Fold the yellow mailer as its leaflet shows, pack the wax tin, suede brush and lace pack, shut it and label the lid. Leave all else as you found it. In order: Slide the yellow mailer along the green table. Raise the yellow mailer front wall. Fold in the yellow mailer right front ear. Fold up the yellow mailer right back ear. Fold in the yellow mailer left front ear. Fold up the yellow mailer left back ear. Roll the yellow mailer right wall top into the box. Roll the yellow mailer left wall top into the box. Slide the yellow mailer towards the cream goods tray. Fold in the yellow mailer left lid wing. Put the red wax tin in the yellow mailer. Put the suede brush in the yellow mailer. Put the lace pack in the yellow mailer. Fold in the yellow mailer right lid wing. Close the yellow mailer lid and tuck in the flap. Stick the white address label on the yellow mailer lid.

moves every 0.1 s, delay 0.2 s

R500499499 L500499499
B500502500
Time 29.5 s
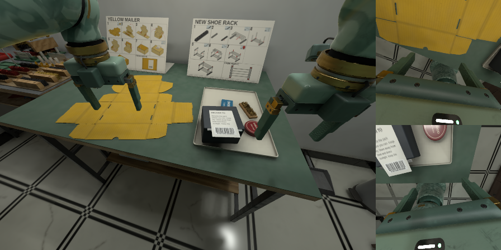C545 R554556291500600500600500496110e619522266 L450560320500600499600500497110e392520281

B500508498
B500516496
B501524495
B501532493
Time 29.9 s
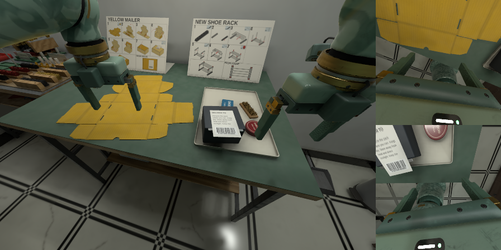C545 R553556290500600500600500496110e618522266 L450560320499600499600501497110e391520281

R499500500 L499500500 B502540491
B502547490
B502552489
B502558487
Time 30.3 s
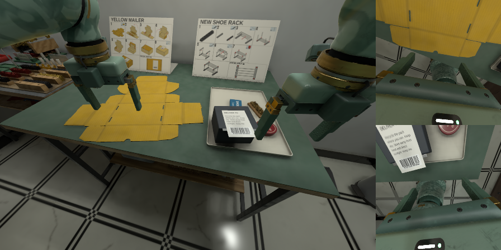C545 R553557291500600500600500496110e618522266 L450560320499600499600501497110e391520281

B502563486
B502567485
B503570485
B503572485
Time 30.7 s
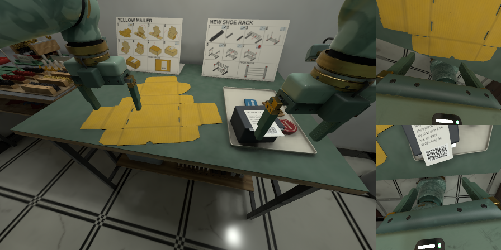C545 R553557291500600500600500496110e622522267 L450560320499600499600501497110e395520280

B503573484
B503573484
B503573484
B502572485
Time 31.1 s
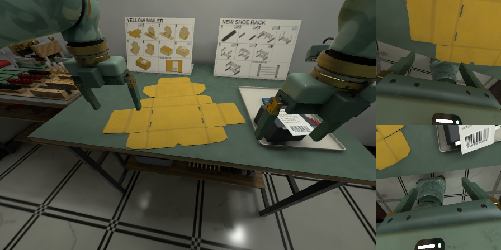C545 R553557291500600500600500496110e622522267 L450560320499600499600500497110e395520280

B502569485
B503565485
B503561486
B502556488
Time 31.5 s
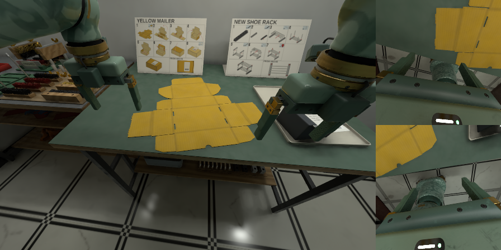C545 R554556291500600500600500496110e621522267 L450560320500600499600500497110e394520280

B501551489
B501544491
B501537492
B501530494
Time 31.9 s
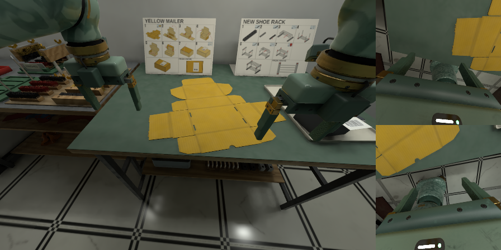C545 R554556291500600500600500496110e619522266 L450560320500600499600500497110e392520281

B501522495
B501514497
hold
hold
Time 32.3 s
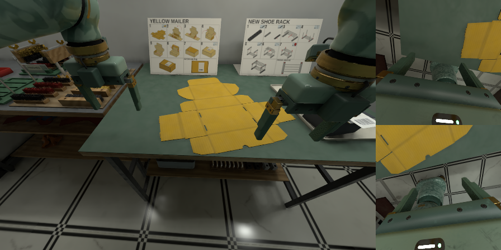C545 R554556291500600500600500496110e619522266 L450560320500600499600500497110e392520281

hold
hold
hold
hold
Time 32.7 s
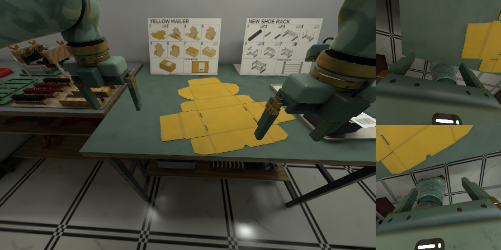C545 R553557291500600500600500496110e619522266 L450560320500600499600500497110e392520281

hold
R500496499 L500496499e501493498
R500489498501500500500e500486494 L500488498e501478492
R500480497e499475490 L500479497501500500500e503466488
R500474497e498470488 L500473497e505462487
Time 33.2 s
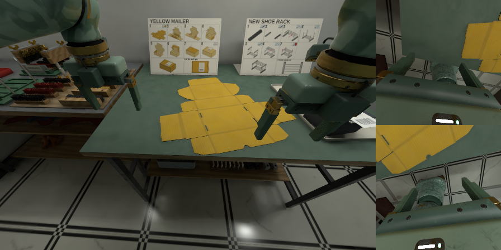C545 R554556291500600500600500496110e618520266 L450560320499600499600501497110e392516280

R500474499e497470490 L500474499e506464489
R500479501e497472491 L500479501e506469491
R500485501e498477492 L500485501e505475493
R500493501500500500500e499487496 L500494501e503486496
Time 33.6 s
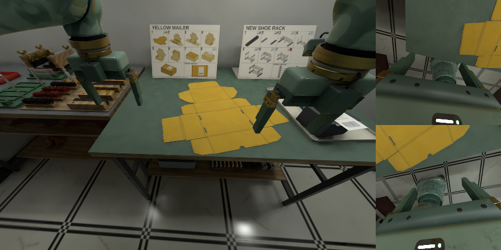C545 R554556296500600500600500496110e618517267 L450559325499600500600501497110e394511281

hold
hold
R500499500500500500500 L500498500500500500500
hold
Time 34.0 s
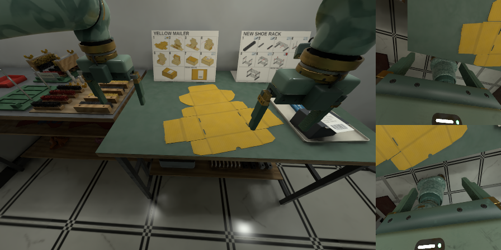C545 R554558299500600500600500496110e617519268 L450561328499600500600501497110e395512282

hold
R499500499
R497500498499501502500
R494501497498503504500e502500498
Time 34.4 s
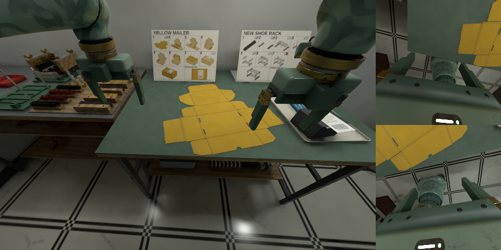C545 R554558299500600500600500496110e617519268 L450561328499600500600501497110e395512282

R491503496497505506500e503500497
R487503494496507509500e503500496
R482503492494510512500e504500495
R478502490492513514500e505500494
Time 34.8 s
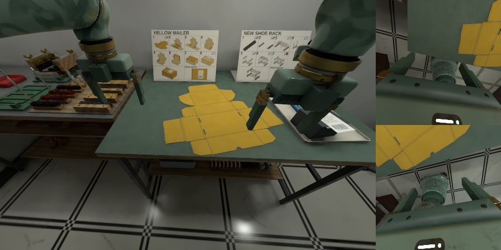C545 R550559297491600496599508489110e618519268 L450561328499600500600501497110e396512282

R474500488490516517500e504500494
R469496488487520519500e506501493 L500500499
R466491489483524522500e506501492
R463486491479528524500e506502492
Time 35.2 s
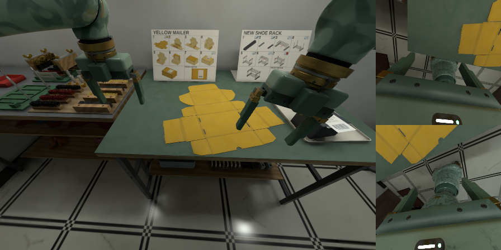C545 R541559294471595488592525469110e620518265 L450561328499600500600501497110e395512282

R462479496475531525500e507503492
R463472502471535526500e508502490
R467466510467538527500e508504490
R473463521462541528500e509505489
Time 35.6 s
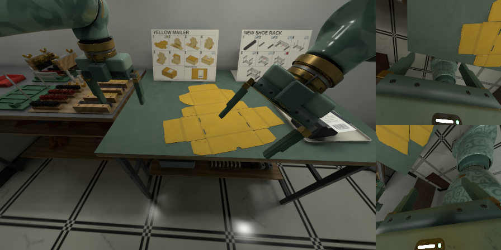C545 R525553291435574481559533427110e622519262 L450561328499600500600501497110e395512282

R482462532458542528500e507504490
R493465542455543528500e508502488
R504471551453543528500e508504489
R516480557452543528500e506505491
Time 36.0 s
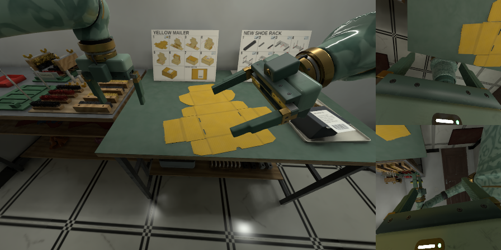C545 R515536304405530503491484402110e625520258 L450561328499600500600501497110e395512282

R528491559452542528500e506506491
R538503557454541528500
R545514551456540527500
R549524544458538525500
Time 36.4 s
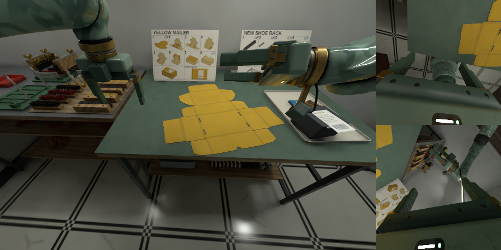C545 R525532328413510548465419452110e628521254 L450561328499600500600501497110e395512282

R551531535461536523500
R549535525465534520500
R545536516469531518500
R540535508473527515500
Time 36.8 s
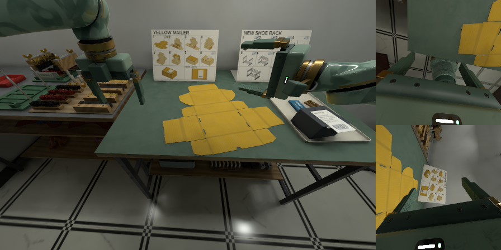C545 R543542342437519576485402513110e630523250 L450561328499600500600500497110e395512282

R535532503478523512500
R528527499482519509500
R521521497487515507500
R514513497491510504500
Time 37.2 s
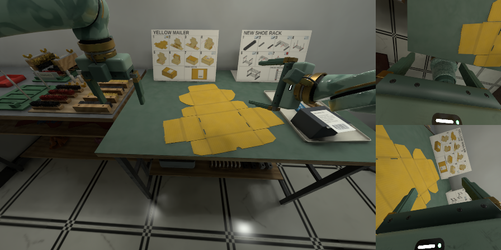C545 R561557345463540584519415549110e631525248 L450561328499600500600501497110e395512282

R507507499495505502500
hold
hold
R500499499
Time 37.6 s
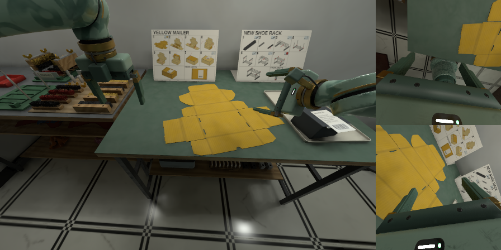C545 R564561345469546583528421554110e631525248 L450561328499600500600501497110e395512282

hold
R501501500498504502460 L509502503501499500494
R505505503491513506460e496499510 L532510512503497500500
R509509506485520511460e493500516 L553518519504495500500
R511511507483523513460 L563521523505494500500
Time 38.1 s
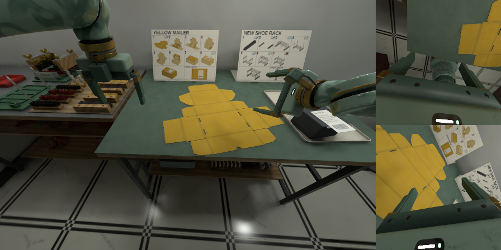C545 R565562346474549583535425556070e631525250 L456563331499600501600501499104e400512285

R509511505483524513460 L563521523506494500500
R506508503483524512469 L562520522506494500500
R504509500482524512500 L562521522506494500500
R502510497482524511500 L563521523507494500500
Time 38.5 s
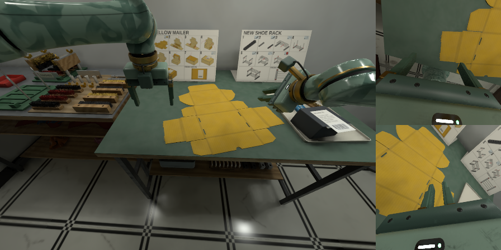C545 R569567348490566575566449554000e626521257 L481571340498600508600502508104e422514296

R498510494481524511500e480480518 L563521523507494499500
R494510492481523510500e477478518 L562522522507494499500
R492511493480522509500e476482519 L555524520506495500500
R493515497477520508500e473491525 L541529515504497500500
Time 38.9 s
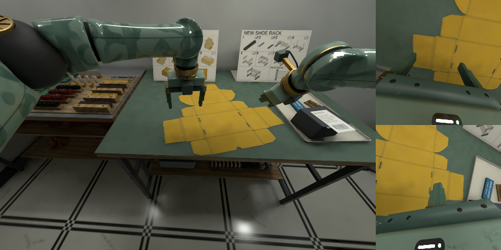C545 R568571346501583556589474537000e618514265 L507581350496599516599501517104e450522300

R494519505474517506500 L526533510503498499500
R495525516472510504500 L513536506
R495530522473504503500e457527544 L505533504
R495534519480502502500e465535536 L502519502
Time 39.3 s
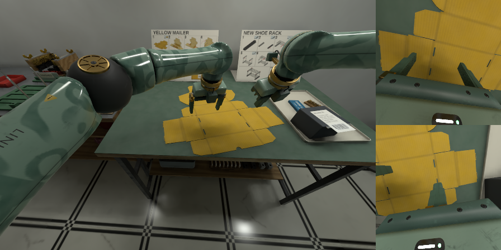C545 R566580349503598522598493521000e604513278 L519594354496598519598500520104e466534298

R496535511488501501500 L501505500
R497535505495500501500
R497532502499500500500
R499520501
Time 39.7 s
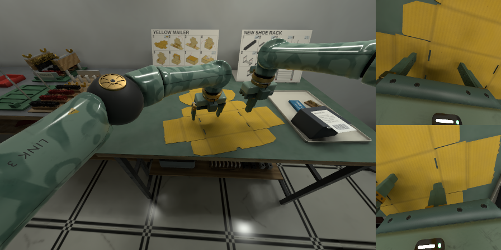C545 R564594355500600500598500520000e593526290 L520599355496598520598500520104e467537298

hold
hold
hold
hold
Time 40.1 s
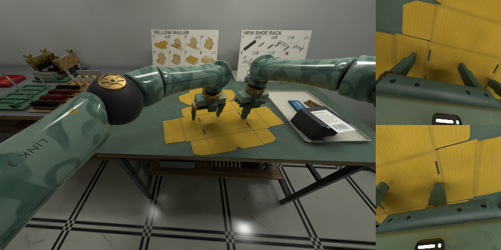C545 R564600355501600500598499520000e592529290 L520599355496598520598500520104e467537298

hold
hold
R500498499
hold
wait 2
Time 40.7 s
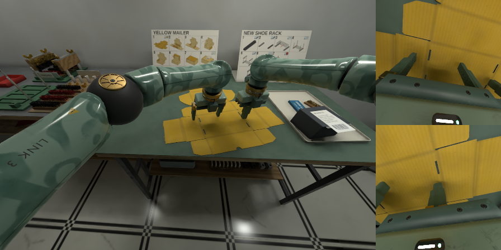C545 R564599355501600500598499520000e593529290 L520599355496598520598500520104e467537298

R499502499 L499502499
R499510497 L498508499
R499515496 L497514499
R500512498 L497516500
R500507499 L497514500
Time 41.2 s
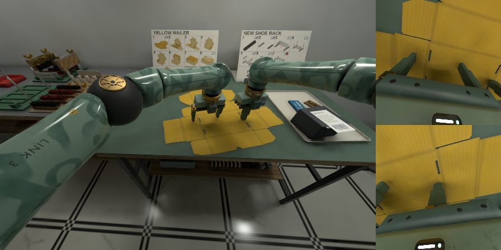C545 R564603354500600501598499520000e593530291 L519603355496598520598500520104e466538298

L498511500
R500506499 L499509500
L499507500
L499506499
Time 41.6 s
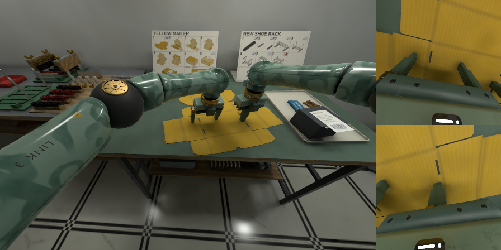C545 R563603355500600501598499520000e593531291 L519604355496598520598500520103e467540299

hold
hold
R498506498 L497507499
R495506496499501500500 L494507499499501499500
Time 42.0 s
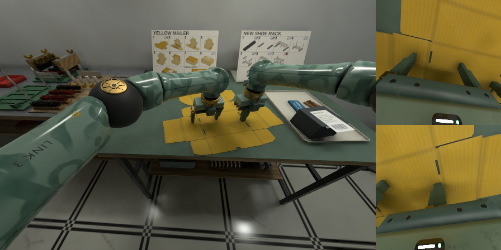C545 R563603355500600501598499520000e593531291 L519604355496598521598500520103e466539299

R490506493499503500500 L489507498498502499500
R485506491499504500500 L484507498497503499500
R479506488499505500500 L479507498497505499500
R475506486499505501500 L476507498496506499500
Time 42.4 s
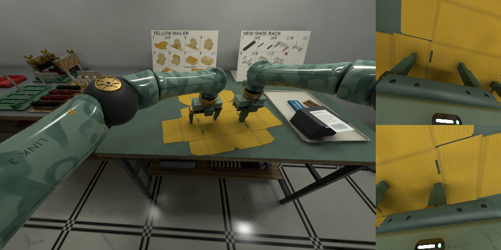C545 R560603353501600501599499516000e593530291 L515604354496598518598501517103e462539300

R470506484499506501500 L472507497496507499500
R468506482499507501500 L470507496495507499500
R466506481500508500500 L469507495495507499500
R466506481500508500500 L469507495495508499500
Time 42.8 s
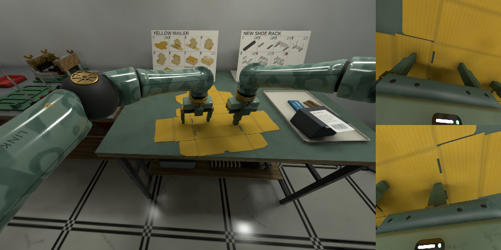C545 R549603346501600501600499506000e591527291 L504604352499599512600501507103e450537303

R465507481499507501500e486492503 L469506495495508499500
R466507481499507501500 L470506496495508499500
R468507482499507501500 L472506496495507500500
R471507484499507501500 L474506496495507500500
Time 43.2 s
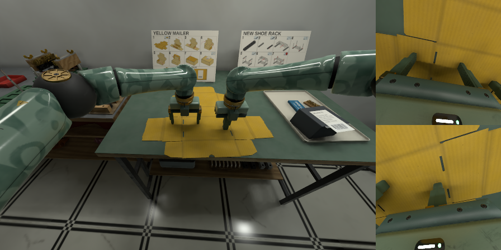C545 R536603339501600501600499495000e585522292 L493604350500600506600501496103e438537303

R475507486499505501500 L478506497496506500500
R479507488499504500500 L482506497497504500500
R484507491499503501500 L487506498498503500500e490500499
R488507494499502501500 L492506498
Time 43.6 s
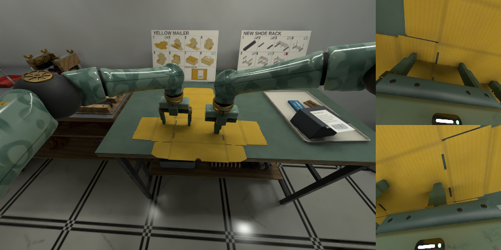C545 R528603335501600501599499488000e580520293 L485604349500600501599501489103e431538303

R493507496 L495506499499501499500
hold
hold
hold
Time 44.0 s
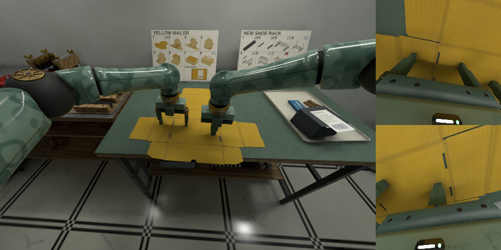C545 R526603333501600501599499487000e579520293 L484604348500600500599500487103e429537303

R493506498 L495505501
R489506497499501501500 L491505501499501500500
R484507497 L486506501
R481507498500502500500 L484506502500502499500
R482507498500502500500 L485506502500502499500
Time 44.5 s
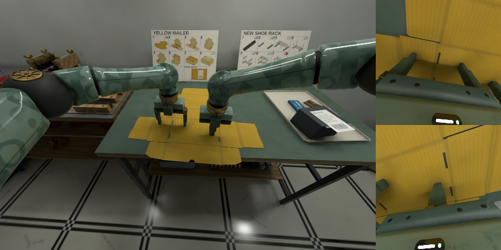C545 R523603333501600500599499486000e577520294 L481604348499600500599501486104e427537302

R486507499 L488506501
R491507499 L493506501
hold
hold
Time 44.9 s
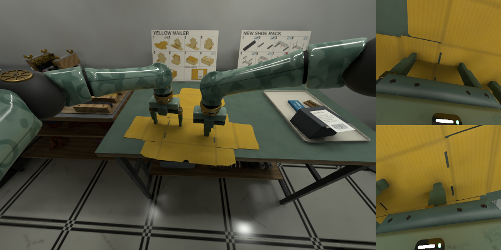C545 R519603333501600501599499484000e573520295 L477604349500600500599500485103e424537302

hold
R494493486501498500500 L502498500500498499500
R492481471503497499500e503473490 L507492500499496499500
R493481460507498497500e500465486 L513495498
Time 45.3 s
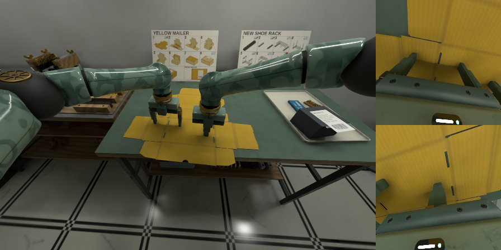C545 R518601328502600501599498486000e573518293 L478603348500600500599500486104e424537301

R495490453510499495500e490463485 L517501497
R495498452511500494500e480467486 L511508498
R494499453511501493500e469467484 L504507500
R495500451511501493500e462471483 L500506500
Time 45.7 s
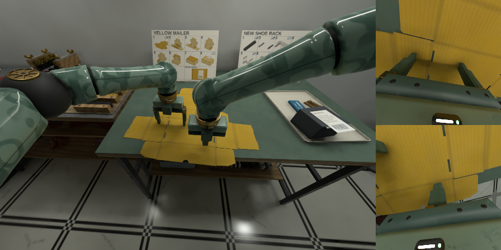C545 R516598312508599514599494486000e569504288 L482604348500600499599500488104e428537302

R496503454511501493500e455474481 L500508500
R497514468511501495500e454488488 L500510500
R498526484510500497500e457505497 L500511499500500499500
R500531497509500499500e471521509 L500512500
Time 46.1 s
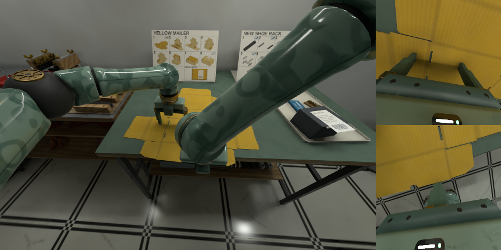C545 R514600295518594530598487483000e551494282 L483604349500600500599500488104e429537303

R501530504507500499500e487530518
R501524512504500500500e501532520
R502518517e509524516
R502507514e508510507
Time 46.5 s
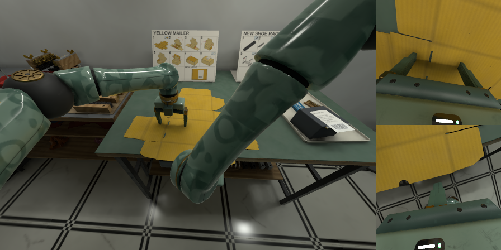C545 R514612295519590540598487482000e544504288 L483604349500600500599500488104e429537303

R501496508500500500500e505499500
R500489504501500500500e504491496
R500486503502500500500e502489494
R500485503502500500500e504488494
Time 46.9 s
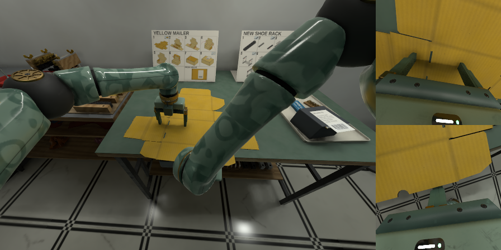C545 R515611299519589541598487482000e547505289 L483604349500600500599500488104e429537303

R500483504502500500500
R501481506502500499500
R501479509502500500500
R501476512500498504500
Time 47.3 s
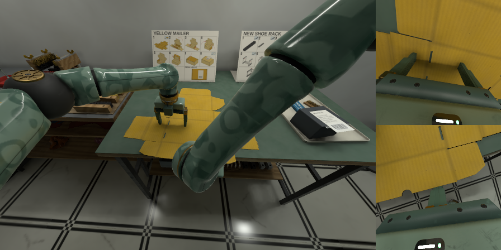C545 R515604300520588543597487482000e548500286 L483604349500600500599500488104e429537303

R501475516498497507500
R503477520495496509500
R503481523493496510500
R503487523490497510500
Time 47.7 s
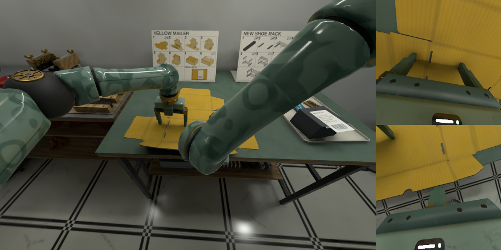C545 R516594306508591540599497486000e563496284 L483604349500600500599500489104e429537303

R503492521486497510500
R503495521484497511500
R503498521484498511500
R503501522485499511500
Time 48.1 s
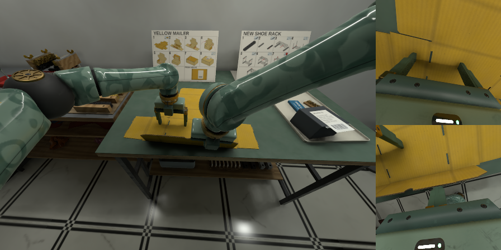C545 R516590313494597524599508490000e581503285 L483604349500600500599500489104e429537303

R503504524487499512500
R504510526490500510500
R504515526494500506500
R502517521
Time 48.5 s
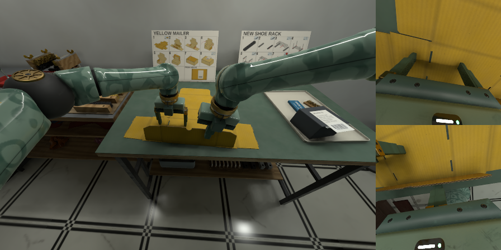C545 R518591322479598505597522488000e590515288 L482604349500600500599500489104e429537303

R502517515500500501500
R502513510
L500512499
hold
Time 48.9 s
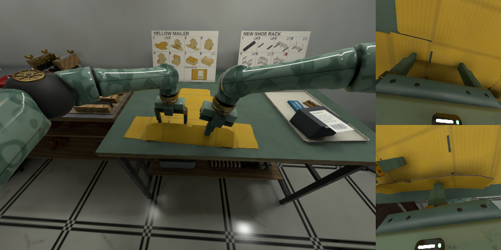C545 R518595328476597503596525488000e590520291 L483605349500600501599500489104e429538303

hold
hold
hold
R501505503
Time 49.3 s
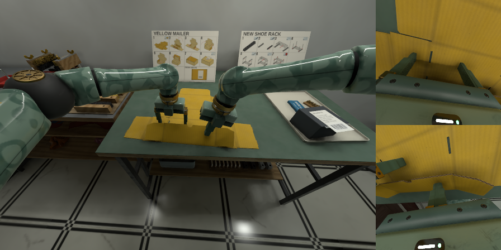C545 R518596328476597503596525488000e590521290 L483604349500600501599500489104e429537303

R500495493502500498500
R498485482504500496500
R498485472508500492500
R499492469510500489500
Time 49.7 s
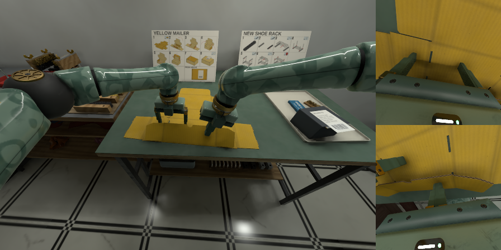C545 R518593324478597506597522489000e590516288 L483604349500600501599500489104e429537303

R508506468509500493500
R519518470
R527525474498500501500
R528525482494500500500
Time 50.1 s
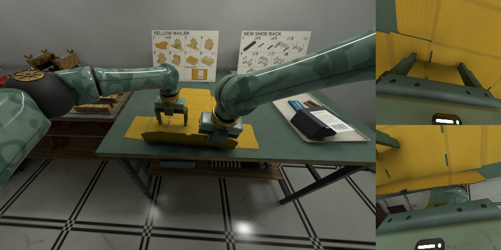C545 R521594310488598517599514491000e590508284 L483604349500600501599500489104e429537303

R528516495494500500500
R527507507
R523500517
R518498522499500499500
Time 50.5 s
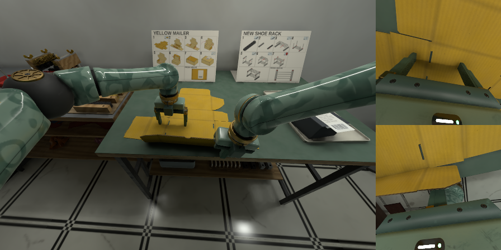C545 R534601308487598511598514490000e601513281 L483604349500600501599500489104e429537303

R511497527
R504497529
R497496529
R490496528
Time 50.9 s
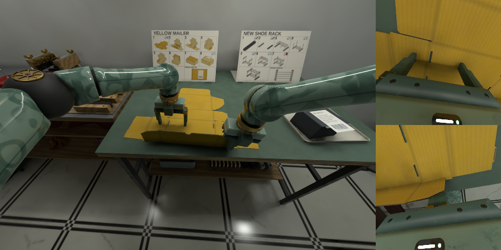C545 R538599317487599510599514490000e603516281 L483604349500600501599500489104e429537303

R483497524
R478499520
R474499513
R471500506
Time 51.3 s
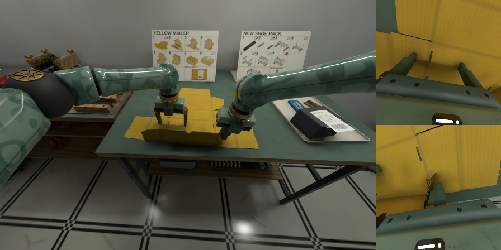C545 R532598327488599510599513490000e595517286 L483604349500600501599500489104e429537303

R471501499
R472503493e478495507
R476503486e482493504
R480503483e486493502
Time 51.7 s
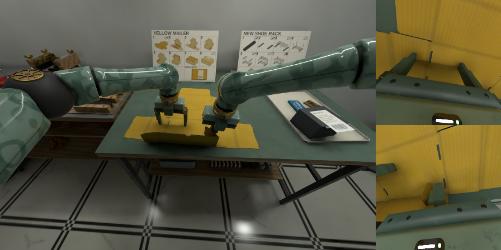C545 R520598327488599511599513490000e586515290 L483604349500600501599500489104e429537303

R489502488
R496502495
hold
hold
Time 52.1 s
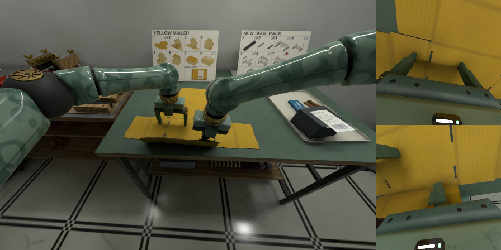C545 R515599322488599511599513490000e582513290 L483604349500600501599500489104e429537303

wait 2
R500501501
R500502502
hold
R499502502
hold
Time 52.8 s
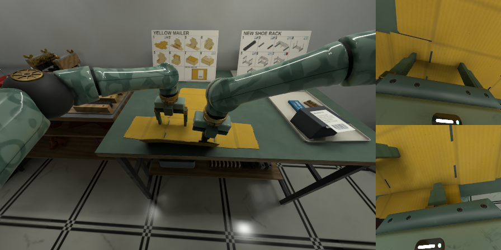C545 R515599322488599511599513490000e582514291 L483604348500600501599500489104e429537303

hold
R504496512499500504500
R508493525499499507500
R511492538498499507500
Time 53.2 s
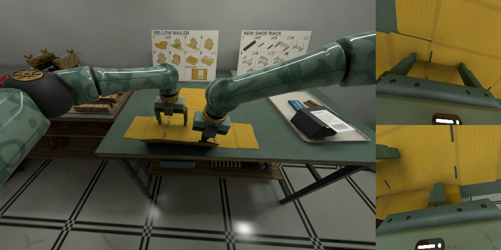C545 R516598324486598510598515490000e583515291 L483604349500600501599500489104e429537303

R513493545498500505532
R523493545497500501500
R535494541496500497540
R541498539496500494540
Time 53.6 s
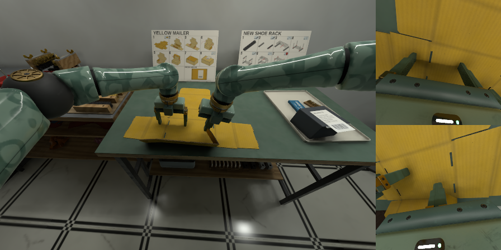C545 R522595340479597507597522490032e587522292 L483604348500600501599500489104e429537303

R540503539496501492540
R531510536497501492517
R518516529499500493500
R508519518500500495500
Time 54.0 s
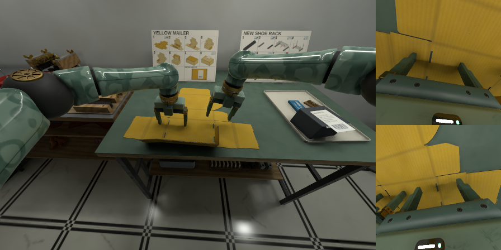C545 R537595354486599501598514488090e582528295 L483604348500600501599500489104e429537303

R502518507
R499512502
hold
hold
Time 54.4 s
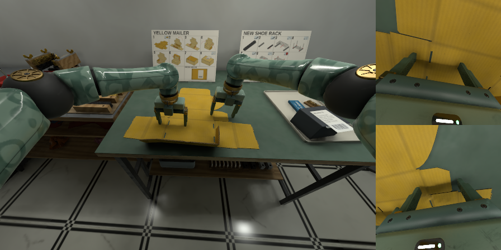C545 R540602360491600501599509488090e577534297 L483604348500600500599500489104e429537303

hold
R500501501
R499502501
R498503502
R497503502
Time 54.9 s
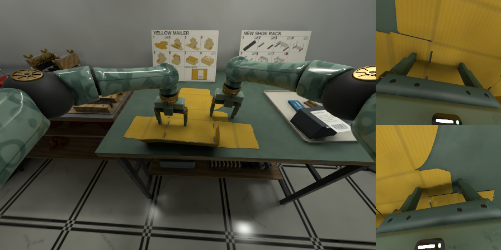C545 R540602360492600501599508488090e577534297 L483604348500600501599500489104e429537303

R496503502
R496503503
R495503503
R494502503
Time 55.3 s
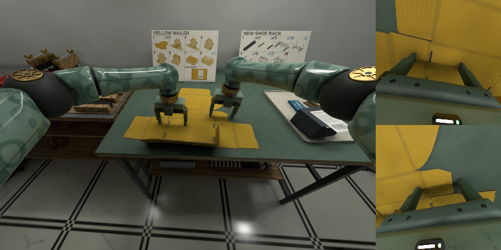C545 R539603361493600501599508488090e575534298 L482604349500600501599500489104e429537303

R494502502
R494502502
R494502502
R495502502
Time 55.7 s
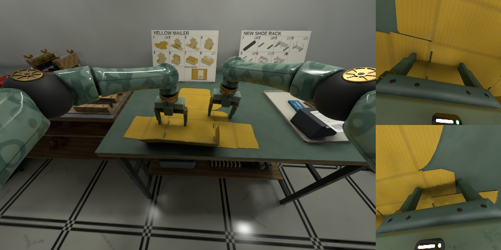C545 R537603361493600501599507488090e573535298 L483604349500600501599500489104e429537303

hold
hold
R497502501
R496502501
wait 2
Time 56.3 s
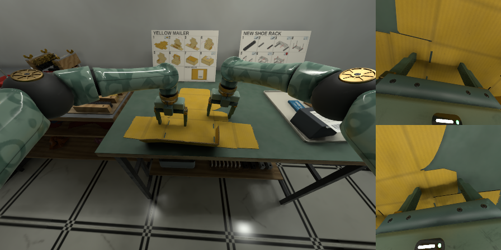C545 R536603362493600501599507488091e572535298 L482604349500600501599500489104e428537303

R496501501
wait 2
R498497501
R497494501501500504500
R496491501501500505500
R495489501500500505500
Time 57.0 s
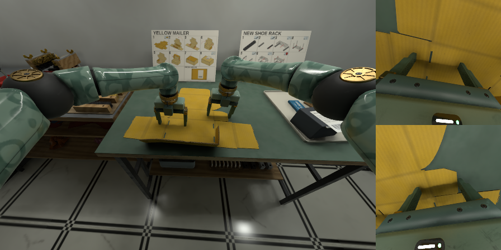C545 R536601361491600502599510488091e574534298 L482604348500600501599500489104e428537303

R494487502500500505500
R493487502501500506500
R492487502501500506500
R491487502500500506500
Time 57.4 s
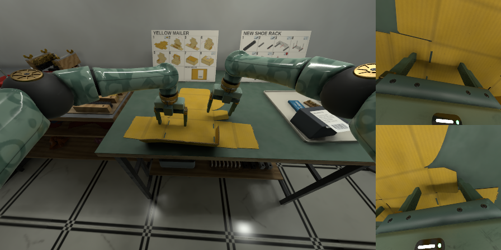C545 R535595362485599503598516488091e576532297 L482604349500600501599500489104e428537303

R489488502500500506500
R491490502501500506500
R500496501501500507500e515505497
R511503499501500507500e524509495
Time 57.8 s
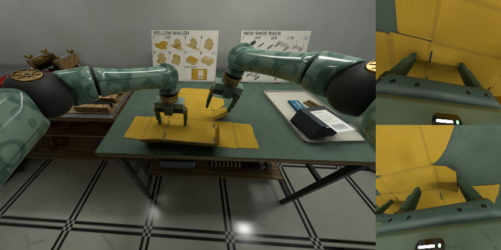C545 R533591362479598503597521488091e577531297 L482604349500600501599500489104e428537303

R516510499500500507500
R513514500501500506500
R505519500500500505500
R498518501500500504500
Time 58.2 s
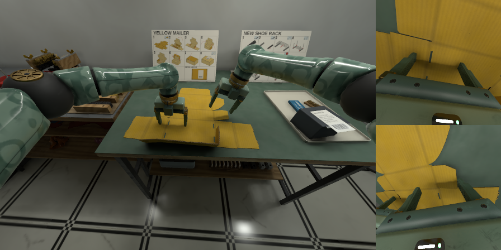C545 R538595361469595505594531488090e586535294 L483604348500600501599500489104e429537303

R491510502
R487499502500500501500
R485489502
R484483503
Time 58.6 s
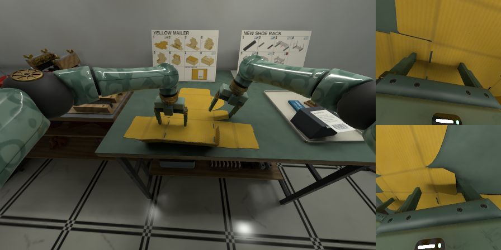C545 R536597361467594504594533489091e586538295 L483604348500600501599500489104e429537303

R480482503
R480483504
R478487503
R477490504
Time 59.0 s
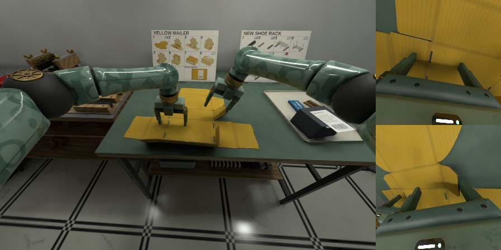C545 R529590362467594504594534489090e580534296 L483604349500600501599500489104e429537303

R476495504
R476498504501500501500
R476504504501500502500
R477508504500500503500
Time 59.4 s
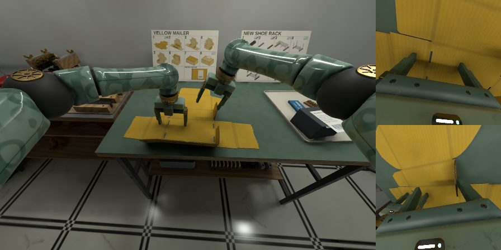C545 R519587363466594504593534489090e573534298 L483604348500600501599500489104e429537303

R479513503
R482517503500500502500
R486521503
R490522502
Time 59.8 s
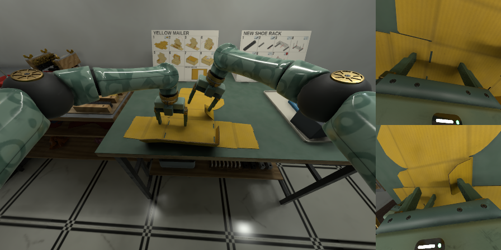C545 R510593365463593505592537489090e566538299 L483604348500600501599500489104e429537303

R494515501
hold
hold
hold
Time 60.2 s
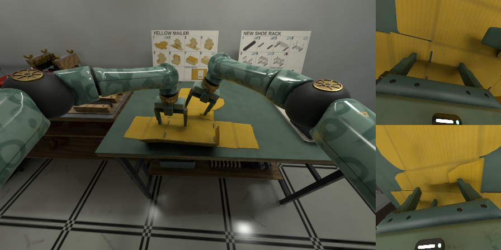C545 R508597365464593505592537489090e563541299 L482604349500600501599500489104e429537303

hold
L494493498499503499500
R498503501500500501486 L486475497499506499488
R502494500500500499500 L472462493500515499500
R506483495500500498500 L463462486500525500500
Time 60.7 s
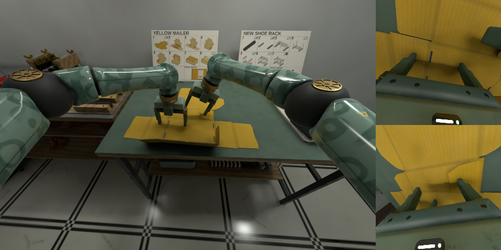C545 R508596364464593505593536489087e563540299 L481602347500600500599500487104e425534301

R509482482500500495500 L467471481500531500500
R510492468499500491500 L479481478500533500492
R509503461498500487500 L488488476500533501500
R506509460498500484500 L492491475500533501500
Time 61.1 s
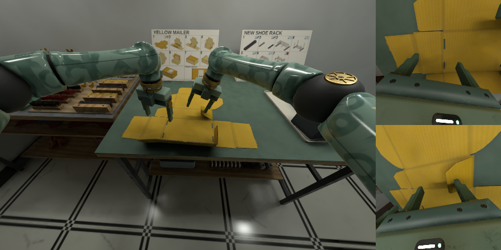C545 R511592360470595505595530489076e570534298 L469588342501600500588499453084e410530296

R503514463497500482500 L493492474499533501500
R501518469497500483500 L493492474499533500500
R500520481498500488500 L493492474500532500500
R500520491 L493492475500532500492
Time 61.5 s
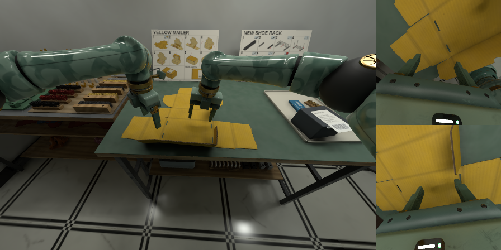C545 R513597343495600501599505488076e570528297 L465584330500600500551500414084e403530293

R501519497 L494492475500532501500
R500518499 L495493476499530501500
R501514499 L496496485499519500500
L499500496499507500500
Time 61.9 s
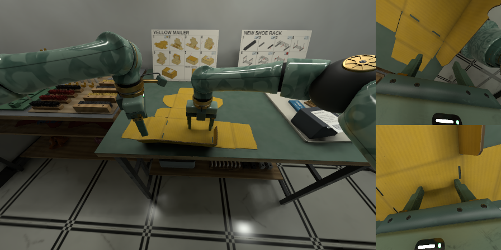C545 R513603341500600501599501488075e568531298 L462580320500600501508501400076e397531290

hold
hold
L500500501500500500500
hold
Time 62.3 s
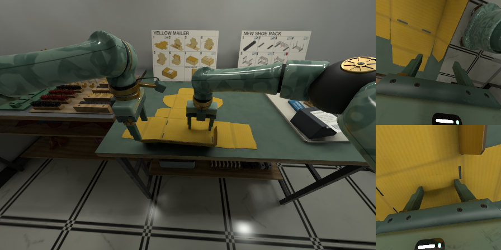C545 R513603341500600501599501488075e568531298 L462580319500600500501500400076e396532290

L498507502
L495518503
L494528503
L497531503
L500527504500499500473
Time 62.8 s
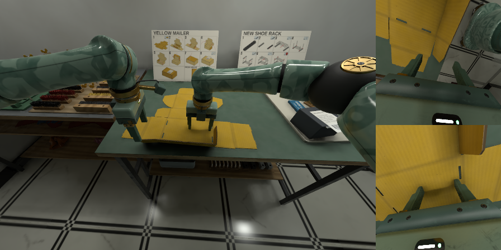C545 R513603341500600501599501488075e568531298 L460587319500600500501500400076e395536289

L501519506
L501512509500500500460
L501509511500500500467
L501506511500500500500
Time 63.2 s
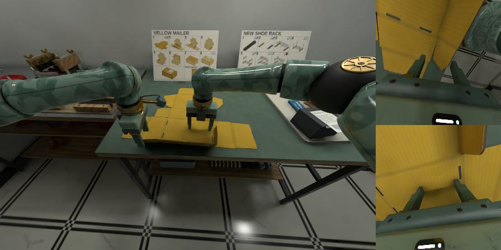C545 R513603341500600501599501488075e568531298 L460595321500600500502500400037e395542290

hold
hold
hold
L500500501500500500493
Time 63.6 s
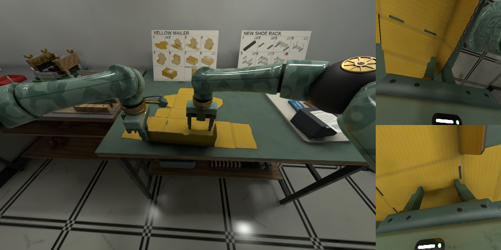C545 R513603341500600501599501488075e568531298 L460597324500600500502500400016e396543291

hold
L500501501500500500497
hold
L500501500500496500506
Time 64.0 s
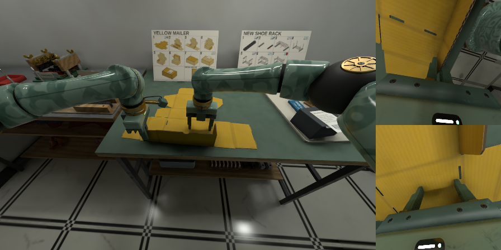C545 R513603341500600501599501488075e568531298 L460597323500600500501500400003e396543291

L501501498500489500500
L502500495499483500500
L502500494499481500497
L502500494500481500500
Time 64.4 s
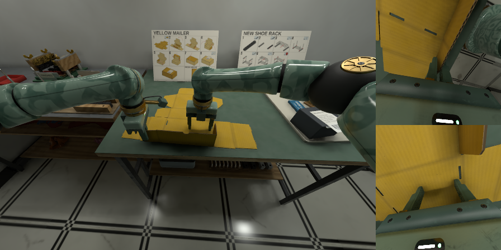C545 R513603341500600501599501488075e568531298 L460597322500600500515500401008e396542291

L502501494500482500506
L502501495500482500500
L503501495499481500500
L504500495499481500497
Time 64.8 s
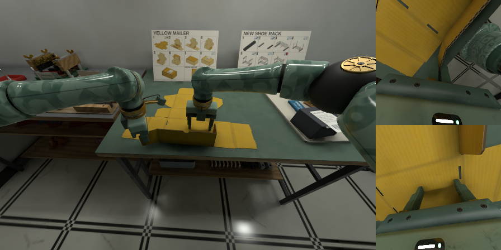C545 R513603341500600501599501488075e568531298 L461597319500600500538500407009e395539290

L505500495499482500500
L505500495500482500500
L504502496500481500505
L505502497499481500500
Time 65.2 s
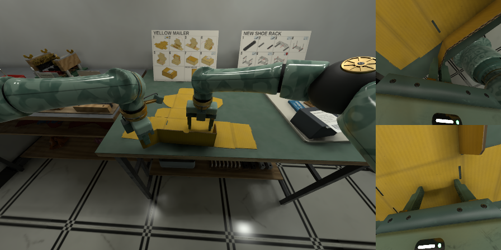C545 R513603341500600501599501488075e568531298 L463596317500600500561500421004e396536291

L506501496499482499500
L507500496499482499497
L507500497500482500500
L507500498500481500500
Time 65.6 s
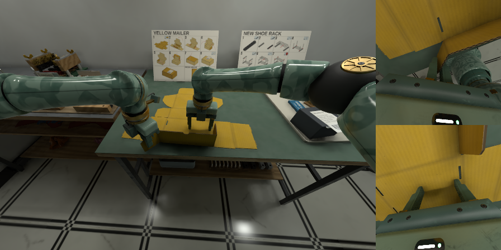C545 R513603341500600501599501488075e568531298 L465597314500600500582500443008e398534291

L505501499500481500504
L506501499499481499500
L507501499499481499500
L506501500500481499500
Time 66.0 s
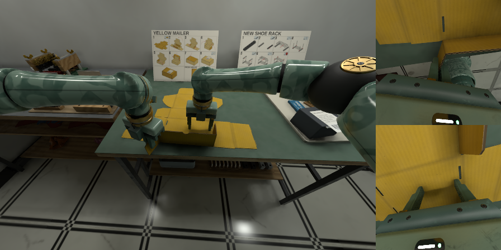C545 R513603341500600501599501488075e568531298 L468597313499600500594501467003e400531292

L506501501500482499500
L507500501500482499500
L508500501499481500500
L505500501500490500500
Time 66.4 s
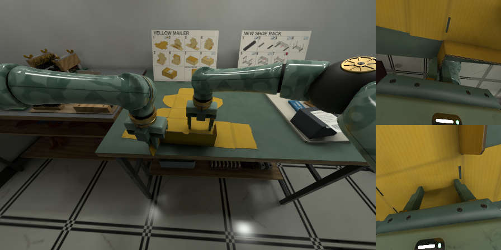C545 R513603341500600501599501488075e569531298 L471597312500600500599500490007e403528293

L499501501500505500500
L494501501500515499500
L493501502500519500500
L493500502500519500500
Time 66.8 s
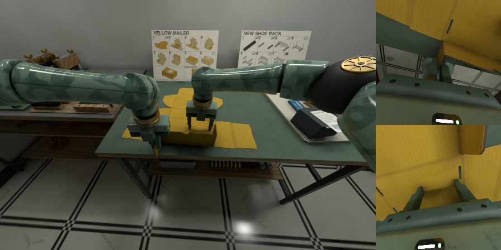C545 R513603341500600501599501488075e568531298 L471597312500600500600500496007e403528293

L492500503500519500500
L492501503500519500500
L493501504500519501500
L494501504499519500500
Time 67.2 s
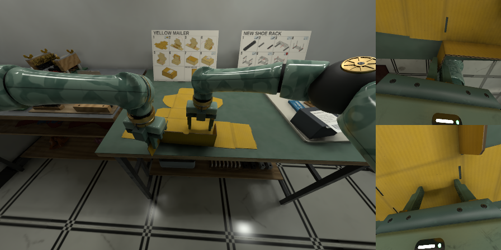C545 R513603341500600501599501488075e568531298 L468596313500600500595500469007e400531292

L494501505499519500500
L493501505500519500500
L493500506500519500500
L495501505500515500524
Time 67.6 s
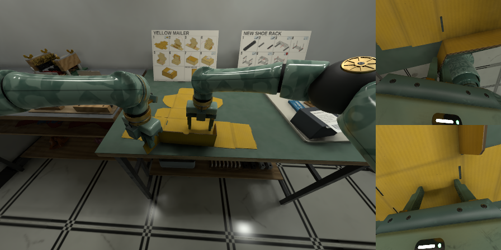C545 R513603341500600501599501488075e568531298 L465597314500600500580499441007e398534291

hold
hold
hold
hold
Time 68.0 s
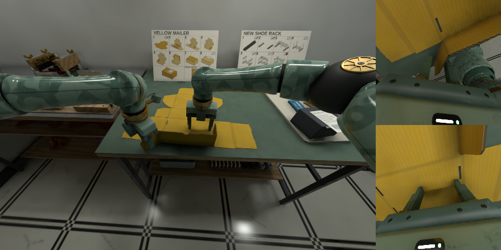C545 R513603341500600501599501488075e568531298 L464597316500600500572500430031e397535291

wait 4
L501501502
hold
hold
hold
L500484501
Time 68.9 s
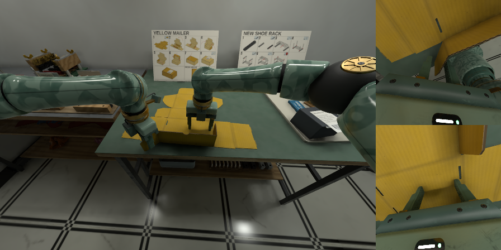C545 R513603341500600501599501488075e568531298 L464597316500600500572500431031e397535291

L500466501
L500458501
L500462504500498500532
L499474517499488499500e506485500
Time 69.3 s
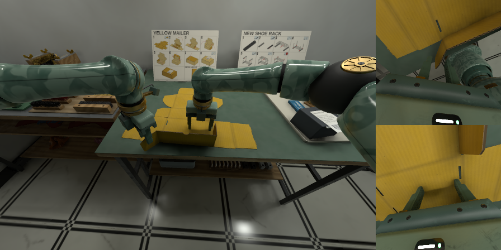C545 R513603341500600501599501488075e568531298 L464585316501600500572500431031e397528290

L499488532498476498540e510495505
L500503544498470498540
L502512551499470498540
L504521556499475498540
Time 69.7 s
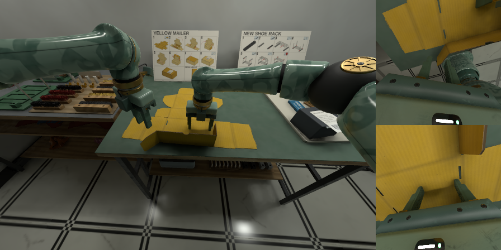C545 R513603341500600501599501488075e568531298 L464579327503600499589497454031e401525291

L506527560499481497540
L507531562500485498518
L508532561500488498500
L507532554501492498500
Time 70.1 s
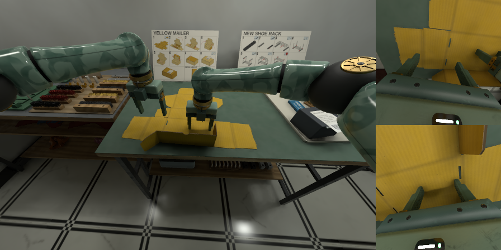C545 R513603341500600501599501488075e568531298 L466590354506600498599493484090e415532299

L505531543501496498500
L502529526
L502524511
L500515503
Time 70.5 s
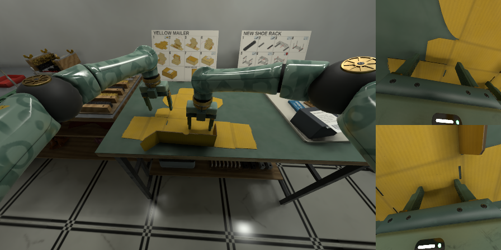C545 R513603341500600501599501488075e568531298 L468600368509600498599491490090e435542303

hold
L500503501
hold
hold
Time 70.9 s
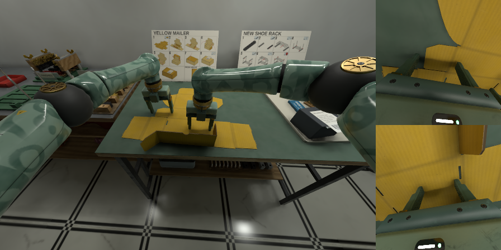C545 R513603341500600501599501488075e568531298 L468603369509600499599491490090e435544303

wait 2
L502502501
L503503501
L504504501
L505503501
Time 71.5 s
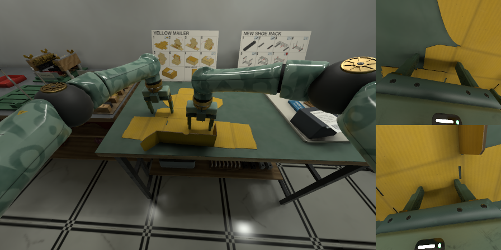C545 R513603341500600501599501488075e568531298 L469604369508600499599492490090e436544304

L505503501
L506503501
L507502501
L508502501
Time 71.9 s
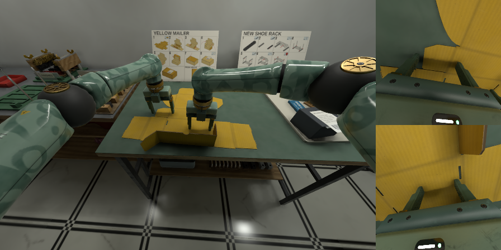C545 R513603341500600501599501488075e568531298 L470604369507600499599493490091e437544304

L507502501
L506502501500501499500
hold
hold
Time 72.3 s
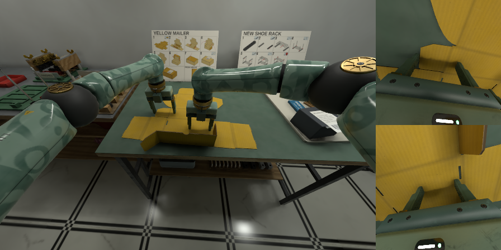C545 R513603341500600501599501488075e568531298 L472604369507600499599493489091e439544304

L503502501
hold
hold
hold
L504502501
L505502501
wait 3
L502498501
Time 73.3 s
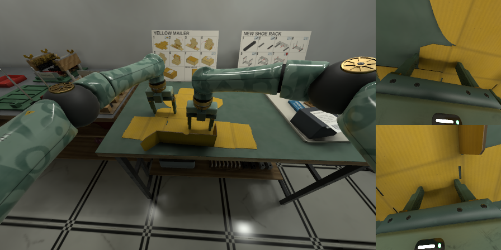C545 R513603341500600501599501488075e569531298 L472604369507600499599493489091e439544304

L503494501499501496500
L505490501499500495500
L505489501500500494500
L506488500500501494500
L507487500499501494500
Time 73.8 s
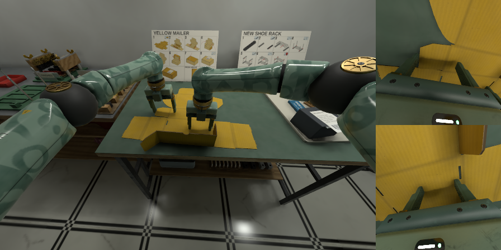C545 R513603341500600501599501487075e569531298 L472600369512599499599488490091e437543304

L509487500499500494500
L510487500499500494500
L511488500499501494500
L510490500499501494500
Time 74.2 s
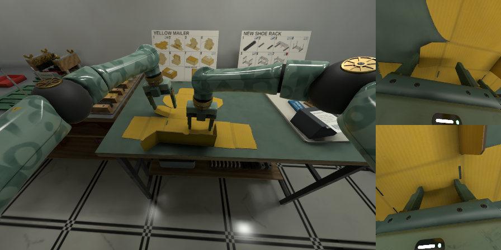C545 R513603341500600501599501488075e569531298 L473595369517598498598482490091e436541304

L500496501500500493500
L489503503500500493500
L484510503499500493500
L487515503499500494500
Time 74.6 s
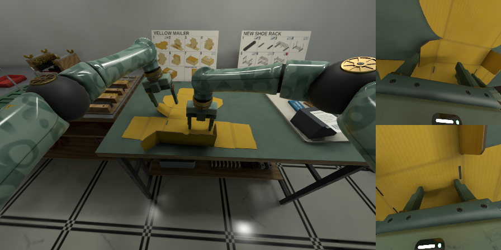C545 R513603341500600501599501488075e568531298 L473592369526597497596474489090e432541303

L495519502499500495500
L502519501499500496500
L509510500
L513499499500500499500
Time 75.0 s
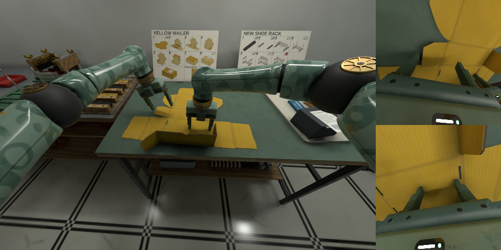C545 R513603341500600501599501488075e568531298 L470598369533594496594467490090e430546303

L515488499
L516483499
L518482499
L519484499
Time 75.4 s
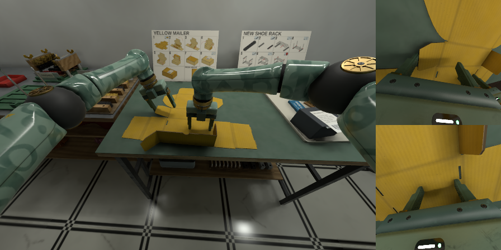C545 R513603341500600501599501487075e569531298 L475596368534594496593466490090e432544303

L522487499
L523491499
L524495499
L524498499500500499500
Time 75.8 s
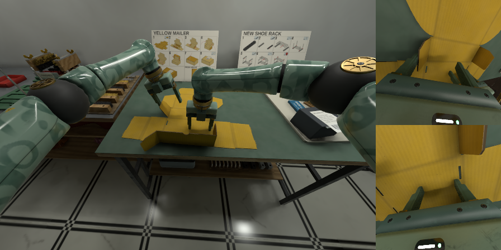C545 R513603341500600501599501488075e568531298 L483589367534594496593466490090e437541304

L524503499500500498500
L523508498499500497500
L521514498
L518518499500500499500
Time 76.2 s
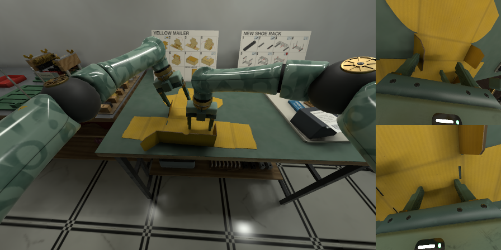C545 R513603341500600501599501488075e568531298 L494589366536593496593464490090e444541303

L514521500500500499500
L510521500
L506515500
hold
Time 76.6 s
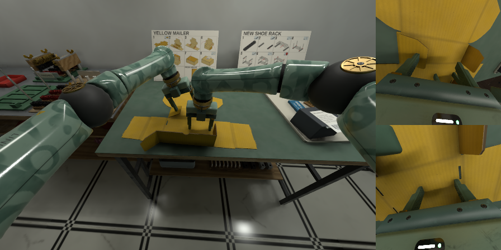C545 R513603341500600501599501487075e568531298 L500597366537593496592462490090e449546303

hold
hold
hold
L494494502500500502500e498491501
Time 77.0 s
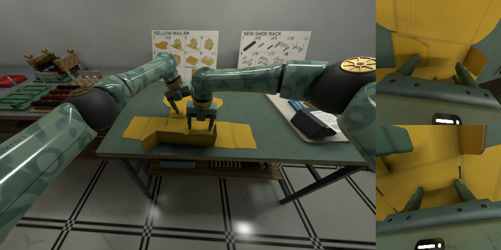C545 R513603341500600501599501487075e568531298 L500598366536593496592463490090e449546303

L487485503500500506500e498485500
L477483504501500511500
L473490504501500514480
L472497505502500514500
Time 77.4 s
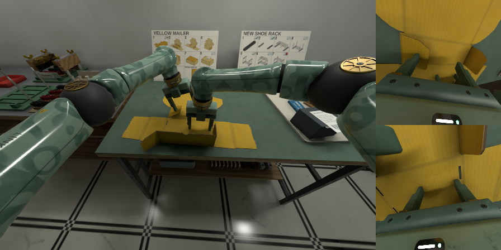C545 R513603341500600501599501488075e568531298 L493592366525597497596474489089e449541303

L474502505502500512465
L476504505502500510500
L478504506501500509468
L480504505501500508500
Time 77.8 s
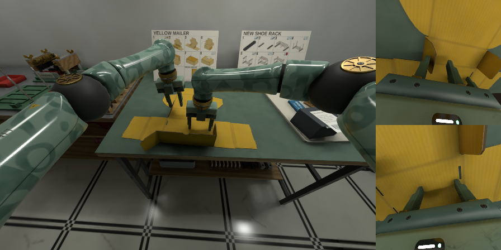C545 R513603341500600501599501488075e568531298 L484592368511599500599489489041e447539303

L485502504501500507500
L490501503501500505500
hold
hold
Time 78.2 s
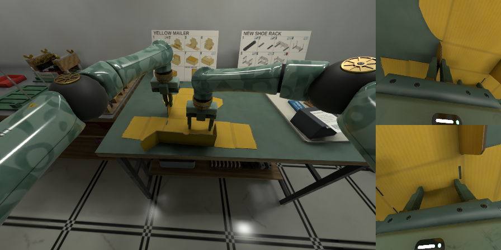C545 R513603341500600501599501488075e568531298 L477593369501600502599499489009e446539303

hold
L501501501499500500491
hold
L501501501500500500500
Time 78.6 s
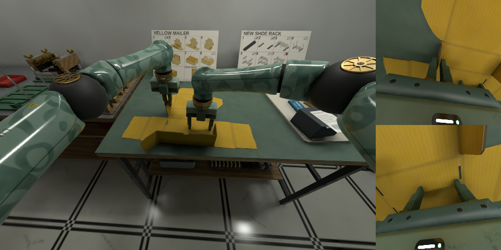C545 R513603341500600501599501487075e568531298 L477593369500600502599500489002e447539303

hold
hold
L500499496
L499496490
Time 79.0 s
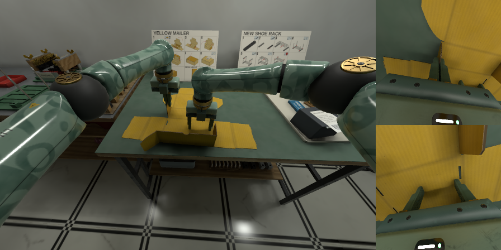C545 R513603341500600501599501487075e568531298 L477593369500600502599500489002e447539303

L498493484e471489500
L499493480
L499495479
R501514501 L500497479
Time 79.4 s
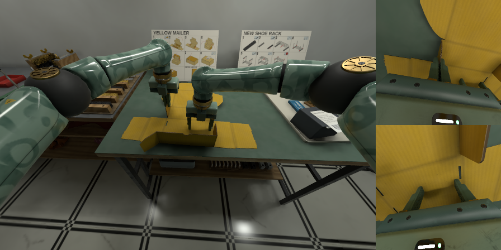C545 R513603341499600500599501489075e569530298 L476591363500600504599501490003e435535303

L500499479
L500501479
R502514502500502499500 L500505479497502500500
L500508479499502500500
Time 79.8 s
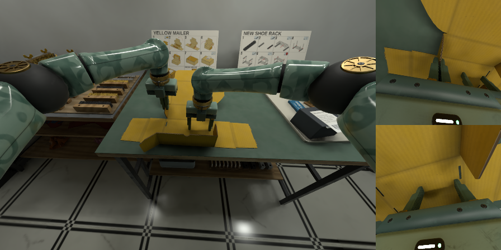C545 R513603341499600500599501490075e568531298 L475590357501600505600500491003e427533302

L499511481504502500500
L499513484509502499500
L499514487513502499500
L499515490514501499500
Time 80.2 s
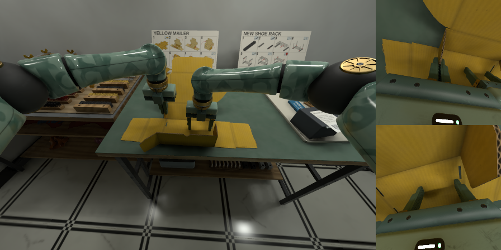C545 R513603341499600500599501490075e568531298 L475592351502598519600500490003e417532300

L500516492515501499500
L500516494515501499500
L499517496515501498500
L499517497514501498500
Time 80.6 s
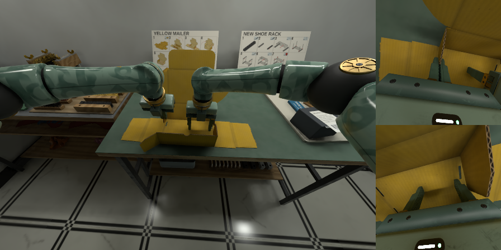C545 R513603341500600501599501489075e568531299 L475594348504591541599500490002e408534297

L500514499509501499500
L500512501
L500510502498500500500
hold
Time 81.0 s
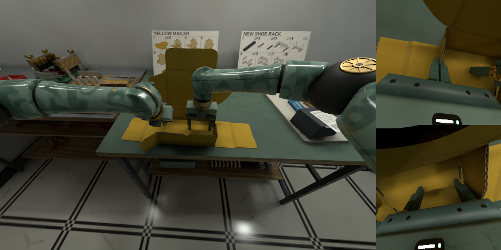C545 R513603341500600501599501489075e568531299 L475596346506583556599500489002e404537295

hold
R500497498500500499492
R500480495500499500468
R502459494500498504500
R509450492501498508476
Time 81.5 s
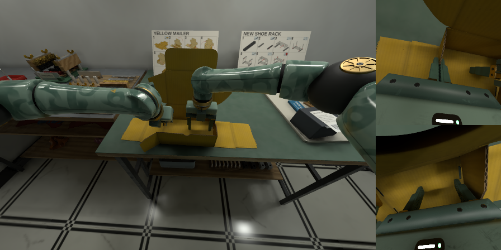C545 R513599339500600501600500490042e569528297 L475596345506583556599500489002e404537294

R522455493502499513500
R536466494502500517491 L500507500
R549482495503500519500 L500505500497500498500
R556496496505499519492 L499503500497500497500
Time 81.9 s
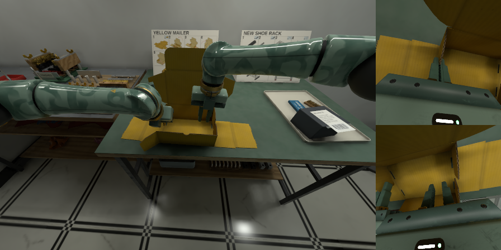C545 R519583336486599503599514492008e588521291 L475596346506583556599500489002e404537295

R558505497504499518500 L499500500498500496500
R558510498504499516500 L499498500498500496500
R557516498502499514500e542527462 L498496500499500495500
R556521497501499512500e532523465 L498494500500500495500
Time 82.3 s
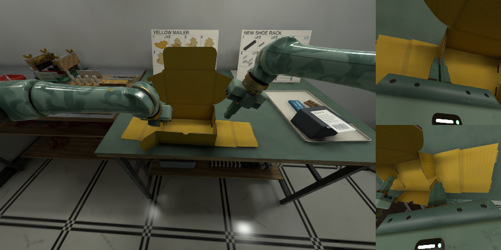C545 R541581335460591509591540495000e615532275 L474596345509584554599496489002e401537293

R555524498501499511500e525521468 L498495500500500495500
R552526499501499510500 L499496500500500496500
R539530499500499509500 L500497500
R523532499500500508500 L500499500501500498500
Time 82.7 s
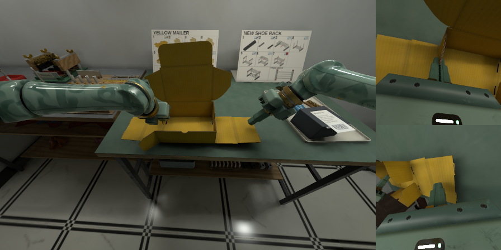C545 R567591334443581511582558498000e627542261 L473594346515584553599489489002e399537292

R503522500500500505500
R488509501
R480500501
R481498501
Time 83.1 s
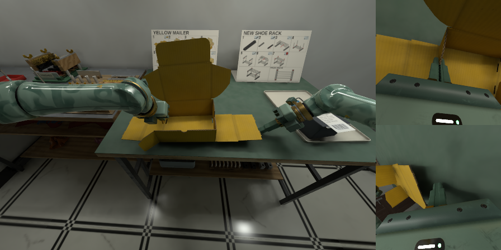C545 R571600334436576511577564498000e627547260 L473594346516583553599488489002e398538291

R488489501500500496500 L500501499500500501500
R493479500500500493500 L501503499500500502500
R495474500500501493500 L501503500501500502500
R494474500500501495513 L502504499501500502500
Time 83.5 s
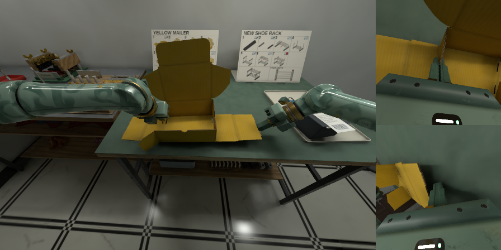C545 R566596335441580511580560498000e626545262 L473594346514584553599490489002e399537292

R490474501502500500500 L502506499501500503500
R485476502505499504540e500492500 L503507499501500505500
R483479503507499504540 L502508500501500505500
R482481503507500501533 L502508499501501504500
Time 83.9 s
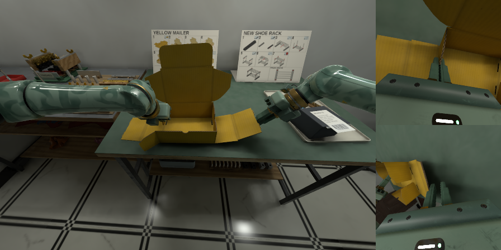C545 R562585335442580513581559499042e626540263 L474596346509584554599496489002e402537293

R479482505506500498500 L501510499504501502500
R475484505505500498500 L500512498507500501500
R471486504503500499500 L499512498508500500500
R470489503502501500500 L499511498507501500500e497508499
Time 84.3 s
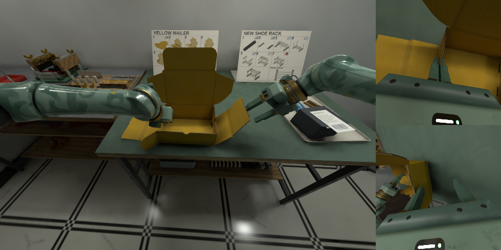C545 R553578337443579520582558505075e624537266 L475598346507579561599500490002e403539294

R469491503 L500509499504501500500
R471494503
R482497502 L500507500
R493499501
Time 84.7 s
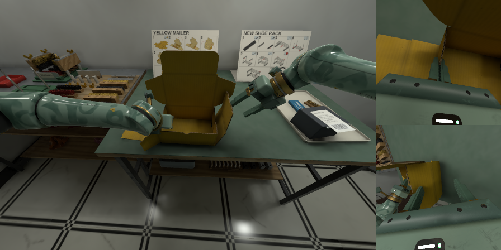C545 R540574338443579522582557505075e619535272 L474599345507573568599500489002e402541294

hold
hold
R488503502500499500500
R477508503e487497513
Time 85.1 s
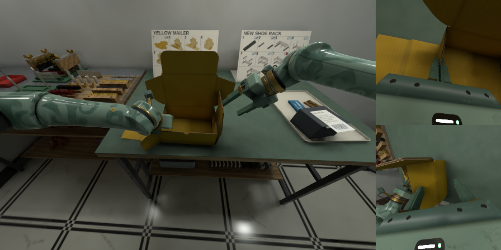C545 R539574338443579522582557505075e618534273 L474599345508573568599500489002e402541294

R471513504
R474515504500500498500
R478519504501501494500
R483521504503503489500
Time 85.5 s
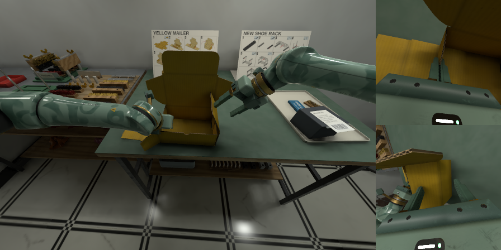C545 R530577340443579522582557506075e612534279 L475599345507573568599501489002e402541294

R488519503503504484500
R492516501503505482491
R495515500504505481500
R498515500504505480482
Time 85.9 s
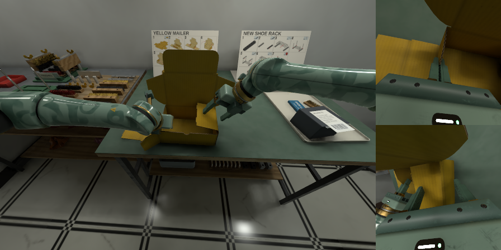C545 R523586341461588528592539503074e603530285 L474599345507573568599500489002e402541294

R500517500505506481500
R501517500505506482484
R504515500505505486500
R506512500504503490490
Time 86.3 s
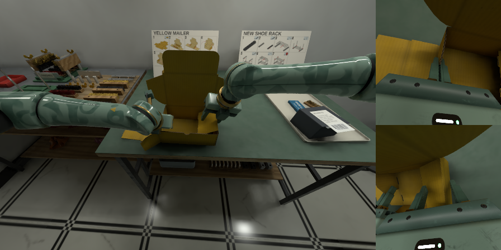C545 R523592340489593536599513496040e592523290 L474599345507573568599500489002e402541294

R510511500504502492484
R510511500503502493500
R508509500502502496490
R505505500500501498475
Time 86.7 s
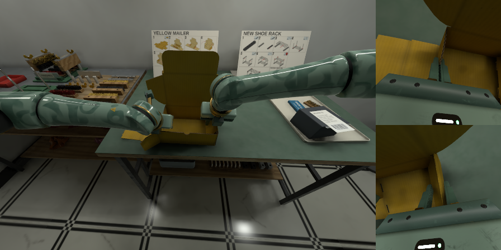C545 R525595340501591542600502493025e588521291 L475599345507573568599500489002e402541294

hold
hold
R500500501
R500499501
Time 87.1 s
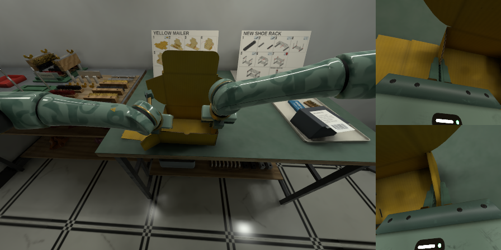C545 R527597340503590543600500492010e588522291 L474599345507573568599500489002e402541294

R500497501
R500496501
hold
hold
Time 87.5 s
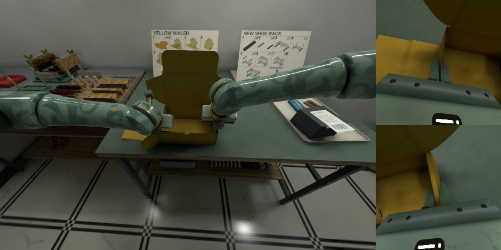C545 R527596340504590543600499492009e587521291 L475599345507573568599500489002e402541294

L500508499
hold
hold
R500504500500500501508
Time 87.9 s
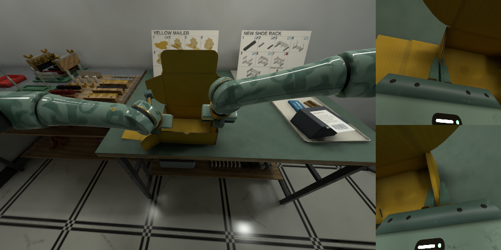C545 R527596340504590543600499492008e587521291 L474599345508573568599500489002e402541294

R500509500
R500512500500500500508
R500515500499500499500
R500518500
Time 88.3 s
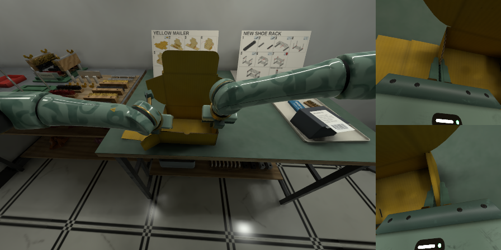C545 R527597340503590543600500492010e587522291 L474599345507573568599501489002e402541294

R500518500e497506503
R500514500
R500512500500500500508
R500510501
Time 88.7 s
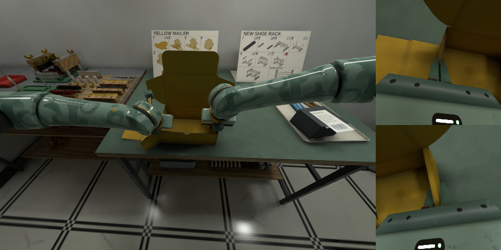C545 R527600340503590543600500492010e587523292 L474599346507573568599501489002e402541295

R500508501
hold
hold
R499510501
R499513501
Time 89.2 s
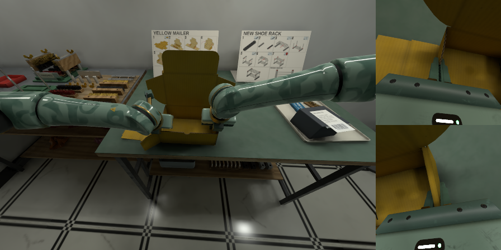C545 R527600340503591542600500492010e587523292 L474598345507573568599500489002e402541294

R500516501
R500518501
R500518501
hold
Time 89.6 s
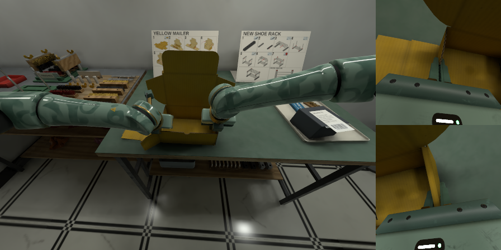C545 R527601340503591541600500492010e587524292 L474599346507573568599500489002e402541295

hold
R500517502502500499500
hold
hold
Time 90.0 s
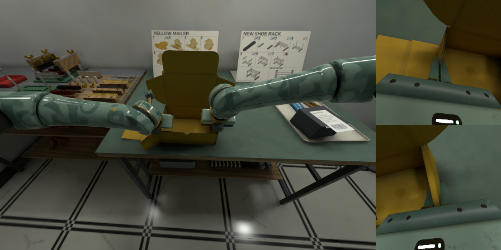C545 R527601340503591541600500492010e587524293 L474599346507573568599501489002e402541295

hold
R500516502
R500511502
R500506502
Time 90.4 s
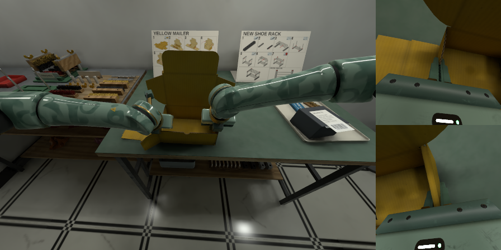C545 R527601340503591541600500492010e587524293 L474598346507573568599501489002e402541295

R500505502
R499505502
hold
hold
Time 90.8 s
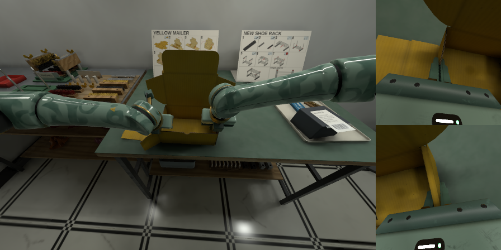C545 R527600340503591541600500492010e587523292 L474598345507573568599500489002e402541294

R499509501
R499513502
R500516502
R500519502
R500520501
hold
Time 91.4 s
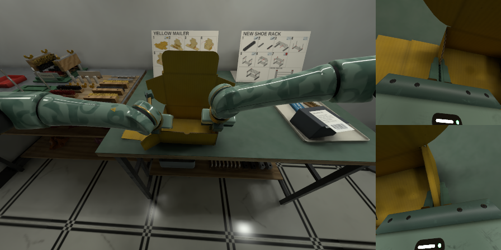C545 R527601340503591541600500492010e587524293 L474599346507573568599501489002e402541295

R500519502
hold
hold
hold
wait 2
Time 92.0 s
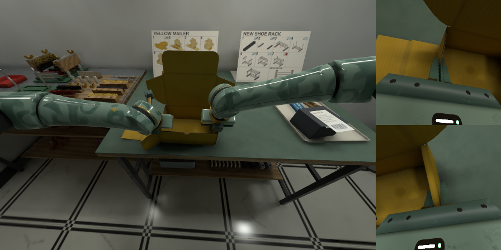C545 R527601340503591540600501492010e587524293 L474599346507573568599501489002e402541295

hold
hold
hold
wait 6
R500517502
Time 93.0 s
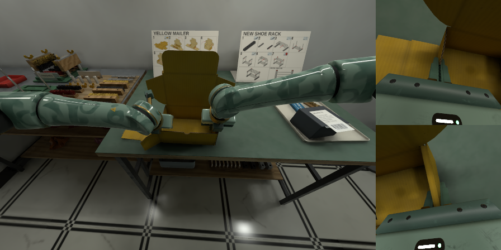C545 R527601340503591540600501492010e587524293 L474599346507573568599501489002e402541295

R500513502
R500508502
R500507502
hold
hold
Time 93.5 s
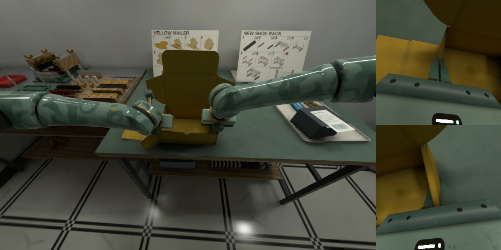C545 R527601340503591541600501492010e587524292 L474598345507573568599500489002e402541294

R499504502502500499510
R499500502502500499504
R499497502
R500495501
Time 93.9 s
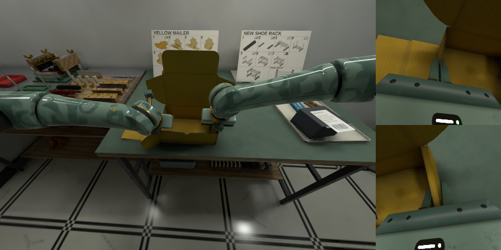C545 R527600340503591541600501492019e587523292 L474598345507573568599500489002e402541294

R501496501
hold
hold
R500501500500500500486
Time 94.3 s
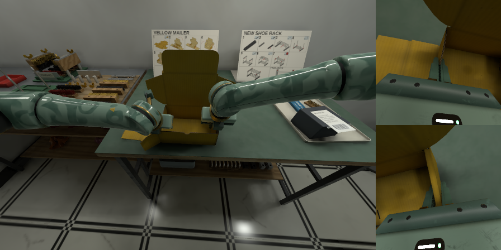C545 R527598340504591542600500492014e587522291 L474598345507573568599500489002e402541294

hold
hold
hold
hold
hold
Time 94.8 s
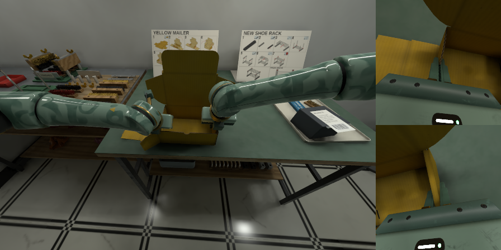C545 R527598340503591542600500492009e587522291 L474598345507573568599500489002e402541294

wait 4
R500505501500500499508
R500509501
R500512501
R500515500499500499508
R500513500
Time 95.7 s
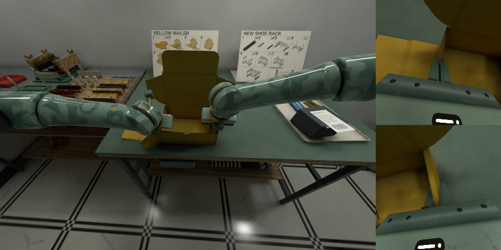C545 R527600340503590543600500492009e587523292 L474598345507573568599500489002e402541294

hold
R500509501
R500507501
hold
hold
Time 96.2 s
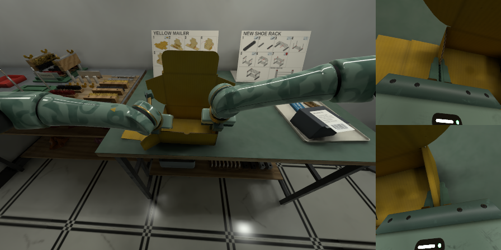C545 R527600340503591541600500492009e587523292 L474598345507573568599501489002e402541294

R500510501
R500513501
R500516501
R500519501
R501518502502500499500
hold
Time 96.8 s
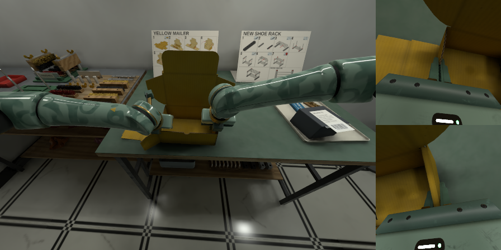C545 R527601340503591541600500492009e587524293 L474599346507573568599501489002e402541295

R501517502
hold
hold
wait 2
R500516502
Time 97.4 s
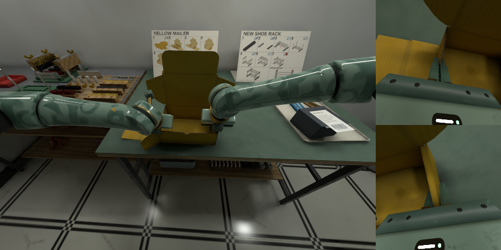C545 R527601340503592540600500492009e587524293 L474598346507573568599501489002e402541295

R500511502
R500506502
R500505502
hold
R500506502
hold
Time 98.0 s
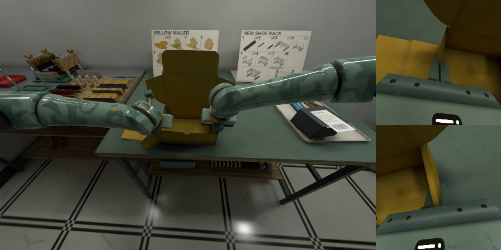C545 R527601340503591540600500492009e587524292 L474598345507573568599501489002e402541294

R500507502
R500510502
R500513502
R500516502
R500519502
R501519502
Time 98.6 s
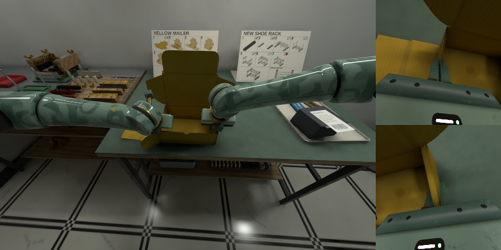C545 R527601340503591541600500492009e587524292 L474599346507573568599501489002e402541295

R501519502
hold
hold
hold
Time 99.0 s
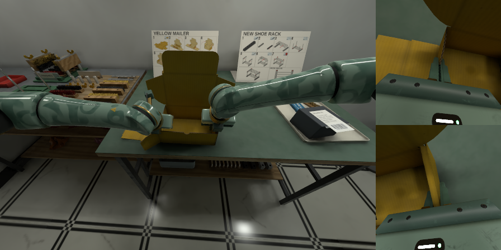C545 R527601340503592540600501492009e587525293 L474599346507573568599501489002e402541295

hold
hold
hold
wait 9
R500517503
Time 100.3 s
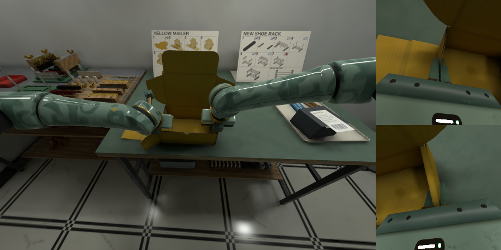C545 R527601340503592540600501492009e587524293 L474598346507573568599501489002e402541295

R500512503
R500508503
R500507503
R500507503
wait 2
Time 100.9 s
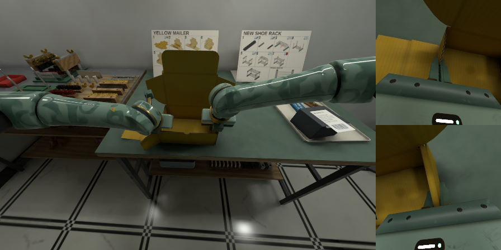C545 R527601340503591540600501492009e587524292 L474598345507573568599501489002e402541294

R501500502503500497514
R502493502502500495500
R502493502502500492500
R503496501501500490500
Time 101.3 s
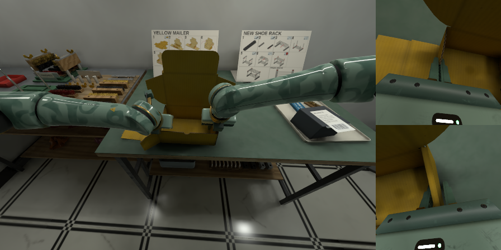C545 R527599340507591541600497492024e586523292 L474598345507573568599500489002e402541294

R503499501501500490500
R503500501500500491500
R502501501500500494500
hold
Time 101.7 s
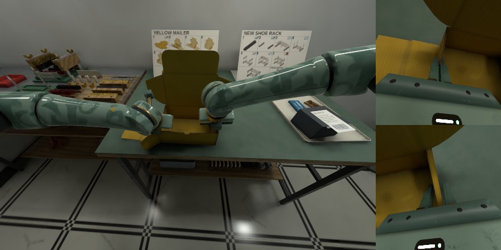C545 R528598340517589541598485492024e580520293 L474598345507573568599500489002e402541294

hold
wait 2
R501501500500500500497
hold
hold
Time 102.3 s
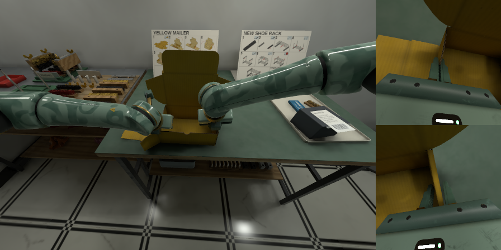C545 R529598340519589542598483492024e579519293 L474598345507573568599500489002e402541294

hold
hold
hold
R500501501499500499497
hold
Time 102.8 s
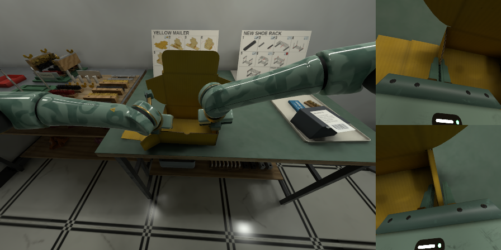C545 R529598340519589542598483492021e579519293 L475598345507573568599500489002e402541294

R501501501500500500497
hold
hold
hold
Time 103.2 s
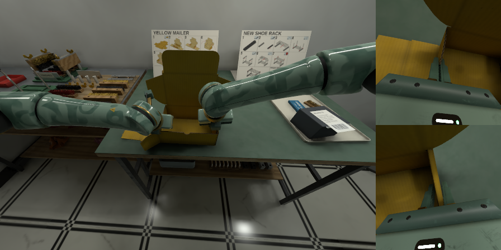C545 R528598340518589541598484492019e580520293 L475598345507573568599500489002e402541294

R501503501
R501507501
R501511500
R501515500
R501515500
R501513500499500498500
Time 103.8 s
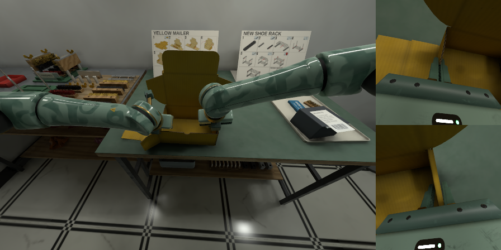C545 R528599340518589542598484492020e580521294 L474599345507573568599500489002e402541294

hold
R501511501
hold
hold
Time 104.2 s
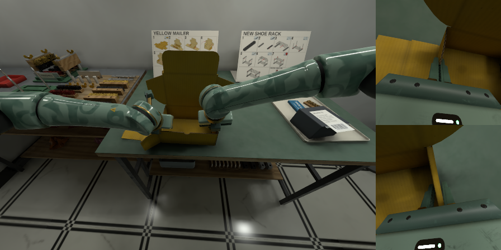C545 R528600340518590541598484492020e580521294 L474598345507573568599500489002e402541294

R501513501
R501516501
R501518501500500498496
R501520501501500498508
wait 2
R501518502
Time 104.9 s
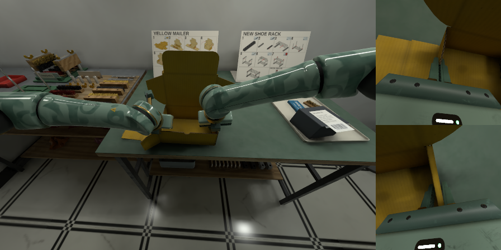C545 R528601340517590540599484493021e580522294 L474599346507573568599500489002e402541295

hold
hold
hold
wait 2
R501513502e493501502
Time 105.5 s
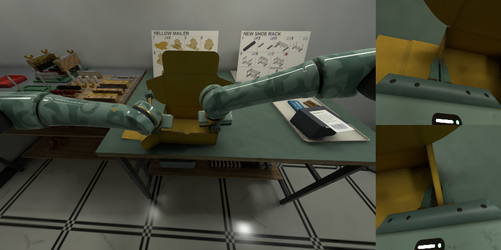C545 R528601340517590539599484493020e580522294 L474599346507573568599500489002e402541295

R501510502
R501509502
hold
hold
R500500502503500498510
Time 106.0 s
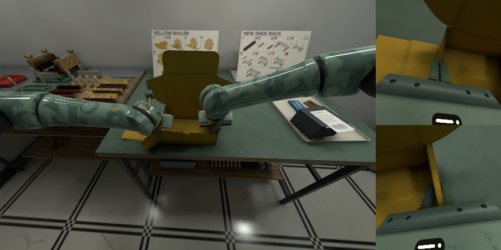C545 R528601340517590539598484493020e579521294 L475599345507573568599500489002e402541294

R500492502503500498534
R497490503503500498500
R494493502
R492496501
R493497501
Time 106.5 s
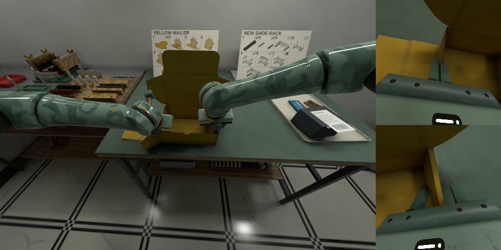C545 R528598340519589541598483493054e578518293 L475598345507573568599500489002e402541294

R496499501
hold
hold
hold
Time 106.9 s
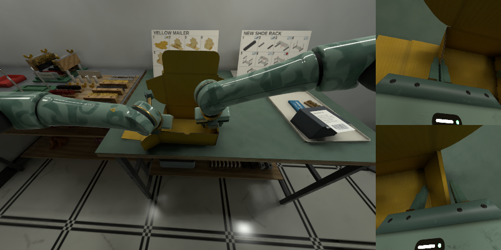C545 R526597340519589541598482492054e576518293 L475599345507573568599500489002e402541294

R500501500500500500489
R502502501
R505503502500500500483
R506504503
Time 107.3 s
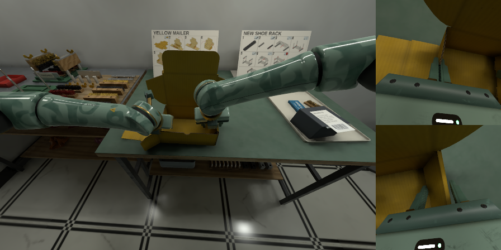C545 R526597340519589542598483492043e576518293 L475599345507573568599500489002e402541294

R505505502499500500490
R505505502499500500492
R504507501
R503509501
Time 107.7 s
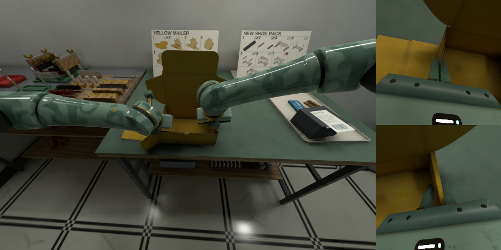C545 R528598341519589541598483492021e578519293 L474599345507573568599501490002e402541294

R502510500
R501512500500501499500
R501514500
R501514500
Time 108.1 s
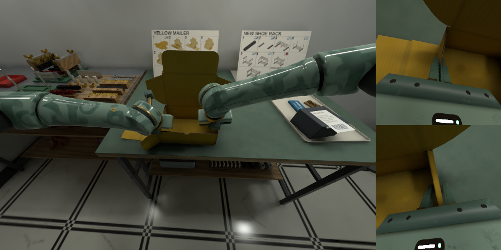C545 R529600341518589541598483492023e579521294 L474599345507573568599501489002e402541294

hold
hold
hold
R502508502
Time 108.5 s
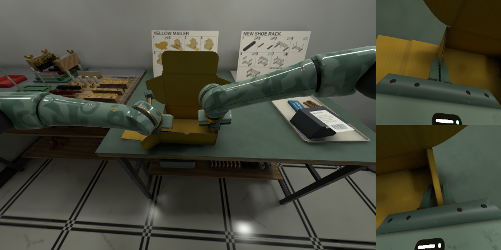C545 R528601341518590540598484493023e579521294 L474599346507573568599501490002e402541294

R502504502503500498494
hold
R503505502
R503505502503500499494
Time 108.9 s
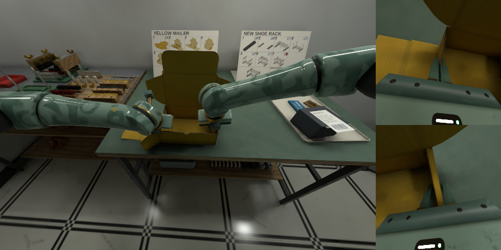C545 R528600341518590539598483493020e579521294 L474599345507573568599501489002e402541294

R503505502503500498494
hold
hold
hold
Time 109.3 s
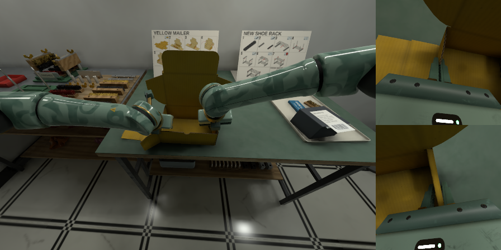C545 R528601341517590539598484492019e579521294 L474599345507573568599500489002e402541294

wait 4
R503508502502500498510
R503511502502500498504
R503514502
R503516502
R502517502
R502519502
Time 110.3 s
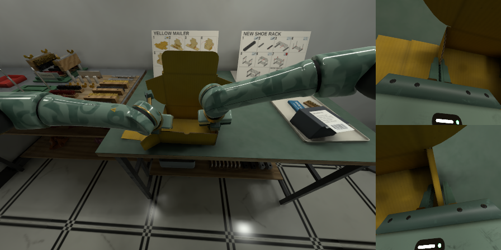C545 R528601341518590539598484492023e579522294 L474599346507573568599501490002e402541295

R502518502503500498500
hold
hold
hold
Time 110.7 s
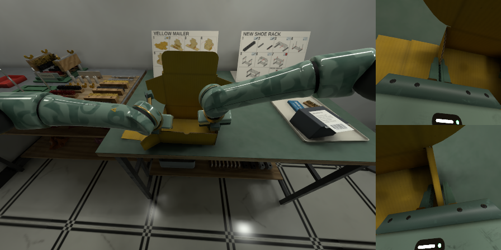C545 R528602341518591538598484493023e579522295 L474599346507573568599501490002e402541295

hold
hold
hold
hold
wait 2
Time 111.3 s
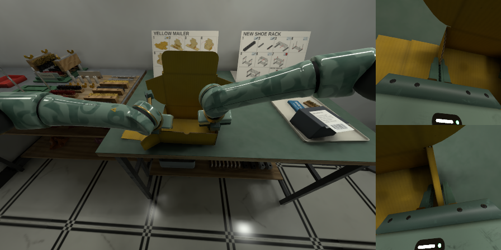C545 R528602341517591538598484493023e579522295 L474599346507573568599501490002e402541295

R502513503
R502510503
R502509503
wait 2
R503512502503501496517
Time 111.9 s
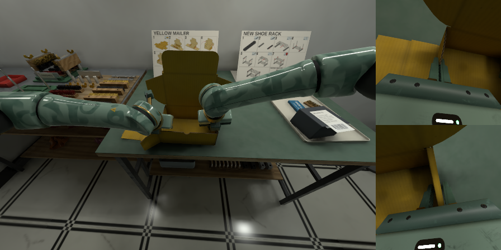C545 R528601341518591538598484493023e579521294 L474599345507573568599501489002e402541294

R504514502503501495500
R505515502503500494500
R505517502503500493500
R506518502502501492500
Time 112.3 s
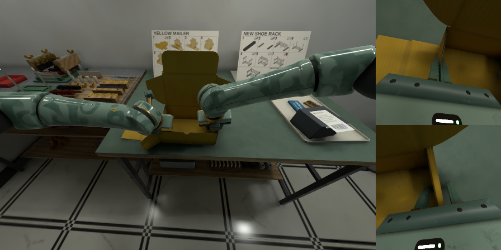C545 R529601341521590539598480493041e577521295 L474599346507573568599501489002e402541295

R507519501502501491500
hold
hold
hold
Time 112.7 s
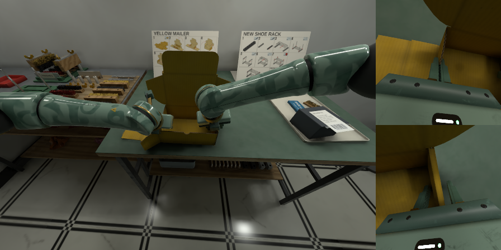C545 R530601341526588539596474495042e575521295 L474599346507573568599501489002e402541295

hold
hold
hold
hold
hold
R506520501
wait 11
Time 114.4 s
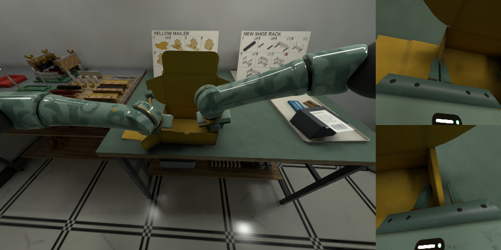C545 R530601341526588539596474495042e575521295 L474599346507573568599500489002e402541295

hold
hold
R506516501
R506512501
R506511501
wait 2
R504502501
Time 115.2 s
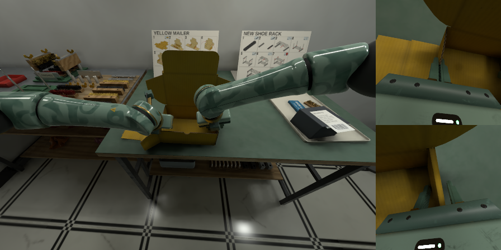C545 R530600341527588539596473494041e575520295 L474599345507573568599500489002e402541294

R502494503502501497497
R501490509503501499500
R499488516503501501497
R498491518502500503500
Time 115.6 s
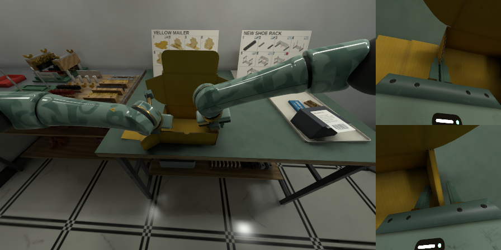C545 R530597343528587540596472492036e574518294 L474598345507573568599500489002e402541294

R497493518501500503497
R499496512
R499499505500500501497
hold
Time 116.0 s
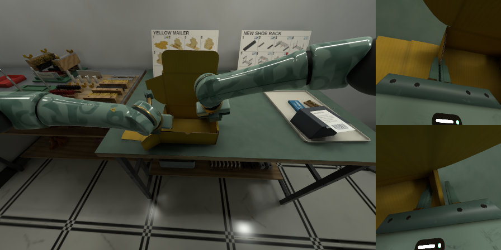C545 R529595348526588541597475492033e574519294 L474598345507573568599501489002e402541294

R500501500500500500497
hold
R501501500500500500497
hold
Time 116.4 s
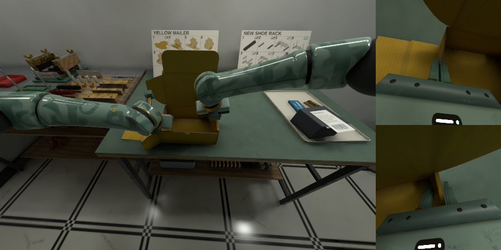C545 R529595349525588541597476492027e574519294 L474599345507573568599500489002e402541294

R501501500500500500497
hold
R500501500500500499497
hold
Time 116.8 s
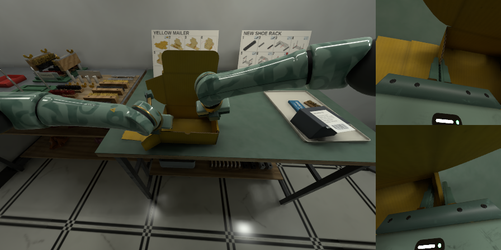C545 R529595348525588541597476492022e574519294 L474599345507573568599500489002e402541294

R500501501500500500497
hold
hold
hold
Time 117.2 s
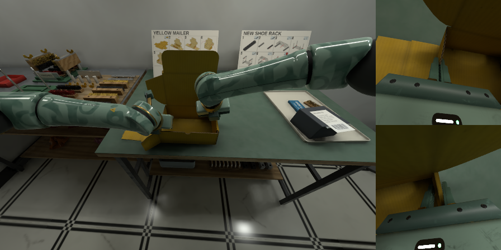C545 R529595349525588541597476492020e574519294 L474599345507573568599500489002e402541294

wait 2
R500498500500500497500 L500507499498500499500
R499494500500500496500 L499507499498500497500
R498493501499501495500 L499507499498501496500
R498492501500501495500 L499507499498501496500
R498493501500500495500 L499508499498500496500
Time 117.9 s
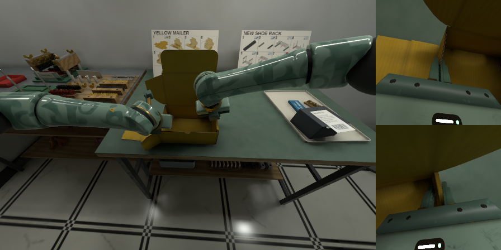C545 R529593348528587540596473493020e572518294 L474598345510573568599497489002e400541293

R498493500500500495500 L500508499499500496500
L500508499
hold
hold
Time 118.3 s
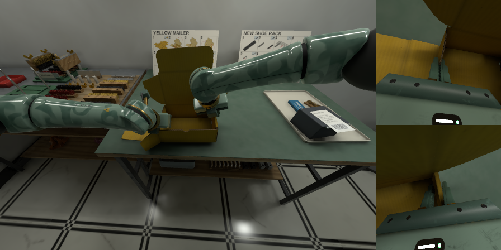C545 R528590348532586540595468493020e569516294 L474598345513573567599492489002e398542292

hold
hold
R500504500500501501500 L500508499498500502500
R501509500500501504500 L501508499499500504500
R502512500500500505500 L501508499499500506500
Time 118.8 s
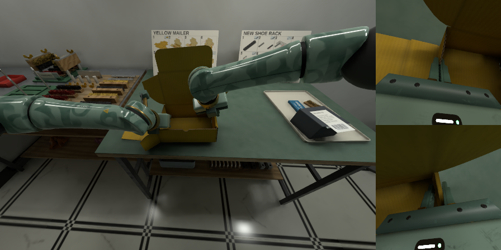C545 R528591349531586540595470492020e570517294 L474598345512572568599494489002e399542292

R502512500500500505500 L501508499498501506500
R501508500
hold
L500507499
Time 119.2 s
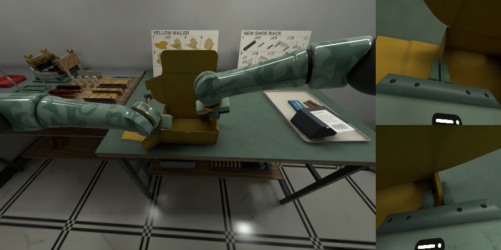C545 R529595349525588541597476492020e574519294 L474599345508572569599500489002e402542294

hold
R500502500500500500496
R500506499500500501509
R501510498500501502500
R501514498500501503500
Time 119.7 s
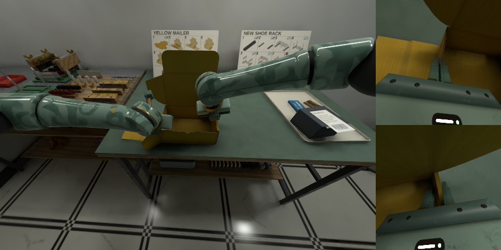C545 R529595348523588541597478493020e575520294 L474599345507572569599500489002e402541294

R501517498500500504500
R501517498
R501518499
R501518500
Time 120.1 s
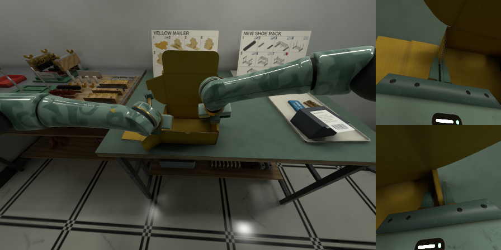C545 R529600348518589542598483493021e578523295 L474599345507572568599500489002e402542294

R501520501500501499509
R501520501
hold
hold
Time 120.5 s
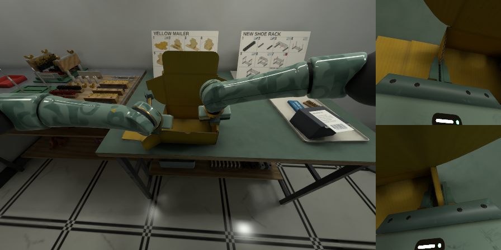C545 R529601348517591539598484493022e578525295 L474599346507572569599500489002e402542295

R501516503
R501513503
R501509503
hold
hold
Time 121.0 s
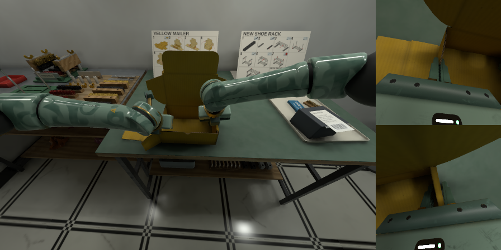C545 R529601347517591539599484493022e578524295 L474599346507572569599500489002e402542294

hold
R502504502503501498507
R502499502
R502499502503500498500
hold
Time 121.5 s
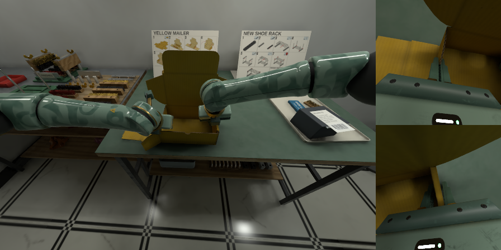C545 R529600347518590540598484492021e579523294 L475598345508572568599500489002e402541294

hold
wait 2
R501497501501500496500 L499508499498500498500
R501492501501500494500 L499508499497500496500
R500489502501500493500 L499508499497500494500
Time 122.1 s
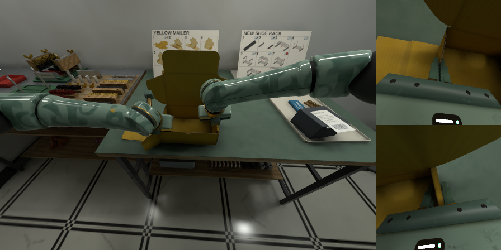C545 R529600347518590540598483492021e578523294 L475599345508573568599500489002e401542294

R500490502501500493500 L499508499497500494500
R500490501501500493500 L499509500497500495500
R500491501501500493500 L499509500497500495500
R500494501
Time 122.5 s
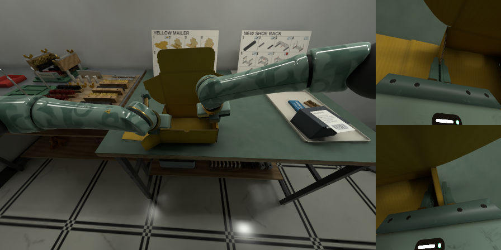C545 R529595347526588540596474493021e574520295 L474599345514572568599491489002e398543292

hold
hold
hold
hold
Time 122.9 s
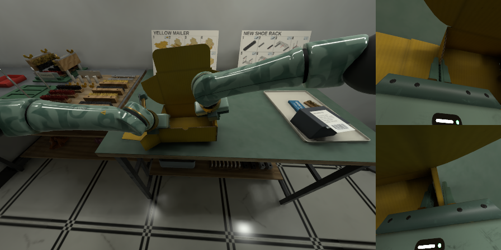C545 R529594347529587540596472493021e572518294 L474599345516572568599489489002e397544291

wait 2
R502518501501500505500 L501508499498500507500
R504534501502500511500 L502507499499500512500
R503534500501501509500 L503507499499500510500
R501522500 L501507500498500502500
R501521500
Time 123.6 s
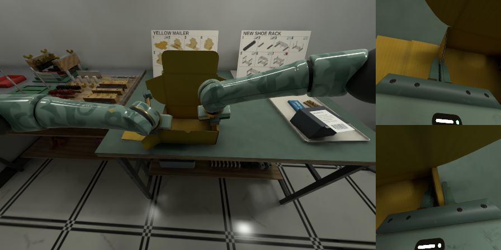C545 R529600348518589541598483492022e578524295 L474599345507573568599501489002e402542294

R501520501 L500507500
hold
hold
hold
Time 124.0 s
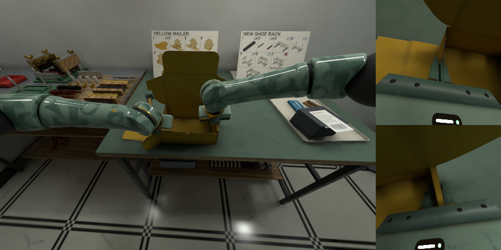C545 R529601348517590539598484493021e579525295 L475599346507573568599501489002e402542295

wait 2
R501517502
R501514502
R501510502
R501509502
hold
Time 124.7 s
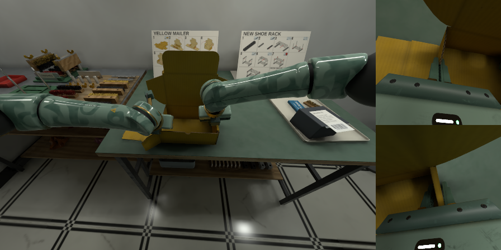C545 R529601347518590539598484493021e579524295 L475599345507573568599501489002e402542294

hold
R501507505508500498509e495499501
R501504508513500497500
R501502509515500497500
R501502509514500498500
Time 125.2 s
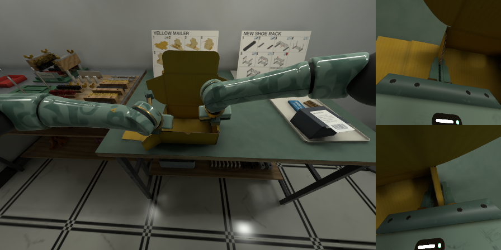C545 R530600348518588545598484492022e578523295 L475599345507573568599501489002e402542294

R501505506510501498500
hold
R501509503504501499500
hold
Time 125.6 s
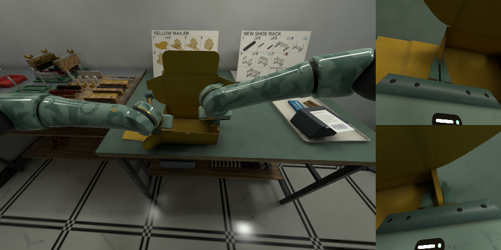C545 R530598350519582554598484490021e578522294 L475599345507573568599501489002e402542294

hold
R501512503
R501515503
R501519503
R501521504
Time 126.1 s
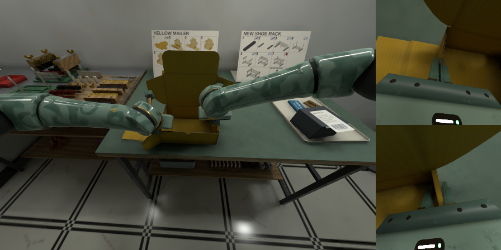C545 R530598350519582554598484490021e578522295 L475599346507573568599501489002e402542295

R502521504
hold
hold
hold
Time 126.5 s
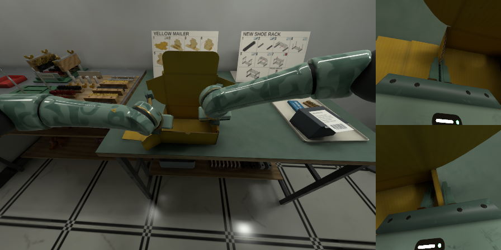C545 R530599351519583553598484490021e579523295 L475599346507573568599501489002e402542295

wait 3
R501518505
R501513504
R501508503
R501507503
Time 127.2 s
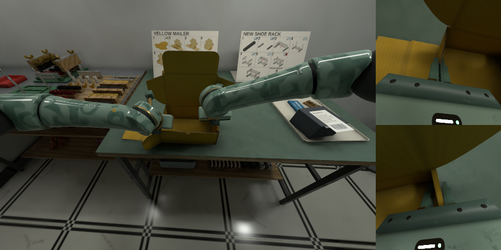C545 R530599350518583553598484490021e579522295 L475599346507573568599501489002e402542295

hold
hold
hold
R501504502503501498507 L499507500498500500507
R501499502
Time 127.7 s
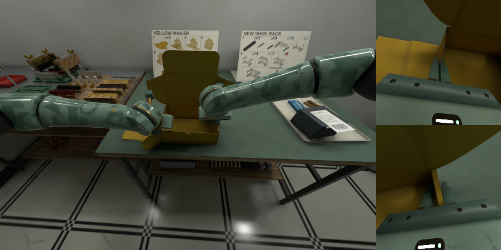C545 R530598350519582554598484490021e579522294 L475599345507573568599501489002e402542294

R499493502502501495500 L499507500498500496500e497501498
R498486502502501492500 L498506500498500493507
R497483502501501490500 L497506500498500491500
R497484502501501490500 L498505500498500491500
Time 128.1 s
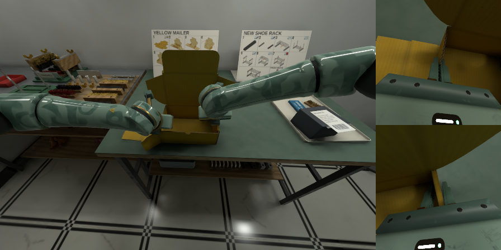C545 R529595350523580555597479490021e576519294 L474599345511573568599496489003e400542293

R498491501501501493500
hold
hold
hold
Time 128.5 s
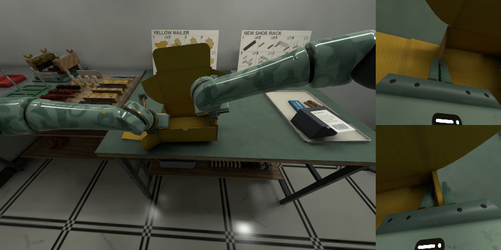C545 R529590350529578555595471490020e572516294 L474599345517572567599488489003e397543291

hold
hold
R498494501500501495500 L499506500498500496500
R497489501500501492500 L498506500498500493500
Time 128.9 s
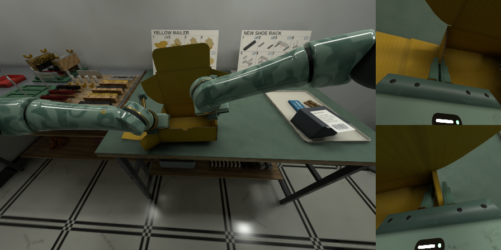C545 R528590350529578555595471490020e572516294 L474599345517572567599488489003e397543291

R497491501500501493500
L499506499499500498500
hold
R500500501
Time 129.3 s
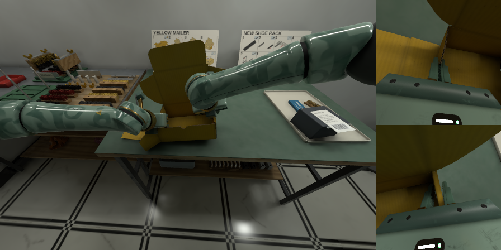C545 R528587350534577554593465490020e568514293 L473599345521572566598482489003e394544289

R500500501501500498490 L500506499499500500490
hold
R501500501501501498500
R501501501501502497491
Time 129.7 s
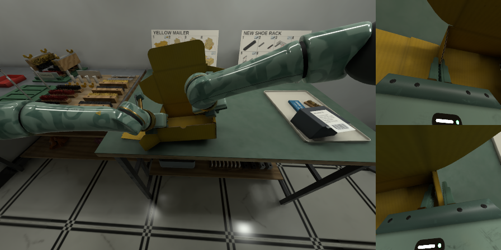C545 R527587350533577554594466491019e569514293 L473599345521572566598481489002e394544289

R501502501501502498491 L500506499499500501500
R503511500501501502491 L501506499500500505500
R506521500502501506500 L502506499500500510500
R507527500501502508500 L503505498500500513500
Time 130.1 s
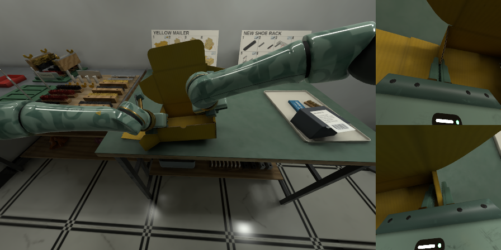C545 R527587350531578555595469491017e571515293 L473599345521572567598482489002e395544290

R507527500500502508500 L503505499499500513500
R505524500 L502504499
R504519501498502498500
R499500501500500500500 L499500500500500500500
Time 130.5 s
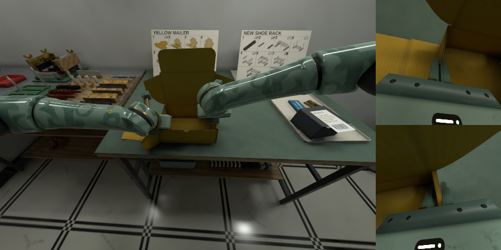C545 R529597350516580557599486491016e580521294 L474599345507573568599500489002e402542294

hold
R501502501501500498493
R501501500501501496493
R501501500500502496493
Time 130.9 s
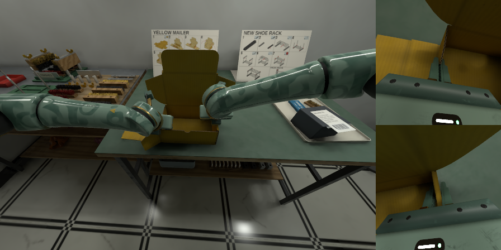C545 R528596350513581558599489493014e582522293 L474599345507573568599500489002e402542294

hold
hold
R503503500500503493505
R505505500499505490500
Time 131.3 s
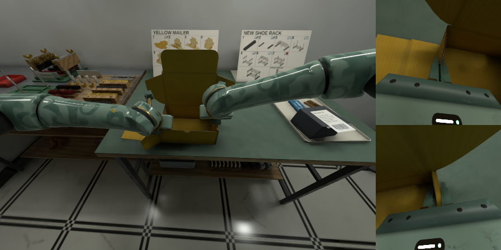C545 R528596350513581558599490492013e582522293 L474599345507573568599500489002e402542294

R505507501499506489500
R504509501499504492505
R504511501499504494505
R504514501
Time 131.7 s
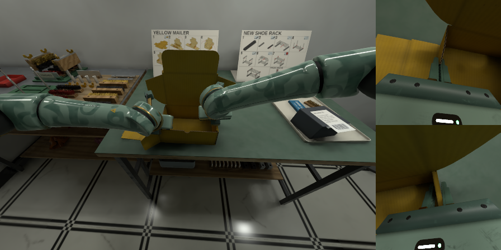C545 R529597350519580557598484490018e579521294 L474599345507573568599501489002e402542294

R504517501499503496505
R504520501
R504522502500503496505
R504523502
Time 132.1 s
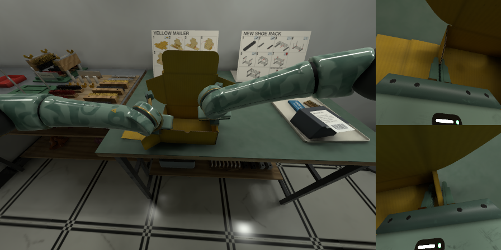C545 R529597350520581556598483490019e578522295 L474599346507573568599501489002e402542294

R504522502501502497505
R504521502501502497508
hold
hold
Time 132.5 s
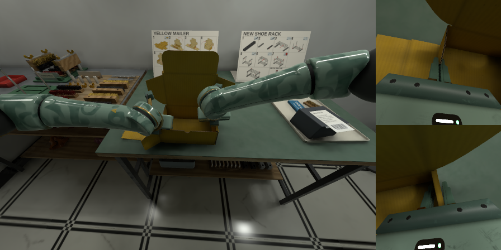C545 R529599350520582554598483489022e578523295 L474599346507573568599501489002e402542295

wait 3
R503517503
R503512503
R503507502
R503506502
hold
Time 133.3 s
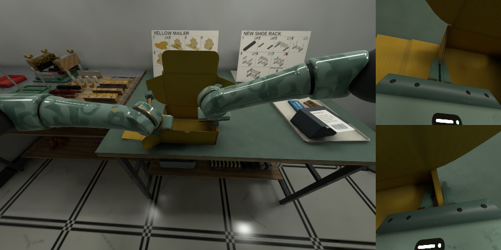C545 R529599350520582554598482490021e578522295 L474599345507573568599501490002e402542294

hold
R503502502503502497510
R502498501 L500500500500500500518
R501498498500501501500
R498501492497500505492 L500499499498500500500
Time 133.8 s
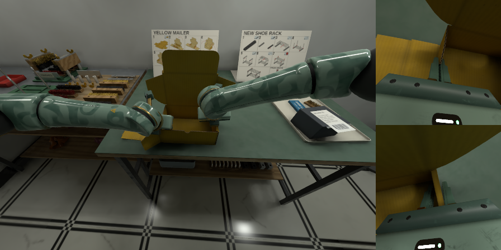C545 R530598349521582554598482489032e577521294 L474599345507573568599500489002e402542294

R497503488495500507500 L499491493489499501500
R496503488494500508500 L498482486480498501495
R496503488493500509500 L497475480474498501500
R497504488493500508492 L497472475473499500485
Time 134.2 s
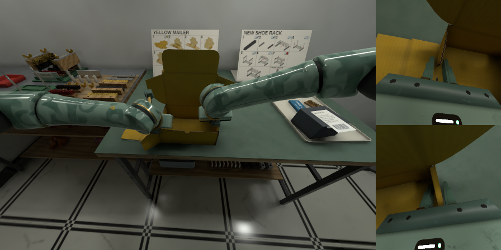C545 R529598346515586549599488490024e582522293 L474597343506580560600500490020e402536293

R498505493496500505500 L497468468474501498500
R499507497498500502500 L496467460476502496500
R500508499 L495476453479502495500
R501510499500500500484 L496491450483501495500
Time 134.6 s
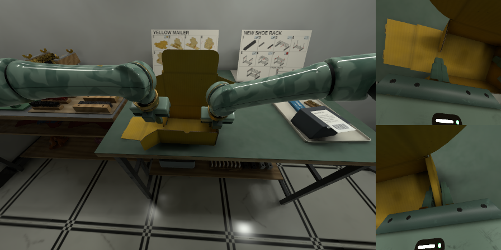C545 R527600343507590542599497490016e585524292 L472583330507597524599495491000e401525291

L497511457487501496500
R502510500 L498526469491501497500
L498538483495500498500
L496541495
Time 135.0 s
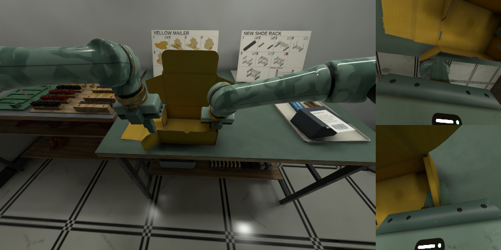C545 R527601343504591542600499491009e586525293 L471584314513599507599487491000e395526288

L488530506499500500500
L480514514499500500500
L479503520
L482499523
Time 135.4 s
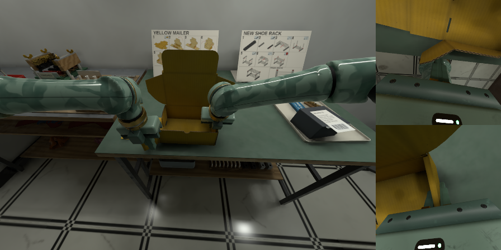C545 R527601343504591542600499491009e587525292 L466598313514599504599486492000e391534287

L489498527
L495498530
L504498530
L512498528
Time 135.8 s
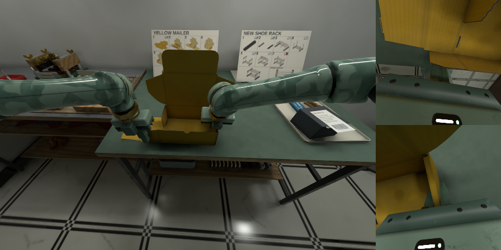C545 R527601343504591542600499491009e587525292 L461597323515599503599486492000e391536287

L520498523
L525499518
L528499510500500500500
L530500503
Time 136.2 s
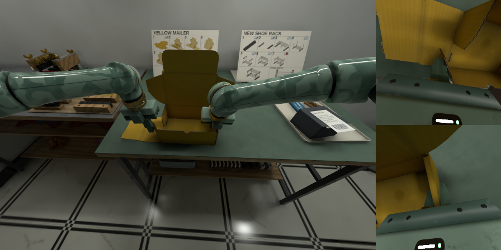C545 R527601343504591542600499491009e586525292 L468596334514599503599486492000e401536293

L530500495
L528501488
L522501481
L517502478
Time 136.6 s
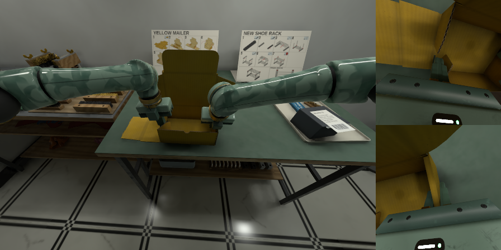C545 R527601343504591542600499491009e586525292 L479596333514599503599486492000e409535297

L510501485
L503501494
hold
hold
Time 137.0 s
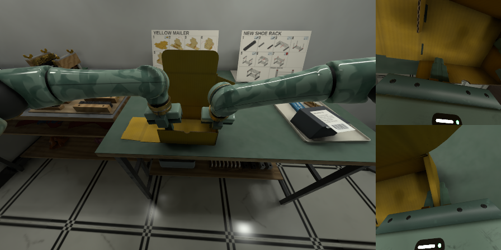C545 R527601343504591542600500492009e587525292 L485597326514599504599486492000e411534297

hold
R502510501501502497504 L498489509497500500500
L495475517495500499500
L489460518497500497500
L481457512499500495500
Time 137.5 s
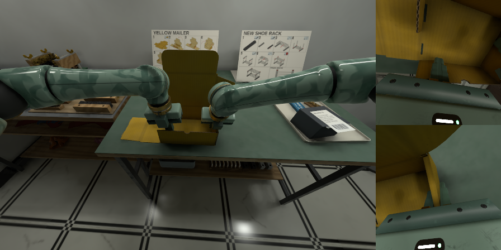C545 R527601343504591542600500492009e587525292 L484594329514599501599486493000e412532298

R503509500501502499500 L465470513501501489500
R503509500501502501500 L450490518502501484500
R502509501501501503500 L441505520502501482500
R502509501501501505500 L440510520503500482500
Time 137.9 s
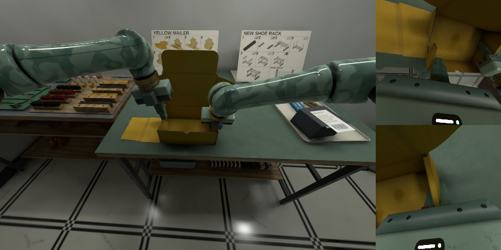C545 R527601343504591542600500491009e587525292 L473580335526597500596474492000e398531291

R502509501501501505500 L442515518502500484500
R502509501501500505500 L442521517500501487500
R502509500501500505500 L443525516499501489500
R502508500501501505500 L446528515499501489500
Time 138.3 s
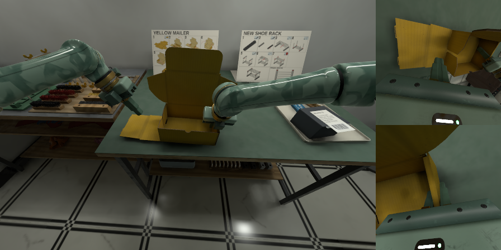C545 R528600343498590542599507491009e591527291 L449584342549587502587451490000e383543280

R501508501501501503500 L459532511500501490500e497516495
L475534507500500491500
L496523503
L512509501500500499500
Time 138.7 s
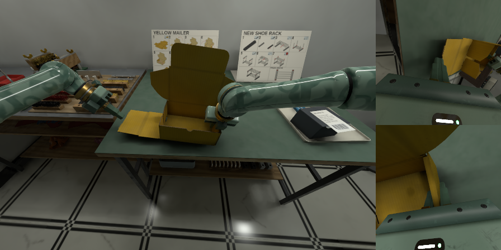C545 R528601343492590543599513491009e594528290 L429596348562578500578438490000e381551277

L520500500
L519498499500500501500
R501509501501500498500 L513490500500500505500
R501509501501500497500 L507480500501500509500
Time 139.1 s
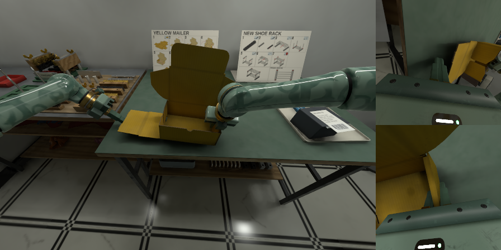C545 R528601343492590543599513491009e594528290 L433600348564577500576436490000e382552278

R501509501501500496500 L506474500501499511500
R500509501501500496500 L507474500501499508513
R500509501500500494500 L511475500502500500500
R500509501500501492500 L514476500503501492540
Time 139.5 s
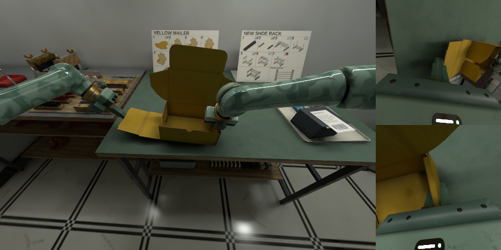C545 R528601343496590543599509491009e592527291 L436592348555584502583446490000e382546279

R501509501500501492500 L516479501505501492540
R501509501501500494500 L518482502507501496534
R501509501501500496500 L522483502507500499500
L526484501505500501500
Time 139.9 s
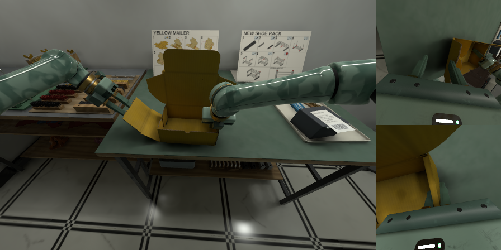C545 R527601343504591542600500491009e587525292 L443582348560579508579441485075e382544278

R502509501501501497500 L529486500503500501500
L531488499e508491508
L530492498
L528494499
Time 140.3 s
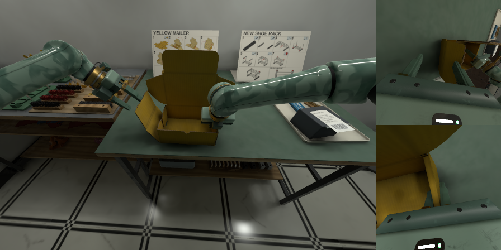C545 R527601343504591542600499492009e587525293 L453576348559580512580443482075e384542281

L518497499
L507499500
hold
hold
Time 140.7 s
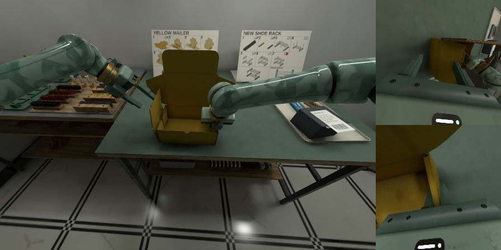C545 R527601343504591542600499492009e587525292 L462574347559580512580443482075e387540283

hold
hold
L499501501
hold
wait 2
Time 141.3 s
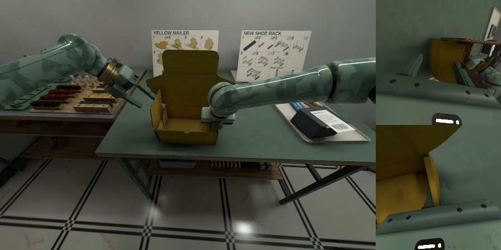C545 R527601343504591542600499492009e587525292 L462574347560579512580443482075e387540283

L512505500
L524509500
L529514500
L526516500501500501500
L522520500503499506500
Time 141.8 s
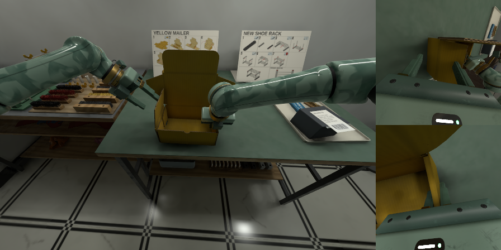C545 R527601343504591542600499492009e587525292 L468576347560579512580443482075e390541286

L518522500504497511500
L512520501505496515500
L507517500506495517491
L504514500506495518500
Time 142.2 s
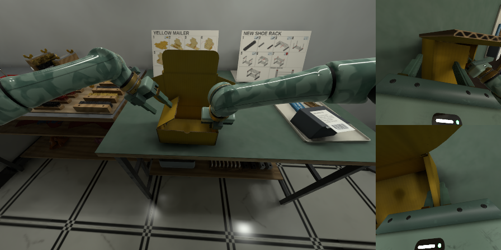C545 R527601343504591542600499492009e587525293 L477584346551584517586452482075e396541290

L502515500507495519490
L500517500507494518500
L499518500507494517484
L496516501507495513500
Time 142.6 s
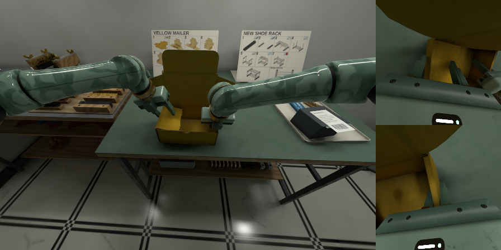C545 R527601343504591542600499492009e587525293 L478590346526592529596478485056e403536294

L492513501506497509483e508493503
L489510502505497507500e503496501
L491509501504498506490
L491509502502498505475
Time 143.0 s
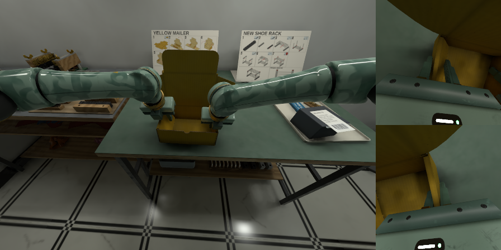C545 R527601343504591542600499491009e586525293 L476595346507591540599496491025e407533296

L492508502500499503500
L493507502
L493506502
L493504502
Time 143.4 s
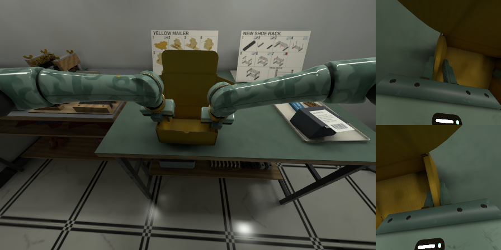C545 R527601343504591542600499491009e586525293 L476595346506590543600498492021e407533296

L493503502
R502509501
hold
hold
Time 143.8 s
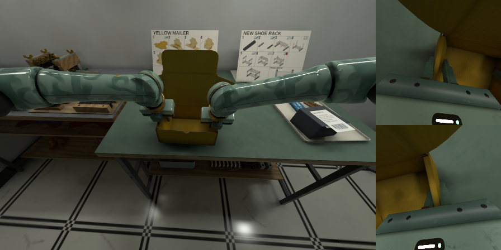C545 R527601343504591542600499491009e586525293 L475595346506590542600498492021e407532296

L494500502
L494498502
R503509501 L494497502
hold
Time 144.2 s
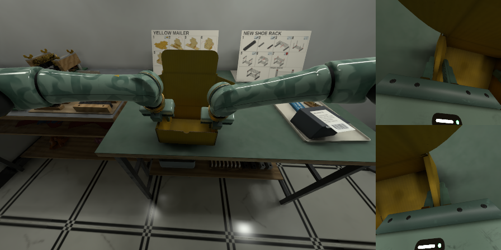C545 R527601342504591542600499491009e586525293 L475595346506590542600498492021e407532296

hold
hold
hold
hold
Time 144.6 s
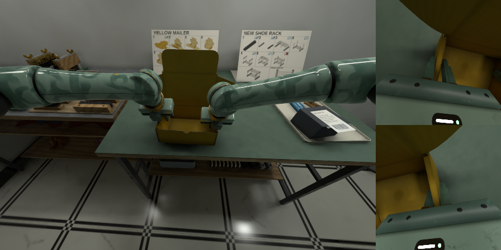C545 R527601342504591542600499491009e586525293 L475594346505591542600498492015e407532295

hold
hold
L500506501500500500497
L501512501
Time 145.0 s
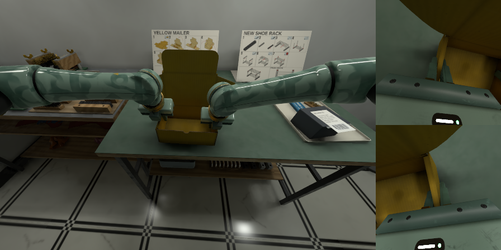C545 R527601342504591542600499491009e586525293 L474594346503591542600500492009e407532296

L501519501
L501525501499500500508
L501529501498500500508
L502523502
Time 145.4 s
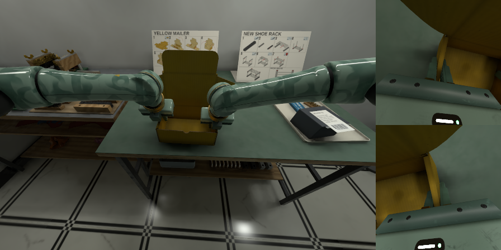C545 R527601343505591542600499491009e586525293 L474597347503590543600500492010e407534297

L502515501
hold
L502508501
L502506501
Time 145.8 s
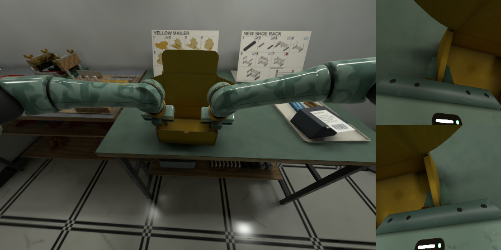C545 R527601343505591542600499491009e586525293 L474602347503591542600501492010e408536297

L502505501
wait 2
R503501501 L501499501500500499504
R502494500 L501493500
R504489497501499498500 L503488495501498500500
R506488492500497498500 L506487487500496500500
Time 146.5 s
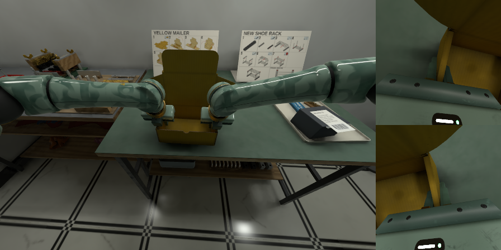C545 R527600342505591542600499491009e586524291 L474601346504591542600500492009e407535295

R508493491500497498500e506491495 L508492484500496500500
R508499492499497498500 L507498486500496500500
R504501495 L504500491
R502501497
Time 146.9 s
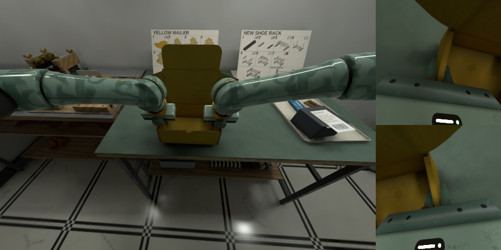C545 R529596340503590543600499495009e590521289 L476597342502591542600500496009e409532296

R501501499500500498500
hold
hold
hold
B502495500
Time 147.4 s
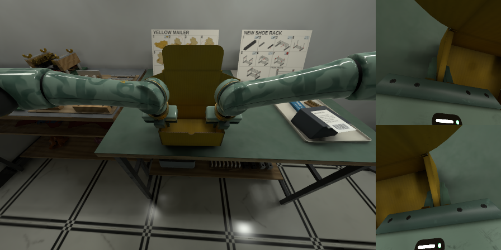C545 R530596339503590543600499496009e591521289 L477598340501591542600500497009e409532296

B505487499
B508478499
B511469499
B513462499
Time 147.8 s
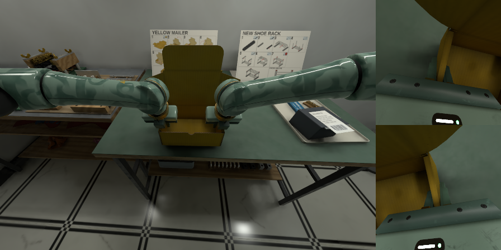C545 R530596339503590543600498496009e591521289 L477598340502591542600500497009e410532296

B515456498
B517451497
B519448498
L501499500 B519447498
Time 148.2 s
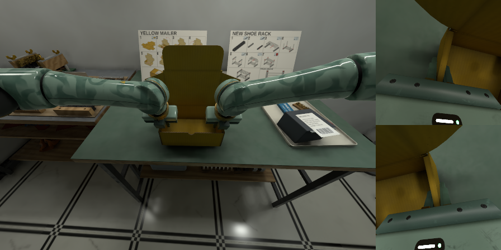C545 R530596339503590543600498496009e591521289 L477598340502591542600500497009e410532296

B519447498
B518449497
B516453498
B514460498
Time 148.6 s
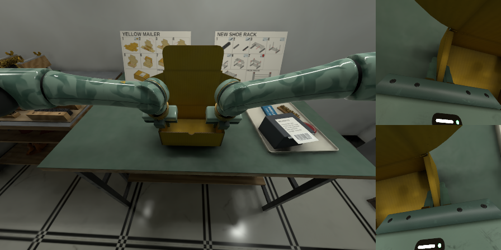C545 R530596339503590543600499496009e591521289 L477598340501591542600500497009e409532296

B512467499
B509474499
R499500499 B506483499
B503492499
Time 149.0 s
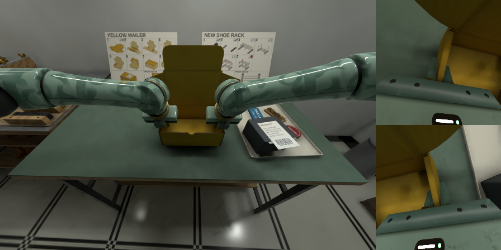C545 R530597339503590543600499496009e591521289 L477598340501591542600500497009e409532296

hold
hold
hold
hold
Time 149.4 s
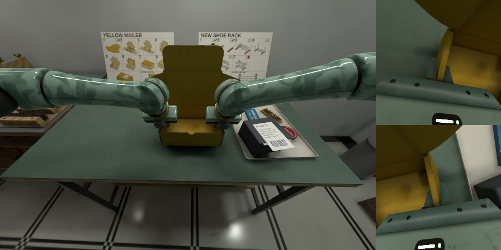C545 R530596339503590543600499496009e591521289 L477598340501591542600500497009e409532296

hold
hold
R500503499500500500500 L500503499500500500500
R500508499 L500508499
R500510500 L500510500
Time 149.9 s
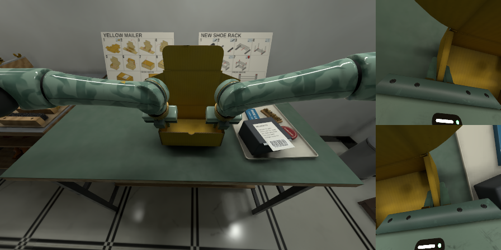C545 R530597339503590543600499496009e591521289 L477598340501591542600500497009e409532296

R500509500 L500509500
R500505499 L500505499
hold
hold
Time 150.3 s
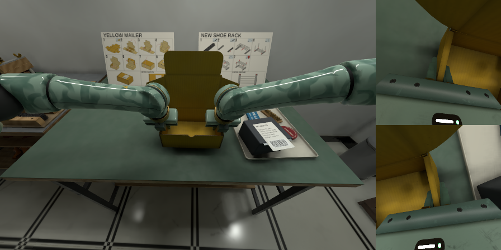C545 R530600339502591542600499496009e591524290 L477601340501591541600500497009e410534297

L500499500500500500500
L500499500
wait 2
L500499500500500500521
hold
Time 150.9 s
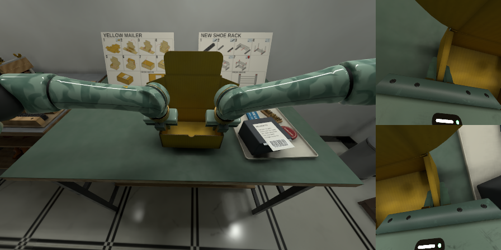C545 R530600339502591542600499496009e591524290 L477601340502591541600500496009e410534297

hold
hold
L500494497500501500500
L499477493499506500500
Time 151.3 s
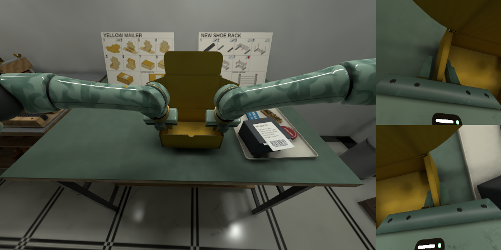C545 R530600339502591542600499496009e591524290 L477601340502591541600500496030e410534297

L498462489497511500500
L498455488495513500500
L495458490495516499500
L487468495497524495500
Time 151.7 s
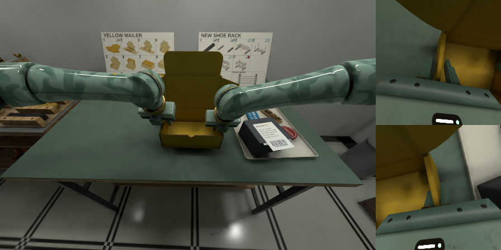C545 R530600339502591542600499496009e591524290 L477588337507593537599499484030e405527294

L480478500498529491500
L477485503499531490500
L477487504500532490491
L477488505501532489500
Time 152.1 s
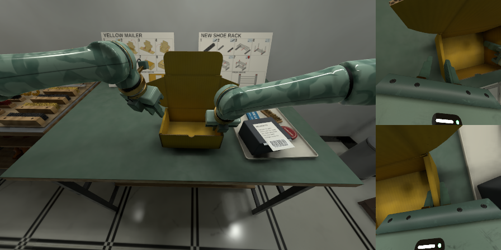C545 R530600339502591542600499496009e591524290 L470578336529592527585489448030e392531286

L478488507503531488495
L480489510505531488500
L482489514508530488494
L484490518512528487500
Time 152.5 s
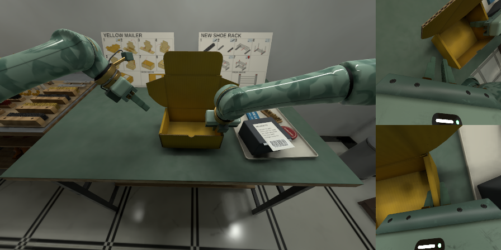C545 R530600338502591542600499496009e591524290 L461573339553584511550479416016e384539281

L486491521515526486490
L488491524516526486500
L494492527515522487500
L506495531510514491500
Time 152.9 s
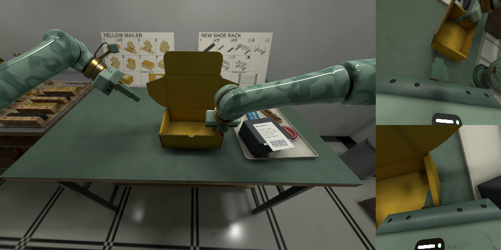C545 R530600338502591542600499496009e591524290 L454568350573569500506493400000e388546283

L519498529505507496500e538504526
L532499517e532507520
L534500503500500501540e519508510
L526499493500499501540
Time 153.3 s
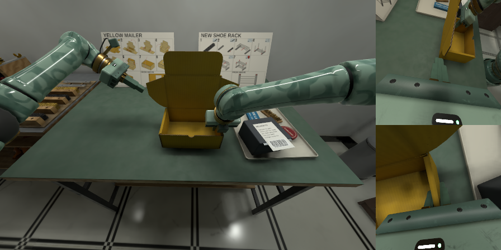C545 R530600338502591541600499496009e591523290 L463567359577564496495499400000e401548293

L518499489501499500540
L514500487500499500540
L516500487500500500530
L517499487
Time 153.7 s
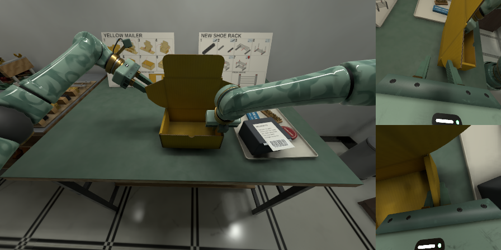C545 R530600338501591542600500497009e591524290 L470567355576564497497500400069e401551293

L518499489
L519499492
L520499495
L520499498
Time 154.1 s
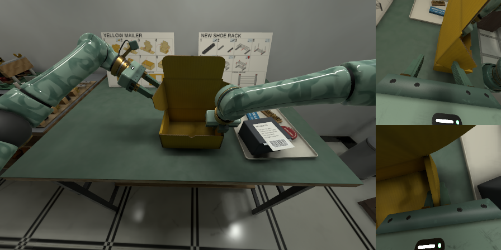C545 R530600338501591542600500497009e592524290 L477567351577564497496500400070e401552292

L520499501
L519499502
L516500503500499500460
L509500503500499500460
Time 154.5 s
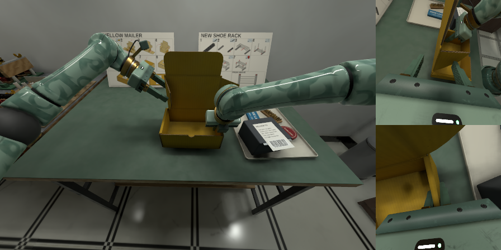C545 R530600338502591541600499495009e591524290 L484567351577564497496500400070e405552295

L503500503500500500460
L500500502500500500465
L500500502
L500500501
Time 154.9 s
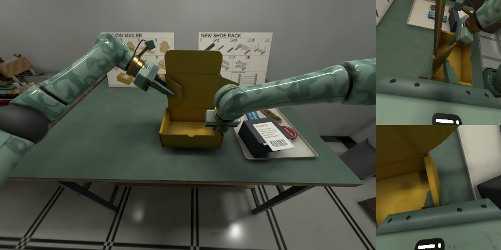C545 R530600339502591542600499496009e591524290 L487567352577564496496500400006e408552296

hold
hold
R500500500500500500500
hold
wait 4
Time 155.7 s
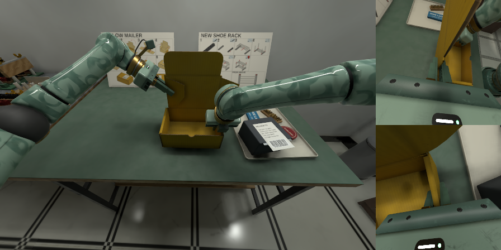C545 R530600339502591541600500496009e591524290 L487567352577564496495499400006e408552296

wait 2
R500499500500500500521
hold
R500500499
hold
R500498499
R500484494500497497500
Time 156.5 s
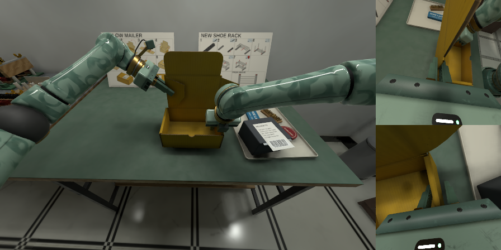C545 R530600339502591541600500496030e591524290 L487567352577564496495500400006e408552296

R500466488498494496500
R500455484496492496500
R502455484495491496521
R516464486493484496500
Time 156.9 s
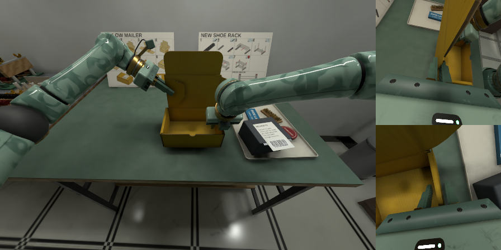C545 R530589335503592539600496503030e592516287 L487567353577564497496500400006e408552296

R534475490492477495522
R547487493492472494500
R551493496493470494510
R551496497493470494500
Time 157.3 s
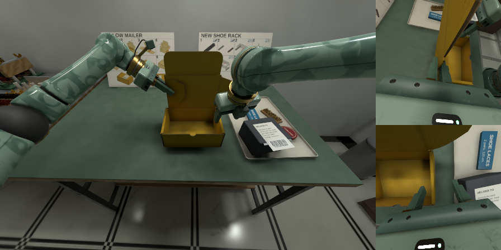C545 R542578330499595530594490533072e605515279 L486567353577564497496500400006e407552296

R550497498492470494500
R548497499492470494500
R547497499493470495500
R546497499493470495500
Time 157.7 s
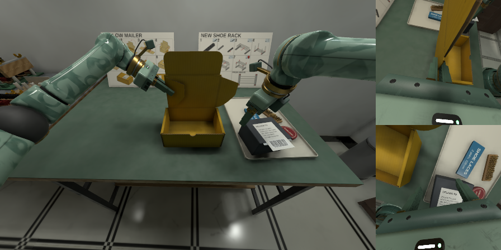C545 R560576329496598520573489567082e617522269 L486567353577564497496500400006e407552296

R546496500493470494500
R546497500493470494500
R545498500493471494500
R542507499494476495500
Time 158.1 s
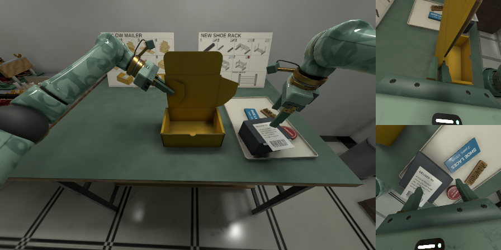C545 R582575329497600507531494595082e623526264 L487567353577564497496500400006e408552296

R537518500496482496500
R529528500498489498500
R521533500
R512523500500499499500
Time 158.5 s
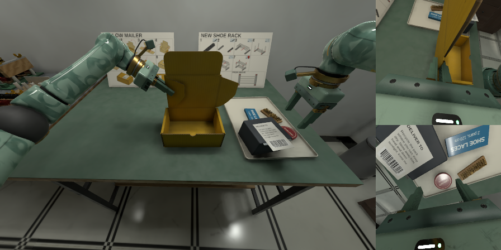C545 R597582329501600501504499600082e625531262 L486567353577564497496500400006e407552296

hold
R500500500
hold
hold
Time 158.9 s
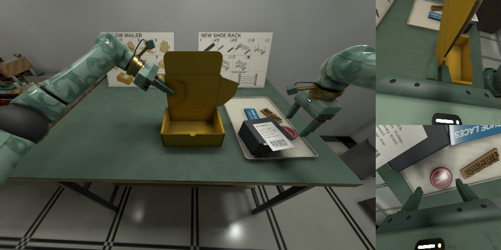C545 R600588330501600501503499600082e626534262 L487567353577564497496500400006e408552296

hold
R499498499
R499498498
hold
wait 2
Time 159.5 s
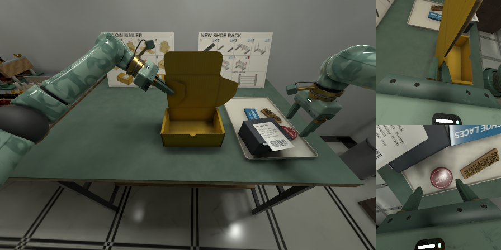C545 R600587329501600501503499600082e626534261 L487567353577564497496500400006e408552296

R501510503
R502520507499500501500e497505505
R501524506
R501521503500500501500
R500519500
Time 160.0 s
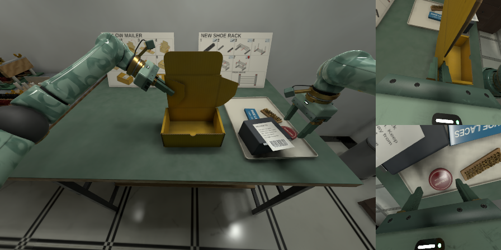C545 R601593331501600500503500600082e625536263 L487567353577564497496500400006e408552296

R500518500
R500511500
hold
R500499499
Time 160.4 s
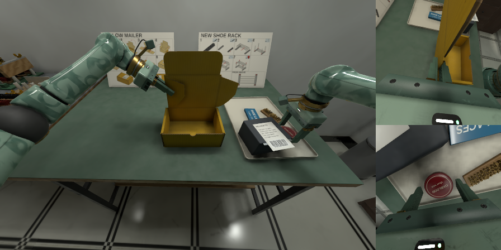C545 R601601332500600500503500600082e625539264 L486567353577564497496500400006e407552296

R500500499500500500493
hold
hold
hold
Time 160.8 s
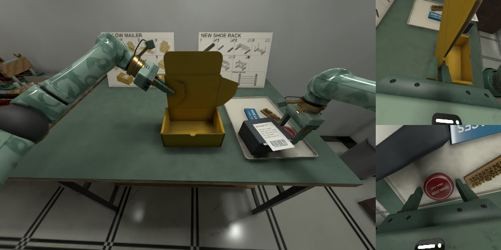C545 R601602331500600500503500600082e625539264 L487567353577564497496500400006e408552296

hold
hold
R500499500500500500493
R500499500500500500493
R500499499500500500493
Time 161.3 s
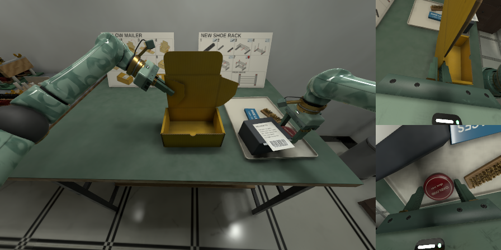C545 R601601332500600500503500600071e625539264 L487567353577564497496500400006e408552296

hold
R500499500500500500493
hold
R500499500500500500493
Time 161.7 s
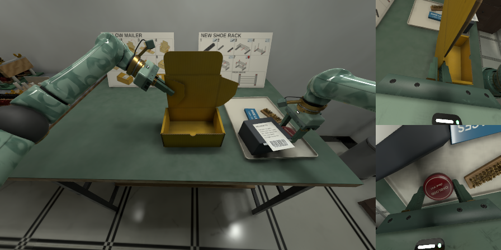C545 R601601331500600500503500600068e625539264 L486567353577564497496500400006e408552296

R500499499500500500504
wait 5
R500491500
R500481500
R499466500
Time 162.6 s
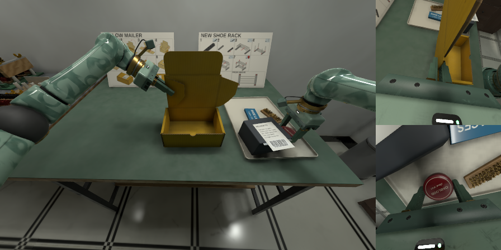C545 R601601331500600499503501600068e625539264 L486567353577564497496500400006e408552296

R498455499
R494449500
R486452500
R466469501e488480511
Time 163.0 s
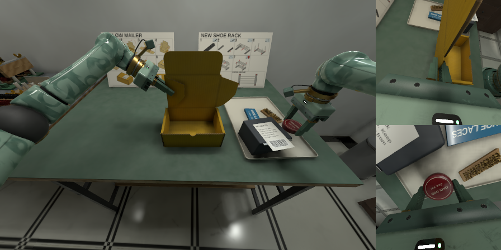C545 R600583332500600500503500600068e625532264 L487567353577564497496500400006e408552296

R446486501e482482518
R436497501500499500500
R434499501
R435500501
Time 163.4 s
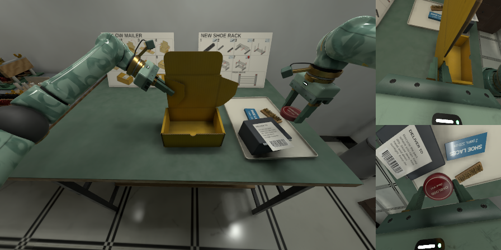C545 R581575332501600500503500600068e618525271 L487567353577564497496500400006e408552296

R434500501
R434500501
R434500501
R435499501
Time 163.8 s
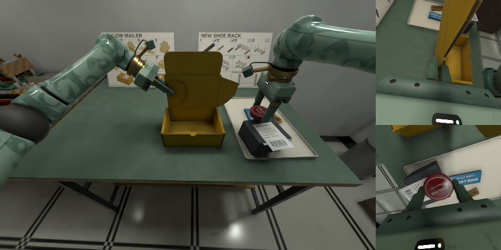C545 R553575333501600499502501600068e604522282 L487567353577564497496500400006e408552296

R434499501501499501500
R434499501
R435500501
R435500502e443496512
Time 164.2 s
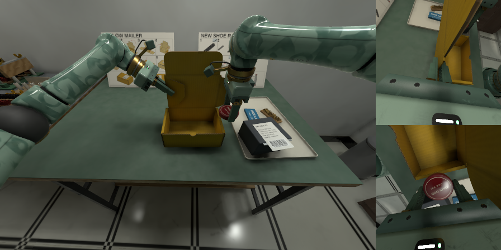C545 R529575333501600500502500600068e584519291 L487567353577564497496500400006e408552296

R438503502
R454514501
R474528500
R490536501
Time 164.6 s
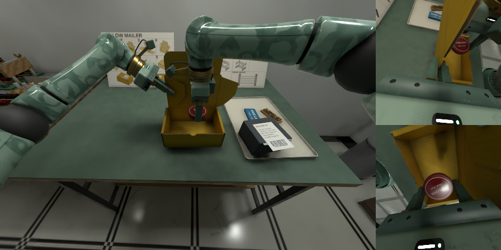C545 R503577334501600499502501600068e562520296 L487567353577564497496500400006e408552296

R497537501
R500533500500499500500
R501527499
R501524499
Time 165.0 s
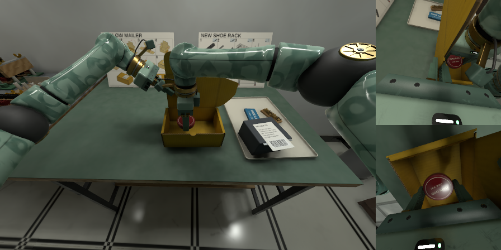C545 R498591334500600500502500600068e560529298 L487567353577564497496500400006e408552296

R500522499
R500514500
hold
hold
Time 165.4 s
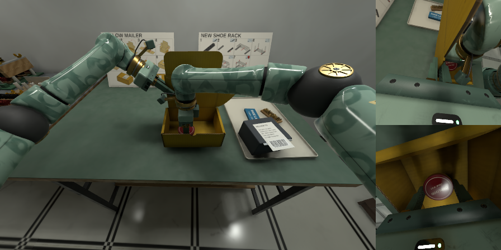C545 R498602334500600500501500600068e560535298 L487567353577564497496500400006e408552296

hold
hold
hold
R501500499
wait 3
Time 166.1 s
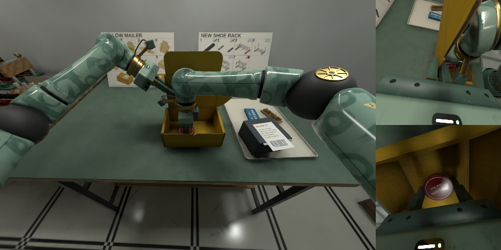C545 R499602334500600500501500600068e560535298 L487567353577564497496500400006e408552296

R500500500500500500510
hold
hold
hold
R500488499
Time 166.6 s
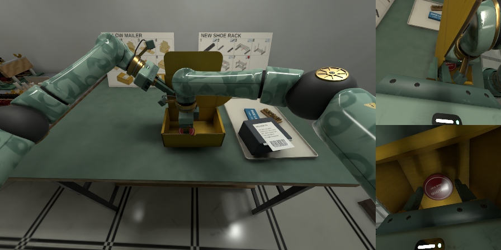C545 R499602334500600499501501600078e560535298 L487567353577564497496500400006e408552296

R500468499
R500452500
R500448500e498468494
R511454500500504500495
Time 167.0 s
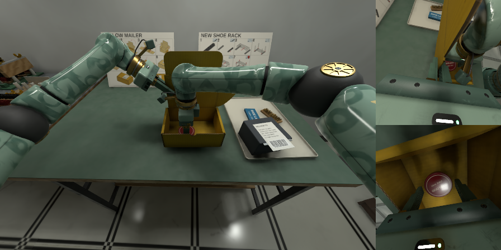C545 R499593334500600500501500600078e561528297 L487567353577564497496500400006e408552296

R529465499500511500500
R548478499500517500488
R561490499500521500500
R567498498500524500493
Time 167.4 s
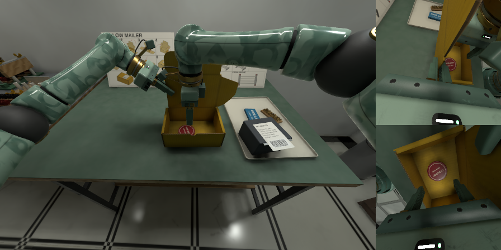C545 R507576334500600500511500599065e570518294 L487567353577564497496500400006e408552296

R569500498499525500500
R569500498499525500493e549494478
R569500500499525499500
R568500506500525499500
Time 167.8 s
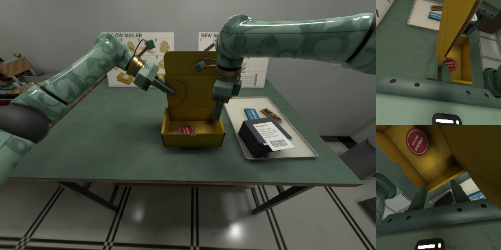C545 R537575333499600500548500588052e593515286 L487567353577564497496500400006e408552296

R565501515500524499500
R562500524500524499500
R560500530499524499500
R559501534500524499500
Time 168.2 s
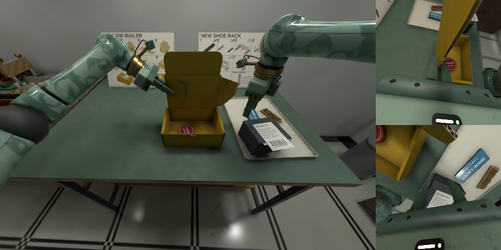C545 R561575338500600500572500569052e605516279 L486567353577564497496500400006e407552296

R558501535500523499500
R553506532500520499500
R544515527501515499500
R533526520501510499500
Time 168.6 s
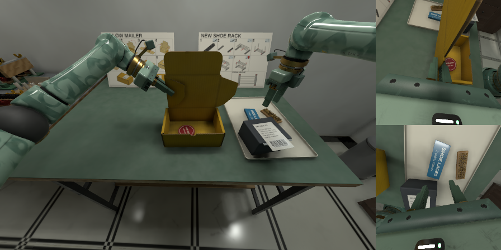C545 R586575352499600499591501541052e603521283 L486567353577564497496500400006e408552296

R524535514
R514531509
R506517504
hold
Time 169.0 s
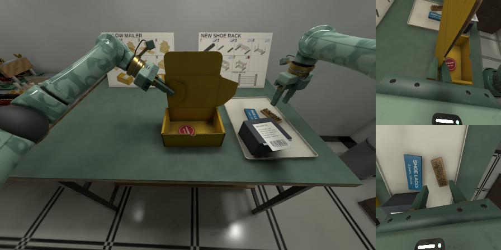C545 R599587360499600499595501530052e599531287 L486567353577564497496500400006e407552296

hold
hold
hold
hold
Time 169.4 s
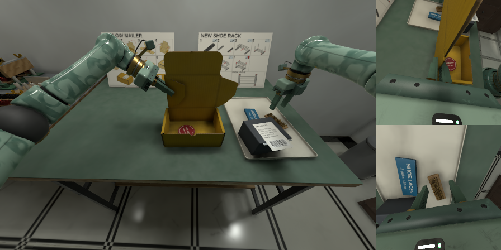C545 R599589360500600500595500530052e599531288 L487567353577564497496500400006e408552296

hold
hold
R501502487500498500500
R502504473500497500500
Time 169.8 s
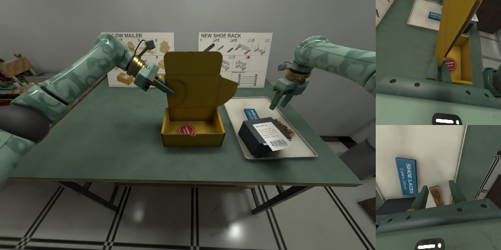C545 R599589360500600500595500530052e599531288 L487567353577564497496500400006e408552296

R504506464500497500500
R503507466500497500500
R501513476500497500500
R500520487
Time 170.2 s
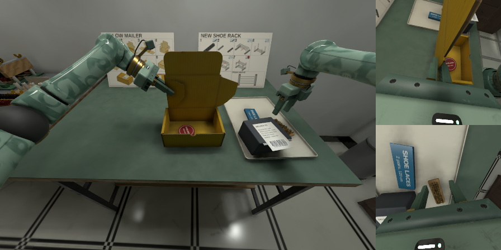C545 R600591349501600500594499534052e613529277 L486567353577564497496500400006e407552296

R500524495
R501523498
R500514499
R500505500
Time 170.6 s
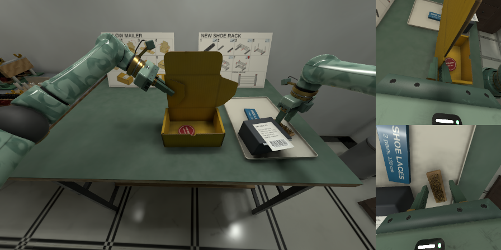C545 R601600344501600500593499536052e616533275 L487567353577564497496500400006e408552296

hold
R500499500500500500493
R500499499
hold
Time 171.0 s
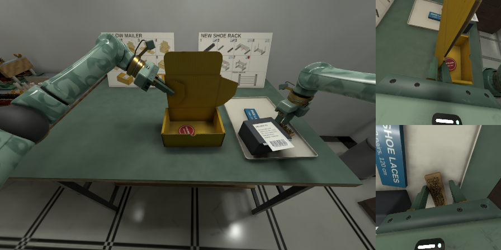C545 R601602345500600500593500536052e616534275 L487567353577564497496500400006e408552296

R500499499500500500493
hold
R500500500500500500493
R500500500
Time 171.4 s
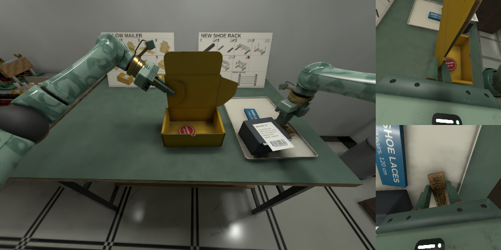C545 R601602344500600500593500536038e616534275 L487567353577564497496500400006e408552296

hold
hold
R500500500500500501493
R500500500500500501504
R500500499500500500500
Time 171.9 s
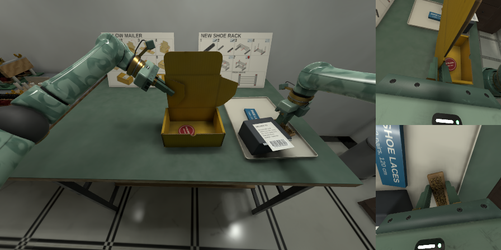C545 R601602345500600500593500536035e616534275 L487567353577564497496500400006e408552296

hold
hold
R500500500
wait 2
R500492500
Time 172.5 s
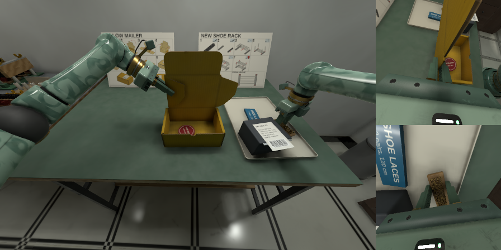C545 R601602345500600500593500536035e616534275 L487567353577564497496500400006e408552296

R500482500
R500466500
R499455499
R496450499e496475497
R489453497500501500500
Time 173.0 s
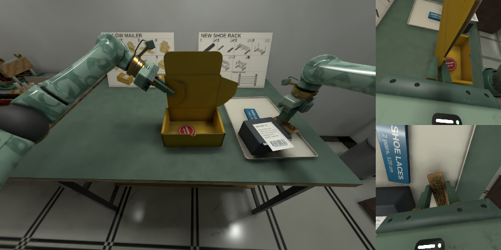C545 R601592345500600500593500536035e616529274 L487567353577564497496500400006e408552296

R470467493500504500500
R451484488500506500500
R440495485500508500500
R438498485500508500500
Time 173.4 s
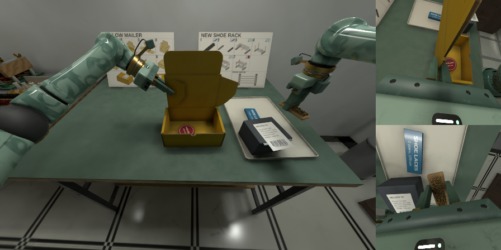C545 R589575342500600500595499531035e613519273 L487567353577564497496500400006e407552296

R437500485499508501500e479484511
R436500486500508501500
R436500489500508501500
R436500493500508501500
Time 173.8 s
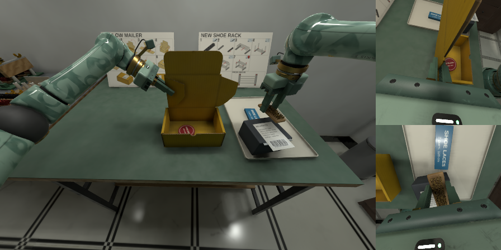C545 R566575336501600500598499521035e605513277 L487567353577564497496500400006e408552296

R435500498500508501500
R435500501500508501500
R436501503500508501500
R441505502501507501500
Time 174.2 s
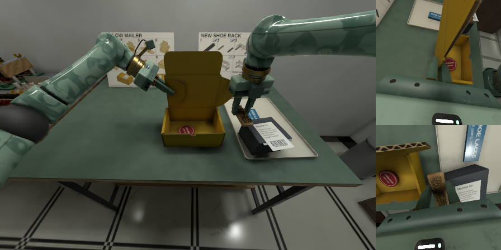C545 R536575334501600499600499508035e588509286 L487567353577564497496500400006e408552296

R459518501501505501500
R479531501e482513510
R493537501500501501500
R499536500
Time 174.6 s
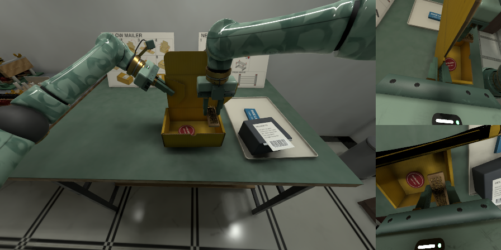C545 R519582335500600500600500500035e574512291 L487567353577564497496500400006e408552296

R500531499
R500526500
R500524500
R500522499
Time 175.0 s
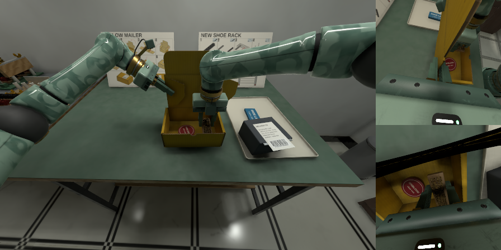C545 R518594335500600499600500500035e573518294 L486567352577564497496500400006e407552296

R500513499
hold
R501500500
hold
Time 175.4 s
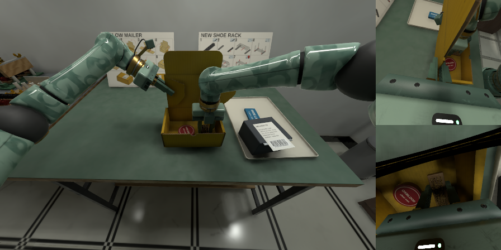C545 R518602335500600499600500500035e573522295 L487567353577564497496500400006e407552296

R500500500500500500511
hold
hold
hold
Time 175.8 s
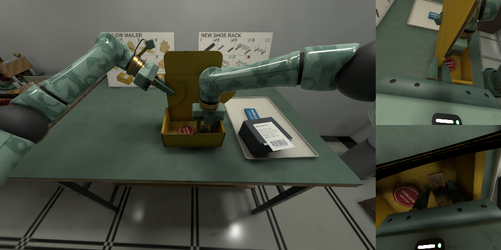C545 R518602335500600499600500500046e573522295 L487567352577564497496500400006e408552296

R500496499
R500480499
R500462500
R500453500
R502454500
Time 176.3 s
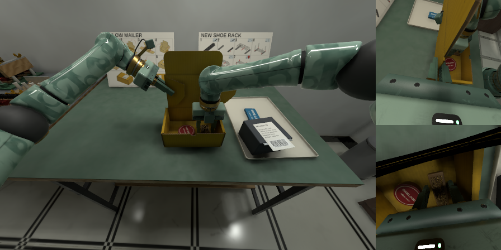C545 R518594335500600500600500500046e573518294 L487567352577564497496500400006e407552296

R512458499e507475488
R526465499500501499509e517478486
R543479498
R556492497
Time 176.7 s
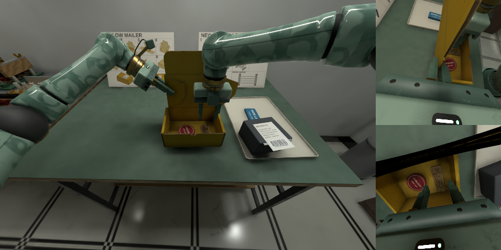C545 R521578335500600500600500500046e577508289 L487567353577564497496500400006e408552296

R562499498500501500500
R562500501500501500518
R558500512
R554499524499501499500
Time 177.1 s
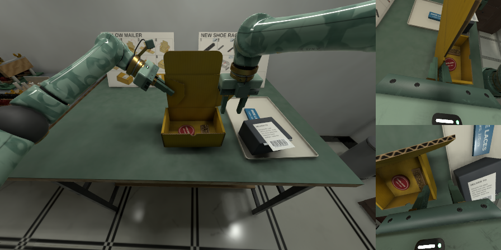C545 R544575334500600500600500498046e596509282 L486567352577564497496500400006e407552296

R548500535
R542503540500501499500e496523513 Le501500500
R533512536e492524514
R525523528
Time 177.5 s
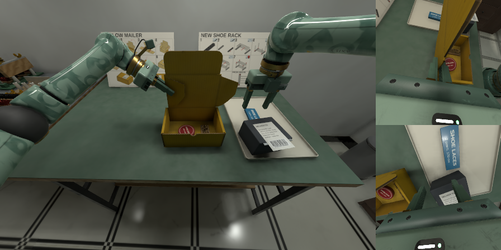C545 R568575348500600499600500497064e599516283 L487567353577564497496500400006e408552296

R517531520
R512532514
R506522508
R501508503
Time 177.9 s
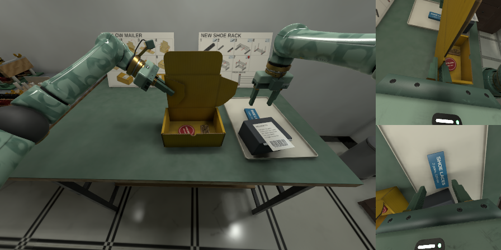C545 R577586357500600499600500497064e596526288 L487567353577564497496500400006e408552296

hold
hold
hold
hold
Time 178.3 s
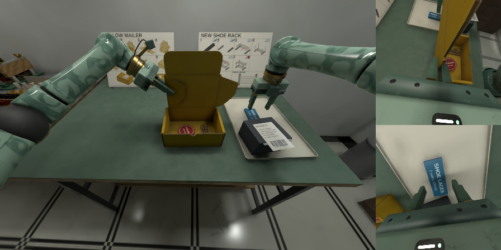C545 R577588358500600500600500497064e596527288 L487567353577564497496500400006e408552296

R499510498500501500500
R498520497
R499523497500501500500
R499521498
R500519499
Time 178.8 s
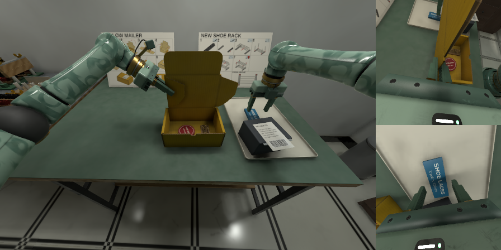C545 R577594357500600500600500496064e597530288 L487567353577564497496500400006e408552296

R500518499
R500511500
hold
hold
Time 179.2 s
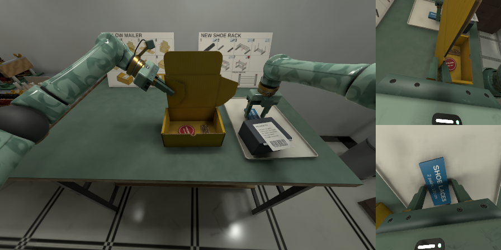C545 R577602357500600500600500496064e597534289 L487567353577564497496500400006e408552296

R500499500500500500497
hold
R500499499500500500497
hold
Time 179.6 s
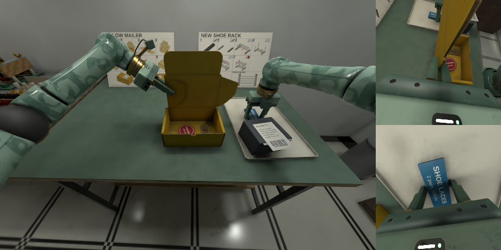C545 R577602357500600500600500496061e597534289 L487567353577564497496500400006e408552296

R500499500500500500497
hold
R500500500500500500497
R500500499
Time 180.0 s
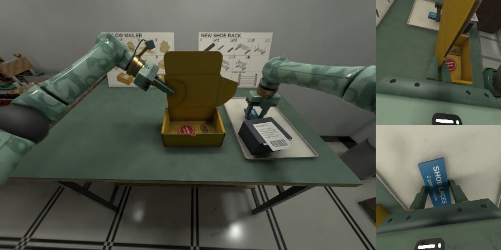C545 R577602357500600500600500496055e597534289 L487567353577564497496500400006e408552296

R500499499500500500497
hold
R500499500500500500497
hold
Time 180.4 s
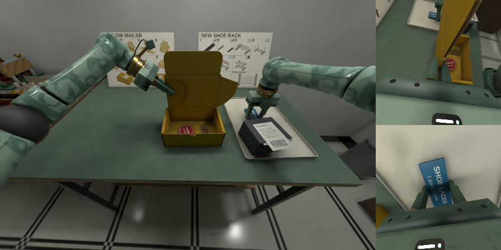C545 R577602357500600500600500496049e597534289 L487567353577564497496500400006e408552296

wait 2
R500492499
R500481499
R500466500
R500455499e498476496
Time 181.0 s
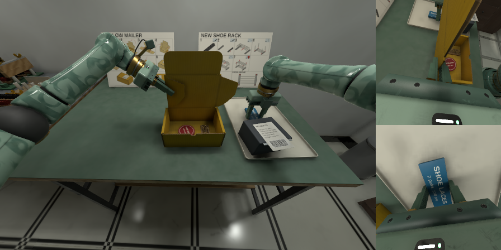C545 R577599357500600500600500496049e597532289 L487567353577564497496500400006e408552296

R498449498500499500500e497473495
R493452493500496500500e499475494
R479468478500487500500e510479487
R466483463500477500500e517483484
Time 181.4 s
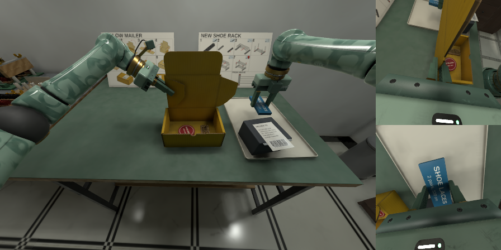C545 R575577355500600500600500500049e597522287 L487567353577564497496500400006e408552296

R458494455499471500500
R455498457499470500500
R454500467499469501500
R453500478499469501500
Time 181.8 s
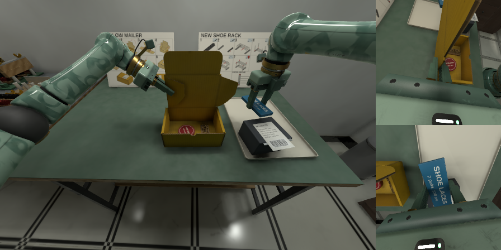C545 R557575338501600501592499540049e602517281 L487567353577564497496500400006e408552296

R452501489499468501500
R452500496499468500500
R453500499500469500500
R453500500500470501500
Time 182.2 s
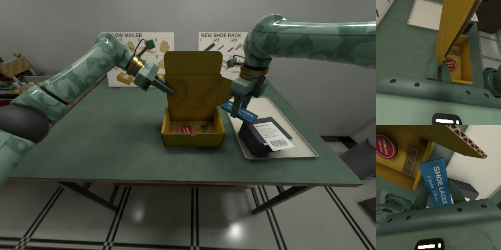C545 R540575334501600500568500573049e594518286 L487567353577564497496500400006e408552296

R453500500500469501500
R453500499500469500500
R454503499500470500500
R457508499500472500500
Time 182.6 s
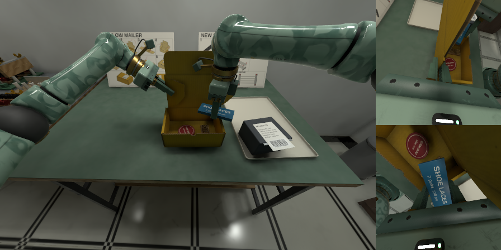C545 R520575334500600500529500596049e580521293 L487567352577564497496500400006e408552296

R471520500500481501500
R486532500500490501500
R497537500
R500535499
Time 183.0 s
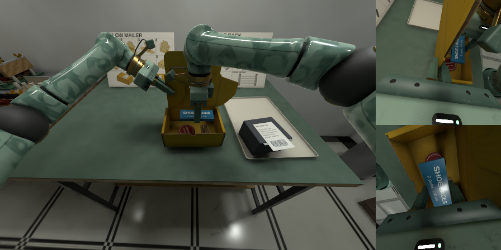C545 R507583334500600499500501600049e569529297 L487567353577564497496500400006e408552296

R501530499
R500524499
R500514499
hold
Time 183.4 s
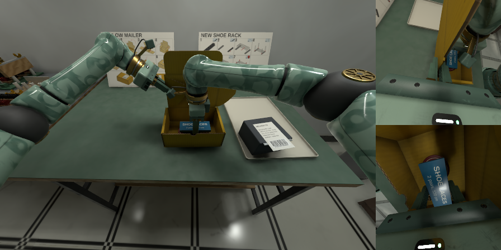C545 R507596334500600499500501600049e570537298 L486567352577564497496500400006e408552296

R501499500501500500500
hold
R500499500
R500499499500500500511
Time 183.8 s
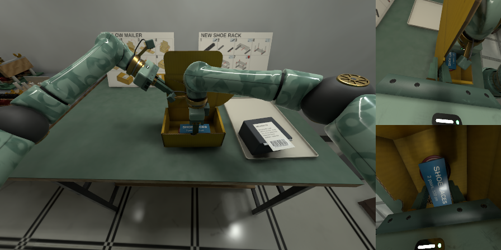C545 R507597334500600500500500600049e570538298 L487567353577564497496500400006e408552296

hold
R500499500
hold
R500496500e500494499
R500479500
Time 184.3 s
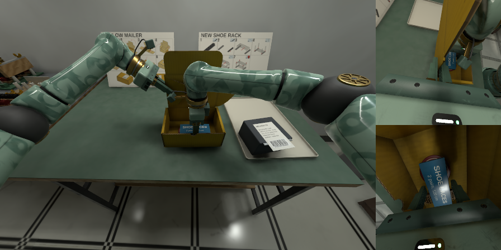C545 R507597334500600500500500600060e570538298 L487567353577564497496500400006e408552296

R500459500
R503449500500500501500
R510450501500500505479
R530462505499500513500
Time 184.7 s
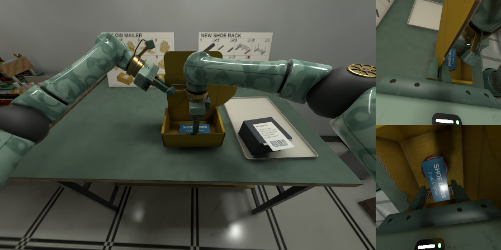C545 R507586334500600500500500600060e570529297 L487567353577564497496500400006e408552296

R549475508499500522477
R561484510499500527500
R563486510500500528480
R562486511499501528500
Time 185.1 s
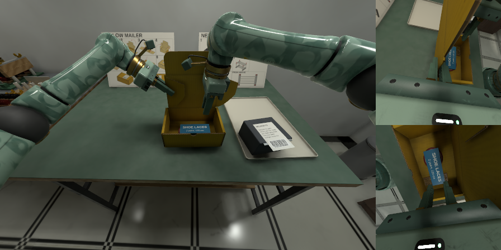C545 R525571337472596500499500600020e594531290 L486567353577564497496500400006e407552296

R560487515499501528500
R551488528500500525500
R538490540500500519500
R513494542500500511500e468505524
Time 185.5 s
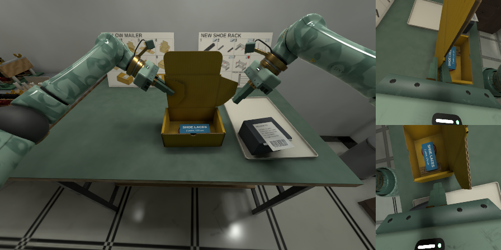C545 R547566343440580500500500600000e611542280 L486567353577564497496500400006e407552296

R490498536500500504500e457503529
R471501522e462506522
R464500509e475506513
R475500502
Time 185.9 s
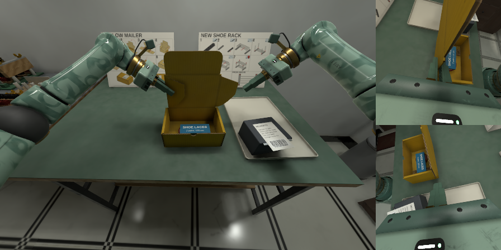C545 R551563359429570500500500600000e597543290 L487567352577564497496500400006e408552296

R490500500
hold
hold
R498499490
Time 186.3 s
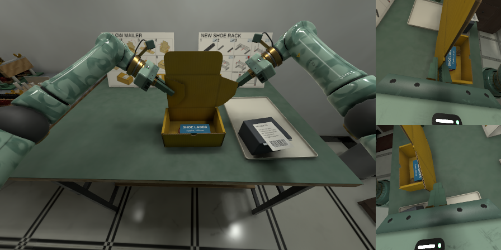C545 R543564360429571500500500600000e594545291 L487567353577564497496500400006e408552296

R496499481
R495499476
R494499476
R490499477
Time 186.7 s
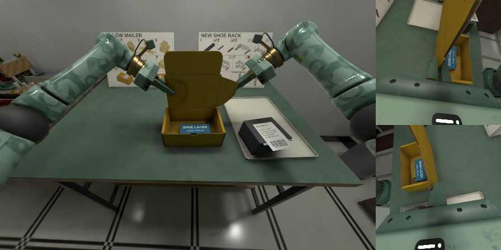C545 R542564354430571501501500600000e600547287 L486567353577564497496500400006e408552296

R486500478
R483499481
R481499483
R480499487
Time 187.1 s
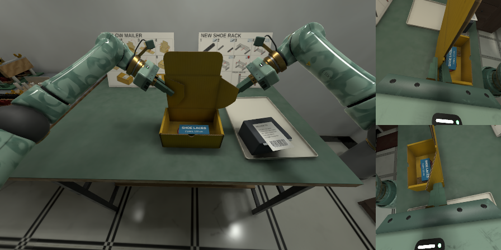C545 R538564345430571500500500600000e606550284 L486567352577564496495500400006e408552296

R480500490 L501500500501499500500
R487503490 L501501497507498500500
R494506489 L501502493514498500500
R499508489 L500502490517499500500
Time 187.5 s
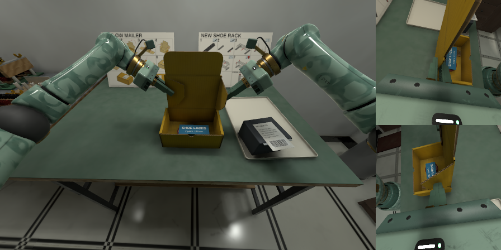C545 R531564341430571500500500600000e606551283 L486567352577564497495501400006e407553295

R500509489 L500503490517499501500
R500510490 L500504490517499501500
R500511491 L501505490518500501500
R500511492 L501506491518500500500
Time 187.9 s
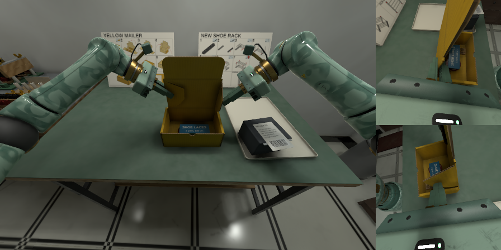C545 R530568337430571500500500600000e609554281 L486568349576563513497524403006e399558290

R500511492 L500507491517500501500
R500511493 L500507491517500501500
R502510494502500499500 L500507491517500501500
R513497493509500493500 L500507492514500501500
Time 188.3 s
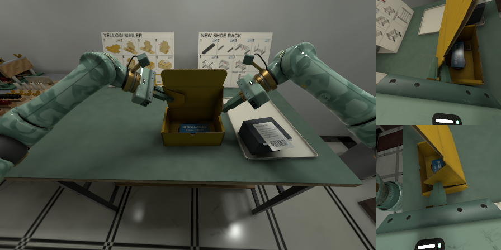C545 R530573333430571500500500600000e611557278 L487570344576557531497551414006e393564284

R524480491517501487500 L500506493512500501500
R522461489515502487500 L500506494510500501500
R513448487509501492500 L500506495509500501500
R502441486 L500504497506500500500
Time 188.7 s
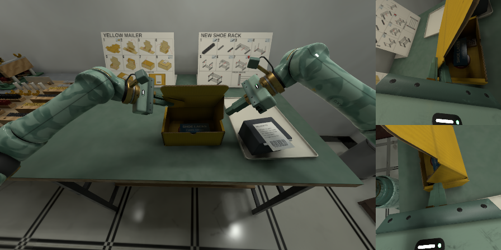C545 R537569330439578513500484599000e617551274 L487572342576551541497565424006e389568279

R492443486501500499500
R470460491
R450478496
R441491499
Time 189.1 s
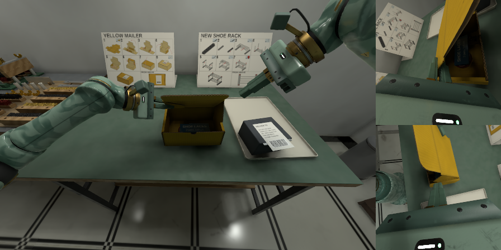C545 R533545324443580517500479598000e614538277 L487573341576548544497571430006e389570278

R442496499
R450501499
R458505498
R463508498
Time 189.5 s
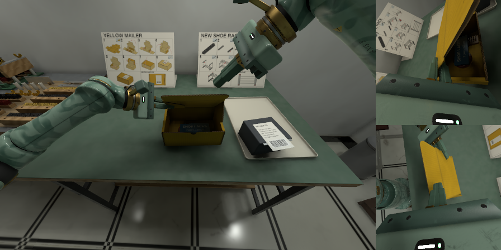C545 R513542324443581517500480598000e599533288 L487572341576547544497571430006e389570278

R467508498
R479505498
R492502499
hold
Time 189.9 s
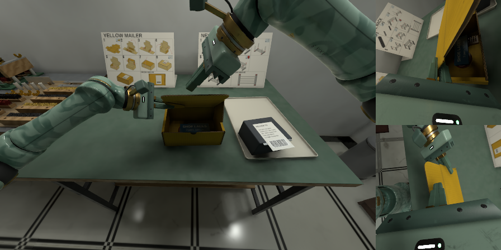C545 R497545323443581517500480598000e590533292 L487572341576547544497571429006e389570278

hold
R500509492500499500500
R501520485
R501526484
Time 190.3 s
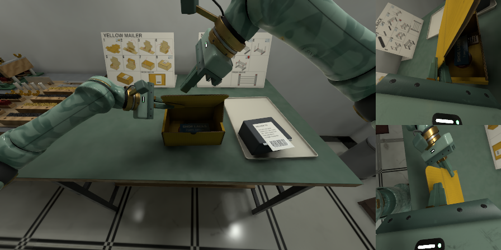C545 R497547322443580516500480598000e590534292 L487572341576547544497571429006e389570278

R501529488
R501530494
R501531499 L500498499499500499500
R501531506 L500498499
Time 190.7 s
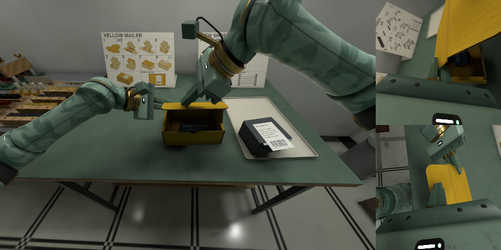C545 R497556317442580517500479598000e594541291 L487573341576548544496571430006e389570278

R500530512
R500526519
R500522521 L500498499500500499500
R501518515 L500501498505500499500
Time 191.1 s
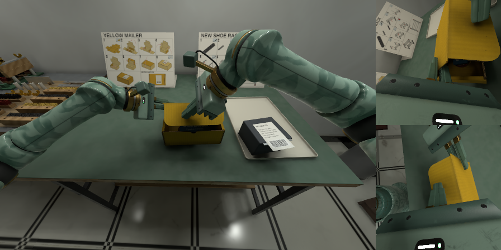C545 R497569322442580516499479598000e594549291 L487573341576548544496571430006e389570278

R501514507 L500504495511500499500
R501511501 L500507494513500500500
R500510498 L500507494514501501500
R500509496501500500500 L500509494514501501500
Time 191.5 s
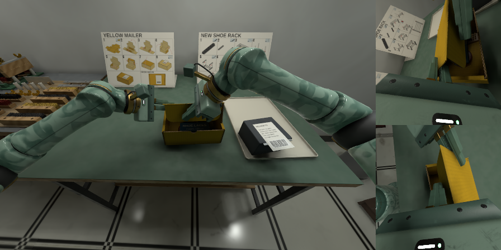C545 R497575325442580516499480598000e593553291 L487575340576541551497580440006e388574275

R500508494 L500510494514501501500
R501505493 L500511494514501501500
R501503492 L501512494513501502500
R500501495 L500509496508500502500
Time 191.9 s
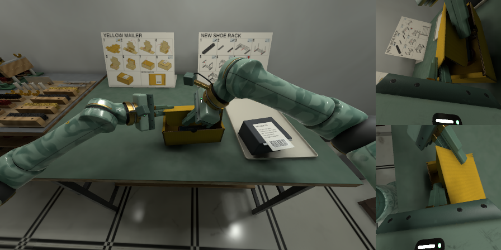C545 R497578323442580516499480598000e594556290 L487577339576531557497589455006e387580269

R500500499
hold
hold
R500490492
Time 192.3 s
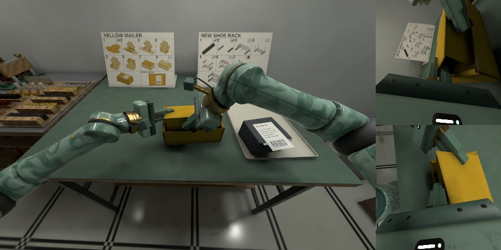C545 R497579321442580516499479598000e594556289 L487578338576525560496594465006e387583266

R500480485
R499471493
R498467506500499500500
R496465514500498500500
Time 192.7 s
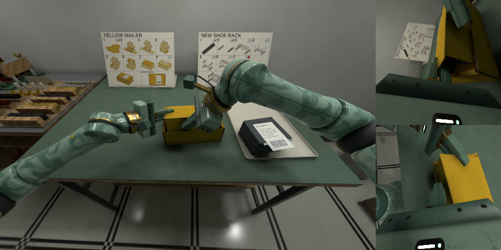C545 R497574317442580517499479598000e595551290 L487579338576526560496594465006e387583266

R496469517 L500503499
R497486521500499500500
R497504523
R498515518
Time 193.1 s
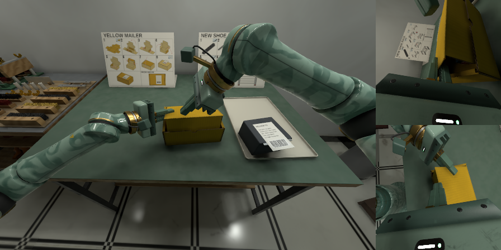C545 R496562325442580515497479598000e591544293 L487579338576526560496594465006e387583267

R499516510
R500513501
R500511496 L500503499499500501530
R500506496
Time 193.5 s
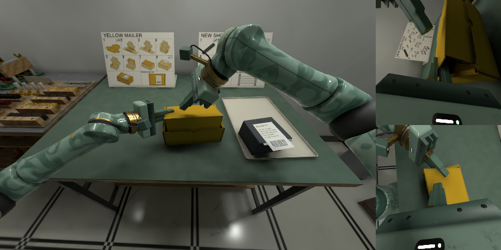C545 R495568330442580515497480598000e589549293 L487579338576526560496594465006e387583266

hold
hold
hold
L498503497
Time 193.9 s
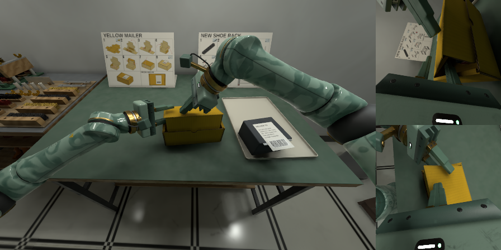C545 R495569329442580515497479598000e589550293 L487578338576526560496593465034e387583267

L495502495
L488500490
L482498486
L479496483
L479492483
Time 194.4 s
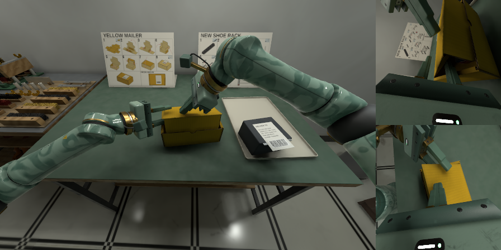C545 R495569329442580515497479598000e589550293 L483578334576527560496593464036e382580263

L477491484
L474490486
L470488486
L471488488
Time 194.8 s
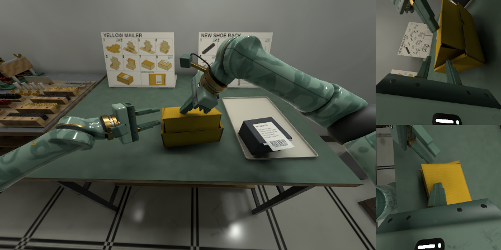C545 R495569329442580515497479598000e589550293 L471574327575527560495593464036e373571254

L481492492
hold
hold
hold
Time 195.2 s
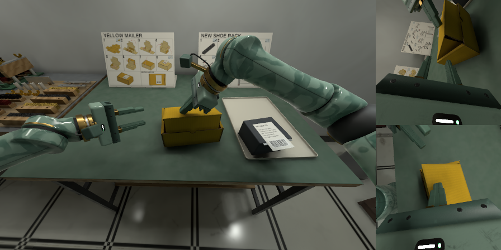C545 R495569329442580515497479598000e589550293 L464571325575527560496593464036e366561247

hold
hold
L500499499
L500499498
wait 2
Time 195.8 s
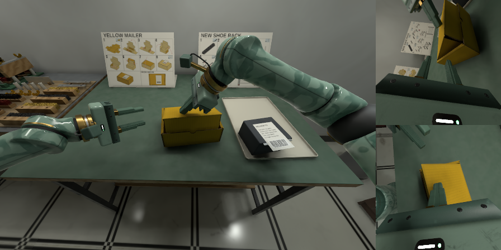C545 R495569329442580515497479598000e589550293 L464571324576527560495593464036e366561247

hold
R501507496500497500500
R501514493500495500500
R501518493500495500500
R501517494500496500500
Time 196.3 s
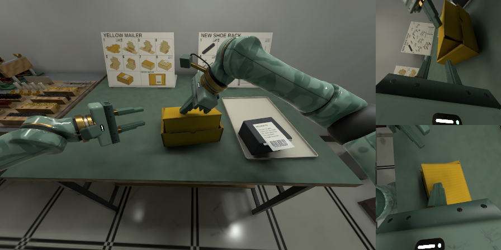C545 R495571328442580514494479598000e590552292 L464571324576527560495593464036e366561247

R501515495
R501514496
R501513497
R500511498
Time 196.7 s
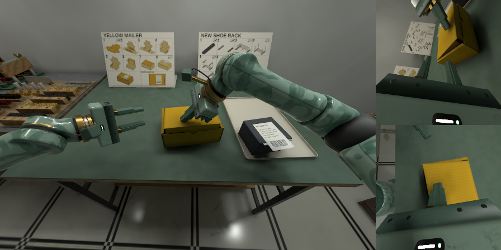C545 R495578326441580511490479597000e591556291 L464571324576527560495593464036e366560247

R500509499
R500510499
hold
hold
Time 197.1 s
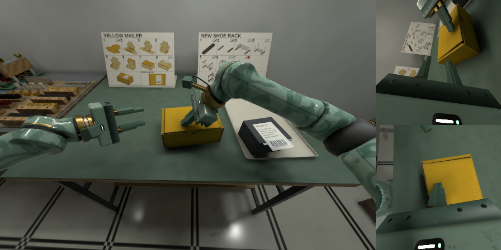C545 R496581326440579512490478597000e591558291 L464571325576527560495593464036e366561247

hold
hold
R506489500503498499526 L491494496490498502464
R513470501508495499500 L482488491480495505500
R518464502517491501500 L478484486475494507500
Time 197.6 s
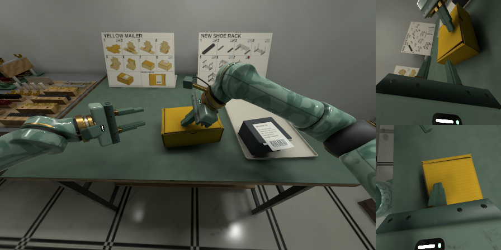C545 R496581326440579512490478597000e592558290 L464571324575528559495592462036e366559247

R519476503523489502500 L478484485475494507500
R519487505525488502500 L477485486474494506500
R519491506525487502500 L478486487474494506500
R519491505526487502500 L478486486474495507500
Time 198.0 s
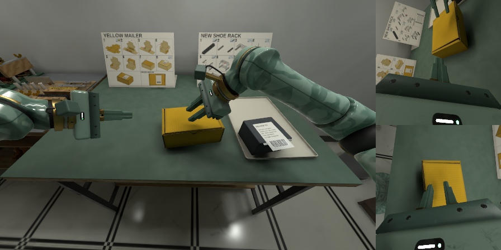C545 R503569327437574524479454586026e600557286 L455565319566554552492573432000e364549246

R519491504526487502500 L478486486474495507500
R518491504526487503500 L477486487475494507500
R518491505526487503500 L479486488477494507500
R518492505526487503500 L487491492485497505500
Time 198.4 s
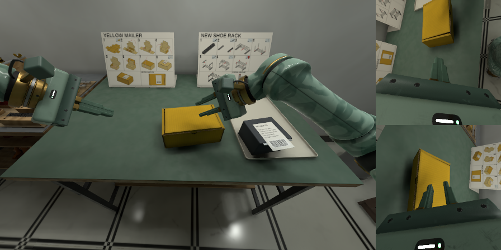C545 R512565329428558538466423553026e609565277 L444559313555578530494539408000e366546252

R517492504524488502500 L495497497494499502500
R511495503515493501500
L500500500
R500500500501499500500
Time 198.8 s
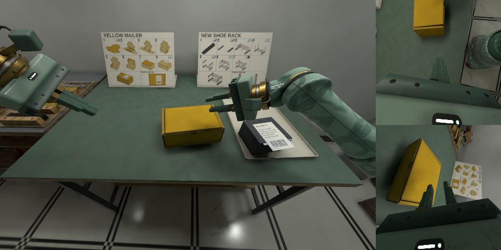C545 R518562331420544542462410522026e614571269 L440556311551584521496526404000e367544255

hold
hold
B499500499
B492501495
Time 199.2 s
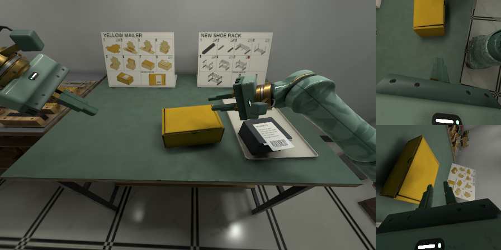C545 R519562331420542542462409519026e614571269 L440556311551584521496526404000e367544255

B478504488
L500498497500500500500 B463506479
B451509472
B445510468
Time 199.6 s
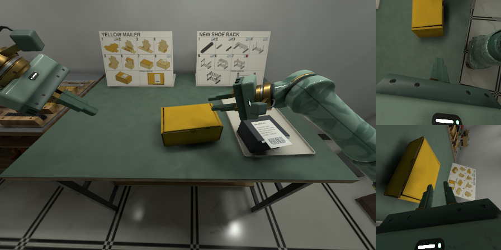C546 R518562331420543541462410520026e615571264 L440557311551584520496526403000e367544253

B443510467
B447509469
B456508475
B468506482
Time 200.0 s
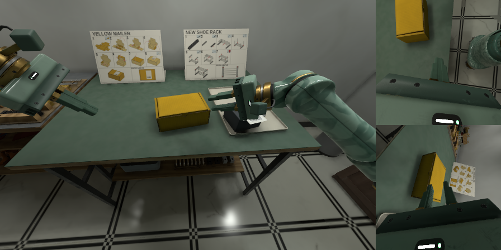C545 R518562331420542542462409519026e614571269 L440556311551584520496526404000e367544256

B483503490
hold
hold
hold
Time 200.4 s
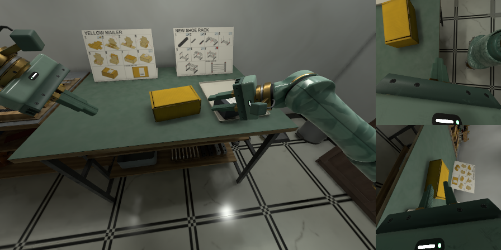C545 R519562331420542542462409519026e615571269 L440556311551584521496526404000e367544256

hold
hold
hold
R528500500501513500500
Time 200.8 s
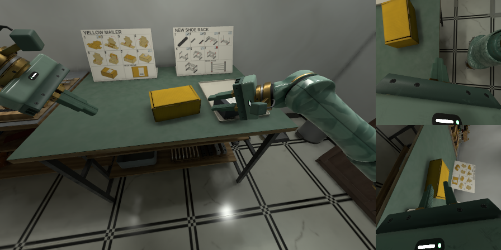C545 R519562331420542542462409519026e614571269 L440556311551584520496526404000e367544255

R557500499501525501500
R570500497501531501500
R569501498501531501500
R568501500502531501500
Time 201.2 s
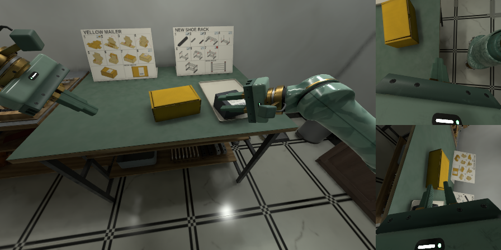C545 R534562331431542559468409527026e626567255 L440556311551584520496526404000e367544255

R565503503502530501500
R545513518504523502500
R523523533505516502500
R508520527504508501500
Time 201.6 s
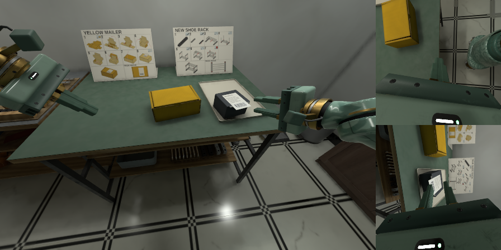C545 R562565334463538585485407534026e633562240 L440556311551584520496526404000e367544256

R502508511
R500499500501501500500
hold
hold
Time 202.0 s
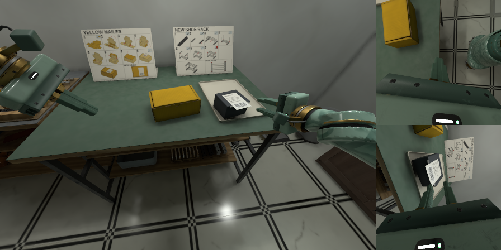C545 R564570340469534589488406532026e631568242 L440556311551584520496526404000e367544255

hold
hold
R498509505
R495519511e490519506
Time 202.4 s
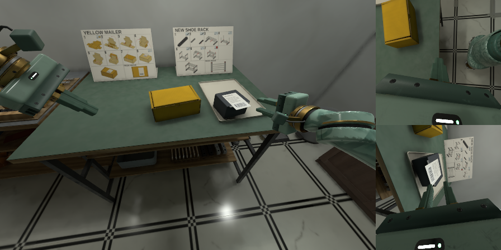C545 R564570340469534589488406532026e630569242 L440556311551584520496526404000e367544255

R494523513e488523507
R494521513
R495517512
R496512512
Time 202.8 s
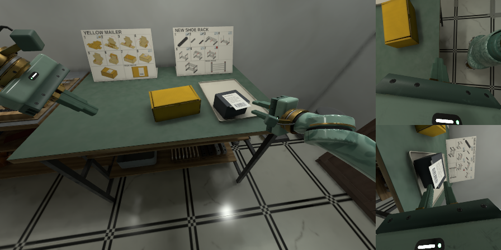C545 R562577345469534589488406532026e626576245 L440556311551584520496526404000e367544255

R496507512
R495504512
R495502513
R496502512
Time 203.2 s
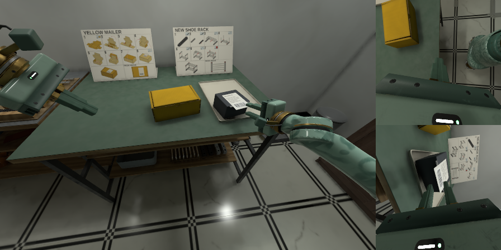C545 R560582351469534589488406532026e622580248 L440556311551584520496526404000e367544255

R497501507
R499499502500500500474
R500498500
R500497499
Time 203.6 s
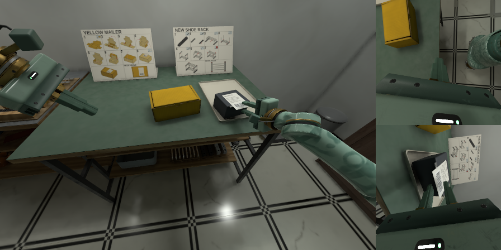C545 R558583355469534589488406532026e620581251 L440556311551584520496526404000e367544255

R500496499
R500499499
hold
hold
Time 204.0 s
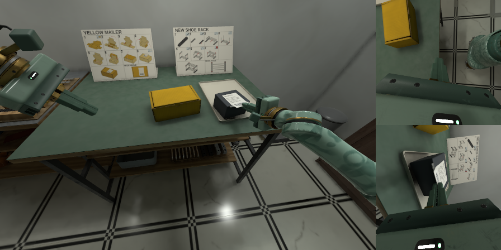C545 R558581355469533589489406531000e620581252 L440556311551584520496526404000e367544255

hold
R501500498
R501495497
R502489494
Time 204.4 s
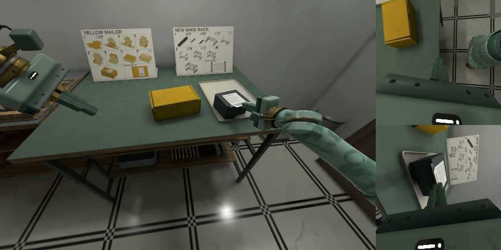C545 R558581355469533589489406532000e620581252 L440556311551584520496526404000e367544255

R503483491501500500500
R503480490502500501500
R503478490503500501500
R504476488504500501500
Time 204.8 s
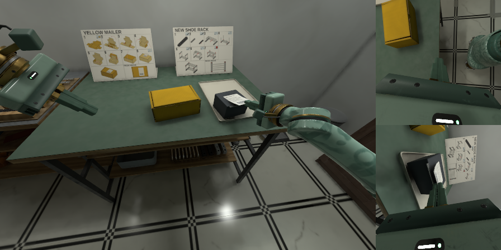C545 R559574351469532590490405530000e622578251 L440556311551584520496526404000e367544255

R505474484505500502500
R506474483506500502500
R504483488
hold
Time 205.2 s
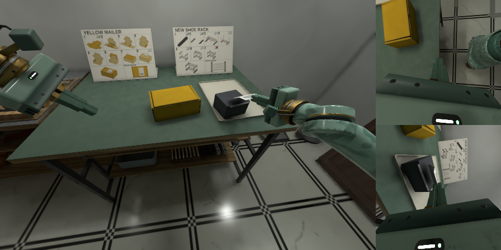C545 R561565346469526592492403524000e627574246 L440556311551584520496526404000e367544255

hold
hold
R474500509 L511501523501497500500
R448501517500501500500 L522504548501493500500
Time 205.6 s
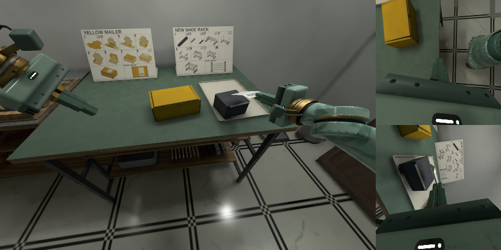C545 R561563345469525592492403523000e627573246 L440556312551584521496526404000e367544255

R434502524 L527507562501491500500
R435501522500501500500 L526506560501491500500
R435499519500501500500 L527504557502491500500
R435501519 L527505559502491500500
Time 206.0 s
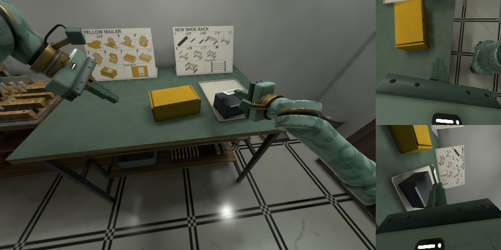C545 R535564354470525592492403524000e607585266 L451559336548584527507527404000e379547274

R435502521499501500500 L527506560502491500500
R435502521 L527506560503491500500
R435501520500502500500 L528505559503491500500
R439504518 L529507557502491500500
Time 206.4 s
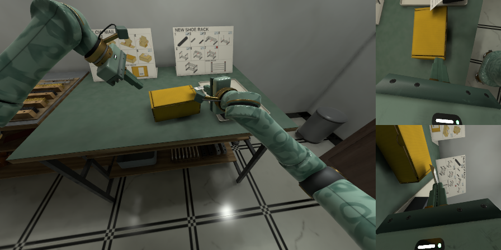C545 R511564363471526592492403525000e581587281 L461561358544583533517528406000e396548290

R458514512 L532512550502493501500
R480524506 L536517541502495501500
R495525502 L541523531
R499521500 L540527522502498500500
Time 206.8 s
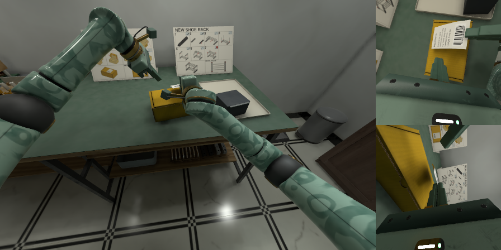C545 R492571369473526593492403525000e564587284 L477567381540583538526530408000e418547300

R500519499 L529530513
R501517499 L516527506
R500511499 L505521502
R500504499 L501513500
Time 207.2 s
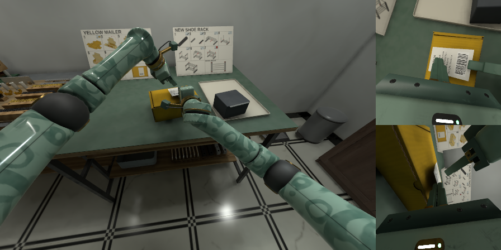C545 R492578369472526593493403525000e565590282 L487578386540583540527531409000e431550302

L500509500
L500508500
L500506500
hold
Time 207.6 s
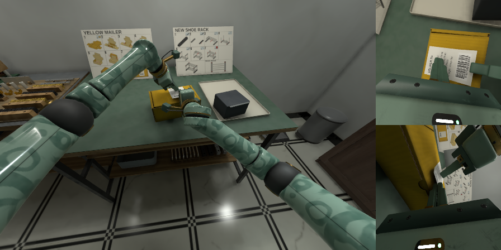C545 R492579369472525593493403524000e565591282 L487582386540582541527532409000e431553302

hold
R500499500499500500510
R501498498 L500505500
R503497490
R506499481
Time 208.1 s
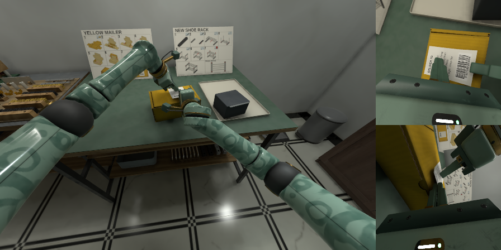C545 R492578369472525593493403524009e565590282 L487582386540582541527532409000e431553302

R508497475
R509495476499500499516 L498505502
R513487478 L498499502
R517479477500500500519 L498494502
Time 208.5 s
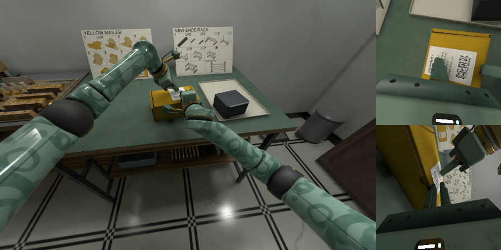C545 R495577362472526593493403525023e568594279 L487582386541582540527531409000e431553302

R521474478 L497494507
R521474480e513497498 L497497510
R514483488 L498505508
L499511503
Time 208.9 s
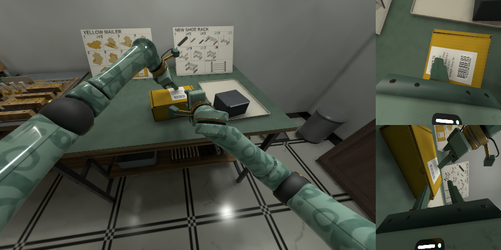C545 R503568351472526592492403525044e573595277 L486580388540582540527531409000e434550302

L499509500
L499505500
L499497500
L500488497
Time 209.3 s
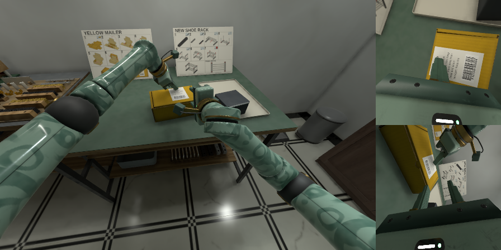C545 R504567350472526593492403525044e574595277 L486582390541582541527532409000e435551303

L505486484
L509490470
L507502474
L503510487
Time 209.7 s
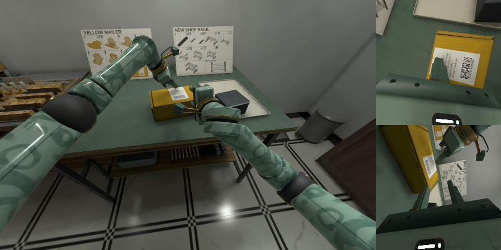C545 R504567350472526593492403525044e574595277 L487578385540582541527532409000e429552302

L502514496
L500512499
L500508499
L500506499
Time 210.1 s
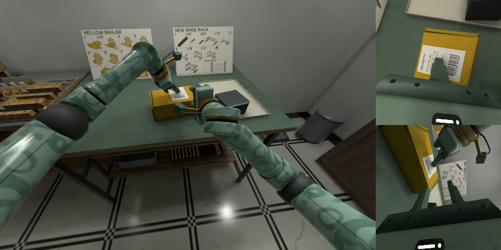C545 R504567350472526593492403525044e574595277 L489582380540582541528532409000e427556301

L500498499
L501489497e498490502
L505486483
L508490470
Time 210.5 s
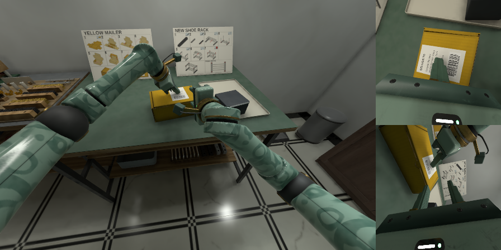C545 R504567350472526593492403525044e574595277 L489581380540582540527531409000e426554301

L507502474
L504510488
L501514497
L500514499
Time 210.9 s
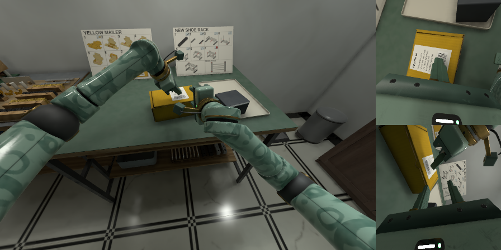C545 R504566350472526593492403525044e574595277 L492580371540582541527531409000e421556300

R500499499 L500510499
L500508499
L500498499
L499486499499500501510
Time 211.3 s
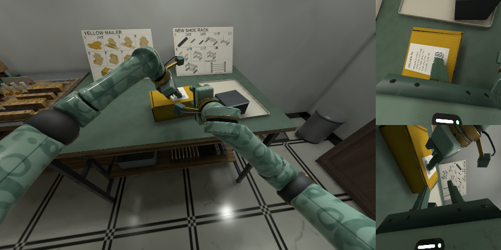C545 R504566350472526593492403525044e574595277 L492582371541581541528532409000e421558300

L493471497499500501509
L485462493500500500516
L473462489
L463466487500500500536
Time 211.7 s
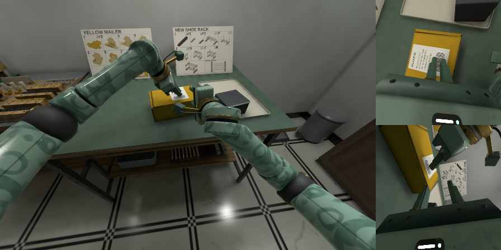C545 R504566350472526593493403525044e574595277 L489572370540582541528531409008e419552300

L458467485
L461469485
L475480490
hold
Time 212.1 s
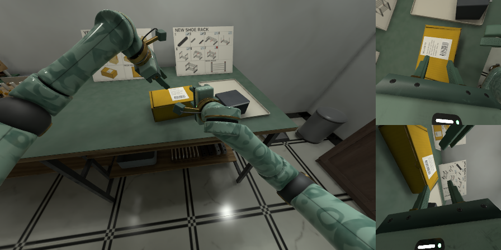C545 R504566350472526593492403525044e574595277 L475560365540582541528532409044e406546295

hold
L500500500
hold
hold
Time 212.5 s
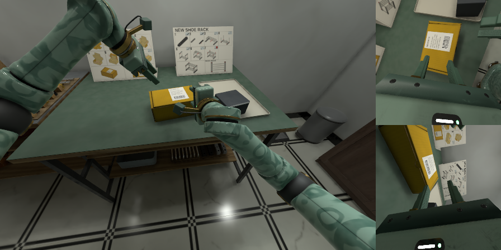C545 R504567350472526593492403525044e574595277 L471557363540582540528531409044e404545295

hold
L500499500
hold
L500499499
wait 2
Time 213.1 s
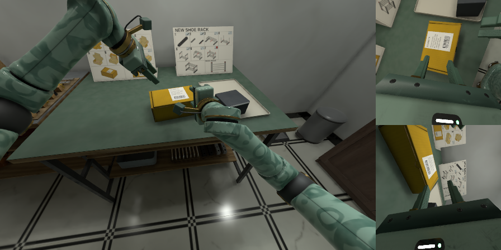C545 R504566350472526593492403525044e574595277 L470557363540582540528531409044e405545295

L512514498500501500460
L523529496500501500460
L527536495500501500476
L522534496
L514532497
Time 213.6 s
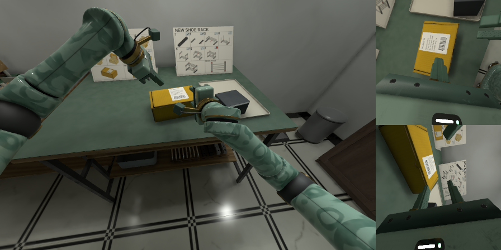C545 R504567350472526593492403525044e574595277 L478566362540582540527531409000e407550295

L506530499
L501523499
L500515499
L500511499
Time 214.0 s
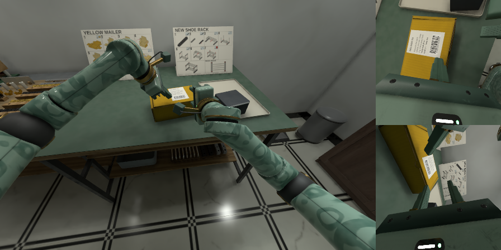C545 R504566350472526593492403525044e574595277 L481580361540582540526531409000e408558295

L500511500
L500511500
L500513500
L500514500
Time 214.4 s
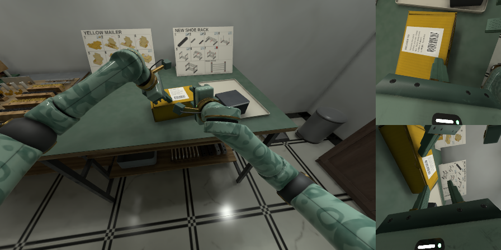C545 R504566350472526593492403525044e574595277 L482582362541582541526532409000e408560295

hold
hold
L500512500
L500507500
L500500500
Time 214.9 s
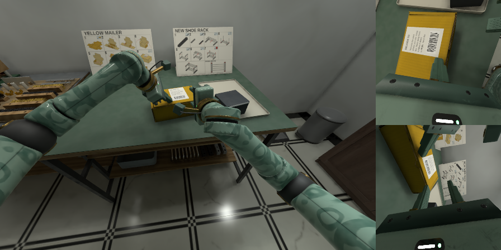C545 R504567350472526593492403525044e574595277 L482582362542581541527533409000e407561294

L500492500
L499483499499501501515
L492468497
L484455494500500500539
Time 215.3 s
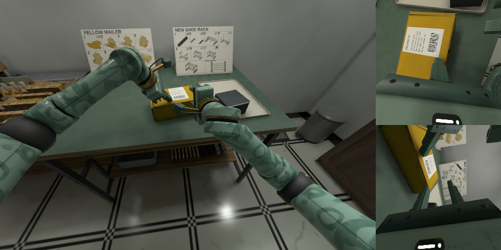C545 R504566350472526593492403525044e574595277 L481579361541582540526531409005e408558295

L474449491
L469451490
L478468493
L492488497
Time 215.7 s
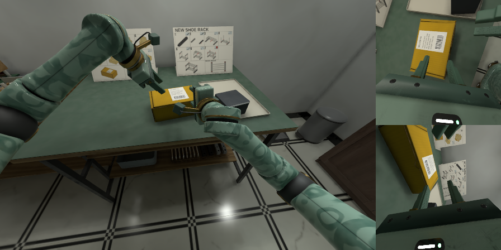C545 R504566350472526593492403525044e574595277 L470558358541582540526531409044e402547293

hold
hold
hold
hold
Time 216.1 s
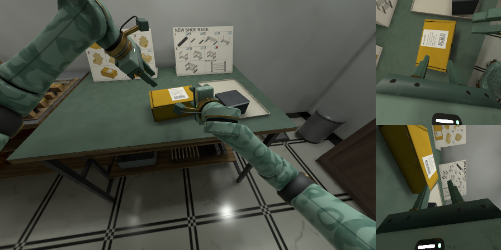C545 R504566350472526593492403525044e574595277 L470557358541582540526531409044e401545293

hold
hold
hold
hold
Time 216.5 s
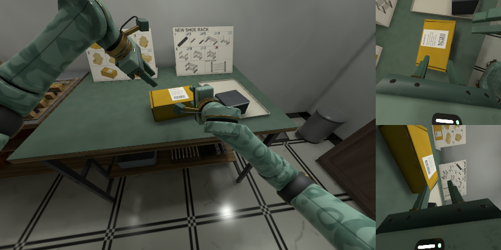C545 R504566350472526593492403525044e574595277 L470557358540582540526531409044e401545293

hold
hold
hold
hold
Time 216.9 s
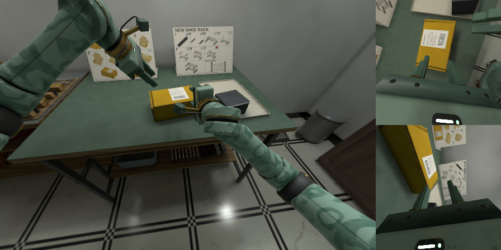C545 R504566350472526593492403525044e574595277 L470557358540582540526531409044e401545293

done
